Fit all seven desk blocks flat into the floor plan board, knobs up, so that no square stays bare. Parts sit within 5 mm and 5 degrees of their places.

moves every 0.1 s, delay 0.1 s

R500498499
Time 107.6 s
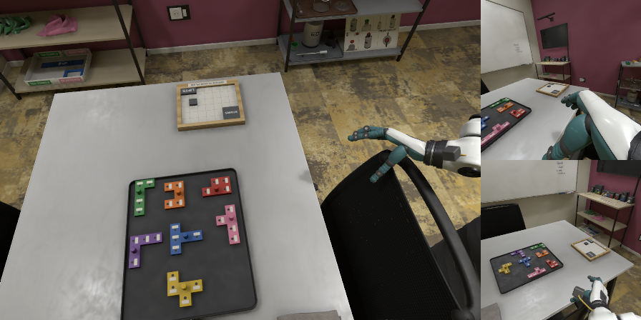C556 R577661363428568491466476591096t515488623i521606624m504606625r487607622l472604602e688679351

R499491500
R497478501500501501500
R494464503501502503500
R490455506502502505500
R488449510503503507500
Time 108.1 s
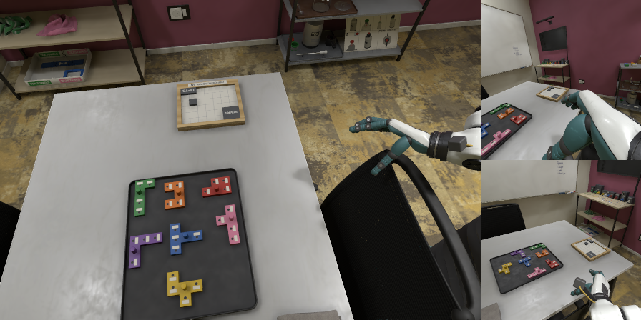C556 R575651364426567492468475591096t515488623i521606624m504606625r487607622l472604602e683678352

R487449512503504509500
R486450514503505511500
R486451515503506513500
R487451515504506514500
R487451515505506515500
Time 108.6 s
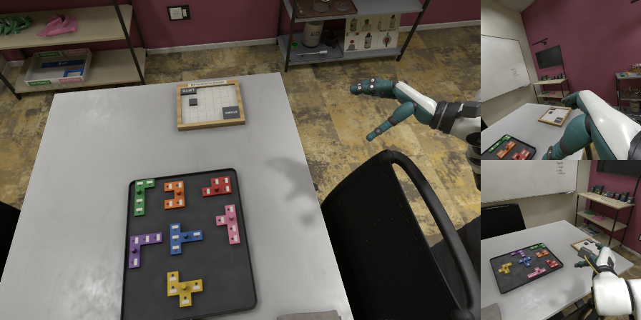C556 R566623373413550503483465592096t515488623i521606624m504606625r487607622l472604602e663671359

R490458513504505513500
R493469509503504510500
R497481505502503506500
R499491501
hold
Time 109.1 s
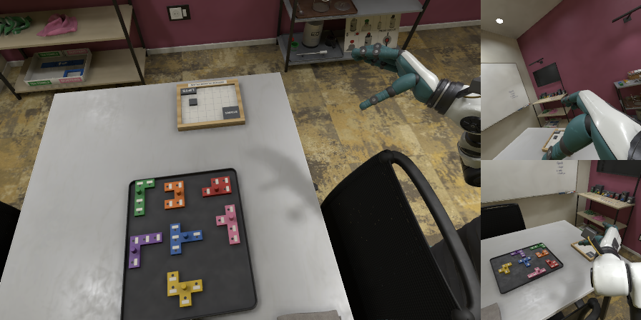C556 R562609378407536511494459591096t515488623i521606624m504606625r487607622l472604602e656668360

R501498498
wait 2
Ri501500500r500489501l500498501
Ri502500500m501500500r500458494l502476507
Ri502500500m502500500r502437467l506446496
Rm502500500r503449447l507439468
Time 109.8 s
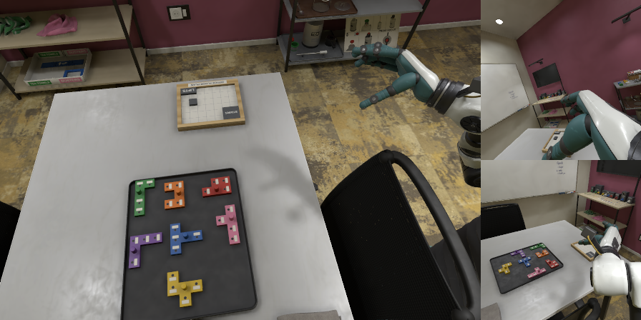C556 R562609378407536511494459591096t515488623i522605624m504606625r487577620l473589608e656668360

Rr502476456l505461455
Rr501496479l501489465
Rl500501483
Rr500500498
R501498499r500501496l501500497
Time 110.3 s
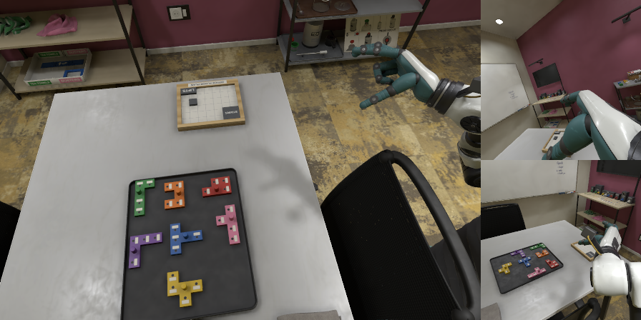C556 R562609378407536511494459591096t515488623i523606624m506606625r490539570l478539561e656668360

R501497500501500502500
R500493503501501503500r500500498
R500490506502502505500r500500499
R499485508503503507500
R499482511504504510500
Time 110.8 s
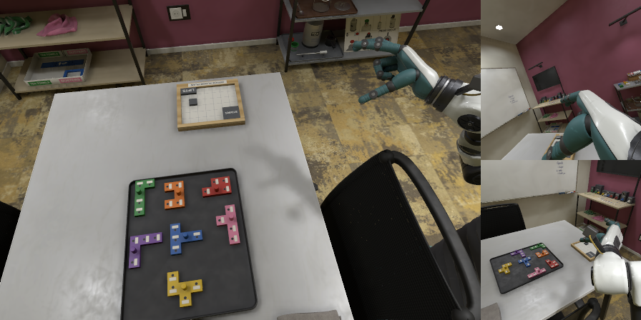C556 R562606380406530514499456590096t515488623i523606624m506606625r490540566l479539560e656667362

R500477512505505512500
R501474513507505513500
R501471513509504515500
R502468513510503516500
R503465512511503517500
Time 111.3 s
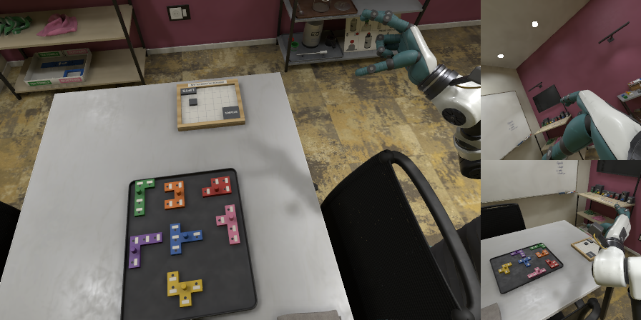C556 R561592388403504523517447583096t515488623i523606624m506606625r490540566l479539560e655666367

R504463509513502518500
R504462505516500518500
R505462501518498518500
R504463497519496516500
R503465493521494515500
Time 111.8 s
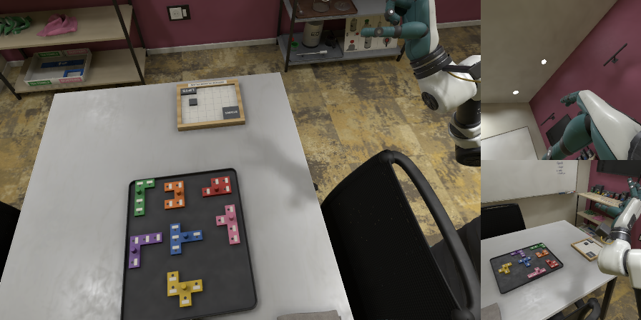C556 R563572391407469517534434567096t515488623i523606624m506606625r490540566l479539560e654663375

R502469488523493512500
R499474484525492509500
R496479482526492505500
R491485481526492501500
R486491481526493497500
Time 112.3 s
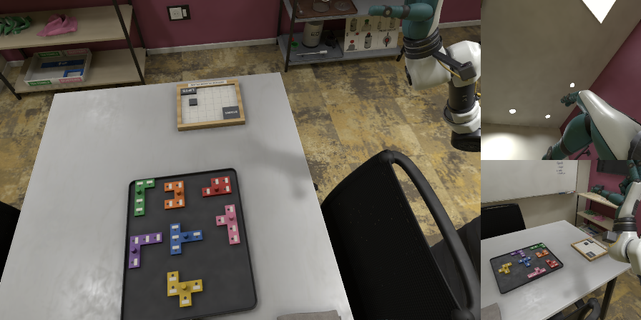C556 R561560383411455487537416539096t515488623i523606624m506606625r490540566l479539560e652657383

R481498482526495493500e489489505
R477504486524497489500e488489502
R473510490522499485500
R472515496519501482500
R471520502517503479500
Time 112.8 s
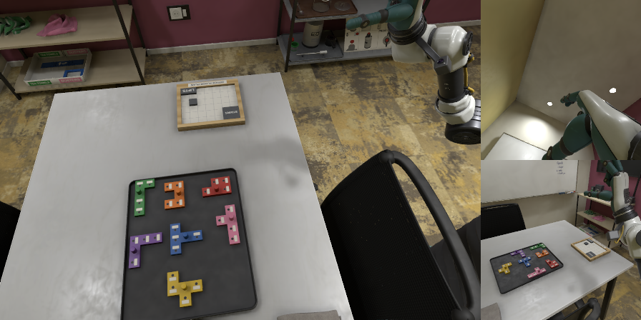C556 R548565376406485469515401502096t515488623i523606624m506606625r490540566l479539560e646652384

R471523509514505477500
R473526515512507475500
R476529521509509473500
R481529526506511472500
R486528531503513473500
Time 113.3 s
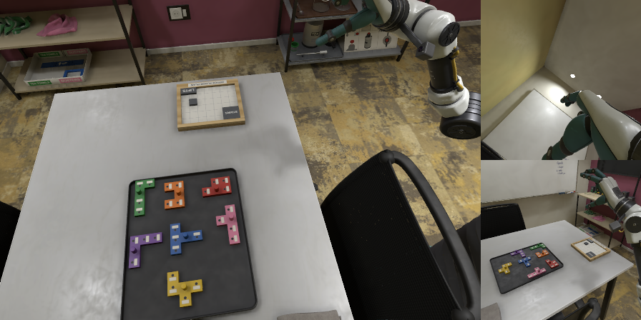C556 R534582386407533482470406485096t515488623i523606624m506606625r490540566l479539560e639645383

R491527534501515474500
R496526536500517475500
R501523536498519476500
R507520534497520478500
R511518533496520480500
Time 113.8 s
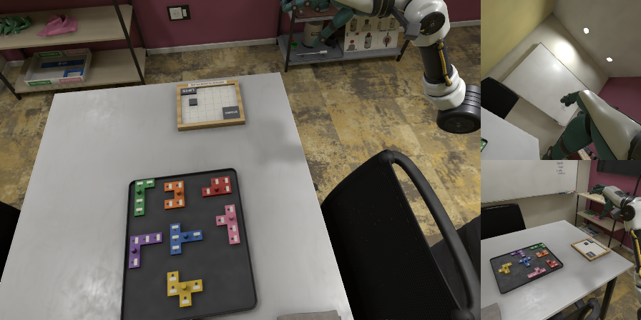C556 R533597406428569506431428502096t515488623i523606624m506606625r490540566l479539560e634639383

R514515531495520482500
R516512529495519484500
R518510525495519485500
R519507521495518488500
R519505517496517490500
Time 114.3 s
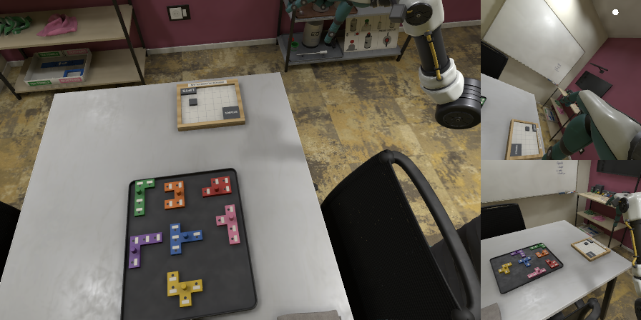C556 R541604420452586517420449531096t515488623i523606624m506606625r490540566l479539560e631635383

R518504515496515491500
R516502512497513493500
R513500509497511494500
R511500506498509495500
R509499504499507497500
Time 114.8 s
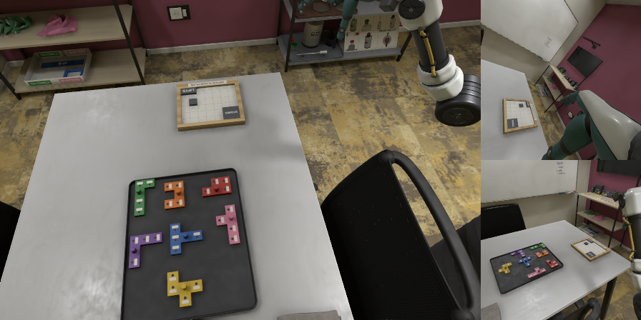C556 R550607428470593521424464554096t515488623i523606624m506606625r490540566l479539560e629631382

R506499502500504498500
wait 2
R501498498500500500500
hold
R501498499
hold
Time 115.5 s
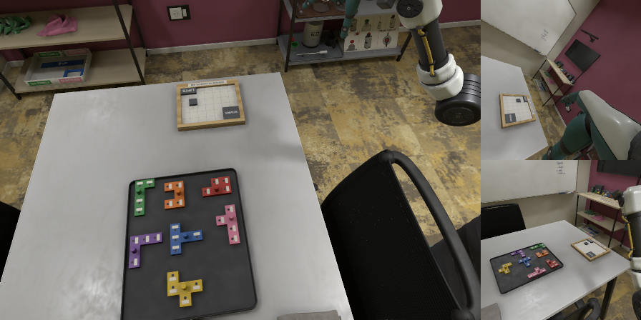C556 R551607429472594521426465557096t515488623i523606624m506606625r490540566l479539560e628631382

R501498499
R502497498
R502496498
hold
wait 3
B499496505
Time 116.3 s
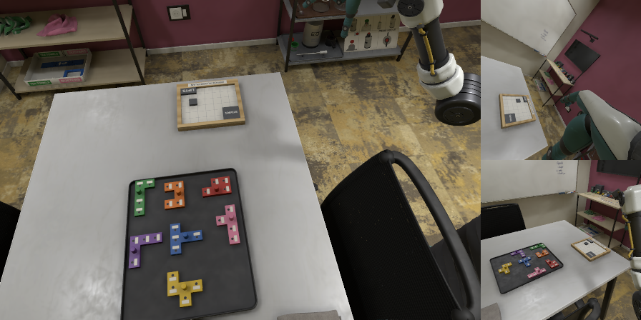C556 R551607429472594521426465557096t515488623i523606624m506606625r490540566l479539560e628631382

B498489512
B497481522
B495474530
B494468537
B494462543
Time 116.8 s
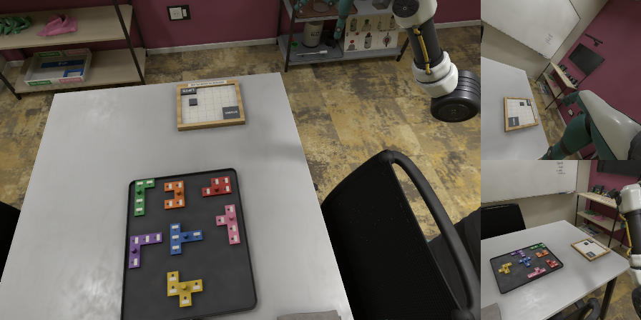C556 R544607426471594519421465551096t515488623i523606624m506606625r490540566l479539560e625631386

B494458548
B493453554
B492451556
B492449558
B492448560
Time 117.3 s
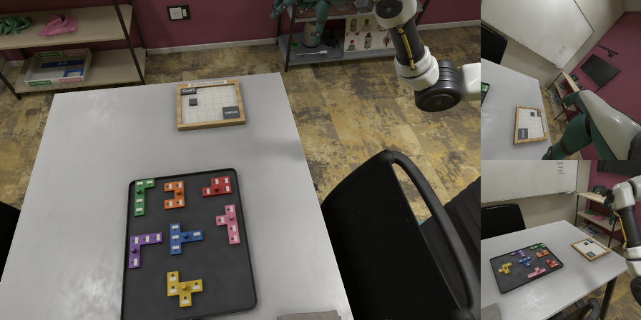C556 R529607419468594513413465535096t515488623i523606624m506606625r490540566l479539560e616631395

B493450558
B493451556
B493454553
B494458548
B494463542
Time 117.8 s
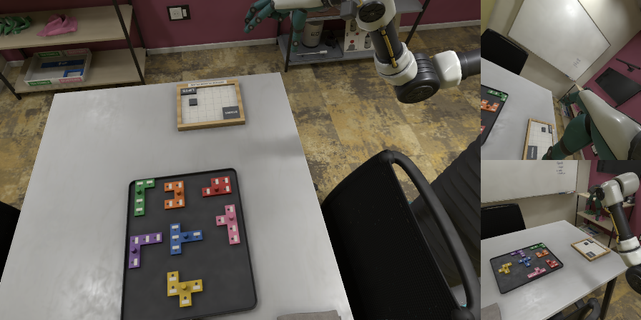C556 R515607408466594506408465517096t515488623i523606624m506606625r490540566l479539560e605631401

B495469536
B495476529
B497482521
B498489512
B499495505
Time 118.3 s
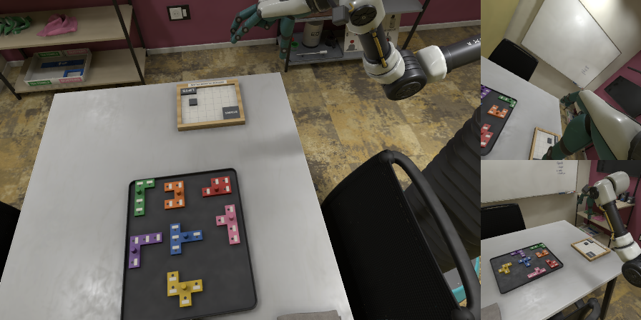C556 R509607402465594503407465508096t515488623i523606624m506606625r490540566l479539560e599631403

B499496505
B499492510
B499486516
B499480523
R500500503 B499474529
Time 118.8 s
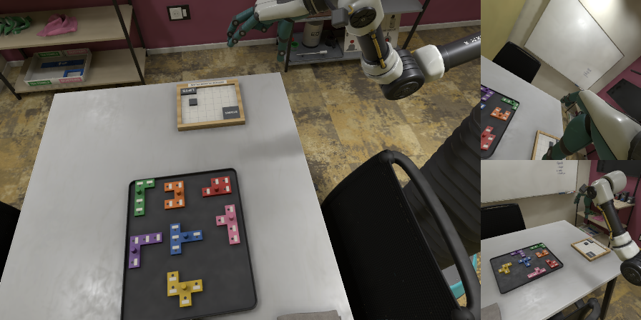C556 R507607398465594502406465504096t515488623i523606624m506606625r490540566l479539560e596631405

B498469534
B498465539
B498461545
B498458549
B498454553
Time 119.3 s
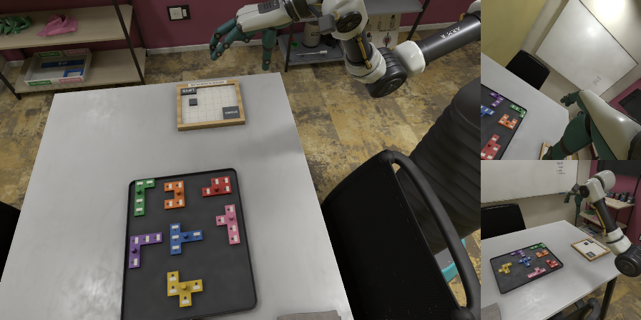C556 R497607387465594497407465490096t515488623i523606624m506606625r490540566l479539560e585631406

B498450556
B498447560
B498445563
B498444564
B498443565
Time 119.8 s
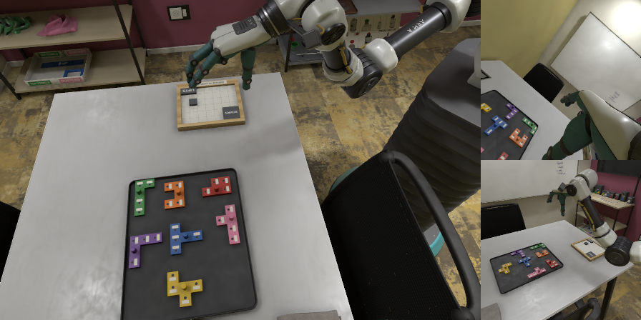C556 R487607368467594489411465471096t515488623i523606624m506606625r490540566l479539560e569631405

B499441566
B499442566
B498443565
B498444564
B498445563
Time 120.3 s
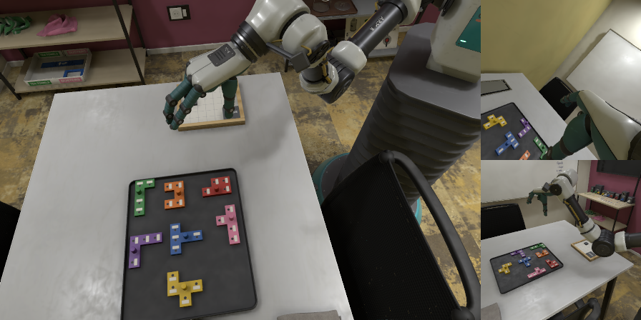C556 R481607345470594482420465451096t515488623i523606624m506606625r490540566l479539560e552631400

B498447561
B498450557
B498453553
B498456549
B498460545
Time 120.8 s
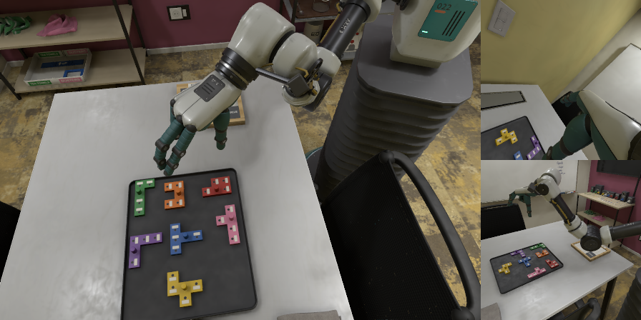C556 R480607324475594476432465435096t515488623i523606624m506606625r490540566l479539560e538631393

B498465540
B498469535
B499474530
B499479524
B499485518
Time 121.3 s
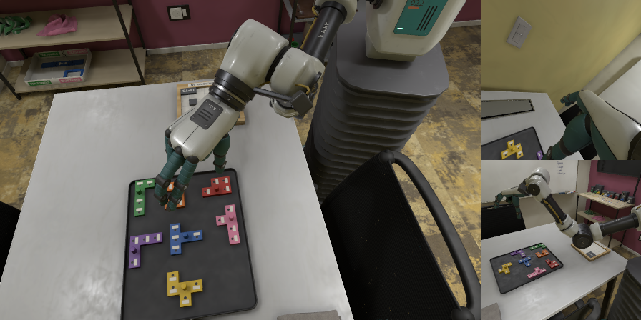C556 R481607312478594473440465428096t515488623i523606624m506606625r490540566l479539560e531631387

B499490512
hold
hold
hold
hold
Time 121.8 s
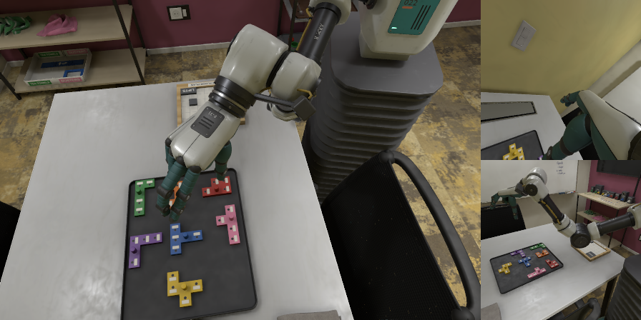C556 R482607310478594473442465426096t515488623i523606624m506606625r490540566l479539560e530631386

hold
R500498501
hold
Re499501498
R502497501e498502496
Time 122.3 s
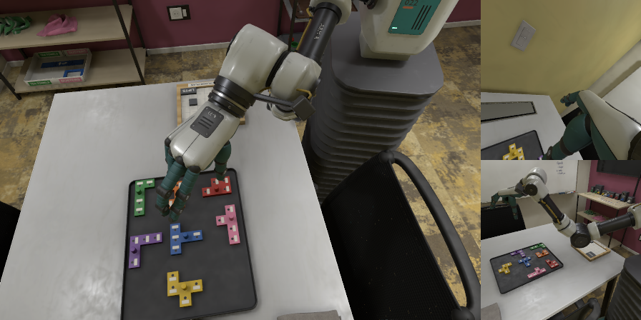C556 R482607310478594473442465426096t515488623i523606624m506606625r490540566l479539560e530631386

R502497501e498504494
Re498503493
Re498505492
R501496502e497505491
Re497506490
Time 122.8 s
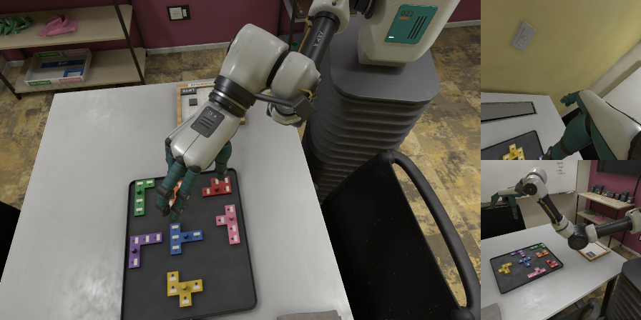C556 R482607310478594473442465426096t515488623i523606624m506606625r490540566l479539560e529633382

Re498505489
Re498505489
Re498505489
Re498505489
Re498506489
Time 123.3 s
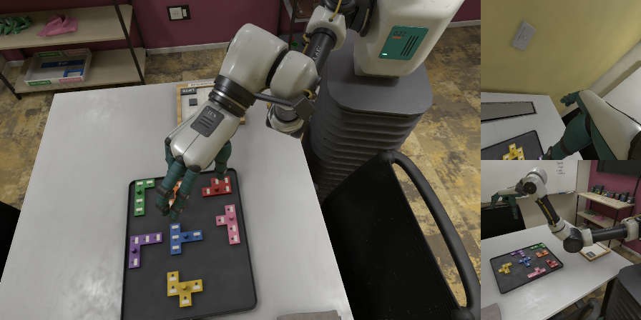C556 R482607310478594473442465426096t515488623i523606624m506606625r490540566l479539560e529636378

Re499505490
R502498501e499504491
Re499504493
Re499504494
R501498501
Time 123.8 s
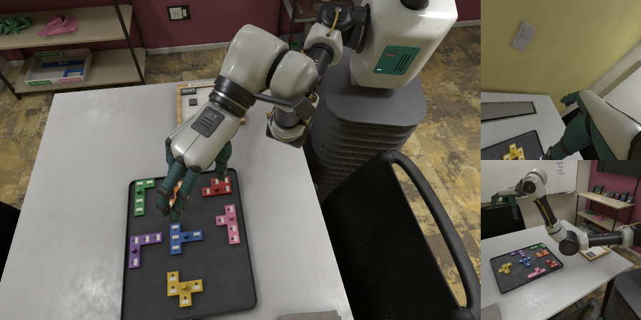C556 R482607310478594473442465426096t515488623i523606624m506606625r490540566l479539560e529638372

Re499502497
hold
hold
hold
hold
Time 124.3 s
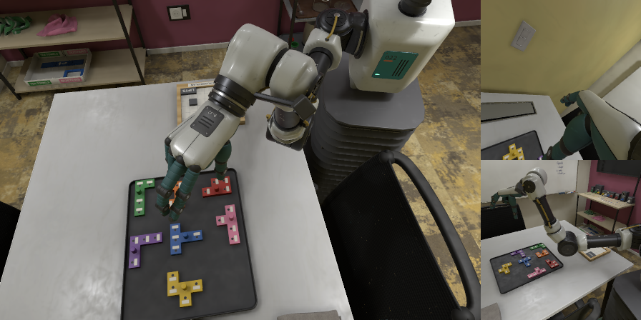C556 R482606310478594473442465426096t515488623i523606624m506606625r490540566l479539560e529638371

hold
R494510502500499500500t500503501i500496501m500496500
R485521503t500512501i500485501m500488500
R476532505500499500500m500488500
R472537506500498500500t500513500i501489500m500488500
R470541507t500511500i501489500m500488500
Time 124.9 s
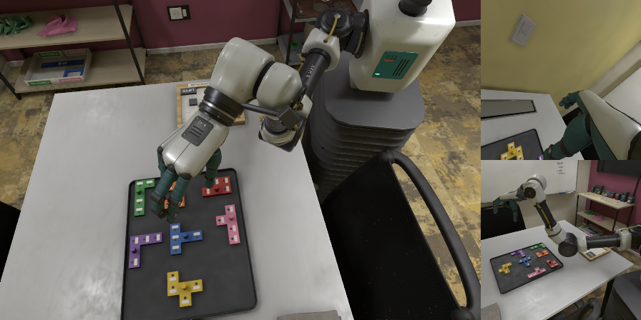C556 R475616311479594473443465426079t515499624i523591625m506595625r490540566l479539560e520648378

R470542506500498500500t500513500i500488500m500488500
R470542506t500514500i500489500m500488500
R470541506500499500500t500502500i499500500m500499500
R470541506500499500500t500506500i500498500m500497500r500501498l500500498
R471541506500499499500t500503500i500497500m500495500r500501500l500500499
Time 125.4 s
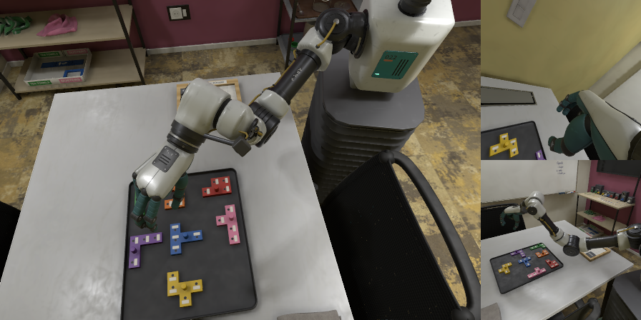C556 R458638314480594472445466424052t515513624i523580626m506581625r490540566l479539560e507661394

R470542506501499499500m500495500l500500501
R470542506501498500500t500501500i500499500m500499500r500500501l500500501
R471542506t500506499i500497499m500498499r500500499l500500499
R471542506500499500500t500502500i500498500m500498500r500499500l500500499
R472542506500499499500t500505499i500496499m500496499r500500498l500500499
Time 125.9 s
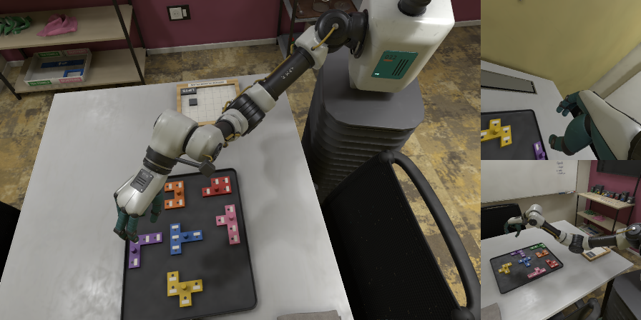C556 R443661316481594473447467422041t515520624i524575625m506576625r490541565l479539559e501666407

R472542506t500498500i500501500m500500501r500500501l500500501
R473542505501499500500m500501500
R474542505501498500500
R481534504
R488526504500499500500
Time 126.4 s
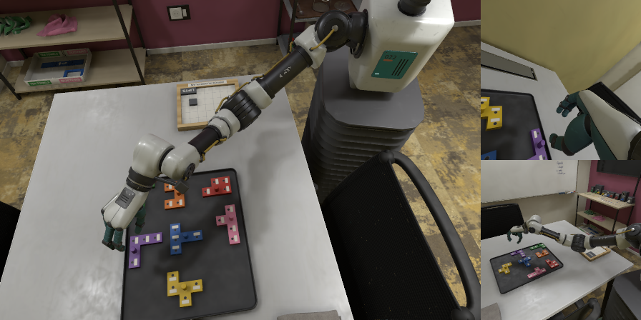C556 R428684318484595474448469420042t515519624i524575625m506576625r490540566l478539560e499666409

R495518502
R499513501
R501509501
R502507502
R502504501
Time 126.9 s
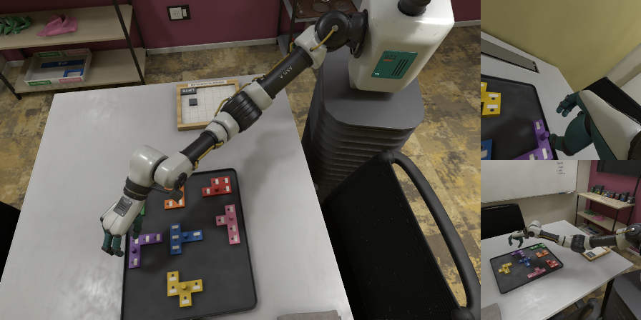C556 R425692319484595474449469420042t515519624i524575625m506576625r490540566l478539560e500667409

R502502501
R502500501
R502499501
hold
hold
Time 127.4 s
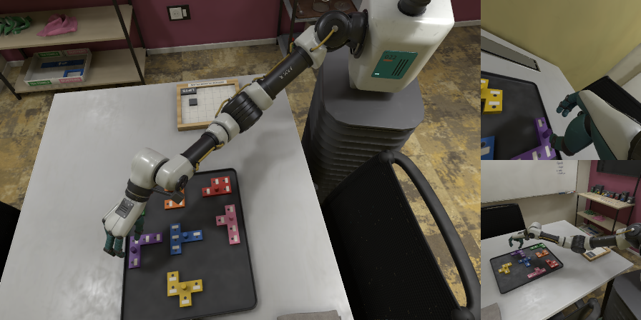C556 R425694319484595474449469420042t515519624i524575625m506576625r490540566l478539560e500668409

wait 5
R502501502501500500500t500504500i500496500m500496500
R501506502
R501511502t500504500i500496500m500496500
R501512502t500503500i500496500m500496500
R501513502t500503500i500496500m500496500
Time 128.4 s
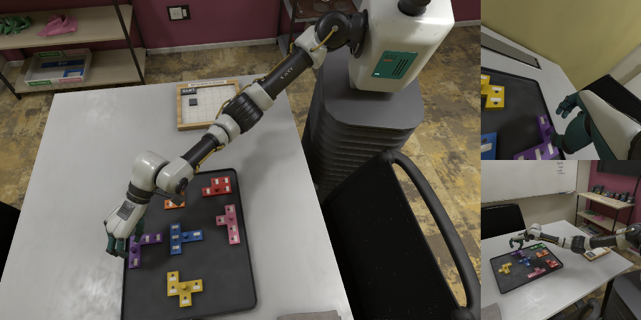C556 R425699319484595475449470419033t515523624i524570625m506571625r490540566l478539560e501668408

R501511501t500503500i500496500m500496500
R502508501t500503500i500496500m500496500
R502504501t500503500i500496500m500496500
R502502502t500503500i500496500m500496500
R502501502t500498500i500496500m500496500
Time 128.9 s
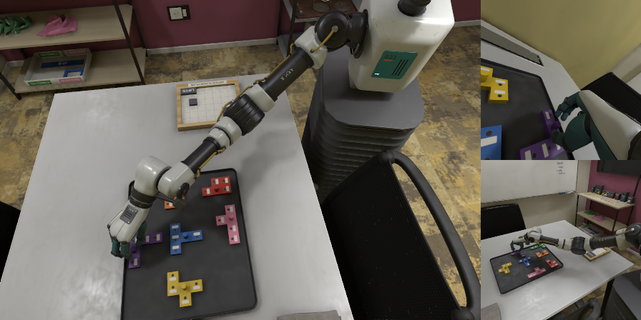C556 R425703319484595475449470420022t515527624i524564625m506565625r490540566l478539560e502669408

Ri500496500m500496500
Ri500496500m500496500
Ri500496500m500495500
Ri500496500m500495500
Ri500496500m500495500
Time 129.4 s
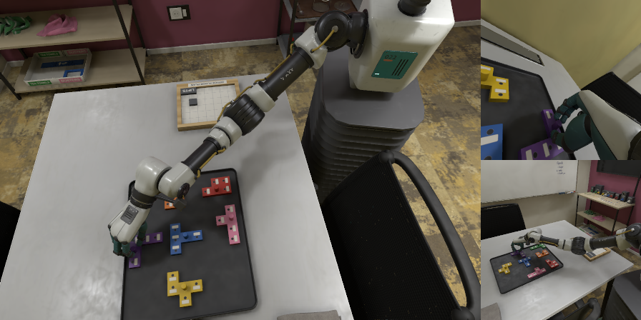C556 R425704319484595475449470420018t515525624i524558625m506558625r490540566l478539560e502669408

Ri500495500m500495500
Ri500495500m501500500
Rm500501500
Rt500505500i499499499m500498499r500500499l501500499
Rt500508499i499498498m500495498r500500497l501500497
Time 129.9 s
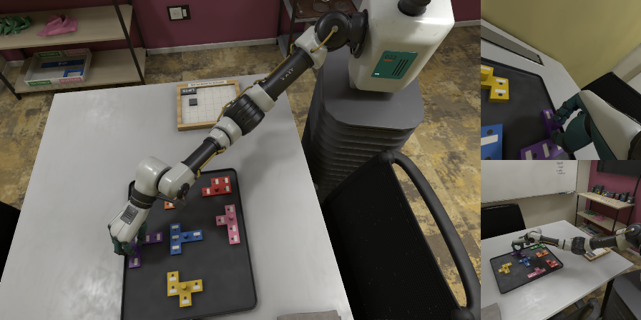C556 R425704319484595475449470420016t515525624i524554626m506557626r490540566l478539560e502669408

Rt500506499m500496498
R501497501t500505499i500497499m500496499r500500497
R501493501r500500497l500500498
R501488501l500500498
R502482501t500505499m500497499r500500497l500501498
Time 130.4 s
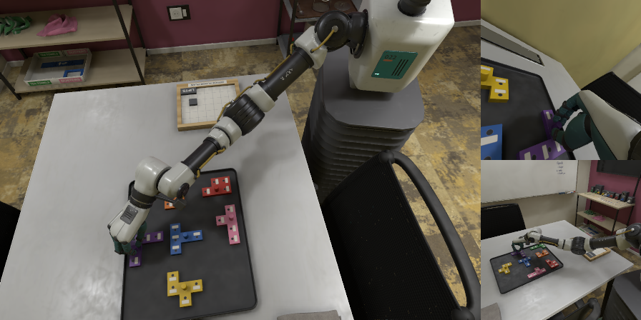C556 R425703319484595475449470419008t515529624i524552624m506553625r490540562l479539556e502669408

R502477501t500506499i499498500r500501498l500501498
R502472502
R502470503m499496499r500501498l500501499
R505471506499504500500l500501499
R510475511499509501500i500497499r499501499
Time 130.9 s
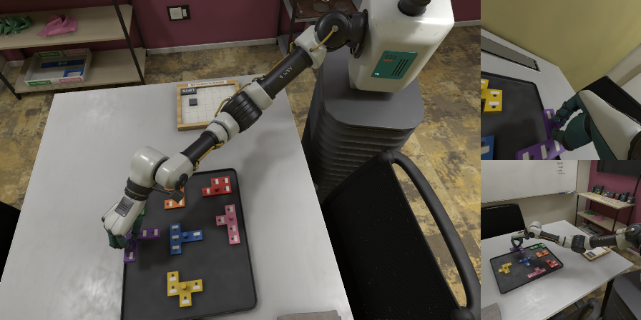C556 R426691320484595475448470420007t515530624i523552625m506552625r490541559l478541553e500667409

R515482518499511501500
R519487521499512501500t501507498r500501499l500500499
R521492524499513501500t501508498
R523495526499513501500m500496498r500501498l500501499
R525497529499514501500t500509498i499496499m500495498l500501499
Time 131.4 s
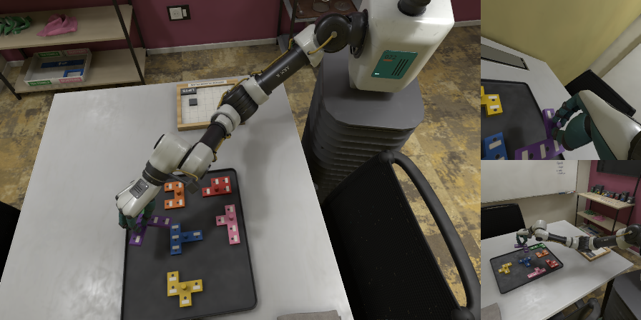C556 R433685329476594477434467433006t516530624i524551625m506552625r490542558l478541552e498673422

R526498529499515500500
R520500522499513500500
R513500515500510500500
R507500508501506500500
R504499504501504500500t500506498i499498499m500497498
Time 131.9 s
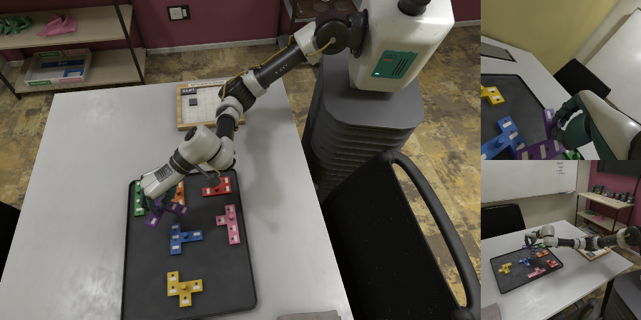C556 R443685340471594481421465449006t516530624i524550625m506551626r490543556l478542551e497677435

Rr500500501l501499501
hold
Rt500507499r500499501
hold
hold
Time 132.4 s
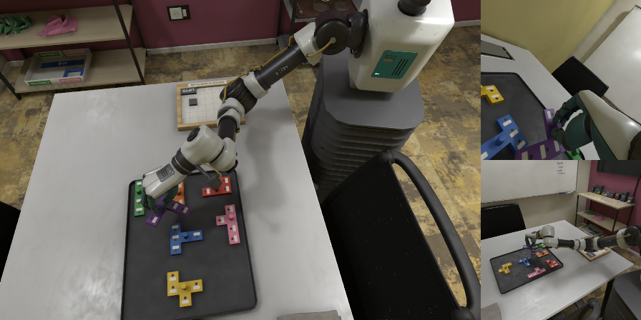C556 R443685341470594482420466451007t516529624i524551625m506551625r490542558l478541552e498678434

hold
R501498500
hold
R501498500
hold
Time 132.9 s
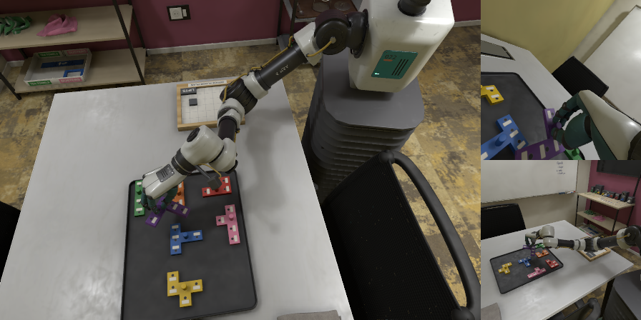C556 R443685340470594482420466451007t516530625i524551625m506552625r490542558l478541552e498678434

hold
B499501497
B498504489
B496508476
B494513463
B491518452
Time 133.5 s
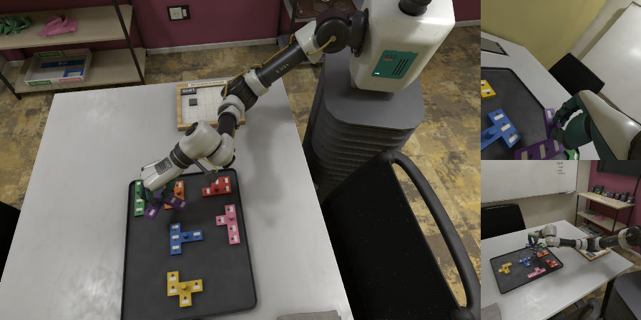C556 R439685352470594484417466456007t516530625i524551625m506552625r490542558l478541552e500678442

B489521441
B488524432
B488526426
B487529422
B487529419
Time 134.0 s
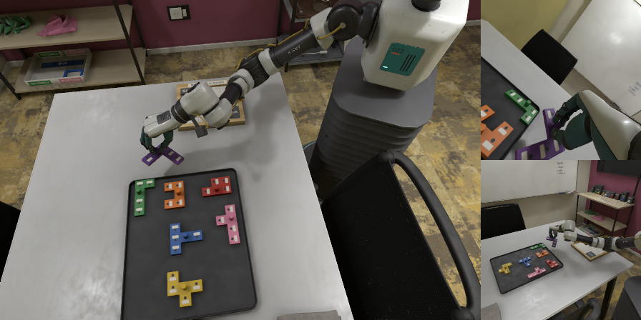C556 R434685399467594492409466477007t516530625i524551625m506552625r490542558l478541552e514678472

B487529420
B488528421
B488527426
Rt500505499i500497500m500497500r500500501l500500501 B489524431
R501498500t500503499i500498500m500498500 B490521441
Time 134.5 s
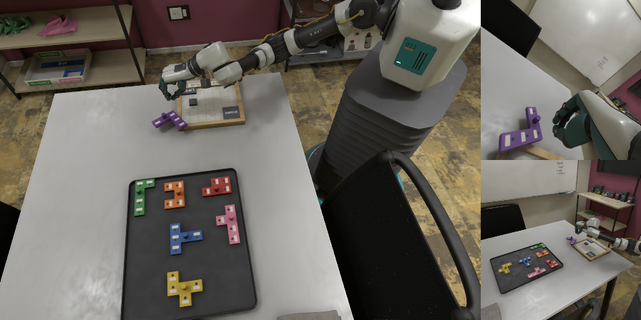C556 R441685452466594501406466502000t516536623i523549625m506548624r490542558l478541552e538678500

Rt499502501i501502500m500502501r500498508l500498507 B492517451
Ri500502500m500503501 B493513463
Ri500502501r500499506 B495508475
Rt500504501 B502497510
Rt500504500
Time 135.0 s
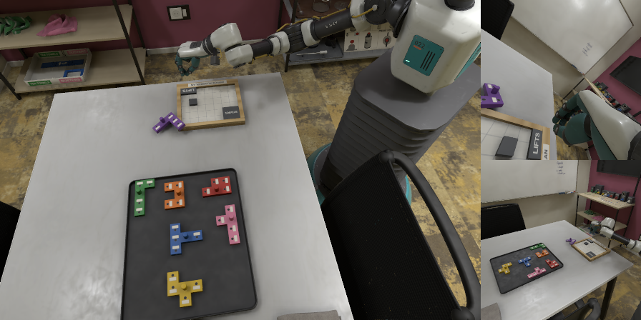C556 R448685472466594505407465513000t515538624i524551626m506550625r490540566l478539559e549678510

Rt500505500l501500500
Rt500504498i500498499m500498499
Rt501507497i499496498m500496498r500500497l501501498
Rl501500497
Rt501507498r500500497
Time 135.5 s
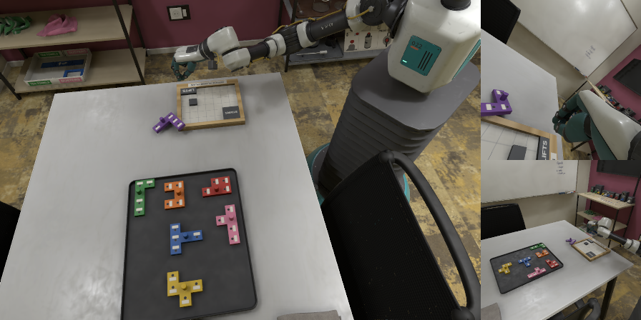C556 R446685467466594504407465510000t515541624i524550625m507550625r490540564l479540558e546678508

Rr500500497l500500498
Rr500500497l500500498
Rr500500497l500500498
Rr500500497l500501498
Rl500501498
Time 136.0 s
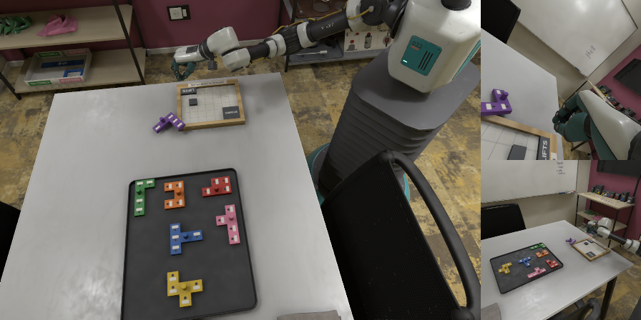C556 R446685467466594504407466510000t515542624i524550625m507550625r490540560l479539555e546678507

Rr500501498l500501498
Rl500501498
Rr500501499
R499495496500499499500t501504498i499499499m499499499
R495487488500498497500t500494500i501508501m500508501r500500502l500500501
R488484476500497495500t500481501i501516501m501518501r500499506l501498506
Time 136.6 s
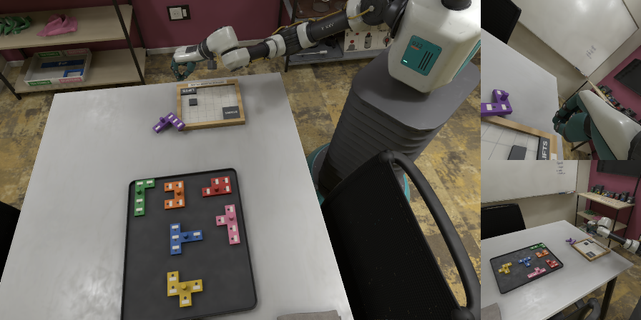C556 R445683465468595504406467509000t515541624i523552625m506552625r490541558l478541552e545678503

R480490462500496492500t500477501i501522501m501522501l500499504
R475498451500495490500i499515500m500518500
R475503449500495489500i499511499r500500502l500500502
R478507454501495489500r500500502
R481511462501496490500
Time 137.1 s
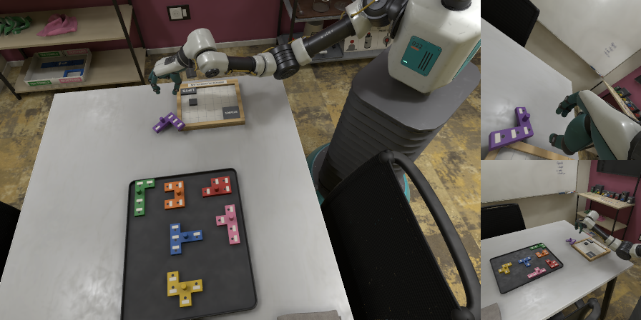C556 R434683445483599502402483502041t515519625i523573625m507575626r490540564l478540557e537674473

R486513472500497491500r500500502l500500502
R492512482500498493500
R497511492500498496500
R499512497
R501512500500500500500
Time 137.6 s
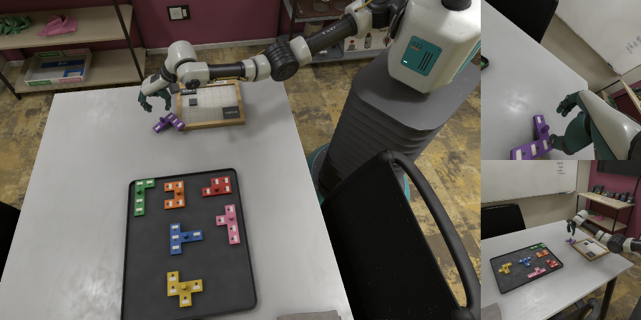C556 R429690434496600502400496497043t515518625i523575625m507576626r490540566l478540559e532659455

R502509501
R502505501
R502503501
R502502500
hold
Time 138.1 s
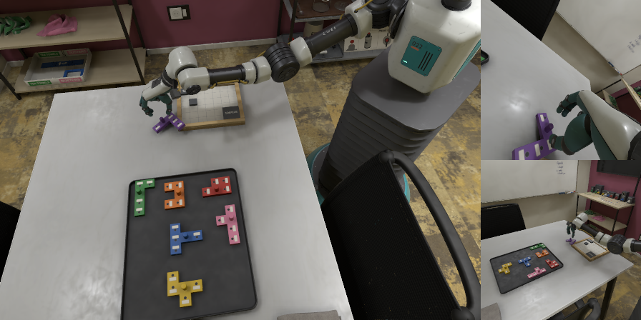C556 R429695434496600502400496497043t515518625i523575625m507576626r490540566l478540559e532661455

R502499500
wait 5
R502497501
R503497501
hold
hold
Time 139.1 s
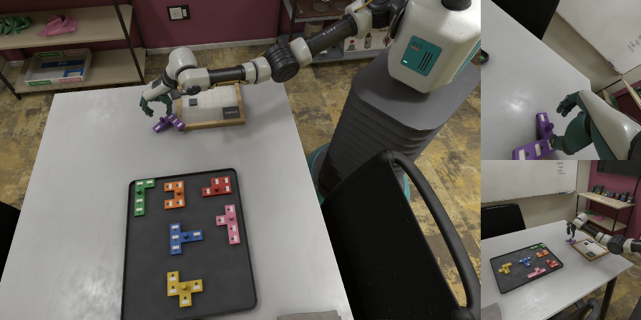C556 R429695434496600502400496497043t515518625i523575625m507576626r490540566l478540559e532661455

hold
R502503500t500506500i500496500m500494500
R502509500
R502513500i500496501m500494500
R502511500t500505500i500496501m500494500
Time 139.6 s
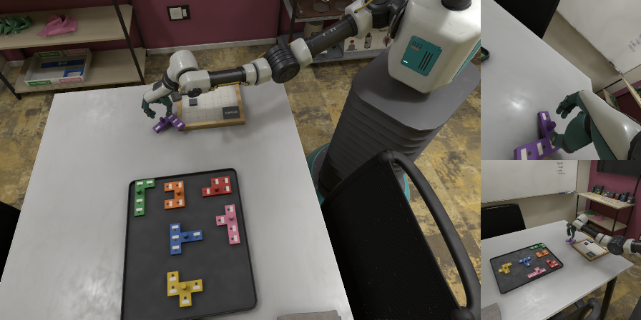C556 R429698434496600502400496497033t515523625i523572625m507570626r490540566l478540559e533662455

R502508500t500504500i500495500m500494500
R502505500t500505500i500493500m500494500
R502502500t500505500i500493500m500494500
Rt500505500i500494500m500494500
Rt500505500i500493500m500494500
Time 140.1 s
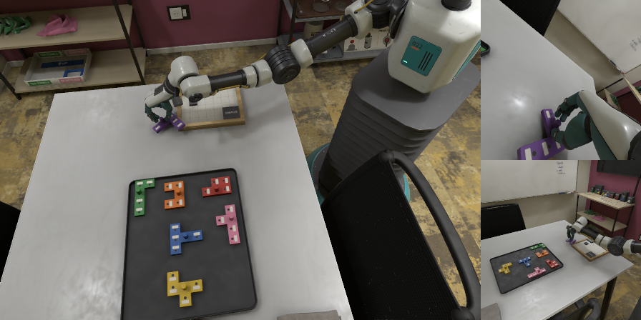C556 R429702434496600502400496497016t515530625i524563626m507561626r490540566l478540559e533663455

Rt500505500i500493500m500494500
R502498501t500505500i500493500m500494500
Rt500500499i500493499m500498499
Rt500505498i500497498m499497498r500500499
R502498500t500510497i499496498m499496497r500500497l501500498
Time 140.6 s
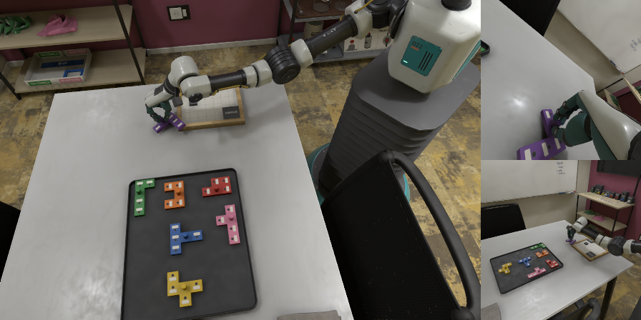C556 R429702434496600502400496497008t515532625i524555626m507556626r490540566l478540559e533663455

Rt501512497
Rt501510497r500500497l501500497
Ri499495498m500495498r500500497
Rt501508498l500500498
Rr500500497l500500498
hold
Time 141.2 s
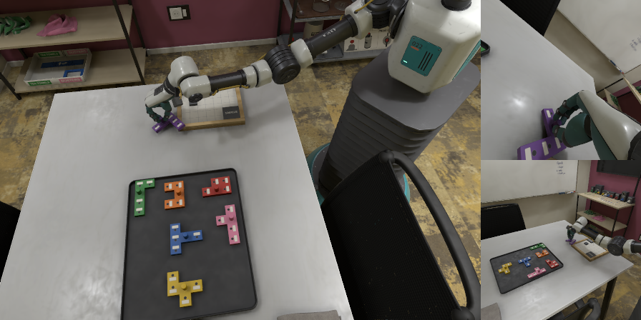C556 R429702434496600502400496497006t515535624i524556625m506556625r491540561l479540556e533663455

R502494501m500496498r500500497l500501498
R502489501
R502482501r499501498l500501498
R502478500
R502473500
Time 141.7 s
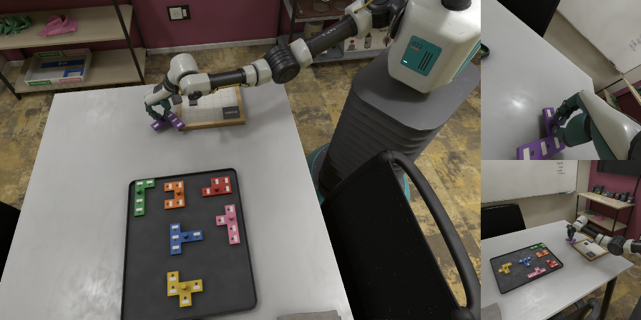C556 R429698434496600502400496497006t516534625i524556625m507555625r490540558l479541553e533661455

R503472500r500501499l500501498
R502479500
hold
Rt501509497r500501499
hold
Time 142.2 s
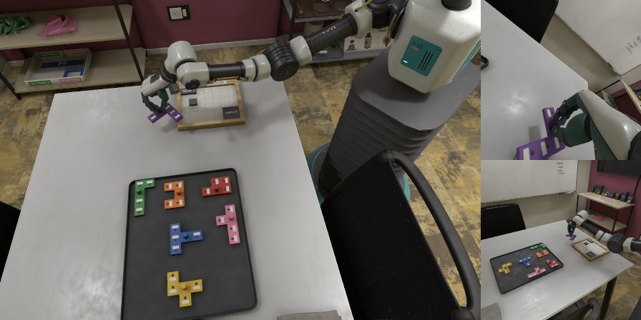C556 R429689434496600502400496497006t516534625i524556625m507555625r490541557l478542551e532659455

hold
hold
R507493504500503502500
R512489508500506503500
R518488515500508504500
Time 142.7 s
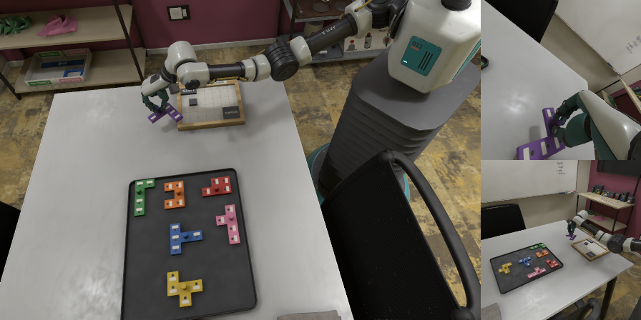C556 R430688435494600502400494500006t516534624i524556625m507555625r490542556l478542551e533663457

R523490520500509504500
R529493526500510504500
R533495529500510505500
R537497531500511504500
R539498533500511503500
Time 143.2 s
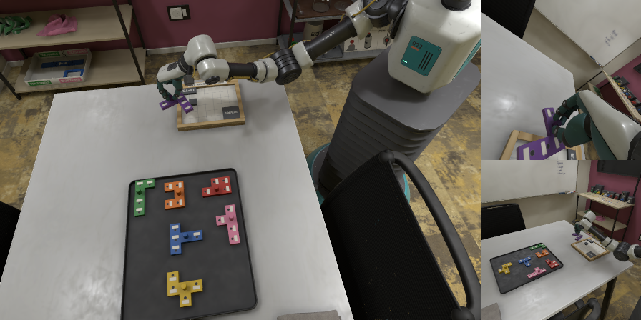C556 R443685447486599503402486516006t516534624i524556625m507555625r490542556l478542551e540679473

R539499534500511502500
R538501534501511502500
R539503535500512501500
R539505535500512500500
R536506533500512499500
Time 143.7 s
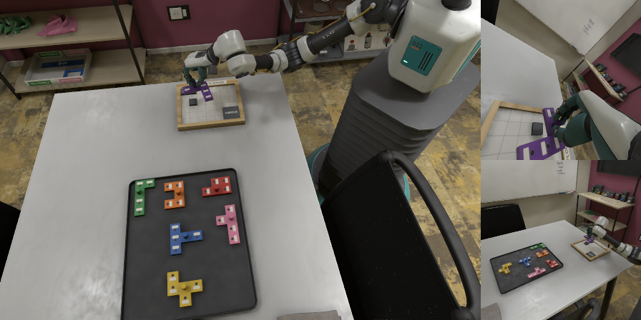C556 R462686464483598506408482535006t516534624i524556625m507555625r490542556l478542551e548683500

R533507530499512499500t500510497m500497499r500501500
R525507522499510499500
R517507515500508499500
R509507508500505499500
R505505504500503500500
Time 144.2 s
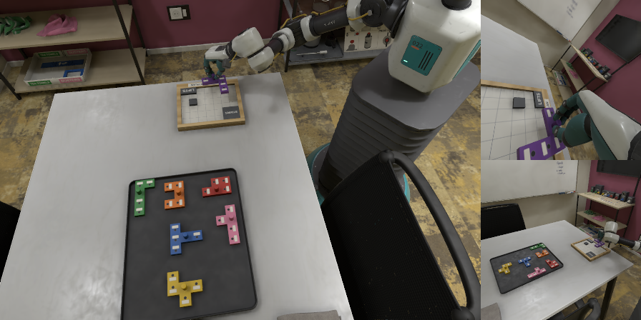C556 R474690476484598508415482550006t515534624i524556625m507556625r490543556l478542551e552676518

R503502501500502500500
hold
hold
hold
hold
hold
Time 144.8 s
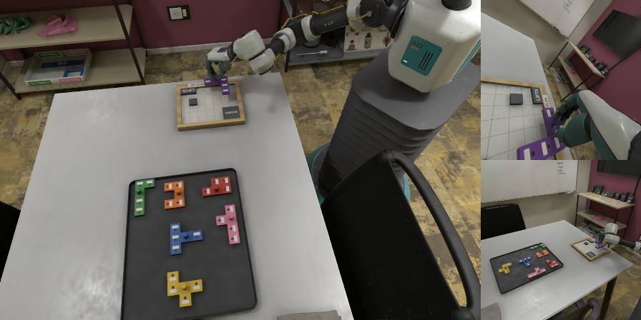C556 R475692477485598509417483553006t515534624i524556625m507556625r490543556l478542551e553677518

R500498499
hold
hold
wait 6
R500504498501501501500
R499510496502501502500
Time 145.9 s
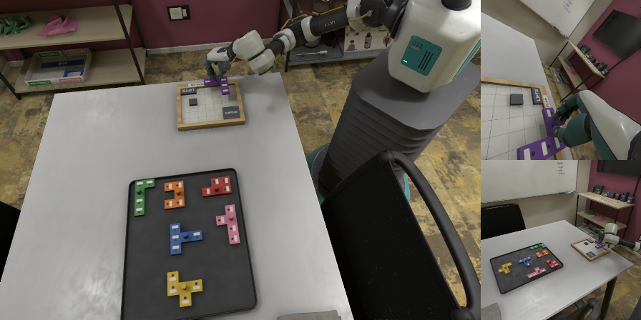C556 R475692477485598509417482553006t515534624i524556625m507556625r490543556l478542551e553679517

R500514496
R501511498t502510497m499497499
R502507500
R501503500
R501501500
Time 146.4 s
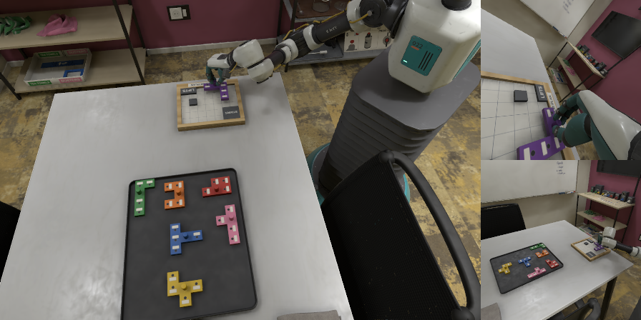C556 R475699476483598511417480553006t516535624i524556625m506555625r490543556l478542551e556685512

R501501499t501508498
R501501500t501507498i499497499m500498499r500500501l500500501
R501501500l501499502
R502501501r500499502
R502501501
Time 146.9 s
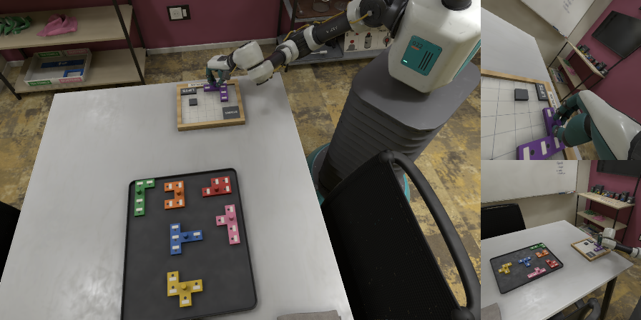C556 R475700476483598511417480553006t516534624i524556625m506555625r490543557l478541552e557685512

R501501501
R501502501
hold
hold
Rt500508498i498495499
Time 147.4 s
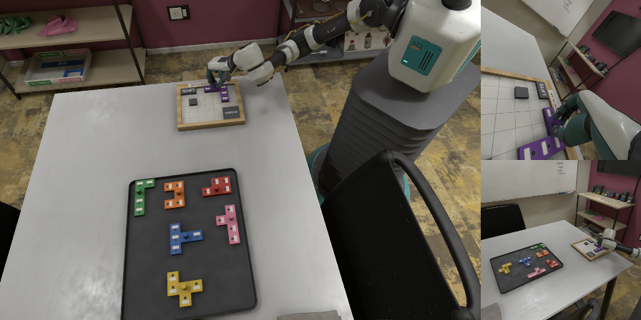C556 R475701476483598511417480553007t516534625i524557626m506556626r490542558l479541553e557685513

Rt500507498i499496499
Rt500505499i499497499
Rt500502500i500499500m500499500
R501498500t500499500i500501500m500501500
Rt500497500i500503500m500503500
R501497500t500495500i500505500m500505500
R501493500t500483499i500518499m500517499r500500502l500499502
R501489499t500485500m500518500r500500504
R501483499t500490500m500513500l500499505
R501479498500499500500r499500503l500499504
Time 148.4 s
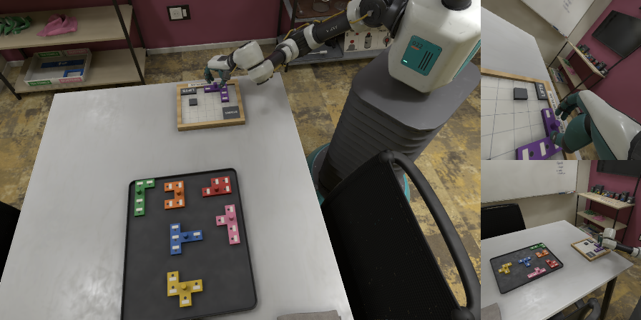C556 R475699476483598511417480553040t516519624i524574625m506573625r490542561l479540554e556684513

R499480492500493501500l500499504
R497484483501487502500i499500500r500500502l500500502
R494487470502482502500r500500502
R491489460501481503500
R490491454501480504500r500499501
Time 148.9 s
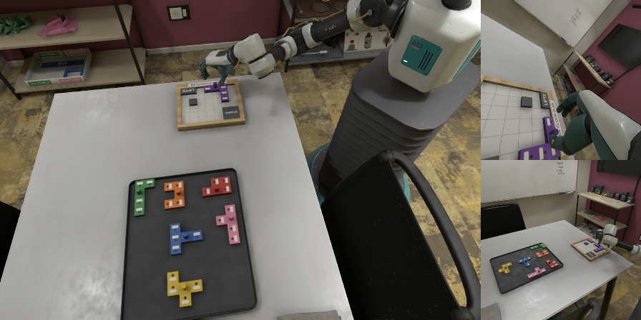C556 R472691468480598508409478536043t515518624i523576625m506575625r490542564l478539559e554686506

R490492451501480504500r500499501
R491493449501480504500
R492494448500480504500
R495495448500481503500
R496495447499480503500
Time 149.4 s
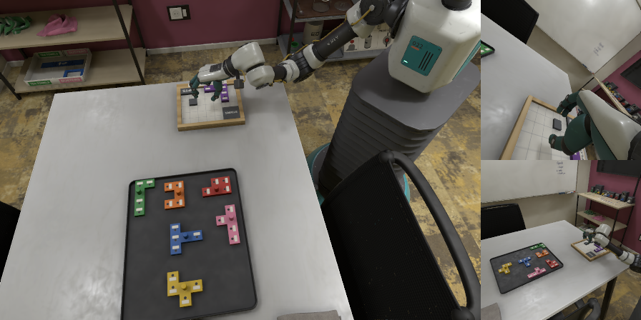C556 R467688442472596501404472502043t515518624i523576625m506575625r490541566l478539559e555694481

R498495447499480503500
R500496449499481502500
R502497449499481502500
R503497449499480501500
R505498450499480501500
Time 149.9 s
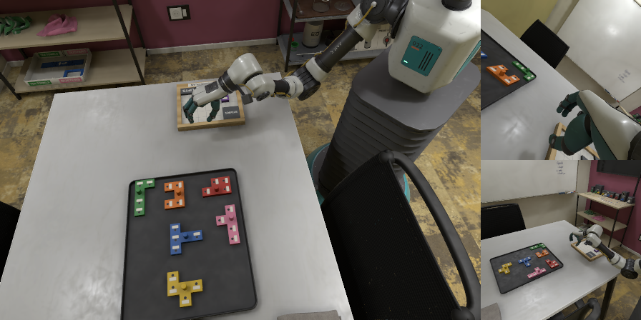C556 R466687414470595490410469470043t515518624i523576625m506575625r490541566l478539559e557694462

R507498452500480501500
R509499453500480500500
R511498454500480500500
R513499457499480500500
R514500458500480500500
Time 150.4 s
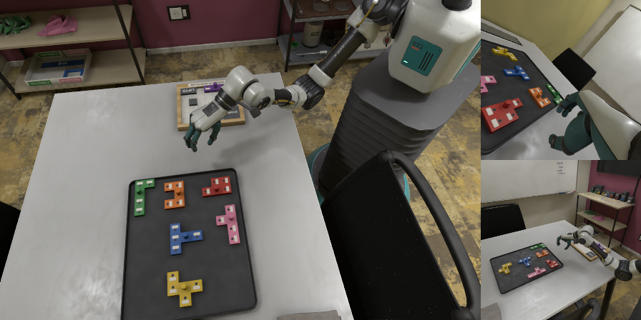C556 R470688389476595481426469440043t515518624i523576625m506575625r490541566l478539559e557689449

R514501461500480499500
R515502463500481499500
R515504467500481499500
R515505472501481500500
R510504482500484500500
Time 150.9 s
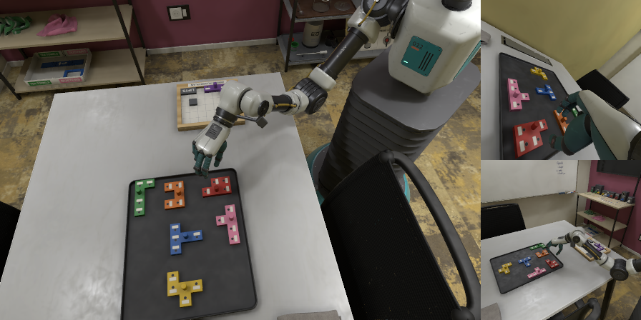C556 R477690370485596475451470418043t515518624i523576625m506575625r490541566l478539559e556684441

R506504491500489500500
R503507497500494500500
R502509499
R501509500
R501507500
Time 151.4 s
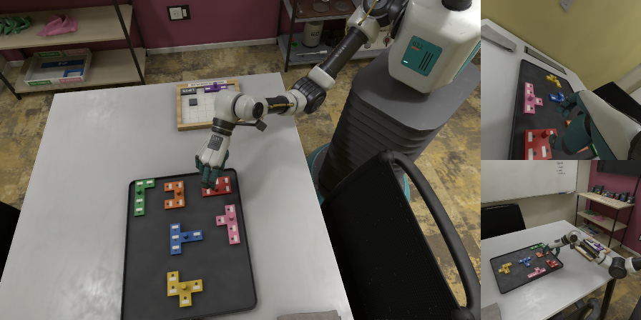C556 R480694366488596473463471412043t515518624i523576625m506575625r490541566l478539559e555683441

R501505500
R501503500
hold
R502499501
hold
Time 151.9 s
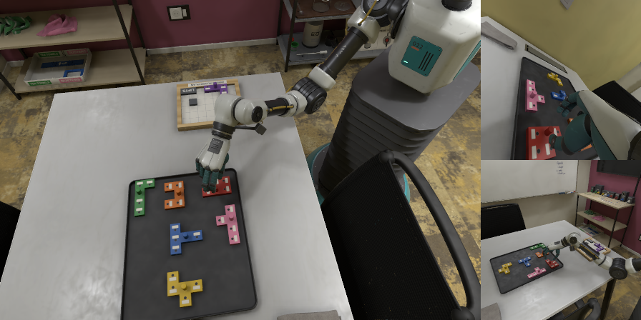C556 R480697366489596473463471412043t515518624i523576625m506575625r490541566l478539559e556684441

R501499500
hold
R501498500
R502498500t500505500i500496500m500495500
R501502500500499500500
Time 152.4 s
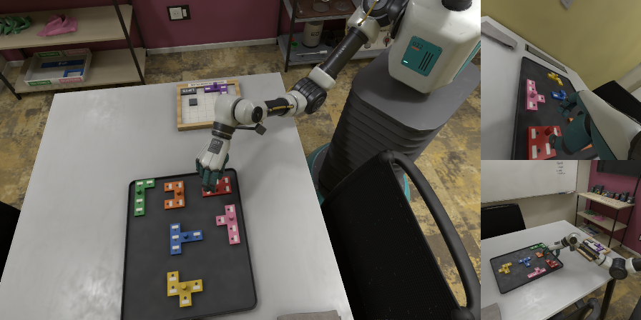C556 R480697366488596473463471412041t516519625i523575625m506574625r490541566l478539559e556684441

R501507500t499505500i500496500m500495500
R501511500t499504500i500496500m500495500
R501511500t500504500i500496500m500495500
R501509500499500500500t500504500i500496500m500495500
R502506500t500505500i500496500m500495500
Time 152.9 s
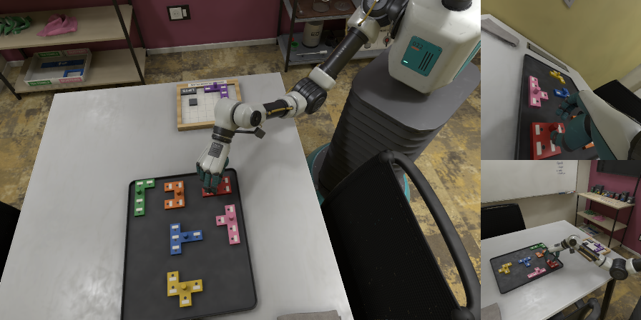C556 R479702366489596473464471412027t515526625i523568625m506566625r490541566l478539559e556685442

R502503500t500505500i500496500m500495500
Rt500505500i500496500m500495500
Rt500505500i500496500m500495500
R501498500t500505500i500496500m500495500
Rt500505500i500496500m500495500
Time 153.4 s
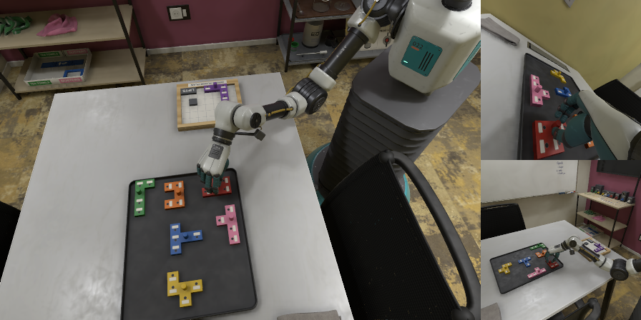C556 R480704366489595472464470412013t515533625i523562625m506558625r490541566l478539559e557686442

Rt500505500i500496500m500495500
Rt500500499i500496500m500500499
Ri500496500
Rt500506498i500499499m500496498
Rt500511498i500499499m500494499r500500497l501500498
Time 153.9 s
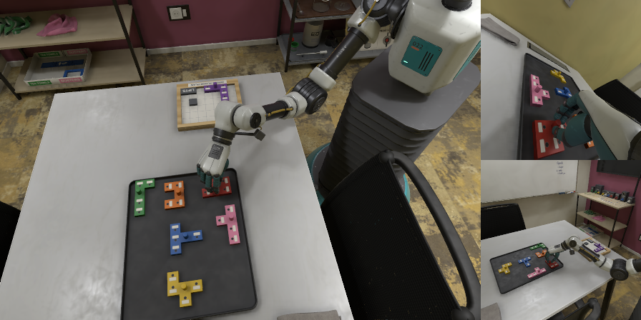C556 R479704366489595472464470412009t515533624i524558625m506557625r490541566l478539559e557685442

Rt500510498i500500499m500495499
Rt500508498i499498499r500500497l501500497
Rt500506498r500500497
Rl500500498
R501494500r500500497l500501498
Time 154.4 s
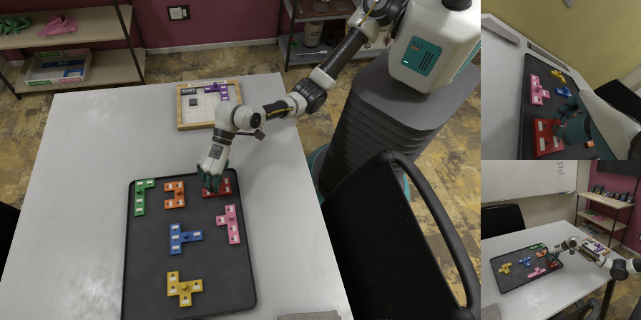C556 R479704366489595472464470412007t516536624i523560625m506556626r490541561l479539556e557685442

R501490500
R501483500
R502478500t500507498r500501499l500501499
R502473500
R501472500
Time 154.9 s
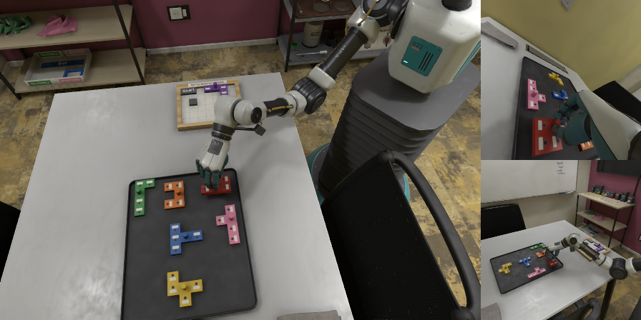C556 R480696366489595472464470412007t516536624i523560625m506555626r490541559l478541553e555684441

R501480500
hold
R502498500
hold
R501497501500501500500
R501494503500505500500
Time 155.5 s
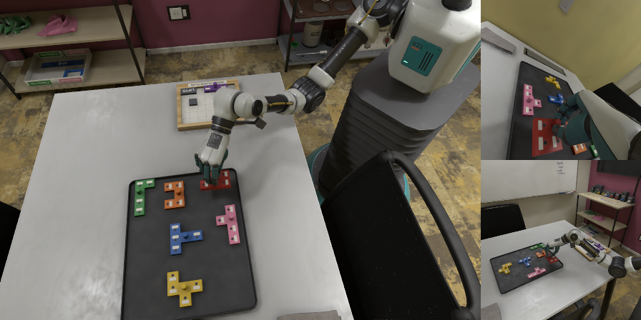C556 R479691366489595472463470412007t516536624i523560625m506555626r490541559l478541553e554682441

R501491508500509501500
R501490516500514501500
R500491525499518501500
R499492531499520501500i500497499r500501499l500500499
R499493535499520501500t500508498i500496499
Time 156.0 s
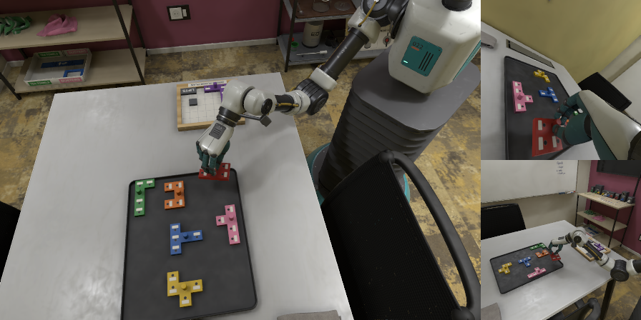C556 R479688376481595475442469425007t516536624i523559625m506555626r490542559l478541553e559688444

R499494536500520501500t500509498m500495498r500501498
R498496537500519501500i499496499l500501499
R497497539500520501500
R497497541500520501500r500501499
R498497540501519500500
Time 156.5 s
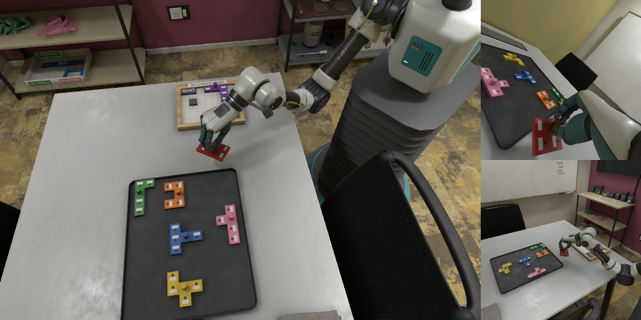C556 R476686396472594482420467449006t516536625i524559625m507555626r490543557l478542552e563695452

R498498540501519499500
R497499541501520499500
R497500541502520499500
R497499540502520499500
R497500540501520498500
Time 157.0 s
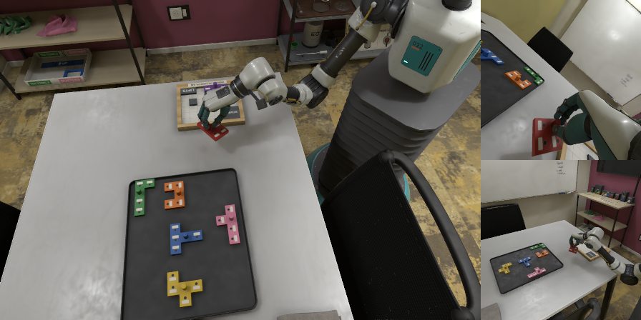C556 R474686417469595495407469479006t516536625i524559625m507555626r490543556l478542552e563697461

R497501538501519497500
R497502538501519497500
R497502537501520497500
R497503535501520496500
R497505531500519496500
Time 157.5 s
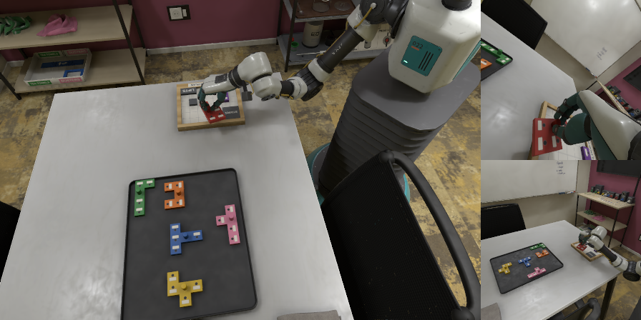C556 R472688437475597505404474513006t516536625i524559625m507555626r490543556l478542552e559696470

R497506527500518497500
R499505519500515498500
R500503511500511498500
R501502504500506499500
R501501501500504500500
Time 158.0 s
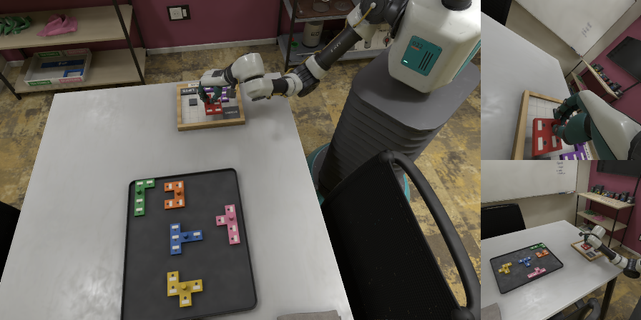C556 R471692446480598510409478535006t516536625i524559625m507555626r490543556l478542552e557695472

R501500500
hold
hold
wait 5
R501500500498501497500
R501503501496501495500
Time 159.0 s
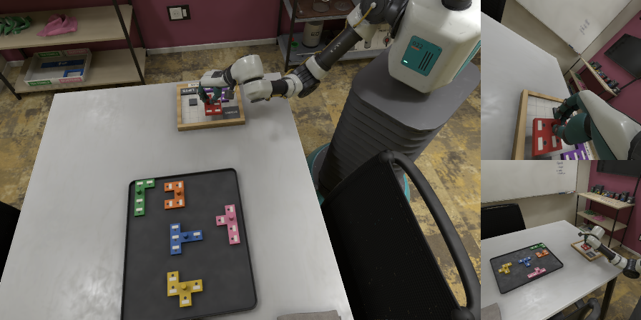C556 R471692446481598510409478536006t516536625i524559625m507555626r490543556l478542552e556695471

R501505501
R502508500499500498500
R502507499
R501506499
R501504500
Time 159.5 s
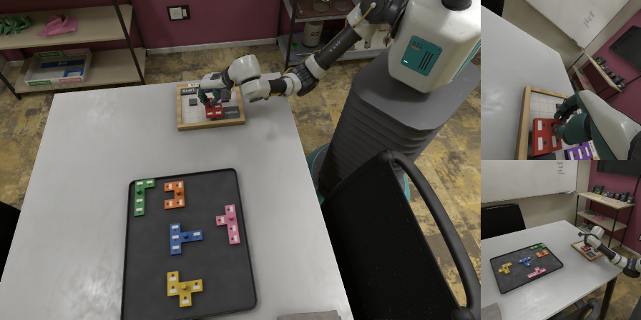C556 R471696446486599507409484538006t516536625i524559625m507555626r490543556l478542552e557695473

R501503500
R501502500
R501502500
R502502500
R502502500
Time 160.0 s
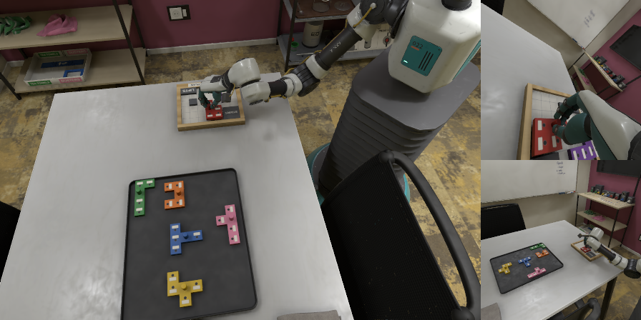C556 R471699446486599507409484538006t516536625i524559625m507555626r490543556l478542552e558696473

R502501499
R502501499
R503502499
R502503499
R502501499t500509497m499496499l501500499
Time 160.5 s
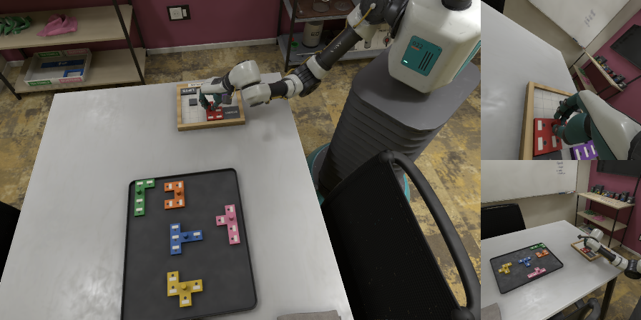C556 R471701446486599507409484538006t516536625i524559625m507555626r490543556l478542552e558696473

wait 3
Rt500504499i500498499m500499499
R501498500t500499500i500499500m500501500
R501497500t500498500i500502500m500503500
R501496500t500496500i500504500m500504500
R501493500t500489500i500511500m500514500r500499502l500499501
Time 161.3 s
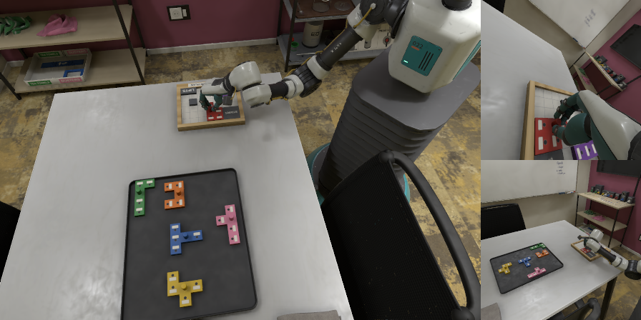C556 R472701446486599507409484538009t516535625i524561625m506557626r490543556l478542551e559696473

R501489500t500483500i500518500m500520499r500498505l501497503
R501483500i500512500m500516499r500499504l501498505
R501480499500499501500t499492500i500505500m500508500r500497504l500499503
R503480493500493502500r500498504l500499502
R505483484501487502500l500500502
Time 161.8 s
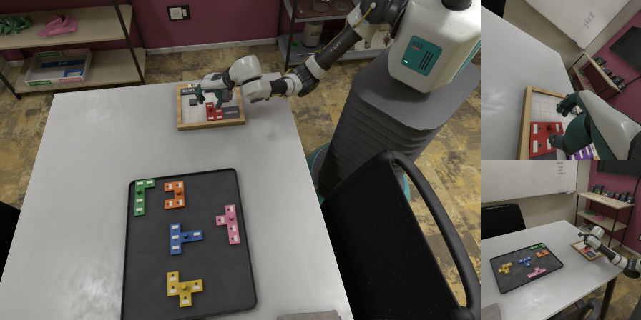C556 R472694445484599506408483534043t515518625i524576625m506576625r491540562l479539555e557695472

R507486473501483503500l500500502
R508488465501481504500r500500502l500500502
R510491459500481505500l500500502
R510492456500481505500
R511494453500481504500r500501501l500500502
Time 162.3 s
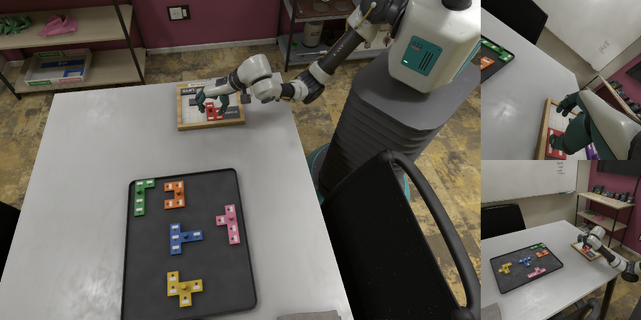C556 R475689427477597501403477503043t515518625i524576625m506576626r491540565l478539558e562697462

R511494451500481504500
R511495450499481503500
R511495449499481503500
R511496449499481503500
R511497448499480502500
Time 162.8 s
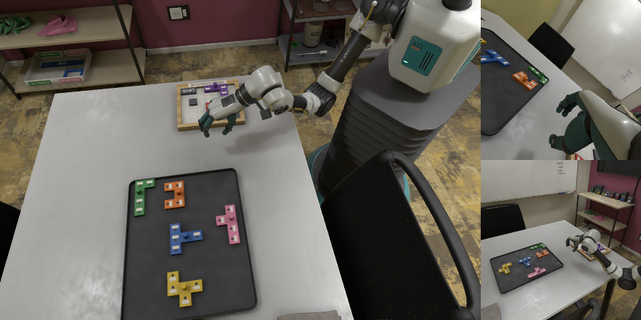C556 R480687400472596492409471471043t515518625i524576625m506576626r491540566l478539560e569696446

R511497449498480502500
R510498449498481501500
R510499449499481501500
R510499449499481501500
R511500450499480500500
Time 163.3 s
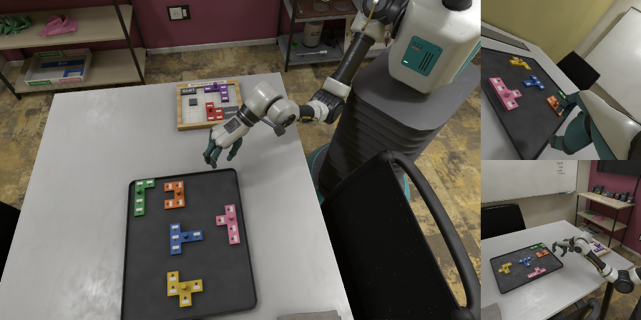C556 R485687376475595483422469445043t515518625i524576625m506576626r491540566l478539560e571691436

R510500451500480500500
R509500454500481500500
R509502456500481500500
R508504460500481499500
R507505465500481500500
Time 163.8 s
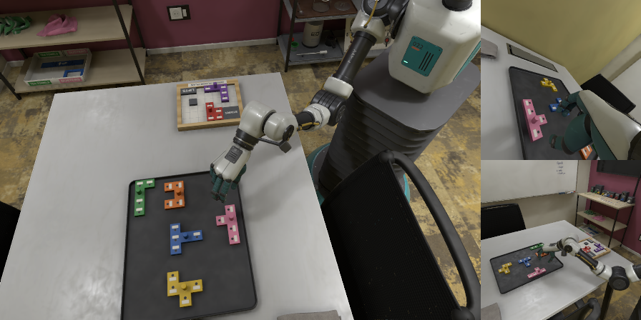C556 R490689349484595475448470420043t515518625i524576625m506576626r491540566l478539560e568681425

R504505476500484500500
R502506488499489500500
R501507496499494500500
R502510500
R502509501
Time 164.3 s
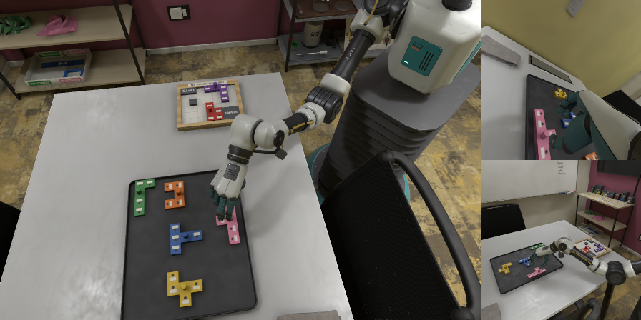C556 R491693342488595472464470412043t515518625i524576625m506576626r491540566l478539560e564677424

R501508501
R501504500
R501502500
R501501500
hold
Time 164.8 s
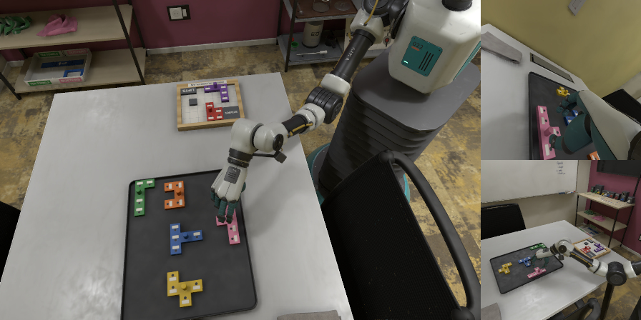C556 R491697342488595472463470412043t515518625i524576625m506576626r491540566l478539560e565678425

hold
hold
R501503500t500506500i500495500m500494500
R502509501
R502513501t500506499i500495500m500494499
R501511501t500505499i500495500m500494499
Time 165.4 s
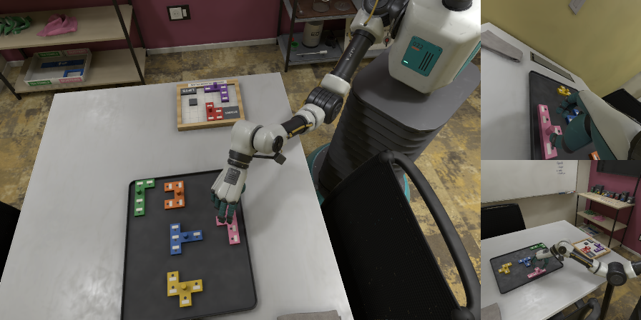C556 R491700343488595472463470412034t515523625i524571625m506571626r491540566l478539560e565679425

R501508500t500505500i500495500m500495500
R502506500t500503500i500495500m500496500
R502503500t500503500i500495500m500496500
Rt500504500i500495500m500495500
Ri500495500
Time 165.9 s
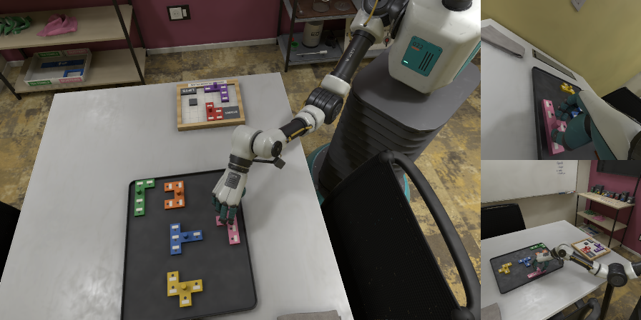C556 R491704343488595472463470412022t515528624i524565625m506565625r491540566l478539560e566680426

R501498500t500504500i500495500m500496500
Rt500504500i500495500m501495500
Rt500504500i500495500
Rt500504500i500495500m500495500
Rt500501500i499498500m500499500
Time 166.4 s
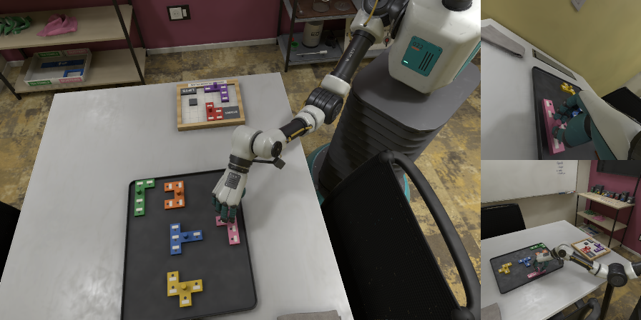C556 R491704343488595472463470412009t515533625i524557626m507558625r491540566l478539560e566680426

Rt500505499i499498499m499498499r500500499l501500499
Rt501510497i498497498m500497498r500500497l501500497
hold
Rt501510497i499494498m500495498r499500497l501500497
Rr499500497l501500497
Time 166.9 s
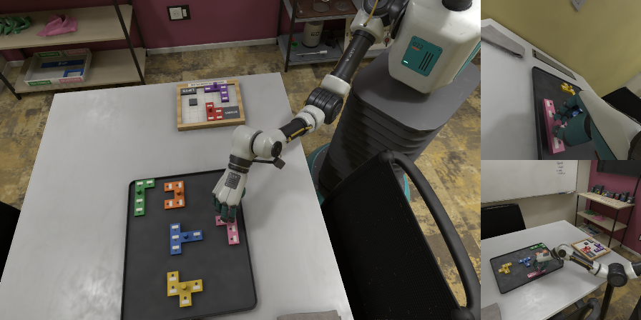C556 R491704343488595472463470412007t515535624i523557625m506557625r491540563l479539557e566680426

hold
R501494500r500500497l500500498
R501490500r500501497l500500498
R501483500
R502479500r500501497l500501498
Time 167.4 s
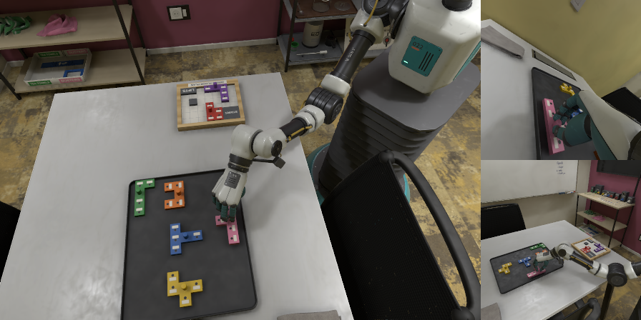C556 R491702343488595472463470412006t515535624i524556625m506556625r490541559l479539553e565679425

R502473500
R502472500
R501480500r500501499l500501499
hold
hold
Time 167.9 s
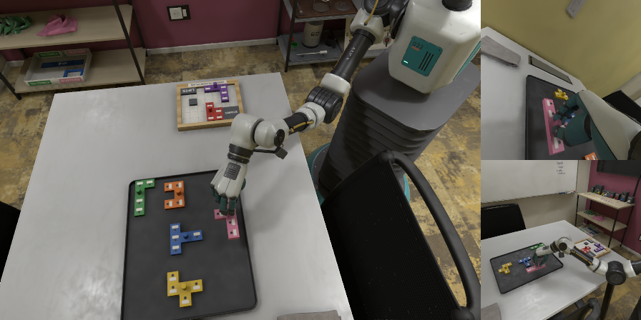C556 R491691342488595472463470412006t515535624i524556625m506556625r490542557l478541551e564676424

Rr500501499l500501500
hold
R501496503500502500500
R500493508500507500500
R498491518499512500500
R495490531499516500500
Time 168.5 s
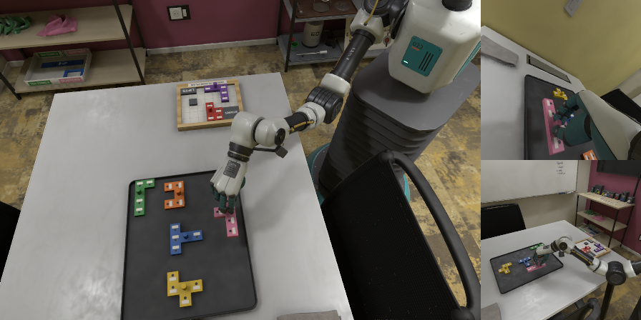C556 R491691344487595473460470414006t515535624i524556625m506556625r490543556l478542551e565677424

R492490543498519500500
R490492550498520500500
R489494553499519501500
R489495555499518501500
R488495555499518500500
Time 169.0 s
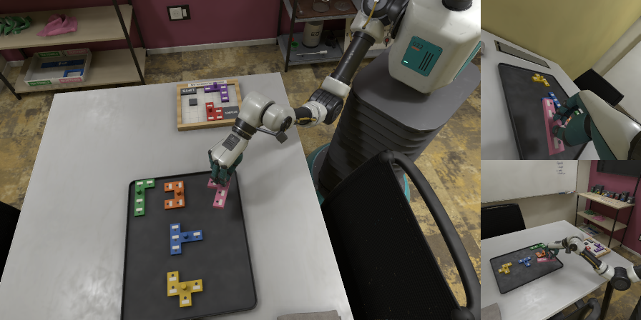C556 R485687368478594476433467433006t515535624i524556625m506556625r490543556l478542551e569690436

R488496555499518500500
R488497554500517500500
R489498555500517500500
R489497555500517500500
R489498554500517500500
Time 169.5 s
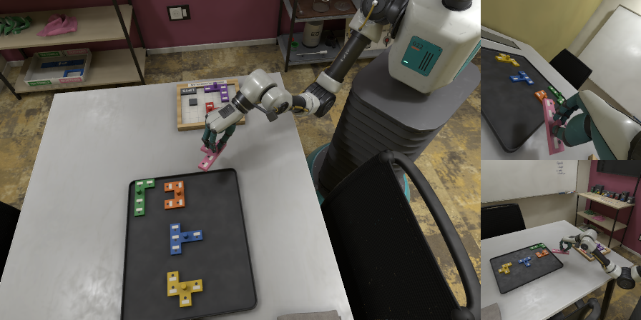C556 R478686396471594482416466458006t515535624i524556625m506556625r490543556l478542551e565696453

R488498554500517500500
R488499554500517499500
R488499554500517499500
R488500554500517499500
R489500554500518499500
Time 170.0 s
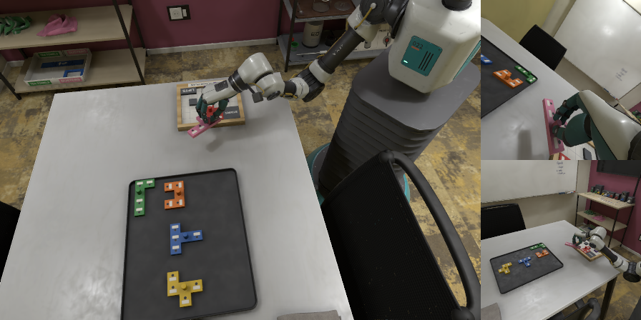C556 R471686425468594490407467485006t515535624i524556625m506556625r490543556l478542551e559697475

R488500554500518498500
R488501553500518498500
R488502553499519498500
R489504551499520498500
R490505546499519498500
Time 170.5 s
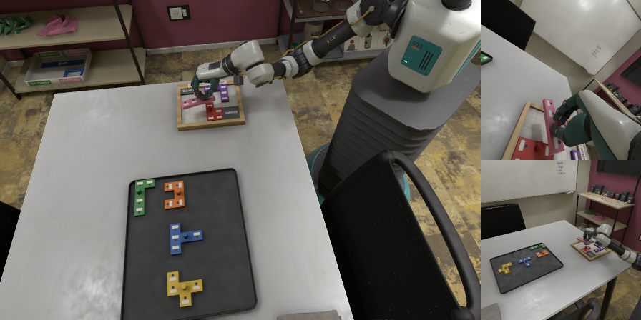C556 R464688453469595499406470517006t515535624i524556625m506556625r490543556l478542551e553689499

R492505536500517498500
R496504523500513499500
R499503511500509500500
R500502504500505500500
R501500501500503500500
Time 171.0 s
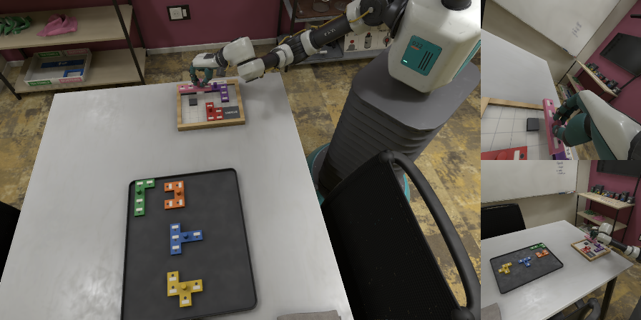C556 R461691466472596505412472538006t515535624i524556625m506556625r490543556l478542551e552686503

R501499500
hold
hold
hold
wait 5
R502503501500499500500
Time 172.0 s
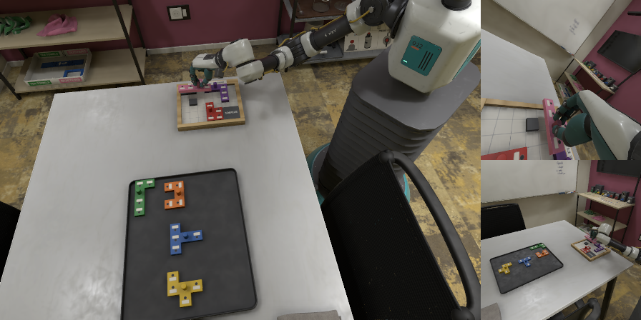C556 R461692467472596505413472540006t515535624i524556625m506556625r490543556l478542551e552686502

R502508501
R502511501
R501510500
R501507500
R501503500
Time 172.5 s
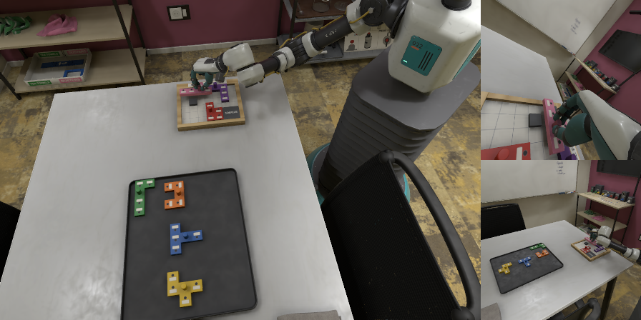C556 R461697467472596505412473540006t515535624i524556625m506556625r490543556l478542551e554688503

R501501500
R502501500
R502501500
R502501500
R502501501
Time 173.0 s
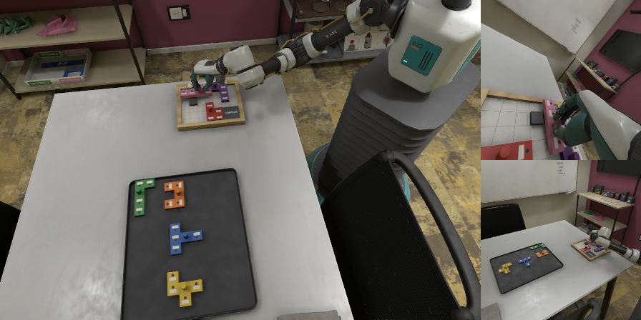C556 R461698467472596505412473539006t515535624i524556625m506556625r490543556l478542551e555688503

R503501502
R503501502
R502501501
R500501500501500499500
R499502499503500498500t499509497i499495499m500497499
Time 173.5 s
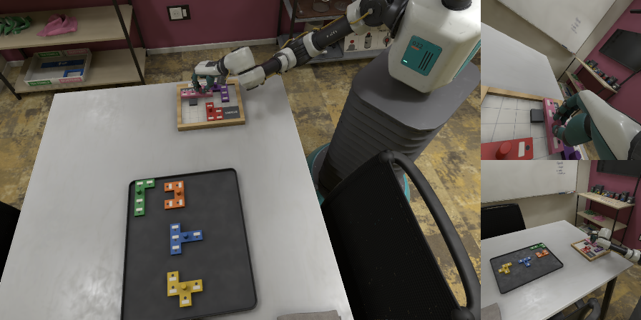C556 R462700468473596506412473539006t515535624i524556625m506556625r490543556l478542551e555689503

R499502498504500497500
R499503497504500497500
hold
hold
hold
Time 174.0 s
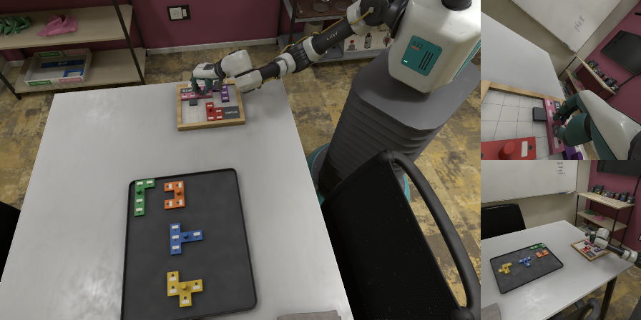C556 R461701467476597510411474538006t515535624i524556626m506556625r490543556l478542551e555690498

Rt500506498i499497499m500498499
R501498500t500502500i500499500m500499500
R501497500t500499500i500501500m500501500
R501496500t500497500i500503500m500503500
R501493500t500495500i500505500m500505500
R501489500t500483499i501516499m500515499r500500503l501498502
R501483500t500485500i499518499m500518500r500499504l500499503
R501478498500499500500t500490500m500513500r500498507l501498506
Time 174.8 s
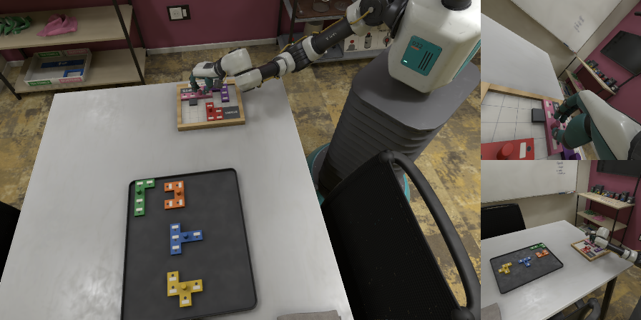C556 R461699467476597510411474538028t515524624i525566626m506567625r490542557l478541552e554689499

R500472487501494502500i499506500r500499504
R500469474502489503500i500501500r500500504l500500503
R500471462501486504500r500500502l500500502
R499475454501485504500r500500502l500500502
R498480451501485504500r500500502
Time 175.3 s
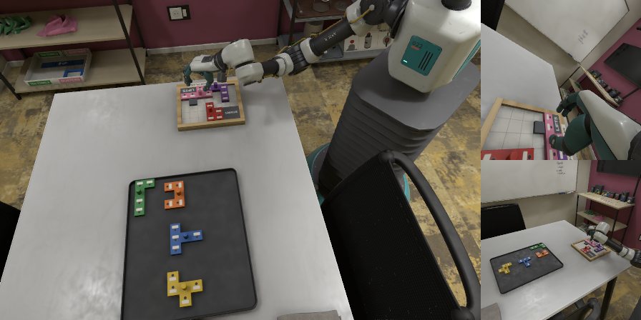C556 R460687458472596508408471526043t515518624i524576625m507576625r490541564l478540558e551689491

R498482450500485503500r500499502
R498483451500485502500
R498484451500485502500
R498486450500485502500
R498487452499485501500
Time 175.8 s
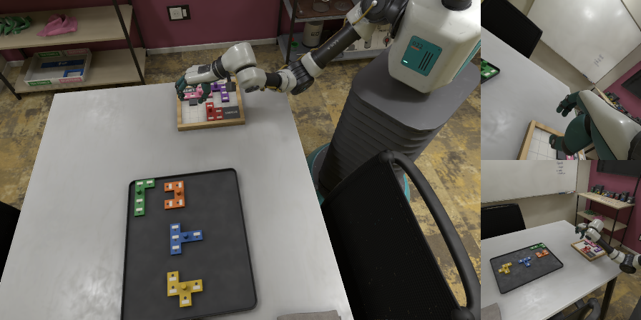C556 R458679432466594501406466501043t515518624i524576625m507576625r490540566l478539559e551689468

R498490464499487501500
R499493477499490500500
R500496490500494500500
R501496496500496501500
hold
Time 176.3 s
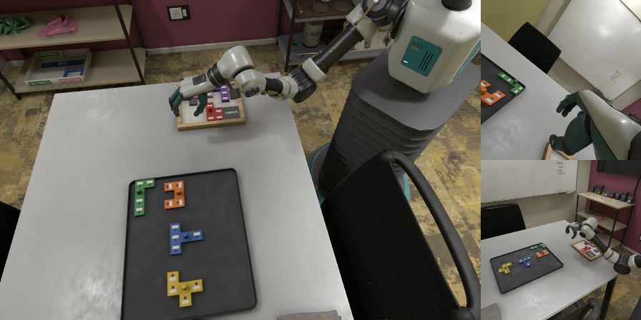C556 R457675415466594494408466481043t515518624i524576625m507576625r490540566l478539559e550686457

hold
hold
B500500501
B502497508
B505491521
B510484537
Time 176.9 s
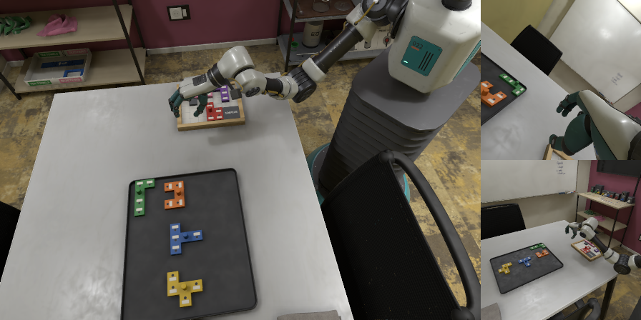C556 R457674413466594493409465479043t515518624i524576625m507576625r490540566l478539559e548686455

R499500500 B514478551
B517473562
B519470570
B521468575
B522468576
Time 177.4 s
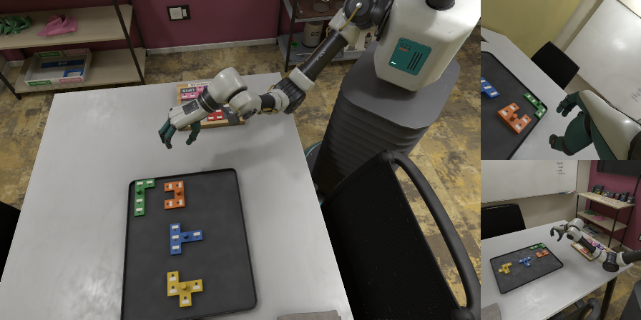C556 R454675382468594487414465463043t515518624i524576625m507576625r490540566l478539559e537686441

B521469573
B518473566
B516476558
B512481546
B508487531
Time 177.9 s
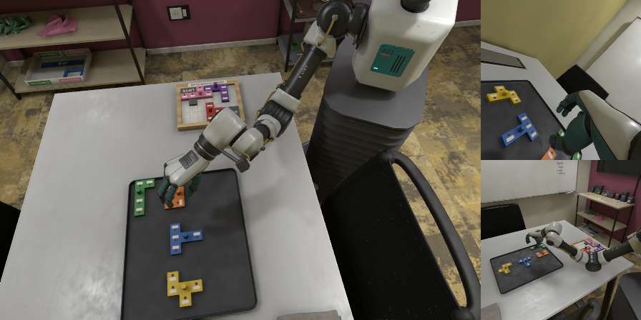C556 R461675337472594479426465442043t515518624i524576625m507576625r490540566l478539559e525686414

B504494515
hold
hold
hold
hold
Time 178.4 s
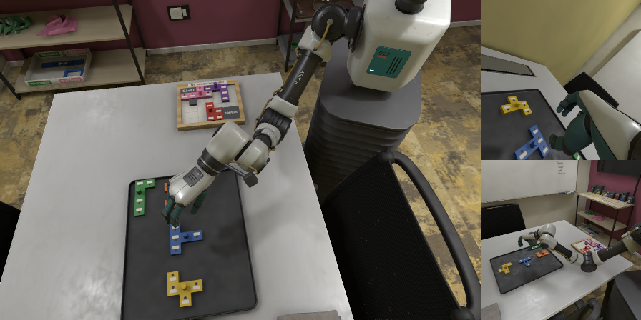C556 R464675330473594478429465439043t515518624i524576625m507576625r490540566l478539559e525687411

hold
hold
hold
hold
R501501491500497500500
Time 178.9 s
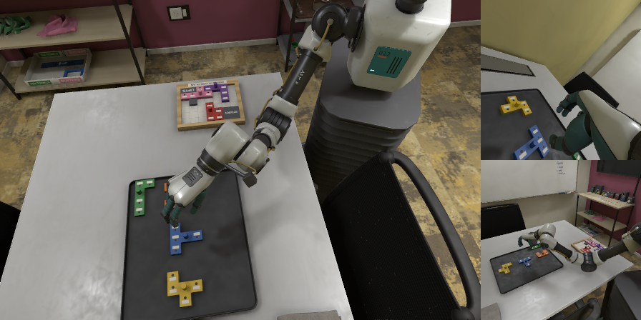C556 R463675330473594478429465439043t515518624i524576625m507576625r490540566l478539559e525686411

R500505479500493500500
R499509466500491499500
R499511459501491499500
R499513455501490500500
R499515456500490500500
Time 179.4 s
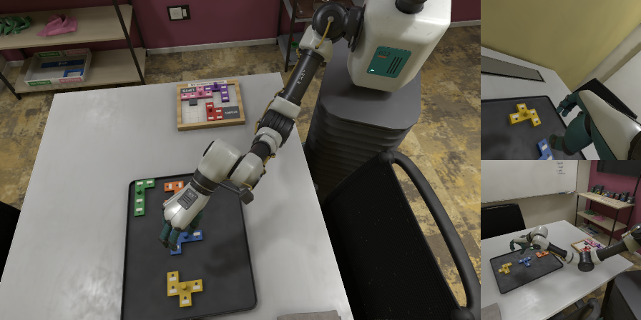C556 R463680315478594476437467430043t515518624i524576625m507576625r490540566l478539559e526682405

R499517459500491499500
R499517463501492499500
R500516472501493500500
R501515483500495500500
R501515492500497500500
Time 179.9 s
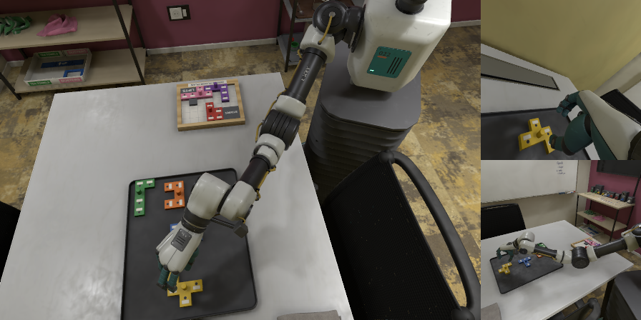C556 R462690296483595475448470420043t515518624i524576625m507576625r490540566l478539559e527668392

R501512498
R501510500
R501507501
R501504501
R502502501
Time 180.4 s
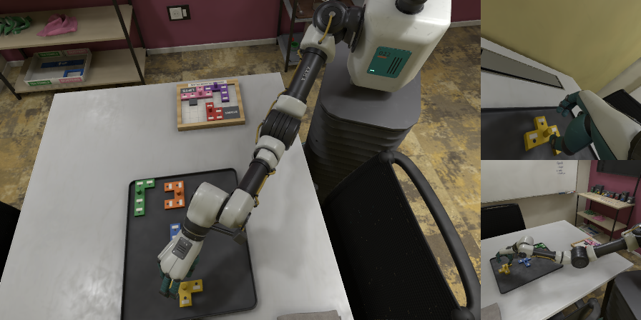C556 R462696295483595475449470420043t515518624i524576625m507576625r490540566l478539559e527668392

R502501501
hold
hold
R501498501
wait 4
R501497502
hold
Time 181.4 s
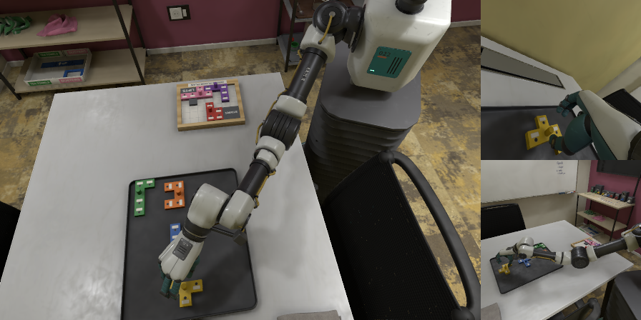C556 R462697295483595475449470420043t515518624i524576625m507576625r490540566l478539559e527668392

hold
hold
R502503502499499500500t500505500i500495500m500495500
R502509502
R502512502t500505500m500495500
R502511501t500504500i500496500m500495500
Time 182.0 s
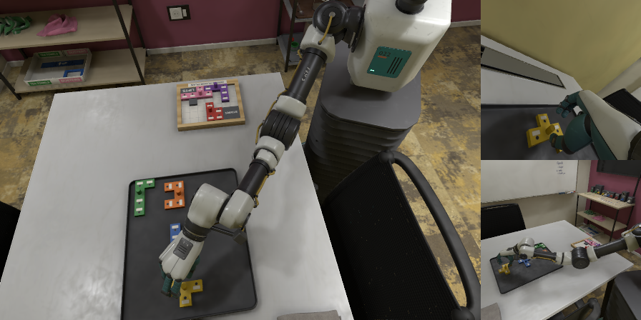C556 R462699296484595474449469420035t515522624i524572625m506572625r490540566l478539559e527670393

R502509501t500504500i500496500m500495500
R502506501t500504500i500496500m500495500
R501501501t500505500i500496500m500495500
R501500501t500505500i500496500m500495500
Rt500505500i500496500m500495500
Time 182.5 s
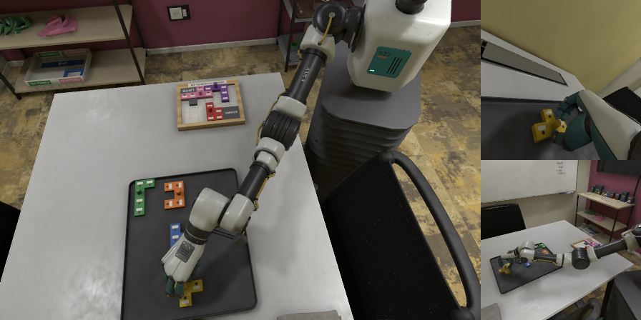C556 R462704296484595474449469420024t515527625i524567625m506565625r490540566l478539559e528670394

Rt500505500i500496500m500495500
Rt500505500i500496500m500495500
Rt500505500i500495500m500495500
Rt500505500i500495500m500495500
Rt500500499i500495500m500499500
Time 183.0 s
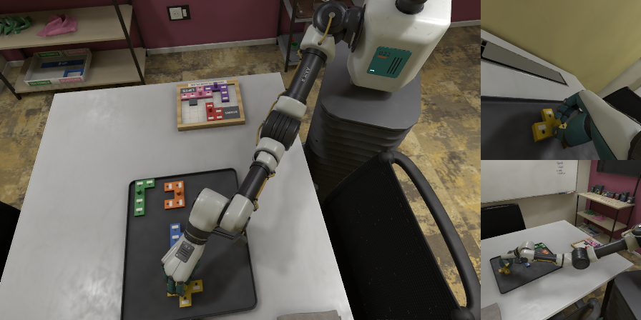C556 R462704296484595474449469420010t515534625i524560625m507558626r490540566l478539559e528670394

Rt500503499i500499500m500498499
Rt501508498i499498499m499496498r500500498l501500499
Rt501510498r500500497l501500497
Rt501508498
Rt500506498r500500497
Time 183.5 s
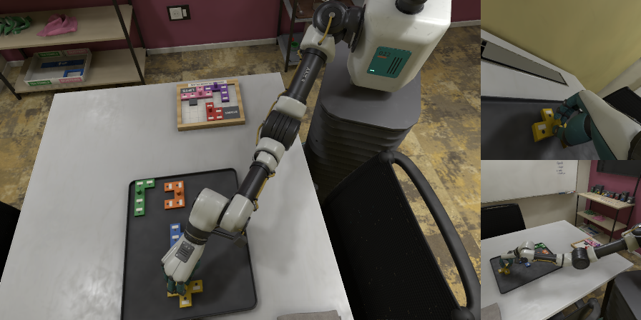C556 R462704296484595474449469420007t515536625i524559626m506556626r490540564l479540557e528670393

R502497501i499496498r500500497l500500498
R502494501l500500498
R502489501
R501482501m501498499r499501498l500501498
R501477502
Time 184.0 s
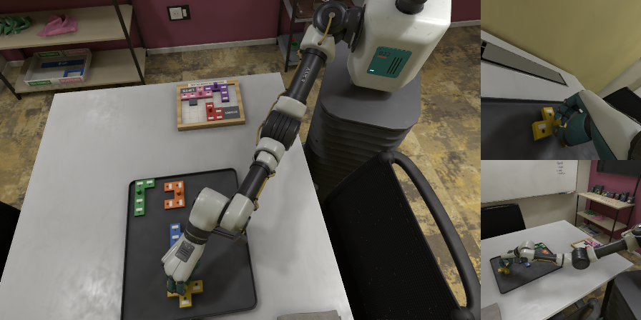C556 R462702296484595474449469420007t515535624i524559625m506555625r491540561l479540555e528670393

R501473502
R502471502
R506469509500498500500r500501499
R511472518499497501500
R515480527499496501500t500507498
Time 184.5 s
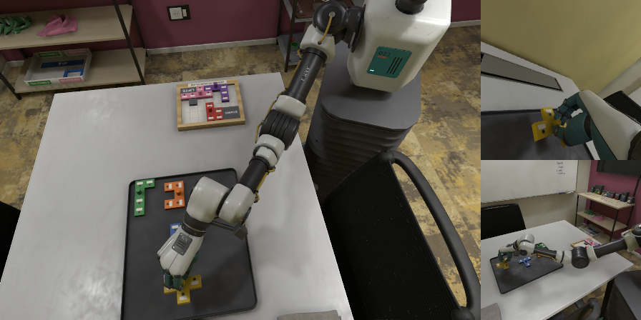C556 R463688298484595473451469419007t515535624i524559625m507556625r490541559l478541553e527672395

R519487533499496501500m499497498r500501499l500500499
R523493539499495501500t500509497i499496499r500501498l500501499
R524497542499495500500l500501498
R520499535499495500500r500501498
R515500525500496500500
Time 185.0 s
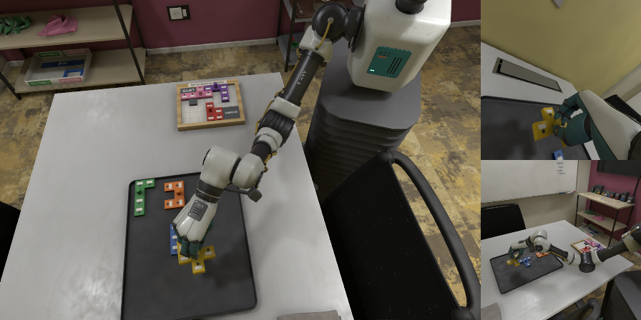C556 R473684316484594470457466416006t515536624i523559625m506556625r490542557l478542552e525688412

R510500515500497500500
R506499509
R503499504500499500500
hold
R501498501
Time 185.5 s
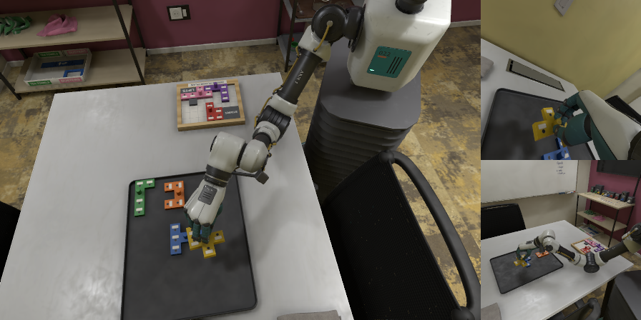C556 R477685321485594469461465415006t515536624i523559625m506556625r490543556l478542551e525690417

hold
B500500499
B497500492
B491499480
B483498465
B477498451
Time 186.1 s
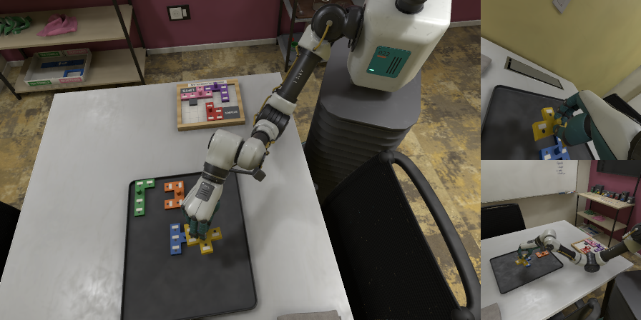C556 R473685326485594469459466416006t515536624i523559625m506556625r490543556l478542551e524690420

B472498439
Rt500507498i499495499 B469498431
B466498426
B465498424
B465498423
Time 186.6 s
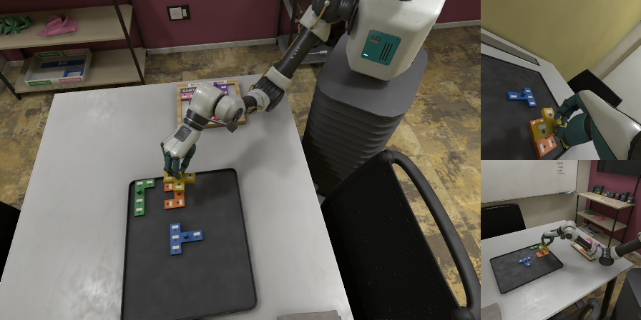C556 R451685379478594474439465428006t515536624i523559625m506556625r490543556l478542551e524690463

B468498429
B472498437
B477498447
B483498460
B489499475
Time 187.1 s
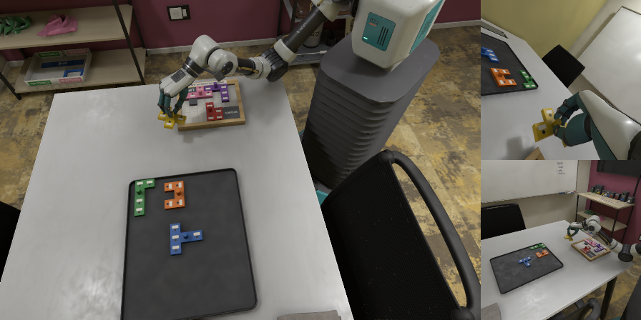C556 R442685432472594479425465444006t515536624i523559625m506556625r490543556l478542551e531690494

hold
hold
hold
hold
hold
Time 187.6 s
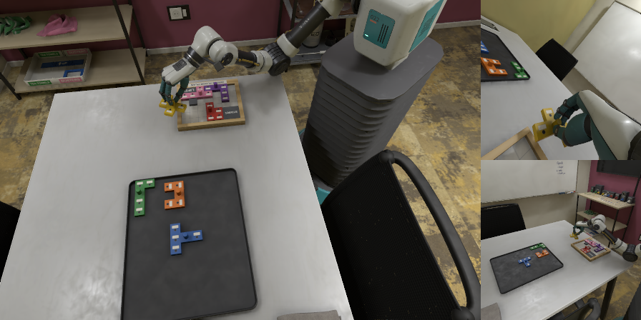C556 R442685438472594481423466446006t515536624i523559625m506556625r490543556l478542551e532690496

hold
Rt500508498i499495498m500498500
hold
hold
Rt500507498i500496499
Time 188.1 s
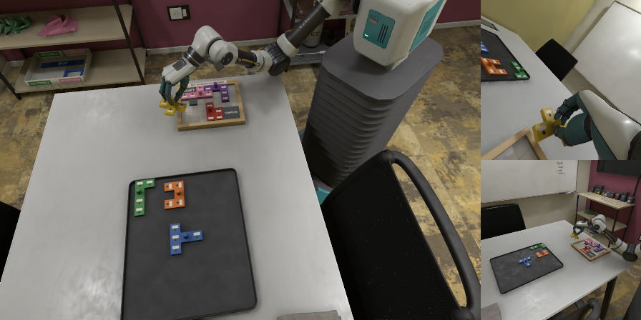C556 R442685439471594480423465446006t514536624i523558625m506556626r490543556l478542551e532690496

Rt501505498i500497499r500500501l501500501
R503496502500498500500
R507493505501495500500r500499502l501499502
R512495511501491500500
R518499517502487500500
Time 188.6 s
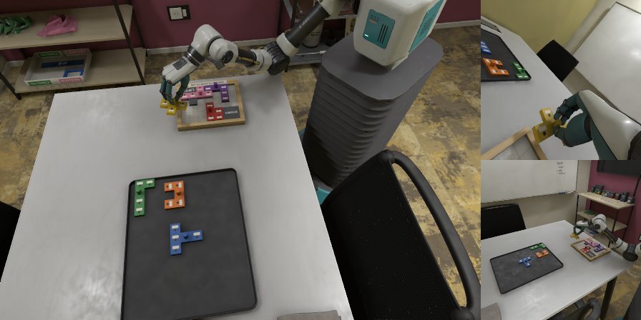C556 R443683440472594480425466443007t514535624i524558625m506556626r490542558l479541552e531690501

R522506521502485500500
R523510522502485500500t501507499
R521512518502487499500t501508498i499496499r500501499l500501499
R516511513502490499500r499501498
R510509507501493499500t501507498
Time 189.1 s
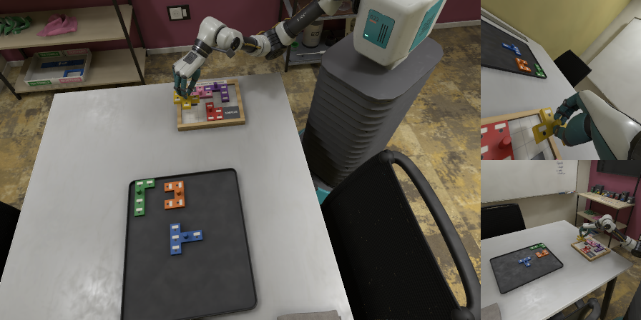C556 R453688449477595478440468427006t514536624i524558625m506556626r490542558l479541553e531690521

R506507504501495500500t501505499i499497499r499500500
R503503502500497500500r500500501l500499501
hold
R501499500t501506498
hold
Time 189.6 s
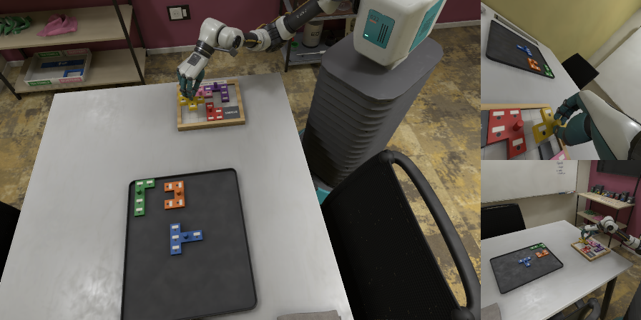C556 R455691451480595477446469422007t514535625i524558625m506556626r490542558l478541553e531689528

hold
hold
hold
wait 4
R502501500503504502500
R502503500504507504500
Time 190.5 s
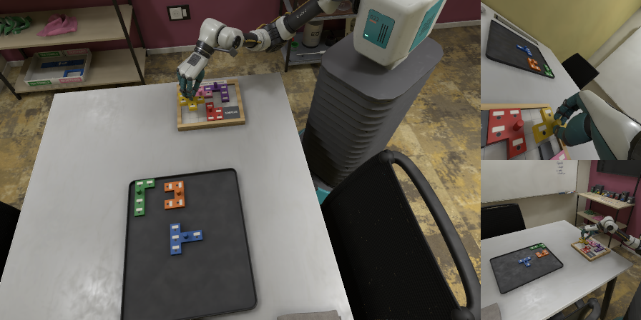C556 R455692451479595477445470422007t514535624i524558625m506556626r490543558l478541553e532690527

R503506499503506504500
R502508500t502505499
R501508500
R500507500
R501504500t501506498
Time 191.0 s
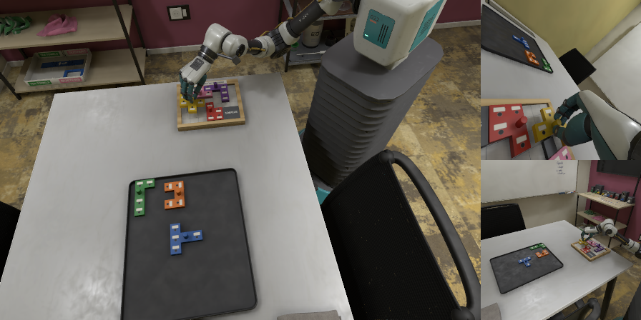C556 R455696451474595482442470425007t515535625i524558625m506555626r490543558l478541553e536694524

R501503500
R502501500
R501501500
R501501500
R501501500
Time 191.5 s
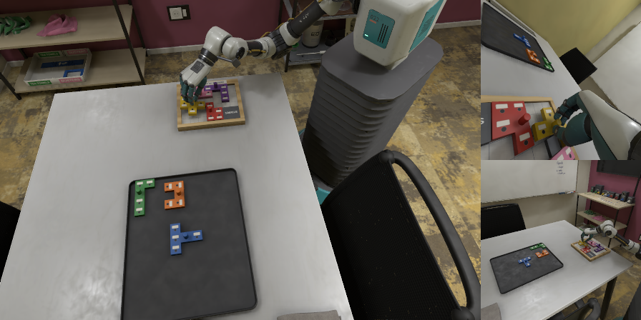C556 R455698452474595482442470425007t515535624i524558625m506555626r490543558l478541553e537694524

R502501500
R502501500
R503501500
R504501500
R502501500500500498500
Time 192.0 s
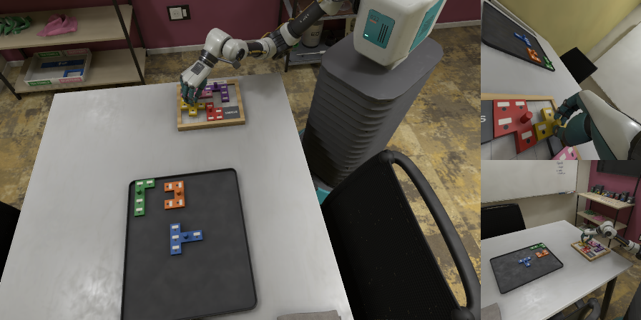C556 R455700452474595482442470425007t515535624i524558625m506555626r490543558l478541553e537695524

R500502500501500496500
R498503500501500495500
R498503500501500495500t500504499
R499503501t500505499i499495499
Ri499496499
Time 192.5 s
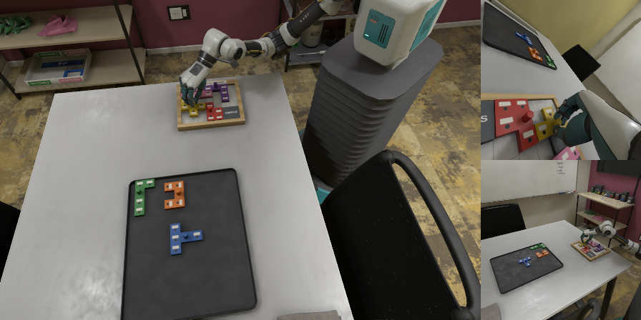C556 R455702452481597484440475424006t515536624i524559625m506555626r490543558l478541553e536693523

hold
Rt500506498i499495498m500498498
Rt500505499i499496499m500498499
R501498500t500501500i500499500m500499500
Rt500499500i500501500m500501500
R501497500t500496500i500503500m500503500
R501496500t500495500i500505500m500505500
R501492499t500483500i499513499m500518499r500498503l500500502
R501489499i500515500m500518500r500498504l500500503
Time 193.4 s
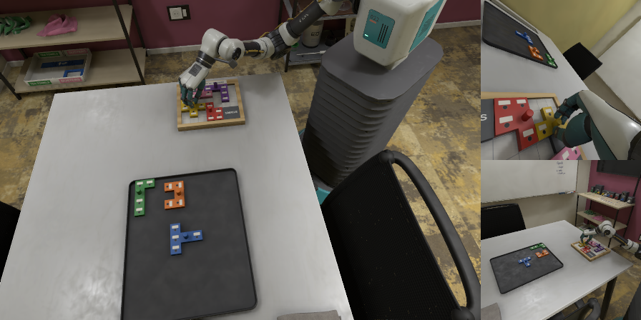C556 R455701452481597484440475424015t514531624i524563626m506560626r490542558l478541553e535693523

R501483500i500511500m500513500r500499502l500500503
R501479499r500500502l500500503
R497472494498503501500t501499500r500500502
R492468487496506501500
R487467479496508502500r500500502l501500501
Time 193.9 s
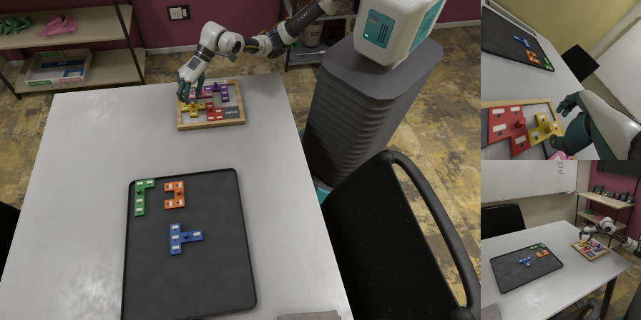C556 R454692450480596482438473426043t515518624i524576626m506576626r490541563l478541557e531691518

R483469474496509502500r500500502
R481471470496509502500r500500502
R481475471497509502500r500500502l500499501
R485479475498508502500
R489485482498507502500
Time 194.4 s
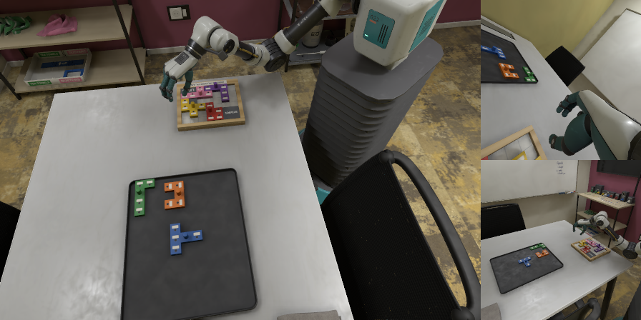C556 R445679438475595479429468437043t515518624i524576626m506576626r490541565l478540558e528688497

R494490489498505501500l501499501
R497494495499503501500
hold
hold
hold
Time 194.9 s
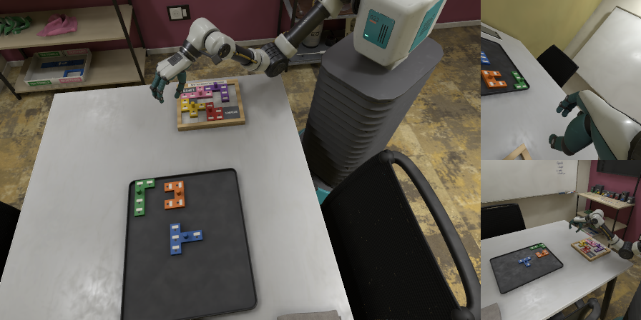C556 R441675432472594479425465444043t515518624i524576626m506576626r490541566l479539560e528685488

hold
B500500501
B504501509
B510503525
B517506543
B523508557
B527510566
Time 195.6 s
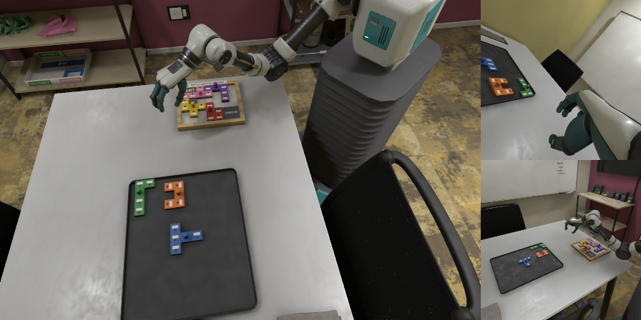C556 R444675413474594477430465438043t515518624i524576626m506576626r490541566l479539560e526685472

B528510569
B526510566
B523509559
B518507546
B511504529
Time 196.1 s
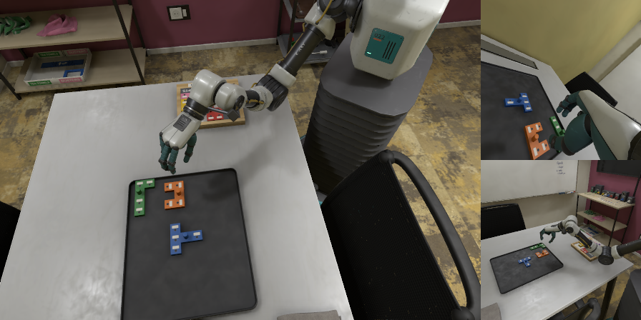C556 R460675360480594472446465423043t515518624i524576626m506576626r490541566l479539560e525685439

R501498502
hold
hold
hold
hold
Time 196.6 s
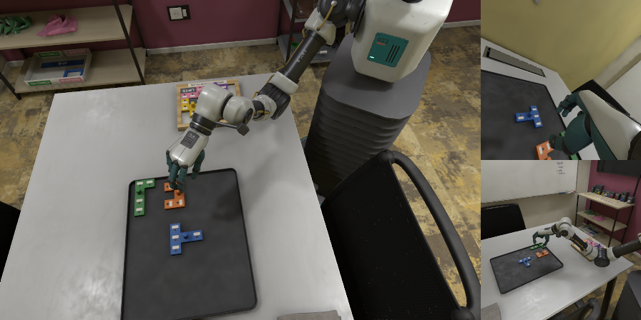C556 R463674354481594471449465422043t515518624i524576626m506576626r490541566l479539560e526685436

hold
hold
hold
hold
hold
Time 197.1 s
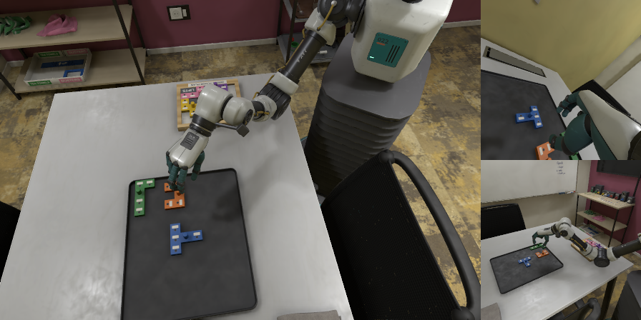C556 R463675354481594471449465422043t515518624i524576626m506576626r490541566l479539560e526685436

R500503490500504500500
R498508479501507499500
R498515465501509499500
R496518460501510499500
R497523458502511499500
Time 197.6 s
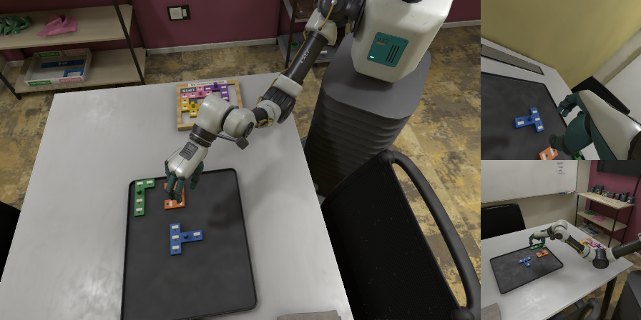C556 R462680344480594474441467427043t515518624i524576626m506576626r490541566l479539560e532680425

R497522463502510500500
R499521472501508500500
R499518482500506500500
R500515492
R501512498500502500500
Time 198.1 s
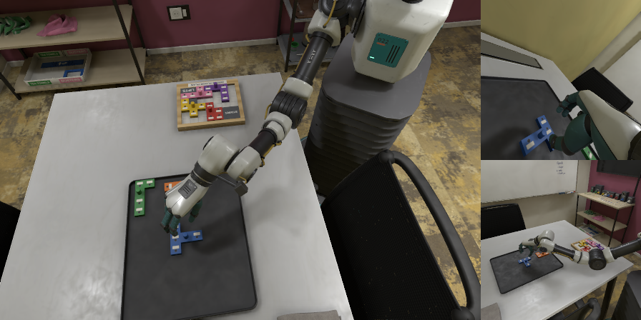C556 R460691329478595479430470435043t515518624i524576626m506576626r490541566l479539560e536673415

R501510501
R501508501
R501505501
R501502500
R501500500
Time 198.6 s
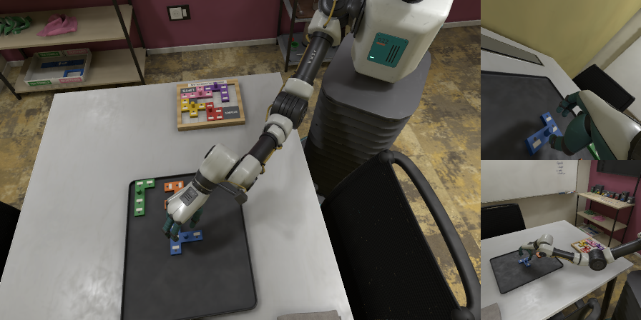C556 R460696329478595480430470436043t515518624i524576626m506576626r490541566l479539560e536674416

hold
hold
R502504501t500505500i500494500m500495500
R502509501
R502512501t500505500i500494500m500494500
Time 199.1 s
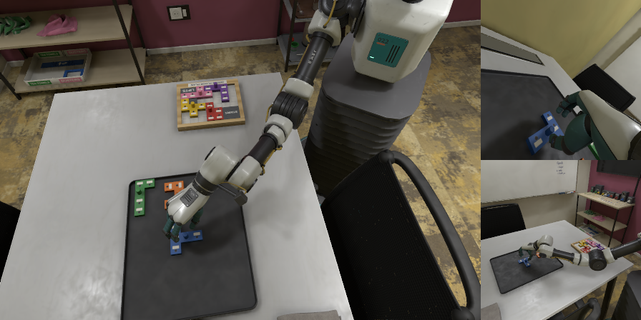C556 R460699329478595480430470436036t515521624i524572626m506572626r490541566l479539560e537674416

R501511501t500504500i500494500m500494500
R501509501t500504500i500494500m500494500
R501506501t500504500i500494500m500494500
R501502500t500504500i500494500m501494500
Rt500504500i500494500m501494500
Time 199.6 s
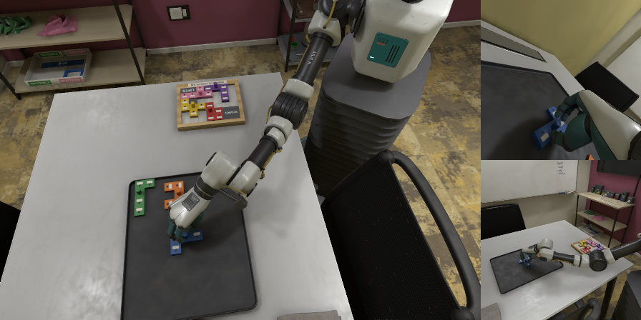C556 R460704329478595480430470436023t515526624i524564626m506564626r490541566l479539560e537675417

Rt500504500i500494500m500494500
Rt499505500i500494500m500494500
Rt499505500i500493500m500494500
Rt500505500i500493500m500494500
Rt500502499i500498499m500498499
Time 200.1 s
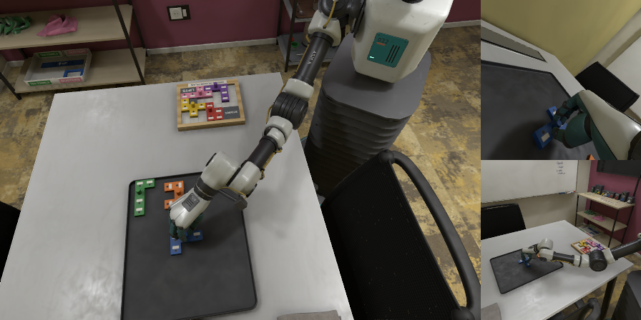C556 R460704329478595480430470436008t515532625i524554627m507556627r490541566l479539560e537675417

Rt501507498i499497498m499497497r500500499l500500499
Rt501510497i498496497m499496497r500500497l501500497
Rt501509497i499499498
Rt501507498m500498499r500500497l501500497
Rr500500497l500500497
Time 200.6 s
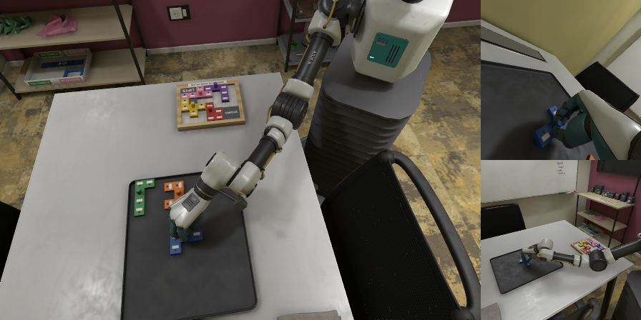C556 R460704329478595480430470436007t515533624i524554626m506555625r490540563l479539557e537675417

Rt501505499m500497499
Rt500505499r500500497l500501498
R502494501
R502489501
R501483501r500501499l500501499
R501478500
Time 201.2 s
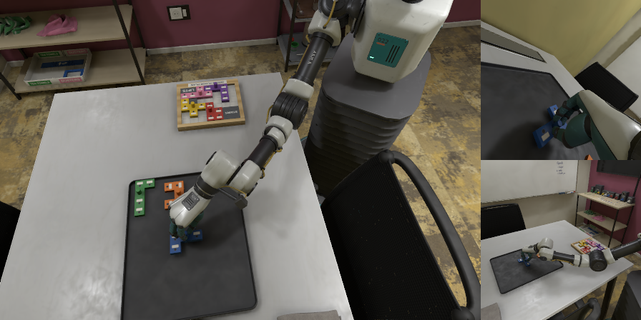C556 R460701329478595480430470436007t515533624i524554625m506555626r490540559l479540553e537675417

R501473501
R502469502500498500500
R507466509499494501500
R513466517499489501500
R520470526499485501500
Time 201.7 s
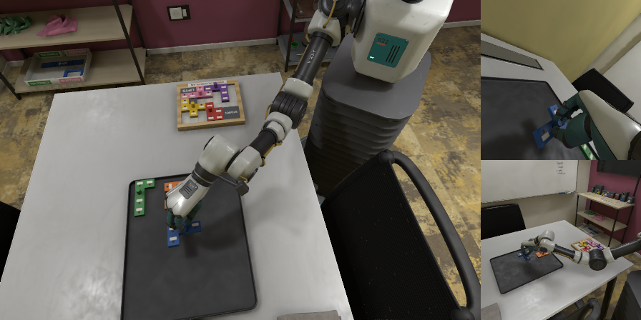C556 R462686332479595477435469431007t515533624i524554625m506555626r490541559l478541553e536676418

R524471531499484501500t500506498r500501499
R528474536499483501500t500507498m500496498
R530473540499482500500t500508498i499497499r500501498l500501499
R532475542500482500500
R532475542500482500500r499501498l500501499
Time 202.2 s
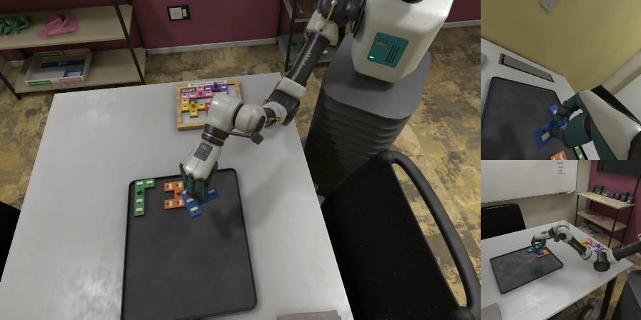C556 R476673350485594470459466415007t515533624i523554625m506555625r490542557l478542552e531686433

R532477541501481499500l500500499
R529480538501481499500
R522485529501484499500
R514491517501489499500
R508495507501494499500
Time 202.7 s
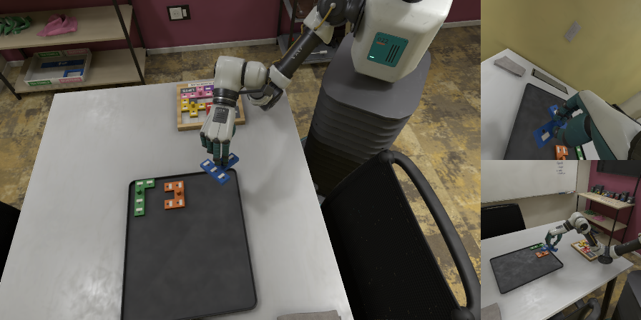C556 R488665366494594468484467407007t515533624i523554625m506555625r489543556l478542551e519687450

R504497503500496499500
hold
hold
hold
hold
hold
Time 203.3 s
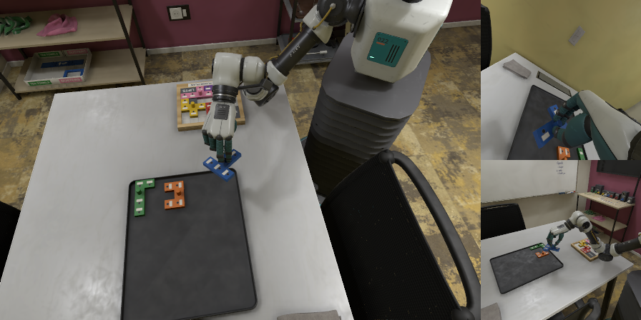C556 R489665367496594468487467406007t515533624i523554625m506555625r489543556l478542551e517686453

hold
R501499500
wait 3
R502498500 B498499501
B493496505
B486492510
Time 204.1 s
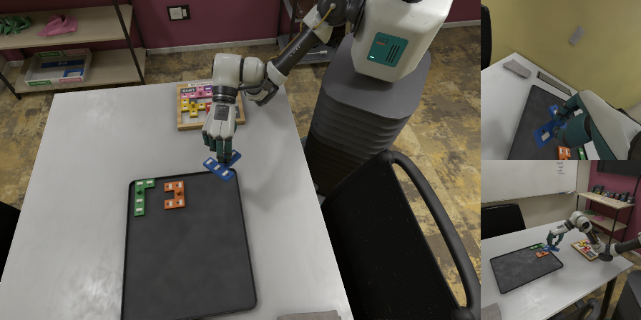C556 R489665367496595468487467406007t515533624i523554625m506555625r489543556l478542551e517686453

B478488515
B470483519
B464479524
B459476528
B455474531
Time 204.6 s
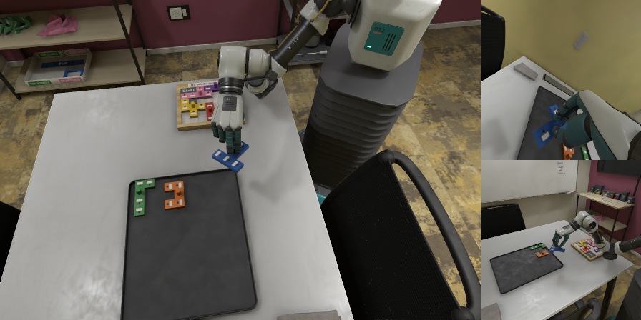C556 R495665375498594467493467406007t515533624i523554625m506555625r489543556l478542551e517686462

B451471533
B449470534
B448469535
B449470535
B450470534
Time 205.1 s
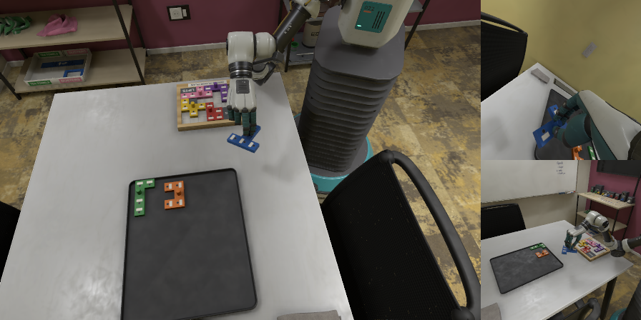C556 R506665393502594467506467406007t515533624i523554625m506555625r489543556l478542551e516686482

B452471533
Rt499508498i500497499m500495498 B456474529
B461477527
B466481523
B472484519
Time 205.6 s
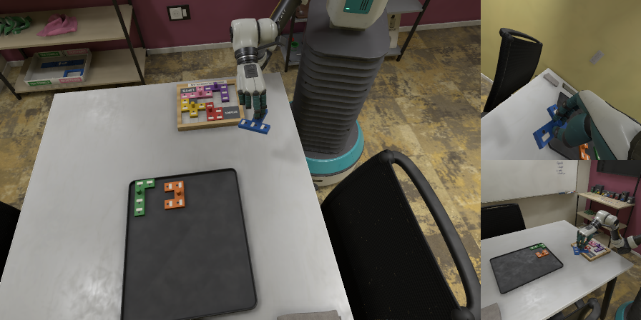C556 R512665407506594468516467407006t514533624i524554625m506555626r489543556l478542551e514686496

B480489513
R501498500 B488493508
hold
B499498502
B499498503
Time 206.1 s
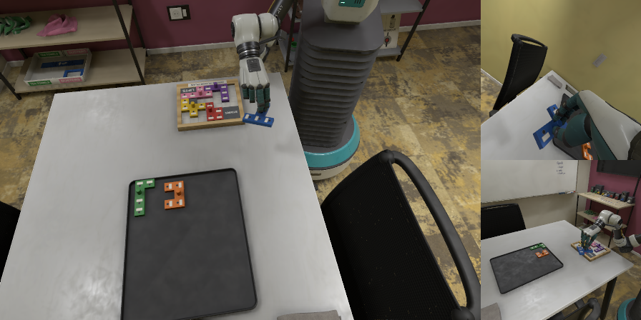C556 R514665410507594468518467407006t514533624i524554625m506555626r489543556l478542551e513686500

B496495505
B494492507
B493490509
B492488511
B491486512
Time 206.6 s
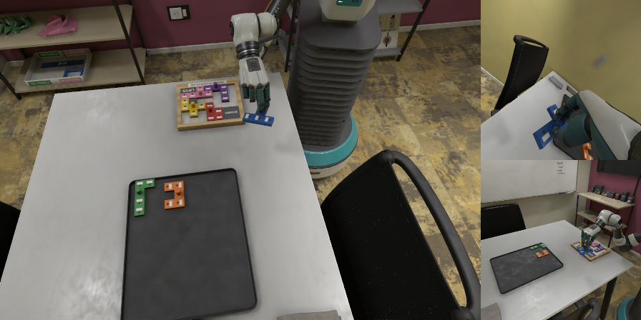C556 R513665411507594468520467408006t514533624i524554625m506555626r489543556l478542551e510686502

B489484514
B488482516
B487480519
B485478521
B484476522
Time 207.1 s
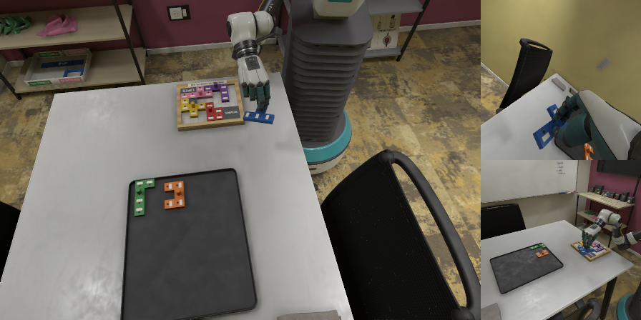C556 R513665414509594469526467409006t514533624i524554625m506555626r489543556l478542551e504686504

B483474524
B482472525
B480471527
Rt501508497m500495497 B479469528
B479467530
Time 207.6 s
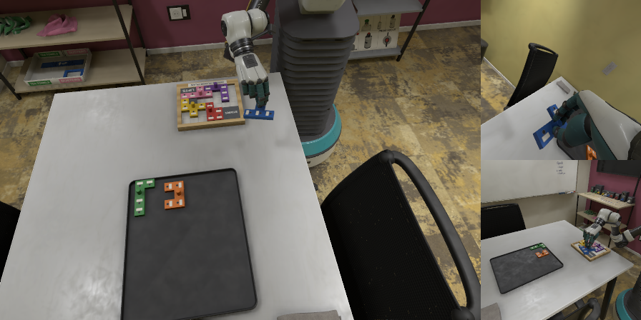C556 R513665418512594470535467412006t514533624i524554625m506555626r489543556l478542551e495686506

B478465531
B476463533
B475462534
B475461536
B474460537
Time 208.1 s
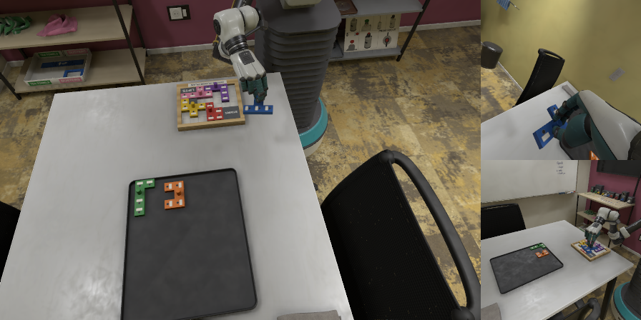C556 R511665422516594471545467417006t515533624i524554625m507555625r489543556l478542551e483686508

B473458538
B473457538
B472456539
B471455540
B471455541
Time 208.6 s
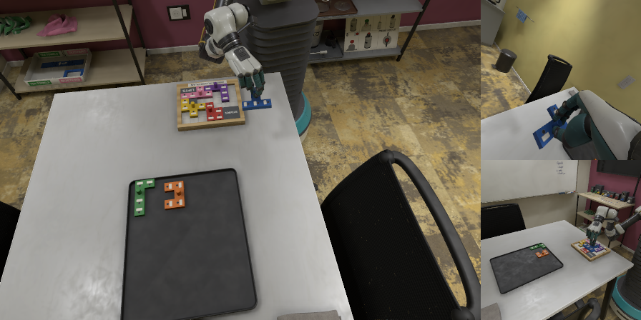C556 R509665427520594474556467424006t515533624i524554625m507555625r489543556l478542551e469686508

B471454542
B470453542
B470452543
B469451544
B469451544
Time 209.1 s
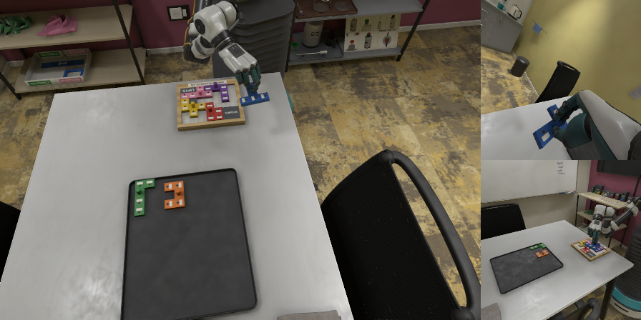C556 R506665433523594477567467434006t515533624i524554625m507555625r489543556l478542551e454686506

B469452544
B469451544
B469451545
B469450545
B469451544
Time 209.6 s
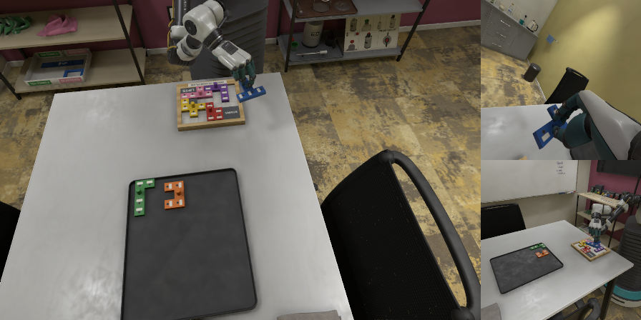C556 R502665438527594481577467445006t515533624i524554625m507555625r489543556l478542551e439686502

B469451544
B469452543
B470452543
B470453542
B470453543
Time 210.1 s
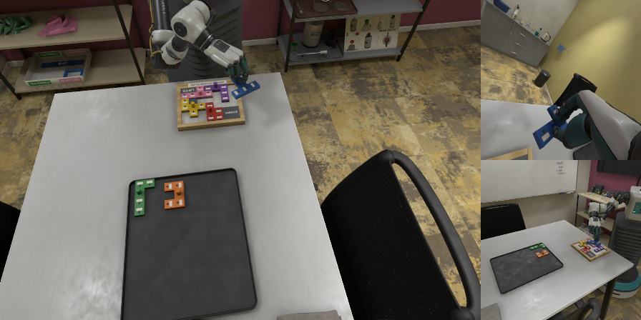C556 R498665442529594486585467458006t515533624i524554625m507555625r489543556l478542551e425686496

B470454542
B471454541
B471455540
B473457539
B473458538
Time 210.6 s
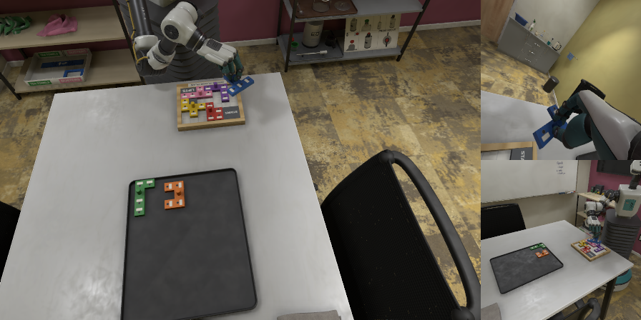C556 R492665445531594490590467471006t515533624i524554625m507555625r489543556l478542551e413686488

B474459537
B474461536
B475462535
B476463533
B477464532
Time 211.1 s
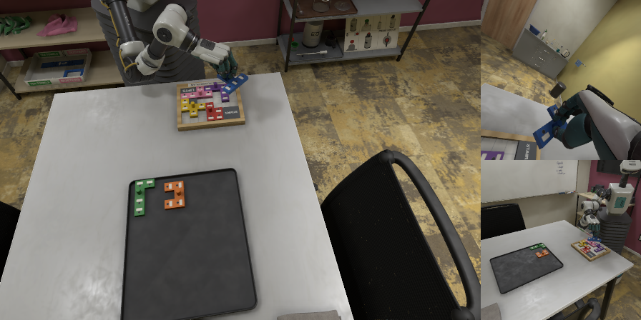C556 R488665447532594494593467483006t515533624i524554625m507555625r489543556l478542551e404686479

B478466531
B479467530
B480470528
B481471526
B482473524
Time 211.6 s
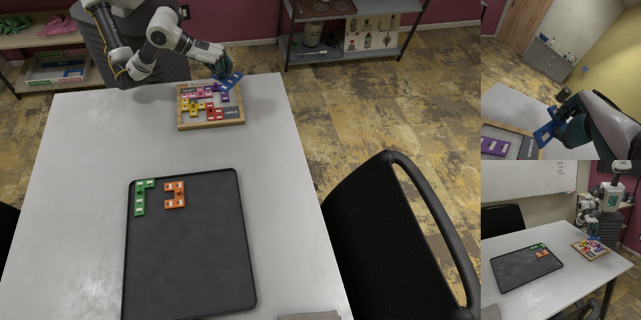C556 R484665448533594497594467492006t515533624i524554625m507555625r489543556l478542551e398686473

B484475522
Rt502508498m499495498 B485477521
B486479520
B488481518
B489483516
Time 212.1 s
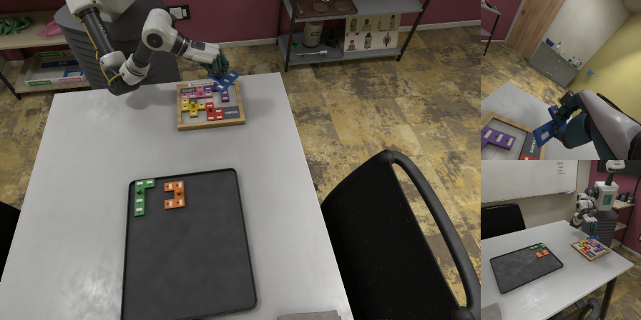C556 R481665449533594500594467500006t516533624i524554625m506555625r489543556l478542551e392686466

Rt500506499i499498500m500497499 B490485513
Rr500500501l501500501 B491487511
Ri499498499 B492489510
Rr500499502 B494492508
B496494506
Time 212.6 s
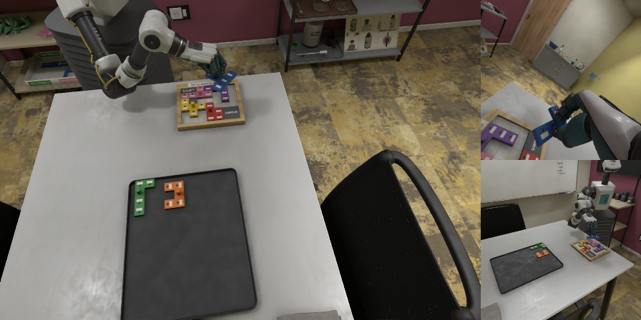C556 R479665449533594501594467503007t516533624i524555626m506555625r490542557l478542552e390686462

B497496504
hold
Rt499505498l500499501
hold
hold
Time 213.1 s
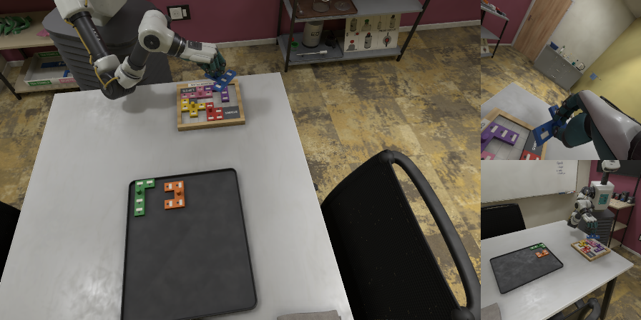C556 R479665449533594502594467504007t516533624i524555625m506555625r490542558l478541553e390686462

hold
R498501502500495500500
R496505504500490501500
R493512507499485501500t499506498
R491518511499481501500
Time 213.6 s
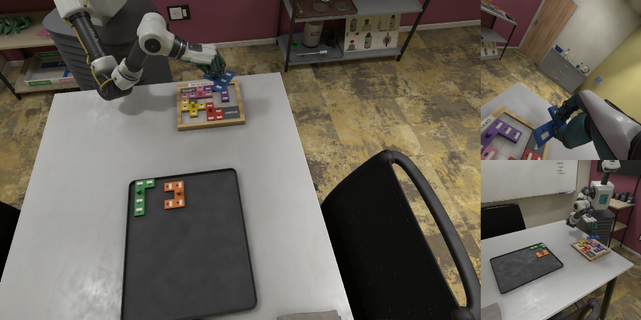C556 R478668451531595505594468516007t515533624i524555625m506555625r490542558l478541553e385685458

R489523512500479501500m500496498r500501499
R489525513500479501500t499507498i500497499l501501499
R489526513499480502500t500508498m500495498r500501498
R489526513498480502500l500501498
R490526512498480502500
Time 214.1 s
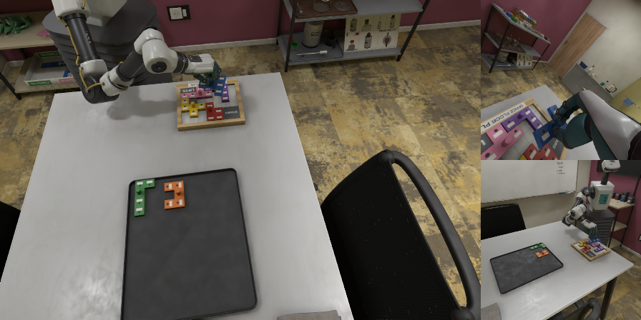C556 R472682457525596514583472549006t515533624i524554625m507555625r490543557l478542552e377685454

R491524511499480502500
R493519509499484502500
R495512506499489501500
R497506504499494501500
R499502502499496501500
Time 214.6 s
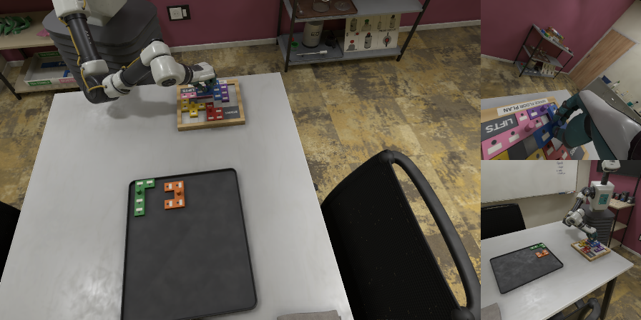C556 R469691461519597517569475568006t515533624i524554625m507555626r490543556l478542551e378686456

hold
hold
hold
R499498501
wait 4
R499501500501505498500
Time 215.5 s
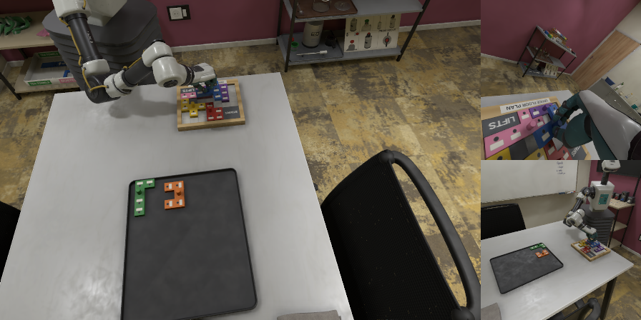C556 R469692461518597517568475569006t515533624i524554625m507555626r490543556l478542551e379686456

R498504499502510496500
R498507500502508497500
R499508501
R500509501500501500500
R500508501
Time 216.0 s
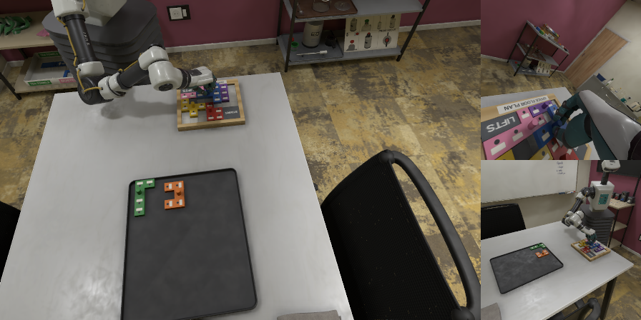C556 R468695460523596517573471562006t515533624i524554625m507555626r490543556l478542551e373688456

R499504501
R499502501
R499501501
R500501501
R500501500
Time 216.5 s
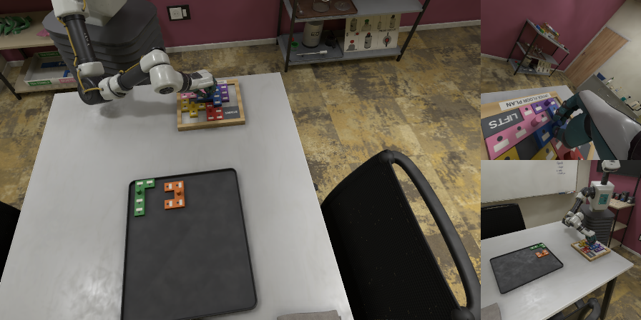C556 R468698460523596517573472562006t515533624i524554625m507555626r490543556l478542551e372689457

R500502500m499494497
R499502501
R499501501
R499501501
R500501501
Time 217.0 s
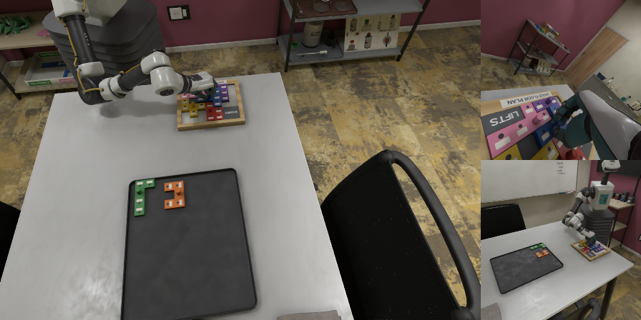C556 R468700460523596517573472562006t515534624i524554625m506555625r490543556l478542551e371689457

R500502502498500500500
R499501503496500499500
R498502504495500499500
R498503503495500499500
hold
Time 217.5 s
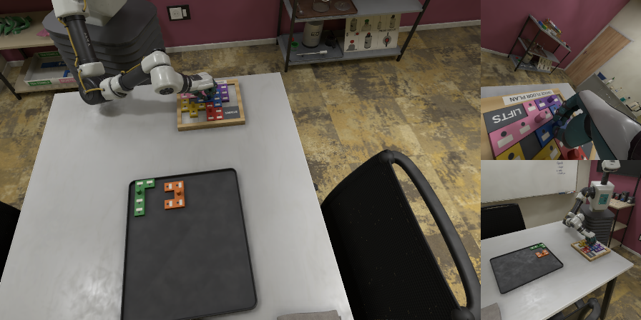C556 R468702460524596511573475563006t515534624i524554625m506555625r490543556l478542551e371691460

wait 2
Rt500504499i499498500m500497499
R500498501t500499500i500499500m500499500
R500497501t500498500i500502500m500502500
R500497501t500496500i500505500m500504500
R499493501t500490500i501514499m500513499r500499502l500499501
R499489502t500483500i500520499m500520499r500498504l500500503
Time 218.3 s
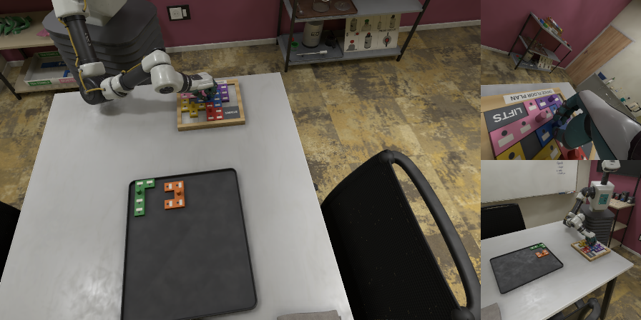C556 R468702460524597511573475564013t515531624i524558626m506558625r490543556l478542551e371691459

R499483502t500489501i499516500m500516500r500499503l500499504
R499480499500501500500t500495500m500508500r500497504l501497504
R497478487501506499500r500499505l501498505
R494480473502512498500
R491484460503514498500r500501503
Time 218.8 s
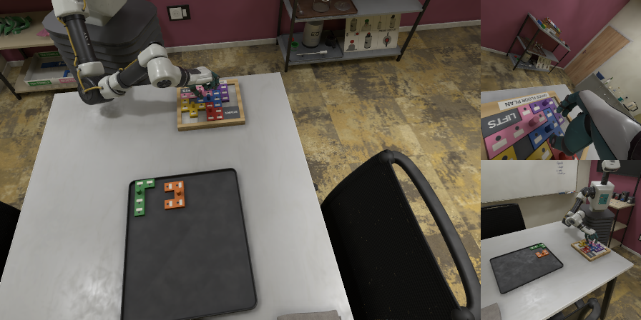C556 R468693457525596510576474559042t515518624i524576625m506576625r490540563l478539557e368686452

R489488453503514498500r500500502l501500502
R489491449502514497500
R489493449502513497500r500500501
R490494450502512498500
R490494449502512498500
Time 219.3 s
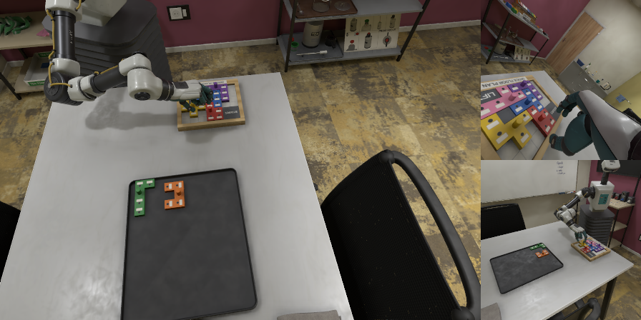C556 R463688431531595508587468538043t515518624i524576625m506576625r490540566l479539560e353669439

R489496450501512499500
R489496449500512499500
R490497449500512499500
R490497450501512500500
R490498449501512501500
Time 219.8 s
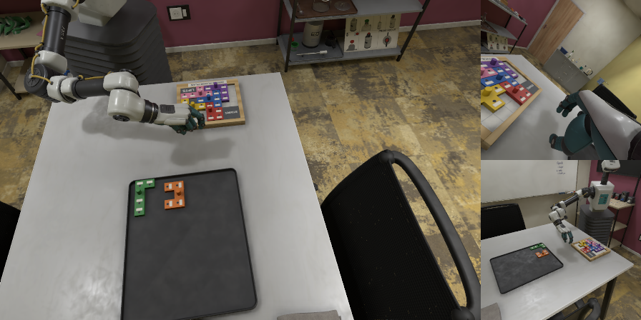C556 R458687404534594503592466518043t515518624i524576625m506576625r490540566l479539560e351661435

R490498450500512501500
R490500451500513501500
R490501450500513501500
R490503449501514502500
R491504452501514502500
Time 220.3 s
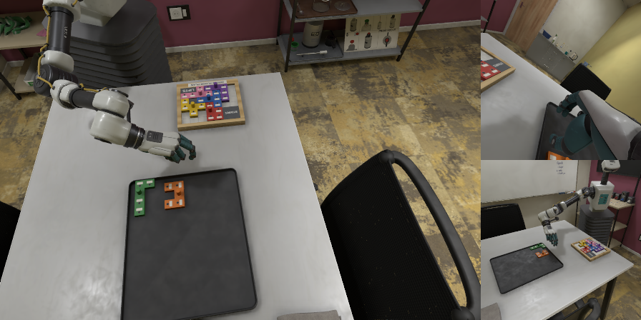C556 R453688377533594498594467497043t515518624i524576625m506576625r490540566l479539560e362661435

R493506465501513502500
R495507479500510502500
R497509491499507501500
R498509498
R499509501
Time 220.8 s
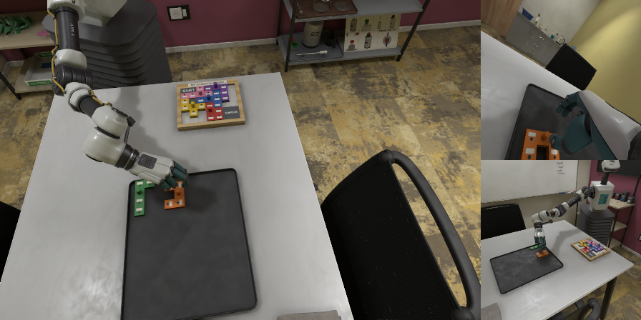C556 R451692363529595494593470480043t515518624i524576625m506576625r490540566l479539560e370660436

R499506501
R499504502
R499502502
hold
R499499502
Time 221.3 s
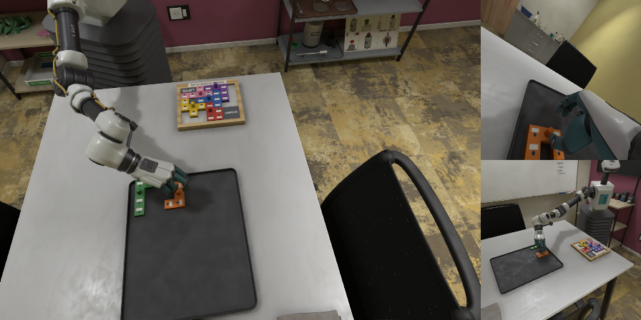C556 R451697363529595493593470479043t515518624i524576625m506576625r490540566l479539560e370662436

hold
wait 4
R499497503
hold
hold
hold
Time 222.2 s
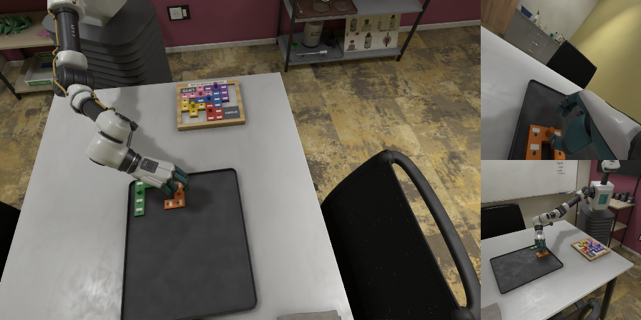C556 R451697363529595493593470479043t515518624i524576625m506576625r490540566l479539560e370662436

R497503501t500504500i500495500m500496500
R497508501
R497511501t500504500i500495500m500496500
R499510502t500503500i500495500m500496500
R499508502t500503500i500495500m500496500
R500505502t500503500i500495500m500496500
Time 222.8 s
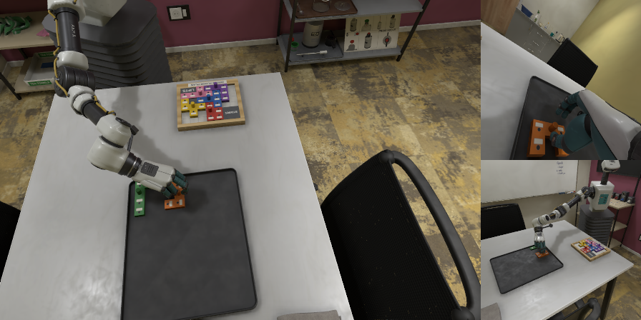C556 R450702363529595494593470479032t515523624i524569625m506570625r490540566l479539560e371663437

R499502502500500500500t500503500i500495500m500496500
Rt500503500i500495500m500496500
Rt500504500i500495500m500496500
Rt500498500i500495500m500496500
Ri500495500m500496500
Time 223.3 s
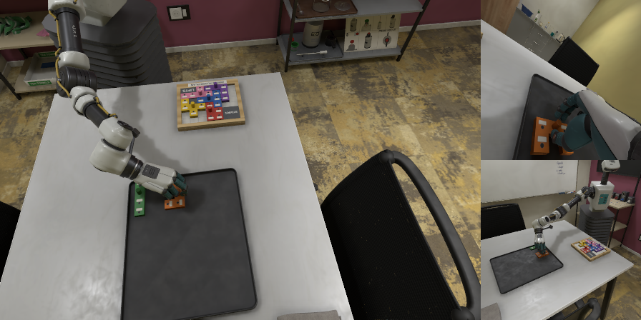C556 R450704363529595494593470479021t515527624i524562626m506564625r490540566l479539560e371663437

Ri500494500m501496500
Ri500494500m501496500
Ri500494499m500496500
Ri500495499m500495500
Rm500495500
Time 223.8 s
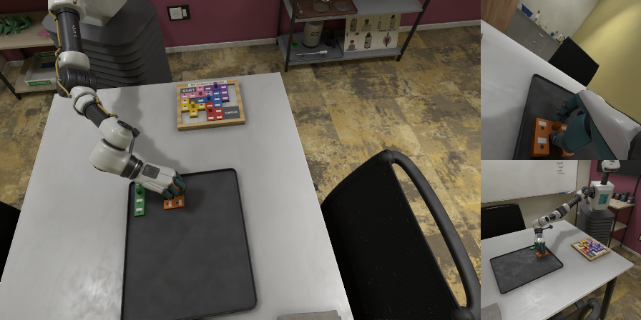C556 R450704363529595494593470479016t515524624i524553625m506558625r490540566l479539560e371663437

Ri500498500m500495500
Rm500495500
R499498502t500506499m500499499r500500499l500500499
R499497502t500507499i499499499r500500497l500500498
R499494502t500507500m499499499l500500497
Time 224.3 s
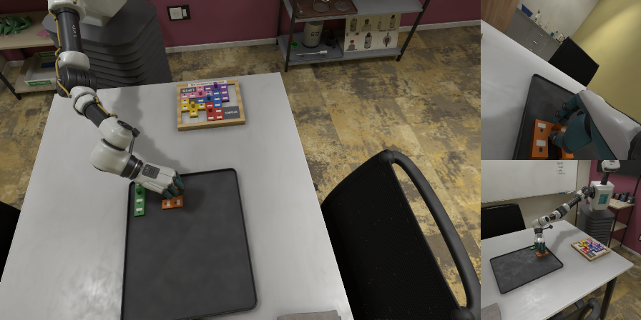C556 R450704363529595494593470479011t515526624i524550625m507553625r490540566l479539559e371663437

R499489502t500504500i499498500r500500497
R499483502r500501498l501501498
R499478502t500504499i500496499m500497499r500501498l501501498
R499473503r500501498l500501498
R498472503t500507499i499496499m500496499r500501498l500500498
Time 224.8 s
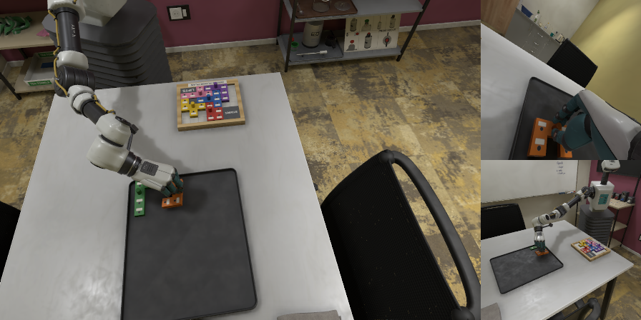C556 R450697363529595494593470479007t515528624i523549625m506552625r490541562l479540556e369661436

R498480502i499497499r500501498l500501498
Rr500501498
Rt500507498m500496498
R500498502l500500499
R499497502500501500500
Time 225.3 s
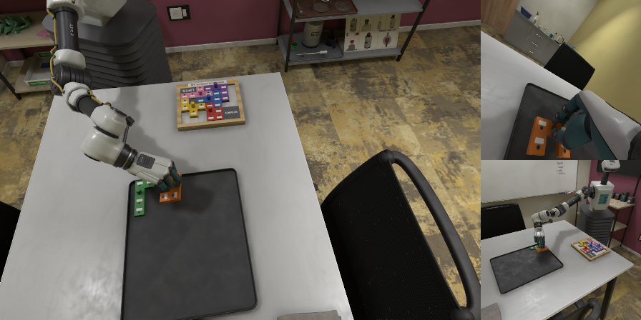C556 R450691363529595494593470479006t515529624i523548625m506552625r490542559l479541553e369660435

R500495503500504501500
R501492504500508501500
R505490508499512500500
R508490512499514500500
R510491516499515500500
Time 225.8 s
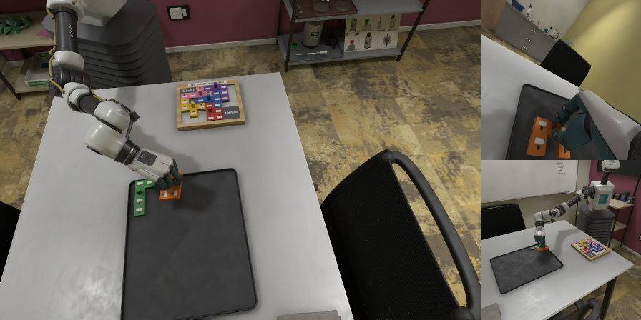C556 R452689364527596490590471468006t515529624i523548625m506552625r490542559l478541553e364664436

R512492518499516499500
R513494521499518499500
R513495524499519500500t500508498m500495498r500500499
R512495528499520500500t500509498i499497499
R511495531499520501500i499496499r500501498l500501499
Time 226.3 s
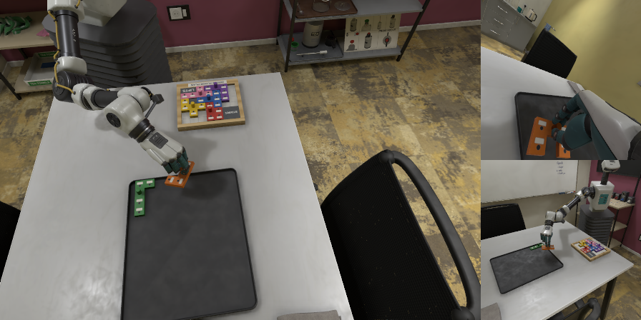C556 R458686374523595480576470443006t515529624i523548625m507552625r490542558l478541553e367675443

R509496534500520501500
R508497536500521502500l500501499
R506498539501521502500
R505498542501521502500
R502498543502520503500
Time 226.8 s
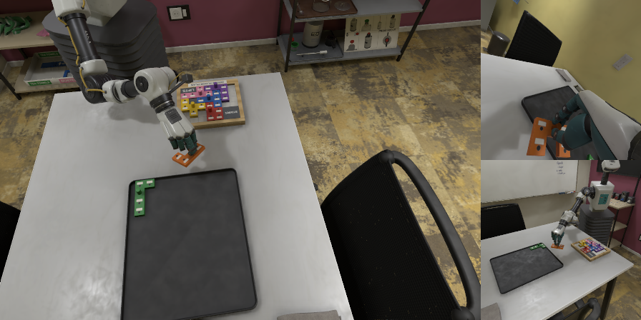C556 R462686392513596474551471419006t515529624i524548625m507552625r490543557l478542551e383687460

R500499545502520503500
R498500547503520503500
R496502547504520503500
R495503547504520503500
R494504547504520503500
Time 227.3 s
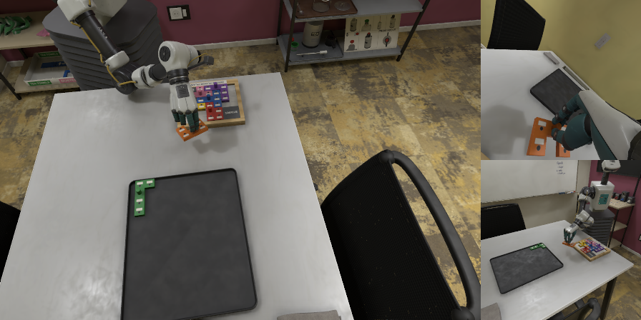C556 R460687415501597476520477405006t515529624i524548625m507552625r490543557l478542551e399693482

R493505545505520502500
R493506540505519502500i499498499m499494497r499500499
R495506528504515502500
R497505516503511501500
R498504507502506501500
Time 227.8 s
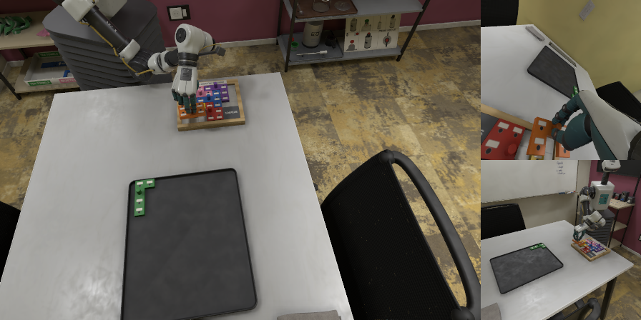C556 R457690433493598483491483402006t515529624i524548625m507551625r490543556l478542551e406693495

R499502504501504501500t500507499i500499500m499496498r500500501
R499500502l501499501
Rr500499502
Ri499498499l501499501
hold
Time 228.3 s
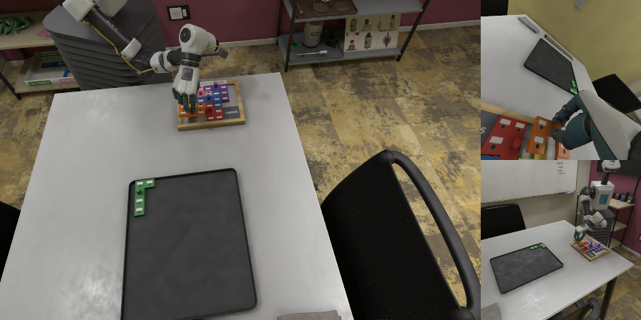C556 R457691435491599486485484402006t516529625i524549625m506552625r490542558l478541552e407693496

hold
hold
R500499500
hold
hold
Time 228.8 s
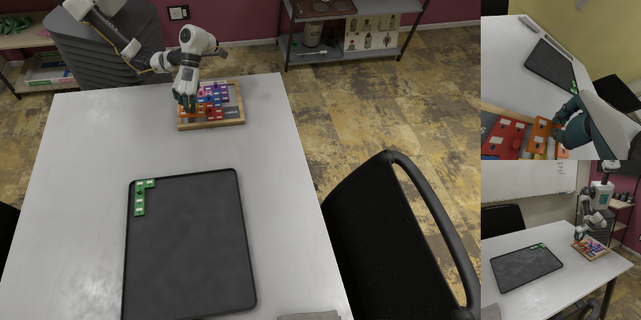C556 R457692434491599486485484402006t516529625i524549625m506552625r490542558l478541553e407693496

R500498501
hold
Rt499507498
hold
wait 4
R499503502502498500500
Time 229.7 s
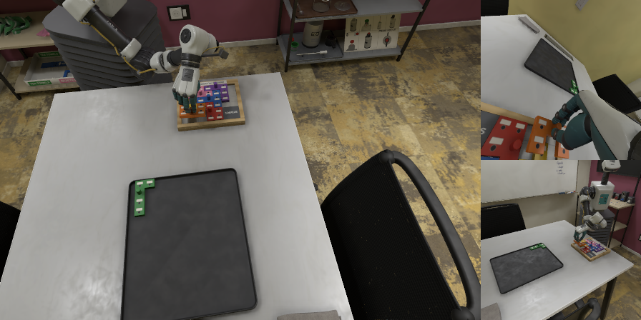C556 R457692434491599486485484402006t515529625i524549625m506552625r490542558l478541553e407692496

R499509503503496500500
R499511502
R500510502501498500500
R500506501
R500503501
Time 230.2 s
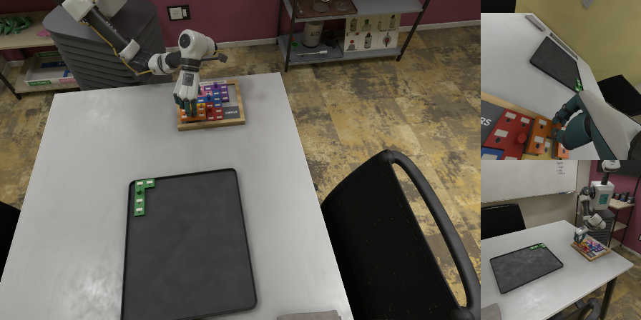C556 R457697435491599489489488401006t515529625i524549625m506552625r490542558l478541553e404694496

R499501501
R499501501
R500501501
R500501502
R500501503
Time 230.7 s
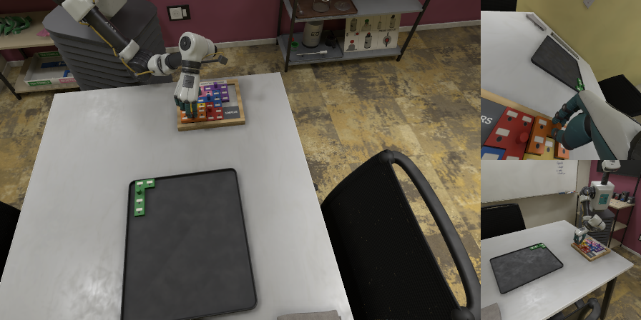C556 R457699435491599489489488401006t515529625i524549625m506552625r490542558l478541553e403695496

R501501503
R501501502
R500502501
R499502501501500499500
R498502500
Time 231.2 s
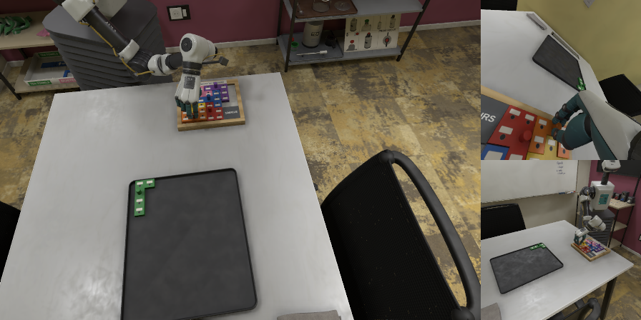C556 R458700435491599489489488401006t515529625i524549625m506552625r490542558l478541553e403695497

R498502499502500498500
R498502499502500498500
hold
hold
Rt498508498m500495498
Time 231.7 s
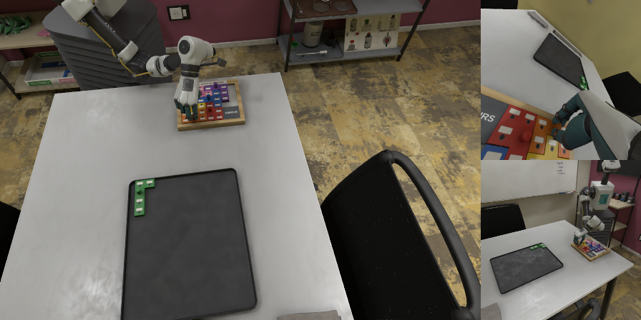C556 R457701435494599491489491401006t515529624i523548625m506551625r490542558l478541553e402696496

Rt498509497i499497499m500495497r500501499
Rt499507498i499498499m500496498
Rt500502500i500499500m500499500r500500499
Rt500499500i500501500m500501500r500499500
R499498501t500497500i500504500m500503500
R499497501t500495500i499501499m500505500
R499493501t500485499i502527499m500523499r500500502l500499502
R499489501t500486500i502533498m500518500
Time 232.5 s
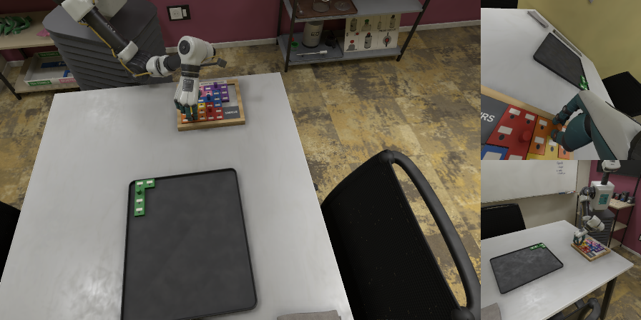C556 R457701435493599492489491401010t515526624i523548625m506554625r490541558l478541553e402696496

R499483501t500494500i500528497m500516500r500499506l500499505
R498479499t500502500i499510499
R492477487497501500500i499499502r500499505l501500504
R484477473494503500500r500500502
R478482461492504500500r500500502
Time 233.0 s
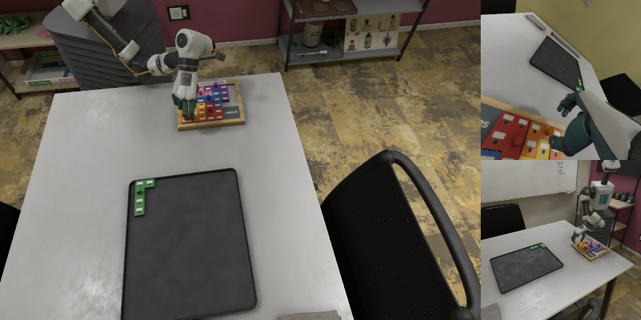C556 R455693431493599489488488401044t515517624i523577625m507576625r490540565l479539558e403693490

R476487456492504500500
R474491454493504500500
R474493455494505500500
R475494454495506500500
R475496454495507500500
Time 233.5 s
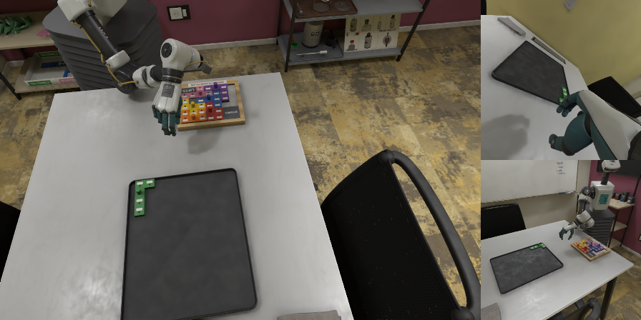C556 R444688410492597479481478404043t515518624i523576626m507576625r490540566l479540559e394692474

R474497453496507500500
R474498453497508500500
R475498453498509500500
R475500453498510499500
R474502454498512499500
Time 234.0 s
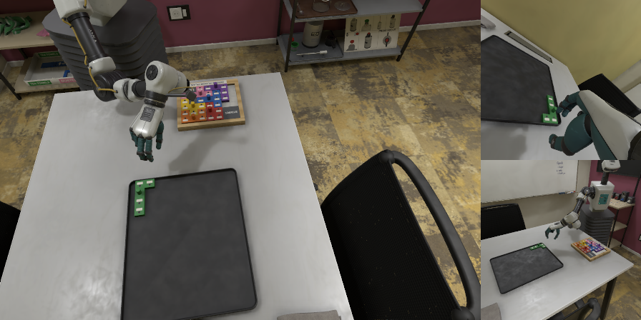C556 R430688382488596475467472410043t515518624i523576626m507576625r490540566l479540559e383683455

R475505456499513499500
R481507466499512499500
R489508479498509500500
R495509491498506500500
R498509499
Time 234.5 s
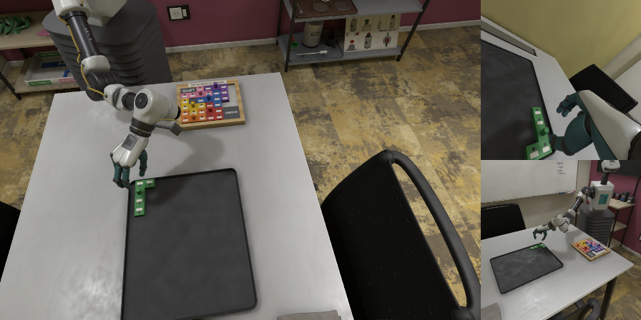C556 R421692364485596476450471419043t515518624i523576626m507576625r490540566l479540559e385677450

R499509502
R499507502
R500504501
R500502501
R500501501
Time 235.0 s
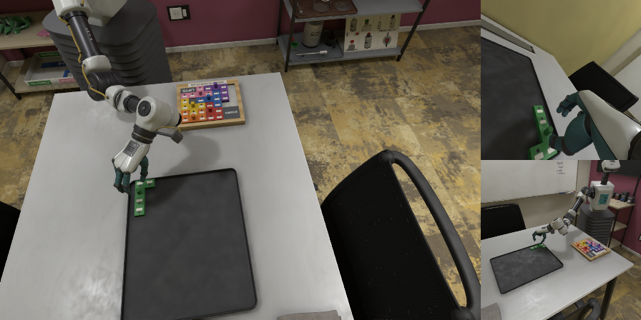C556 R421696364485596475449471419043t515518624i523576626m507576625r490540566l479540559e384678451

hold
hold
R499498502
hold
hold
hold
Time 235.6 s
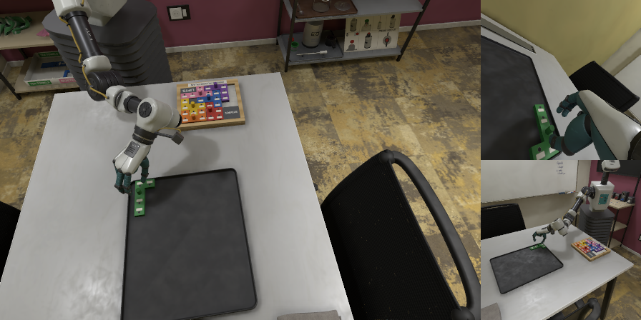C556 R421697364485596475449471419043t515518624i523576626m507576625r490540566l479540559e384678451

hold
R499502500t500504500i500494500m500495500
R499507500
R499511501t500504500i500494500m500495500
R499511501t500504500i500494500m500495500
R499509501t500504500i500494500m500495500
R499506502t500504500i500494500m500495500
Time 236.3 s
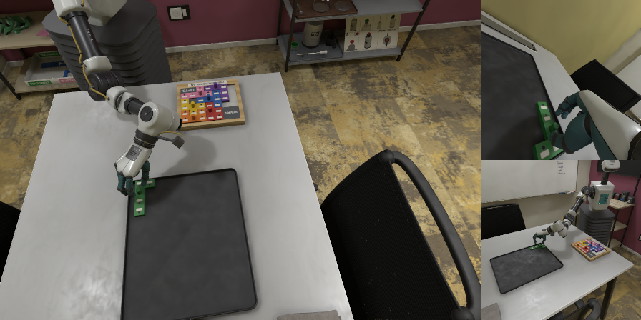C556 R421702364485596475449471419030t515523624i523567626m506569625r490540566l479540559e384680452

R499502502t500504500i500494500m500495500
Rt499504500i500494500m500495500
R500498501t499504500i500494500m500495500
Rt500504500i500494500m500495500
Rt500505500i500494500m500495500
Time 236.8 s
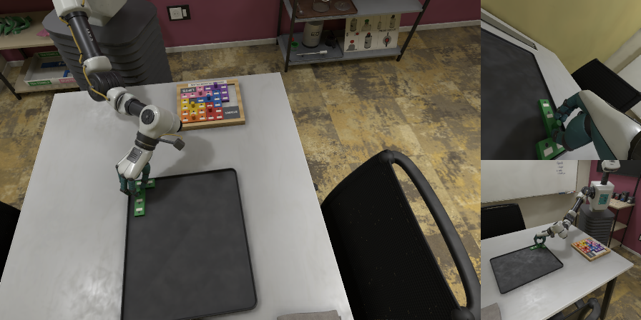C556 R421704364485596475449471419016t515529624i523558626m506561625r490540566l479540559e384680452

R499498501t500505500i500493499m500495500
Rt500505500m500495500
Rt500501499i500497499m500499499
Rt501506498i499497498m500498498r500500499
Rt501510497i499495498m499496497r500500497l500500497
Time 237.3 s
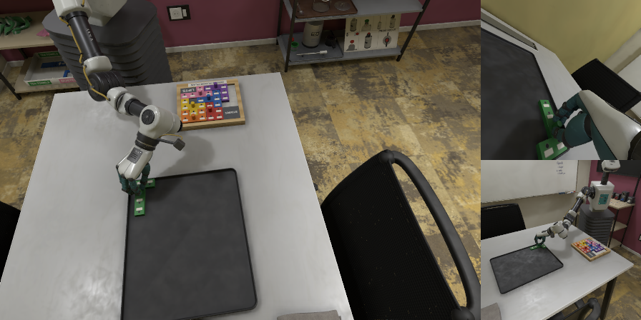C556 R421704364485596475449471419008t515532624i524553626m507557625r490540566l479540559e384680452

hold
Rt501509498r500500497
Rr500500497l501501498
R499497501t501505499i499497499m500497499l501501498
R499494501r500500497l500501498
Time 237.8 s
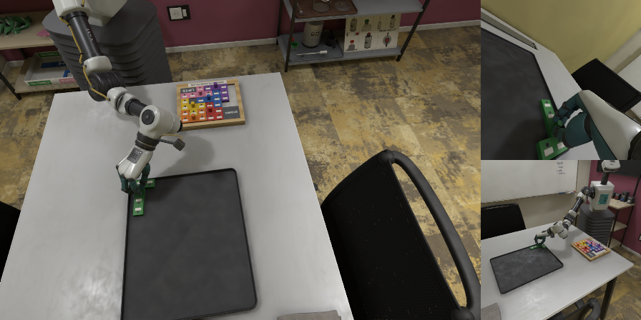C556 R421704364485596475449471419006t515534624i524552625m506556625r490540561l479540555e384680452

R499489501r500501498l500500498
R499483502r500501498
R499478502
R500473501
R499472501
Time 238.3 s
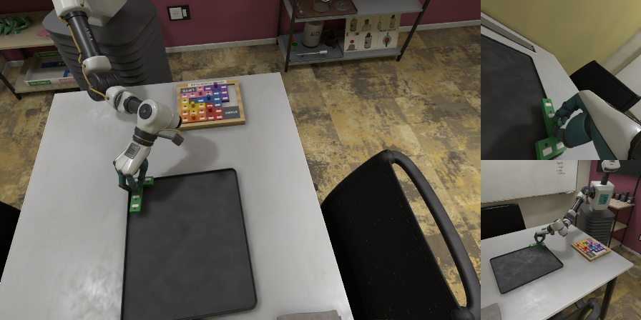C556 R421696364485596475449471419006t515533624i524552625m506556625r490541559l479540553e384678451

R499479501
hold
hold
hold
R501496503500496500500
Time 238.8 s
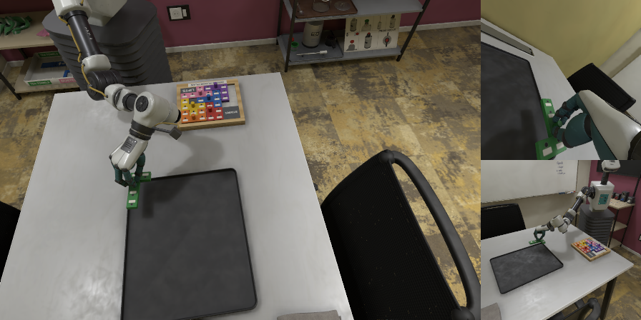C556 R420691364485596475449471419006t515533624i524552625m506556625r490541559l479540553e385676450

R503494504500490501500
R506492506500485501500
R510492509500482500500
R514493512499480500500
R516494514499480500500
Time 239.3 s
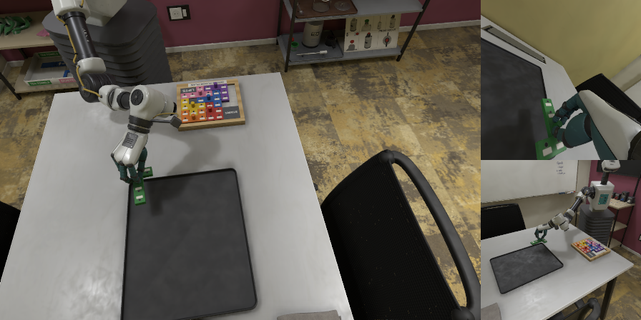C556 R424689366490596472468471410006t515533624i524552625m506556625r490541559l479540553e379679449

R518494515499480500500
R519494516499480500500
R519495516499480500500
R520495518499480500500
R520495518499480500500t500506498r500501500
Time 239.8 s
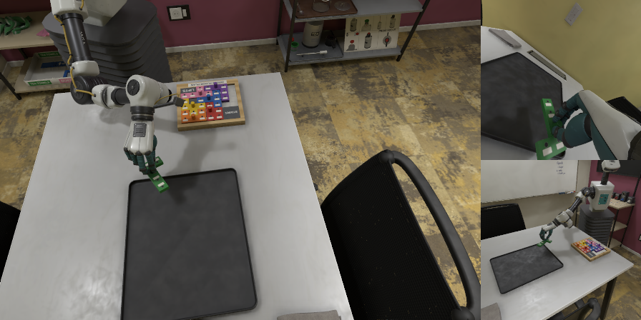C556 R435687374500595468505468405006t515533624i524552625m506556625r490541559l479540553e369682450

R521496520499480500500
R520497520499480500500t500507498r500501499
R520497521499480500500
R520497521499480500500l500501499
R520496522499480499500t500506498
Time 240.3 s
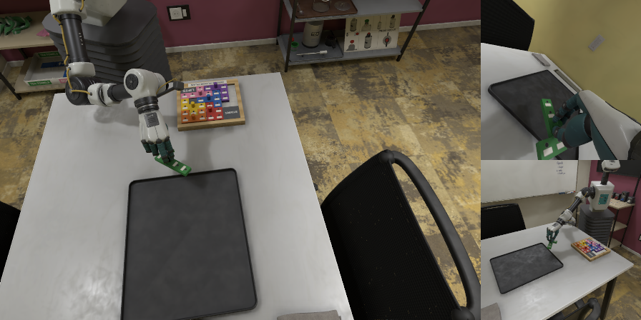C556 R446686384511594469538467414006t515533624i524552625m506556625r490542558l479541553e365684450

R520497523499480499500
R520497523500480500500
R520497523500480500500t501508498
R519497524500479499500t501507498
R518497525500480499500i499496499
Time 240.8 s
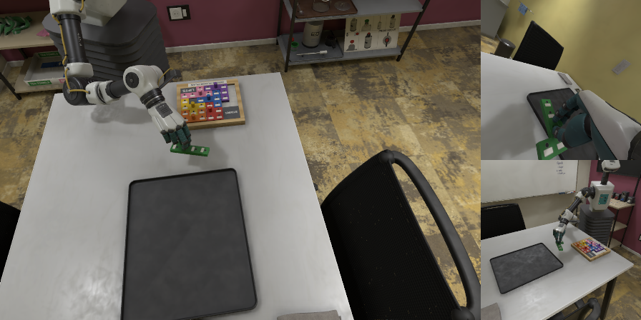C556 R456686395521594473563466430006t515533624i524552625m506556625r490542558l478541552e363684451

R518497525500480500500t501508498m500496499r499501499
R519497526500480500500t500507498m500497499l500500499
R518498526500480500500t500506499i499497499
R517498527500480500500l501500500
R516498527500480500500t501508498
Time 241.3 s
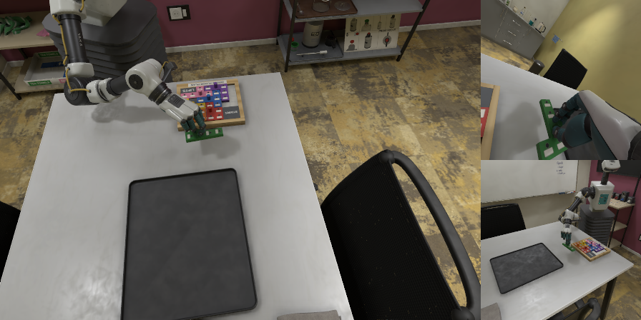C556 R467686409529594483585466460006t515533624i524552626m506556625r490543557l478541551e364685451

R516498527500480500500t501509497i498496498m500496498
R516498528500480500500r500500499l500500499
R515499528500480500500t501510497i498495498m500495498
R514499528500480501500
R514499529500479501500
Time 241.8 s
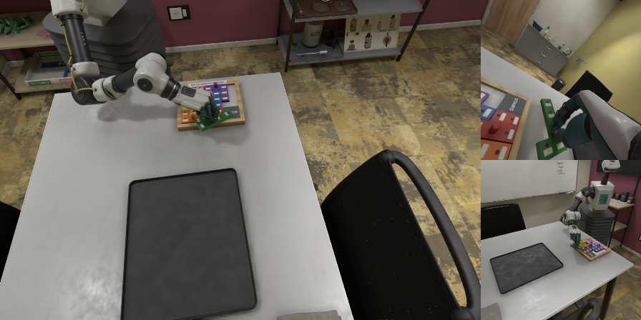C556 R475686423532594494594467493005t515534624i523552625m506556625r490543556l478541551e370685453

R514498529500480501500
R513499529499480501500
R513500530499480501500
R512500529500480501500
R511500530500480501500
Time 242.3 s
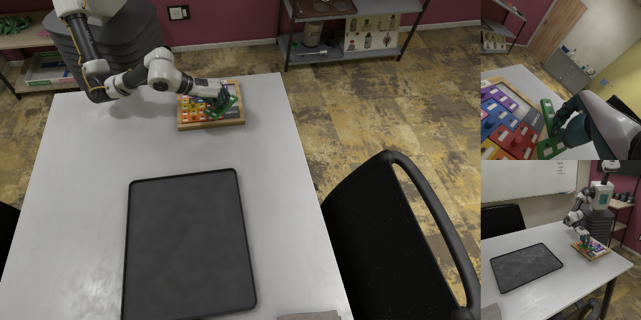C556 R482687439531595504591469527005t515534624i523552625m506556625r490543556l478541551e382686457

R510500529499480501500
R510500528499480501500
R510500528499480501500
R509501527499480501500
R508502526499480501500
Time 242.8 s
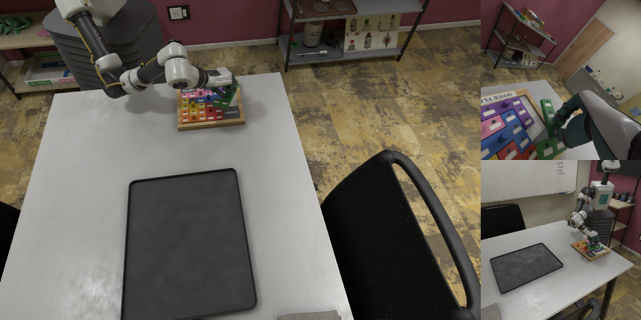C556 R487688451526596512579471555005t515534624i523552625m506556625r490543556l478541551e392684461

R507502524499480501500
R506503522499480501500
R504503518499481501500
R503502512499485500500
R501501507499489500500
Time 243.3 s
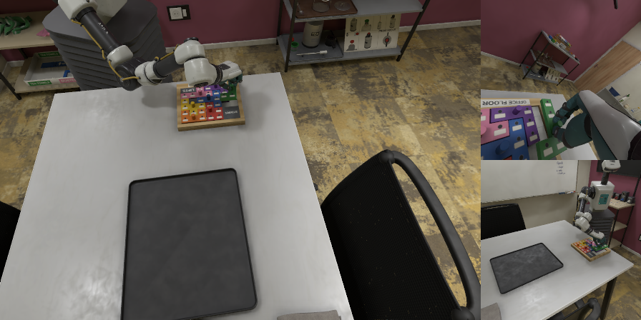C556 R490691463519596519554473580005t515534624i523552625m506556625r490543556l478541551e406679468

R500501503499494500500
R500500502500496500500
hold
hold
hold
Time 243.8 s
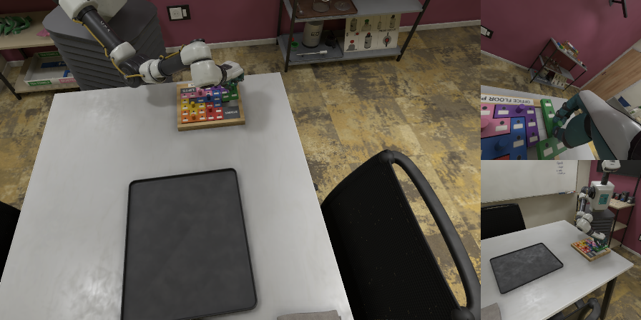C556 R490692463518596520548474584005t515534624i523552625m506556625r490543556l478541551e408678468

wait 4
R499504501500501500500
R498509500501502501500
R498512500
R499510500
R500506501
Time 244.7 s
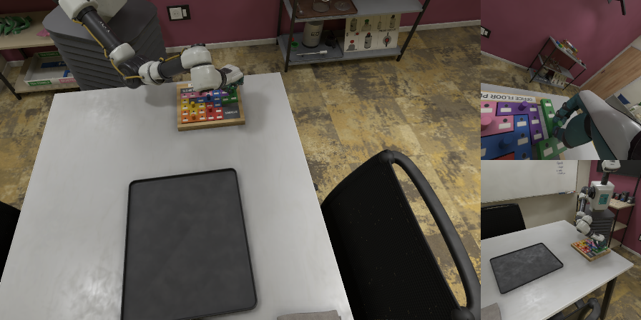C556 R490696463517596521550473582005t515534624i523552625m506556625r490543556l478541551e407679468

R500502501
R499501502
R499502502
R499501501
R499501501
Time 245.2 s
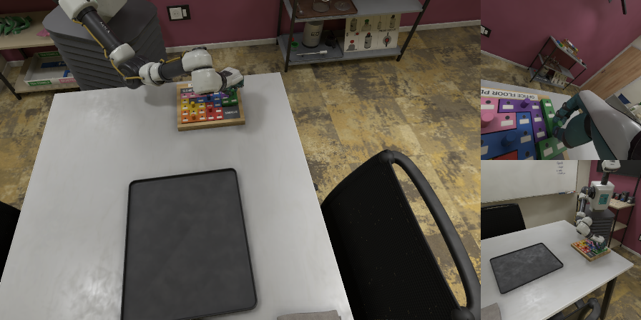C556 R490698463517596521550473583005t515534624i523552625m506556625r490543556l478541551e406680469

R498501501
R497502501
R497501501
R498501501
R500501501500500502500
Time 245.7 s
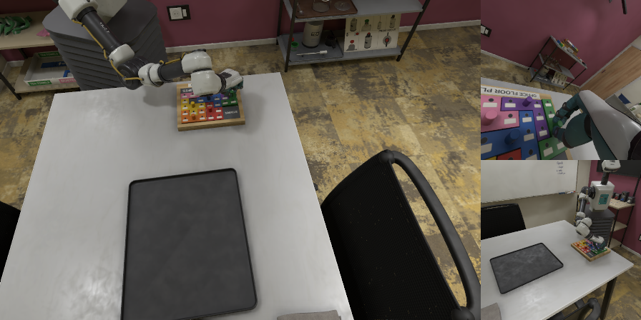C556 R490700463517596521550473583005t515534624i523552625m506556625r490543556l478541551e406680469

R501502501499500504500
R502502502499500505500t501508498i500496499
R501502502499500504500t501507498r500500501l500500501
hold
R500500501l501500502
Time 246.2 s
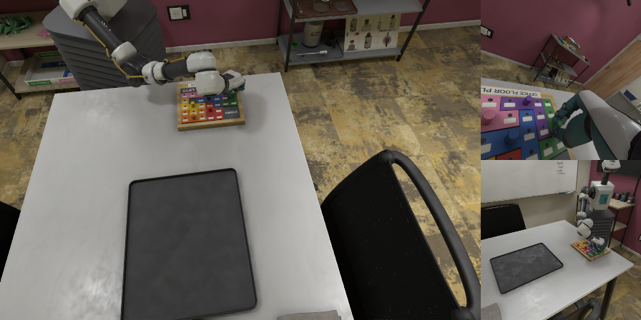C556 R490702463511597520551477583005t515534624i524551626m506556625r490543557l478541552e409679470

Rr500499501
hold
Rt500506499i499497499m500496499
R499499501t500502500i500499500m500499500r500501500
R499498501t500499500i500501500m500501500r500501499l500500499
Rt500497500i500503500m500503500
R500497501t500495500i501508501m500505500
R500493501t500482500i501524499m500518499r500498503l500499503
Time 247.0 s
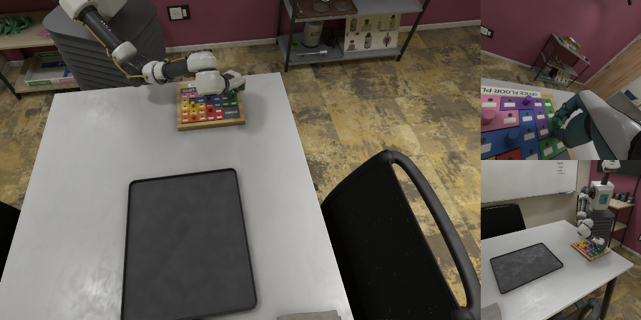C556 R490702463511597520551477583009t515532624i525553626m506559626r490543557l478541552e409679470

R499489501t500485500m500518499r500499504
R499483501t500491500i499515499m500512500r500500504
R498478502500501500500i498505500r500500504l501498503
R494471503501504499500r500500503l501498503
R487468505502508498500l501499504
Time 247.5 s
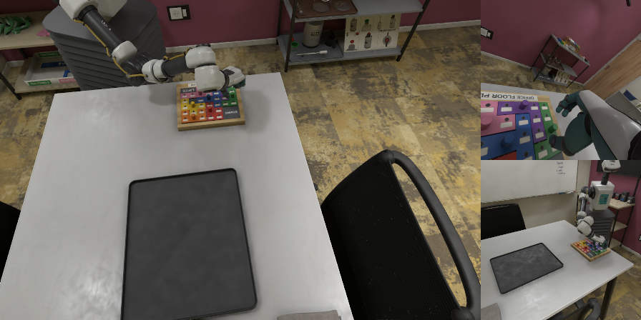C556 R490695463511597520552477582044t515517625i524576625m506576626r490541563l478539556e409678469

R480466507503510498500r500500502l500500502
R476466509504511497500
R473466510503511497500r500499501l500500501
R471467511503511498500r500499501
R470467513502512498500
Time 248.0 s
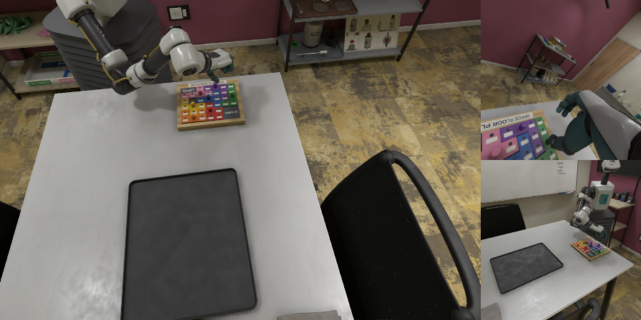C556 R479678467520596521565471570044t515517625i524576626m506576626r490541565l478539559e393683461

R469468513502512498500
R475474511501510499500
R482482508501508500500
R491490505501506500500
R495494504500504499500
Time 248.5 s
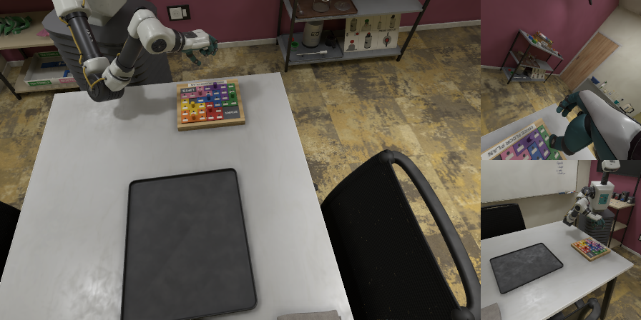C556 R467666471526595519576468557044t515518625i524576626m506576626r490540566l478539560e380682453

R497496502500502499500
R498497501500501500500
R499498501
hold
hold
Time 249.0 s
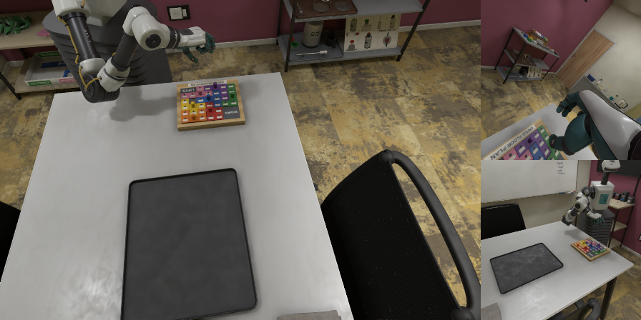C556 R466665472527595519578468554044t515517625i524576626m506576626r490540566l478539560e379682452

hold
hold
hold
hold
hold
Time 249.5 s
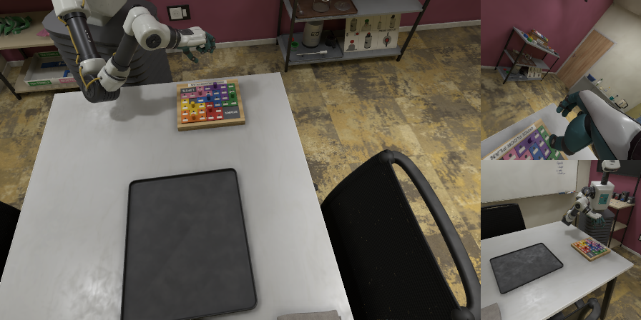C556 R466665472527595519578468554044t515517625i524576626m506576626r490540566l478539560e379682452

hold
hold
hold
hold
hold
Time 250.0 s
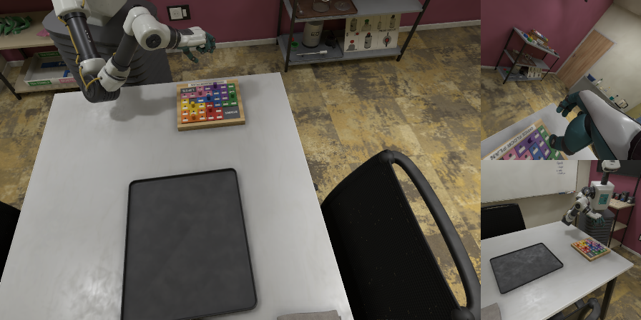C556 R466665471527595519578468554044t515517625i524576626m506576626r490540566l478539560e379682452

done
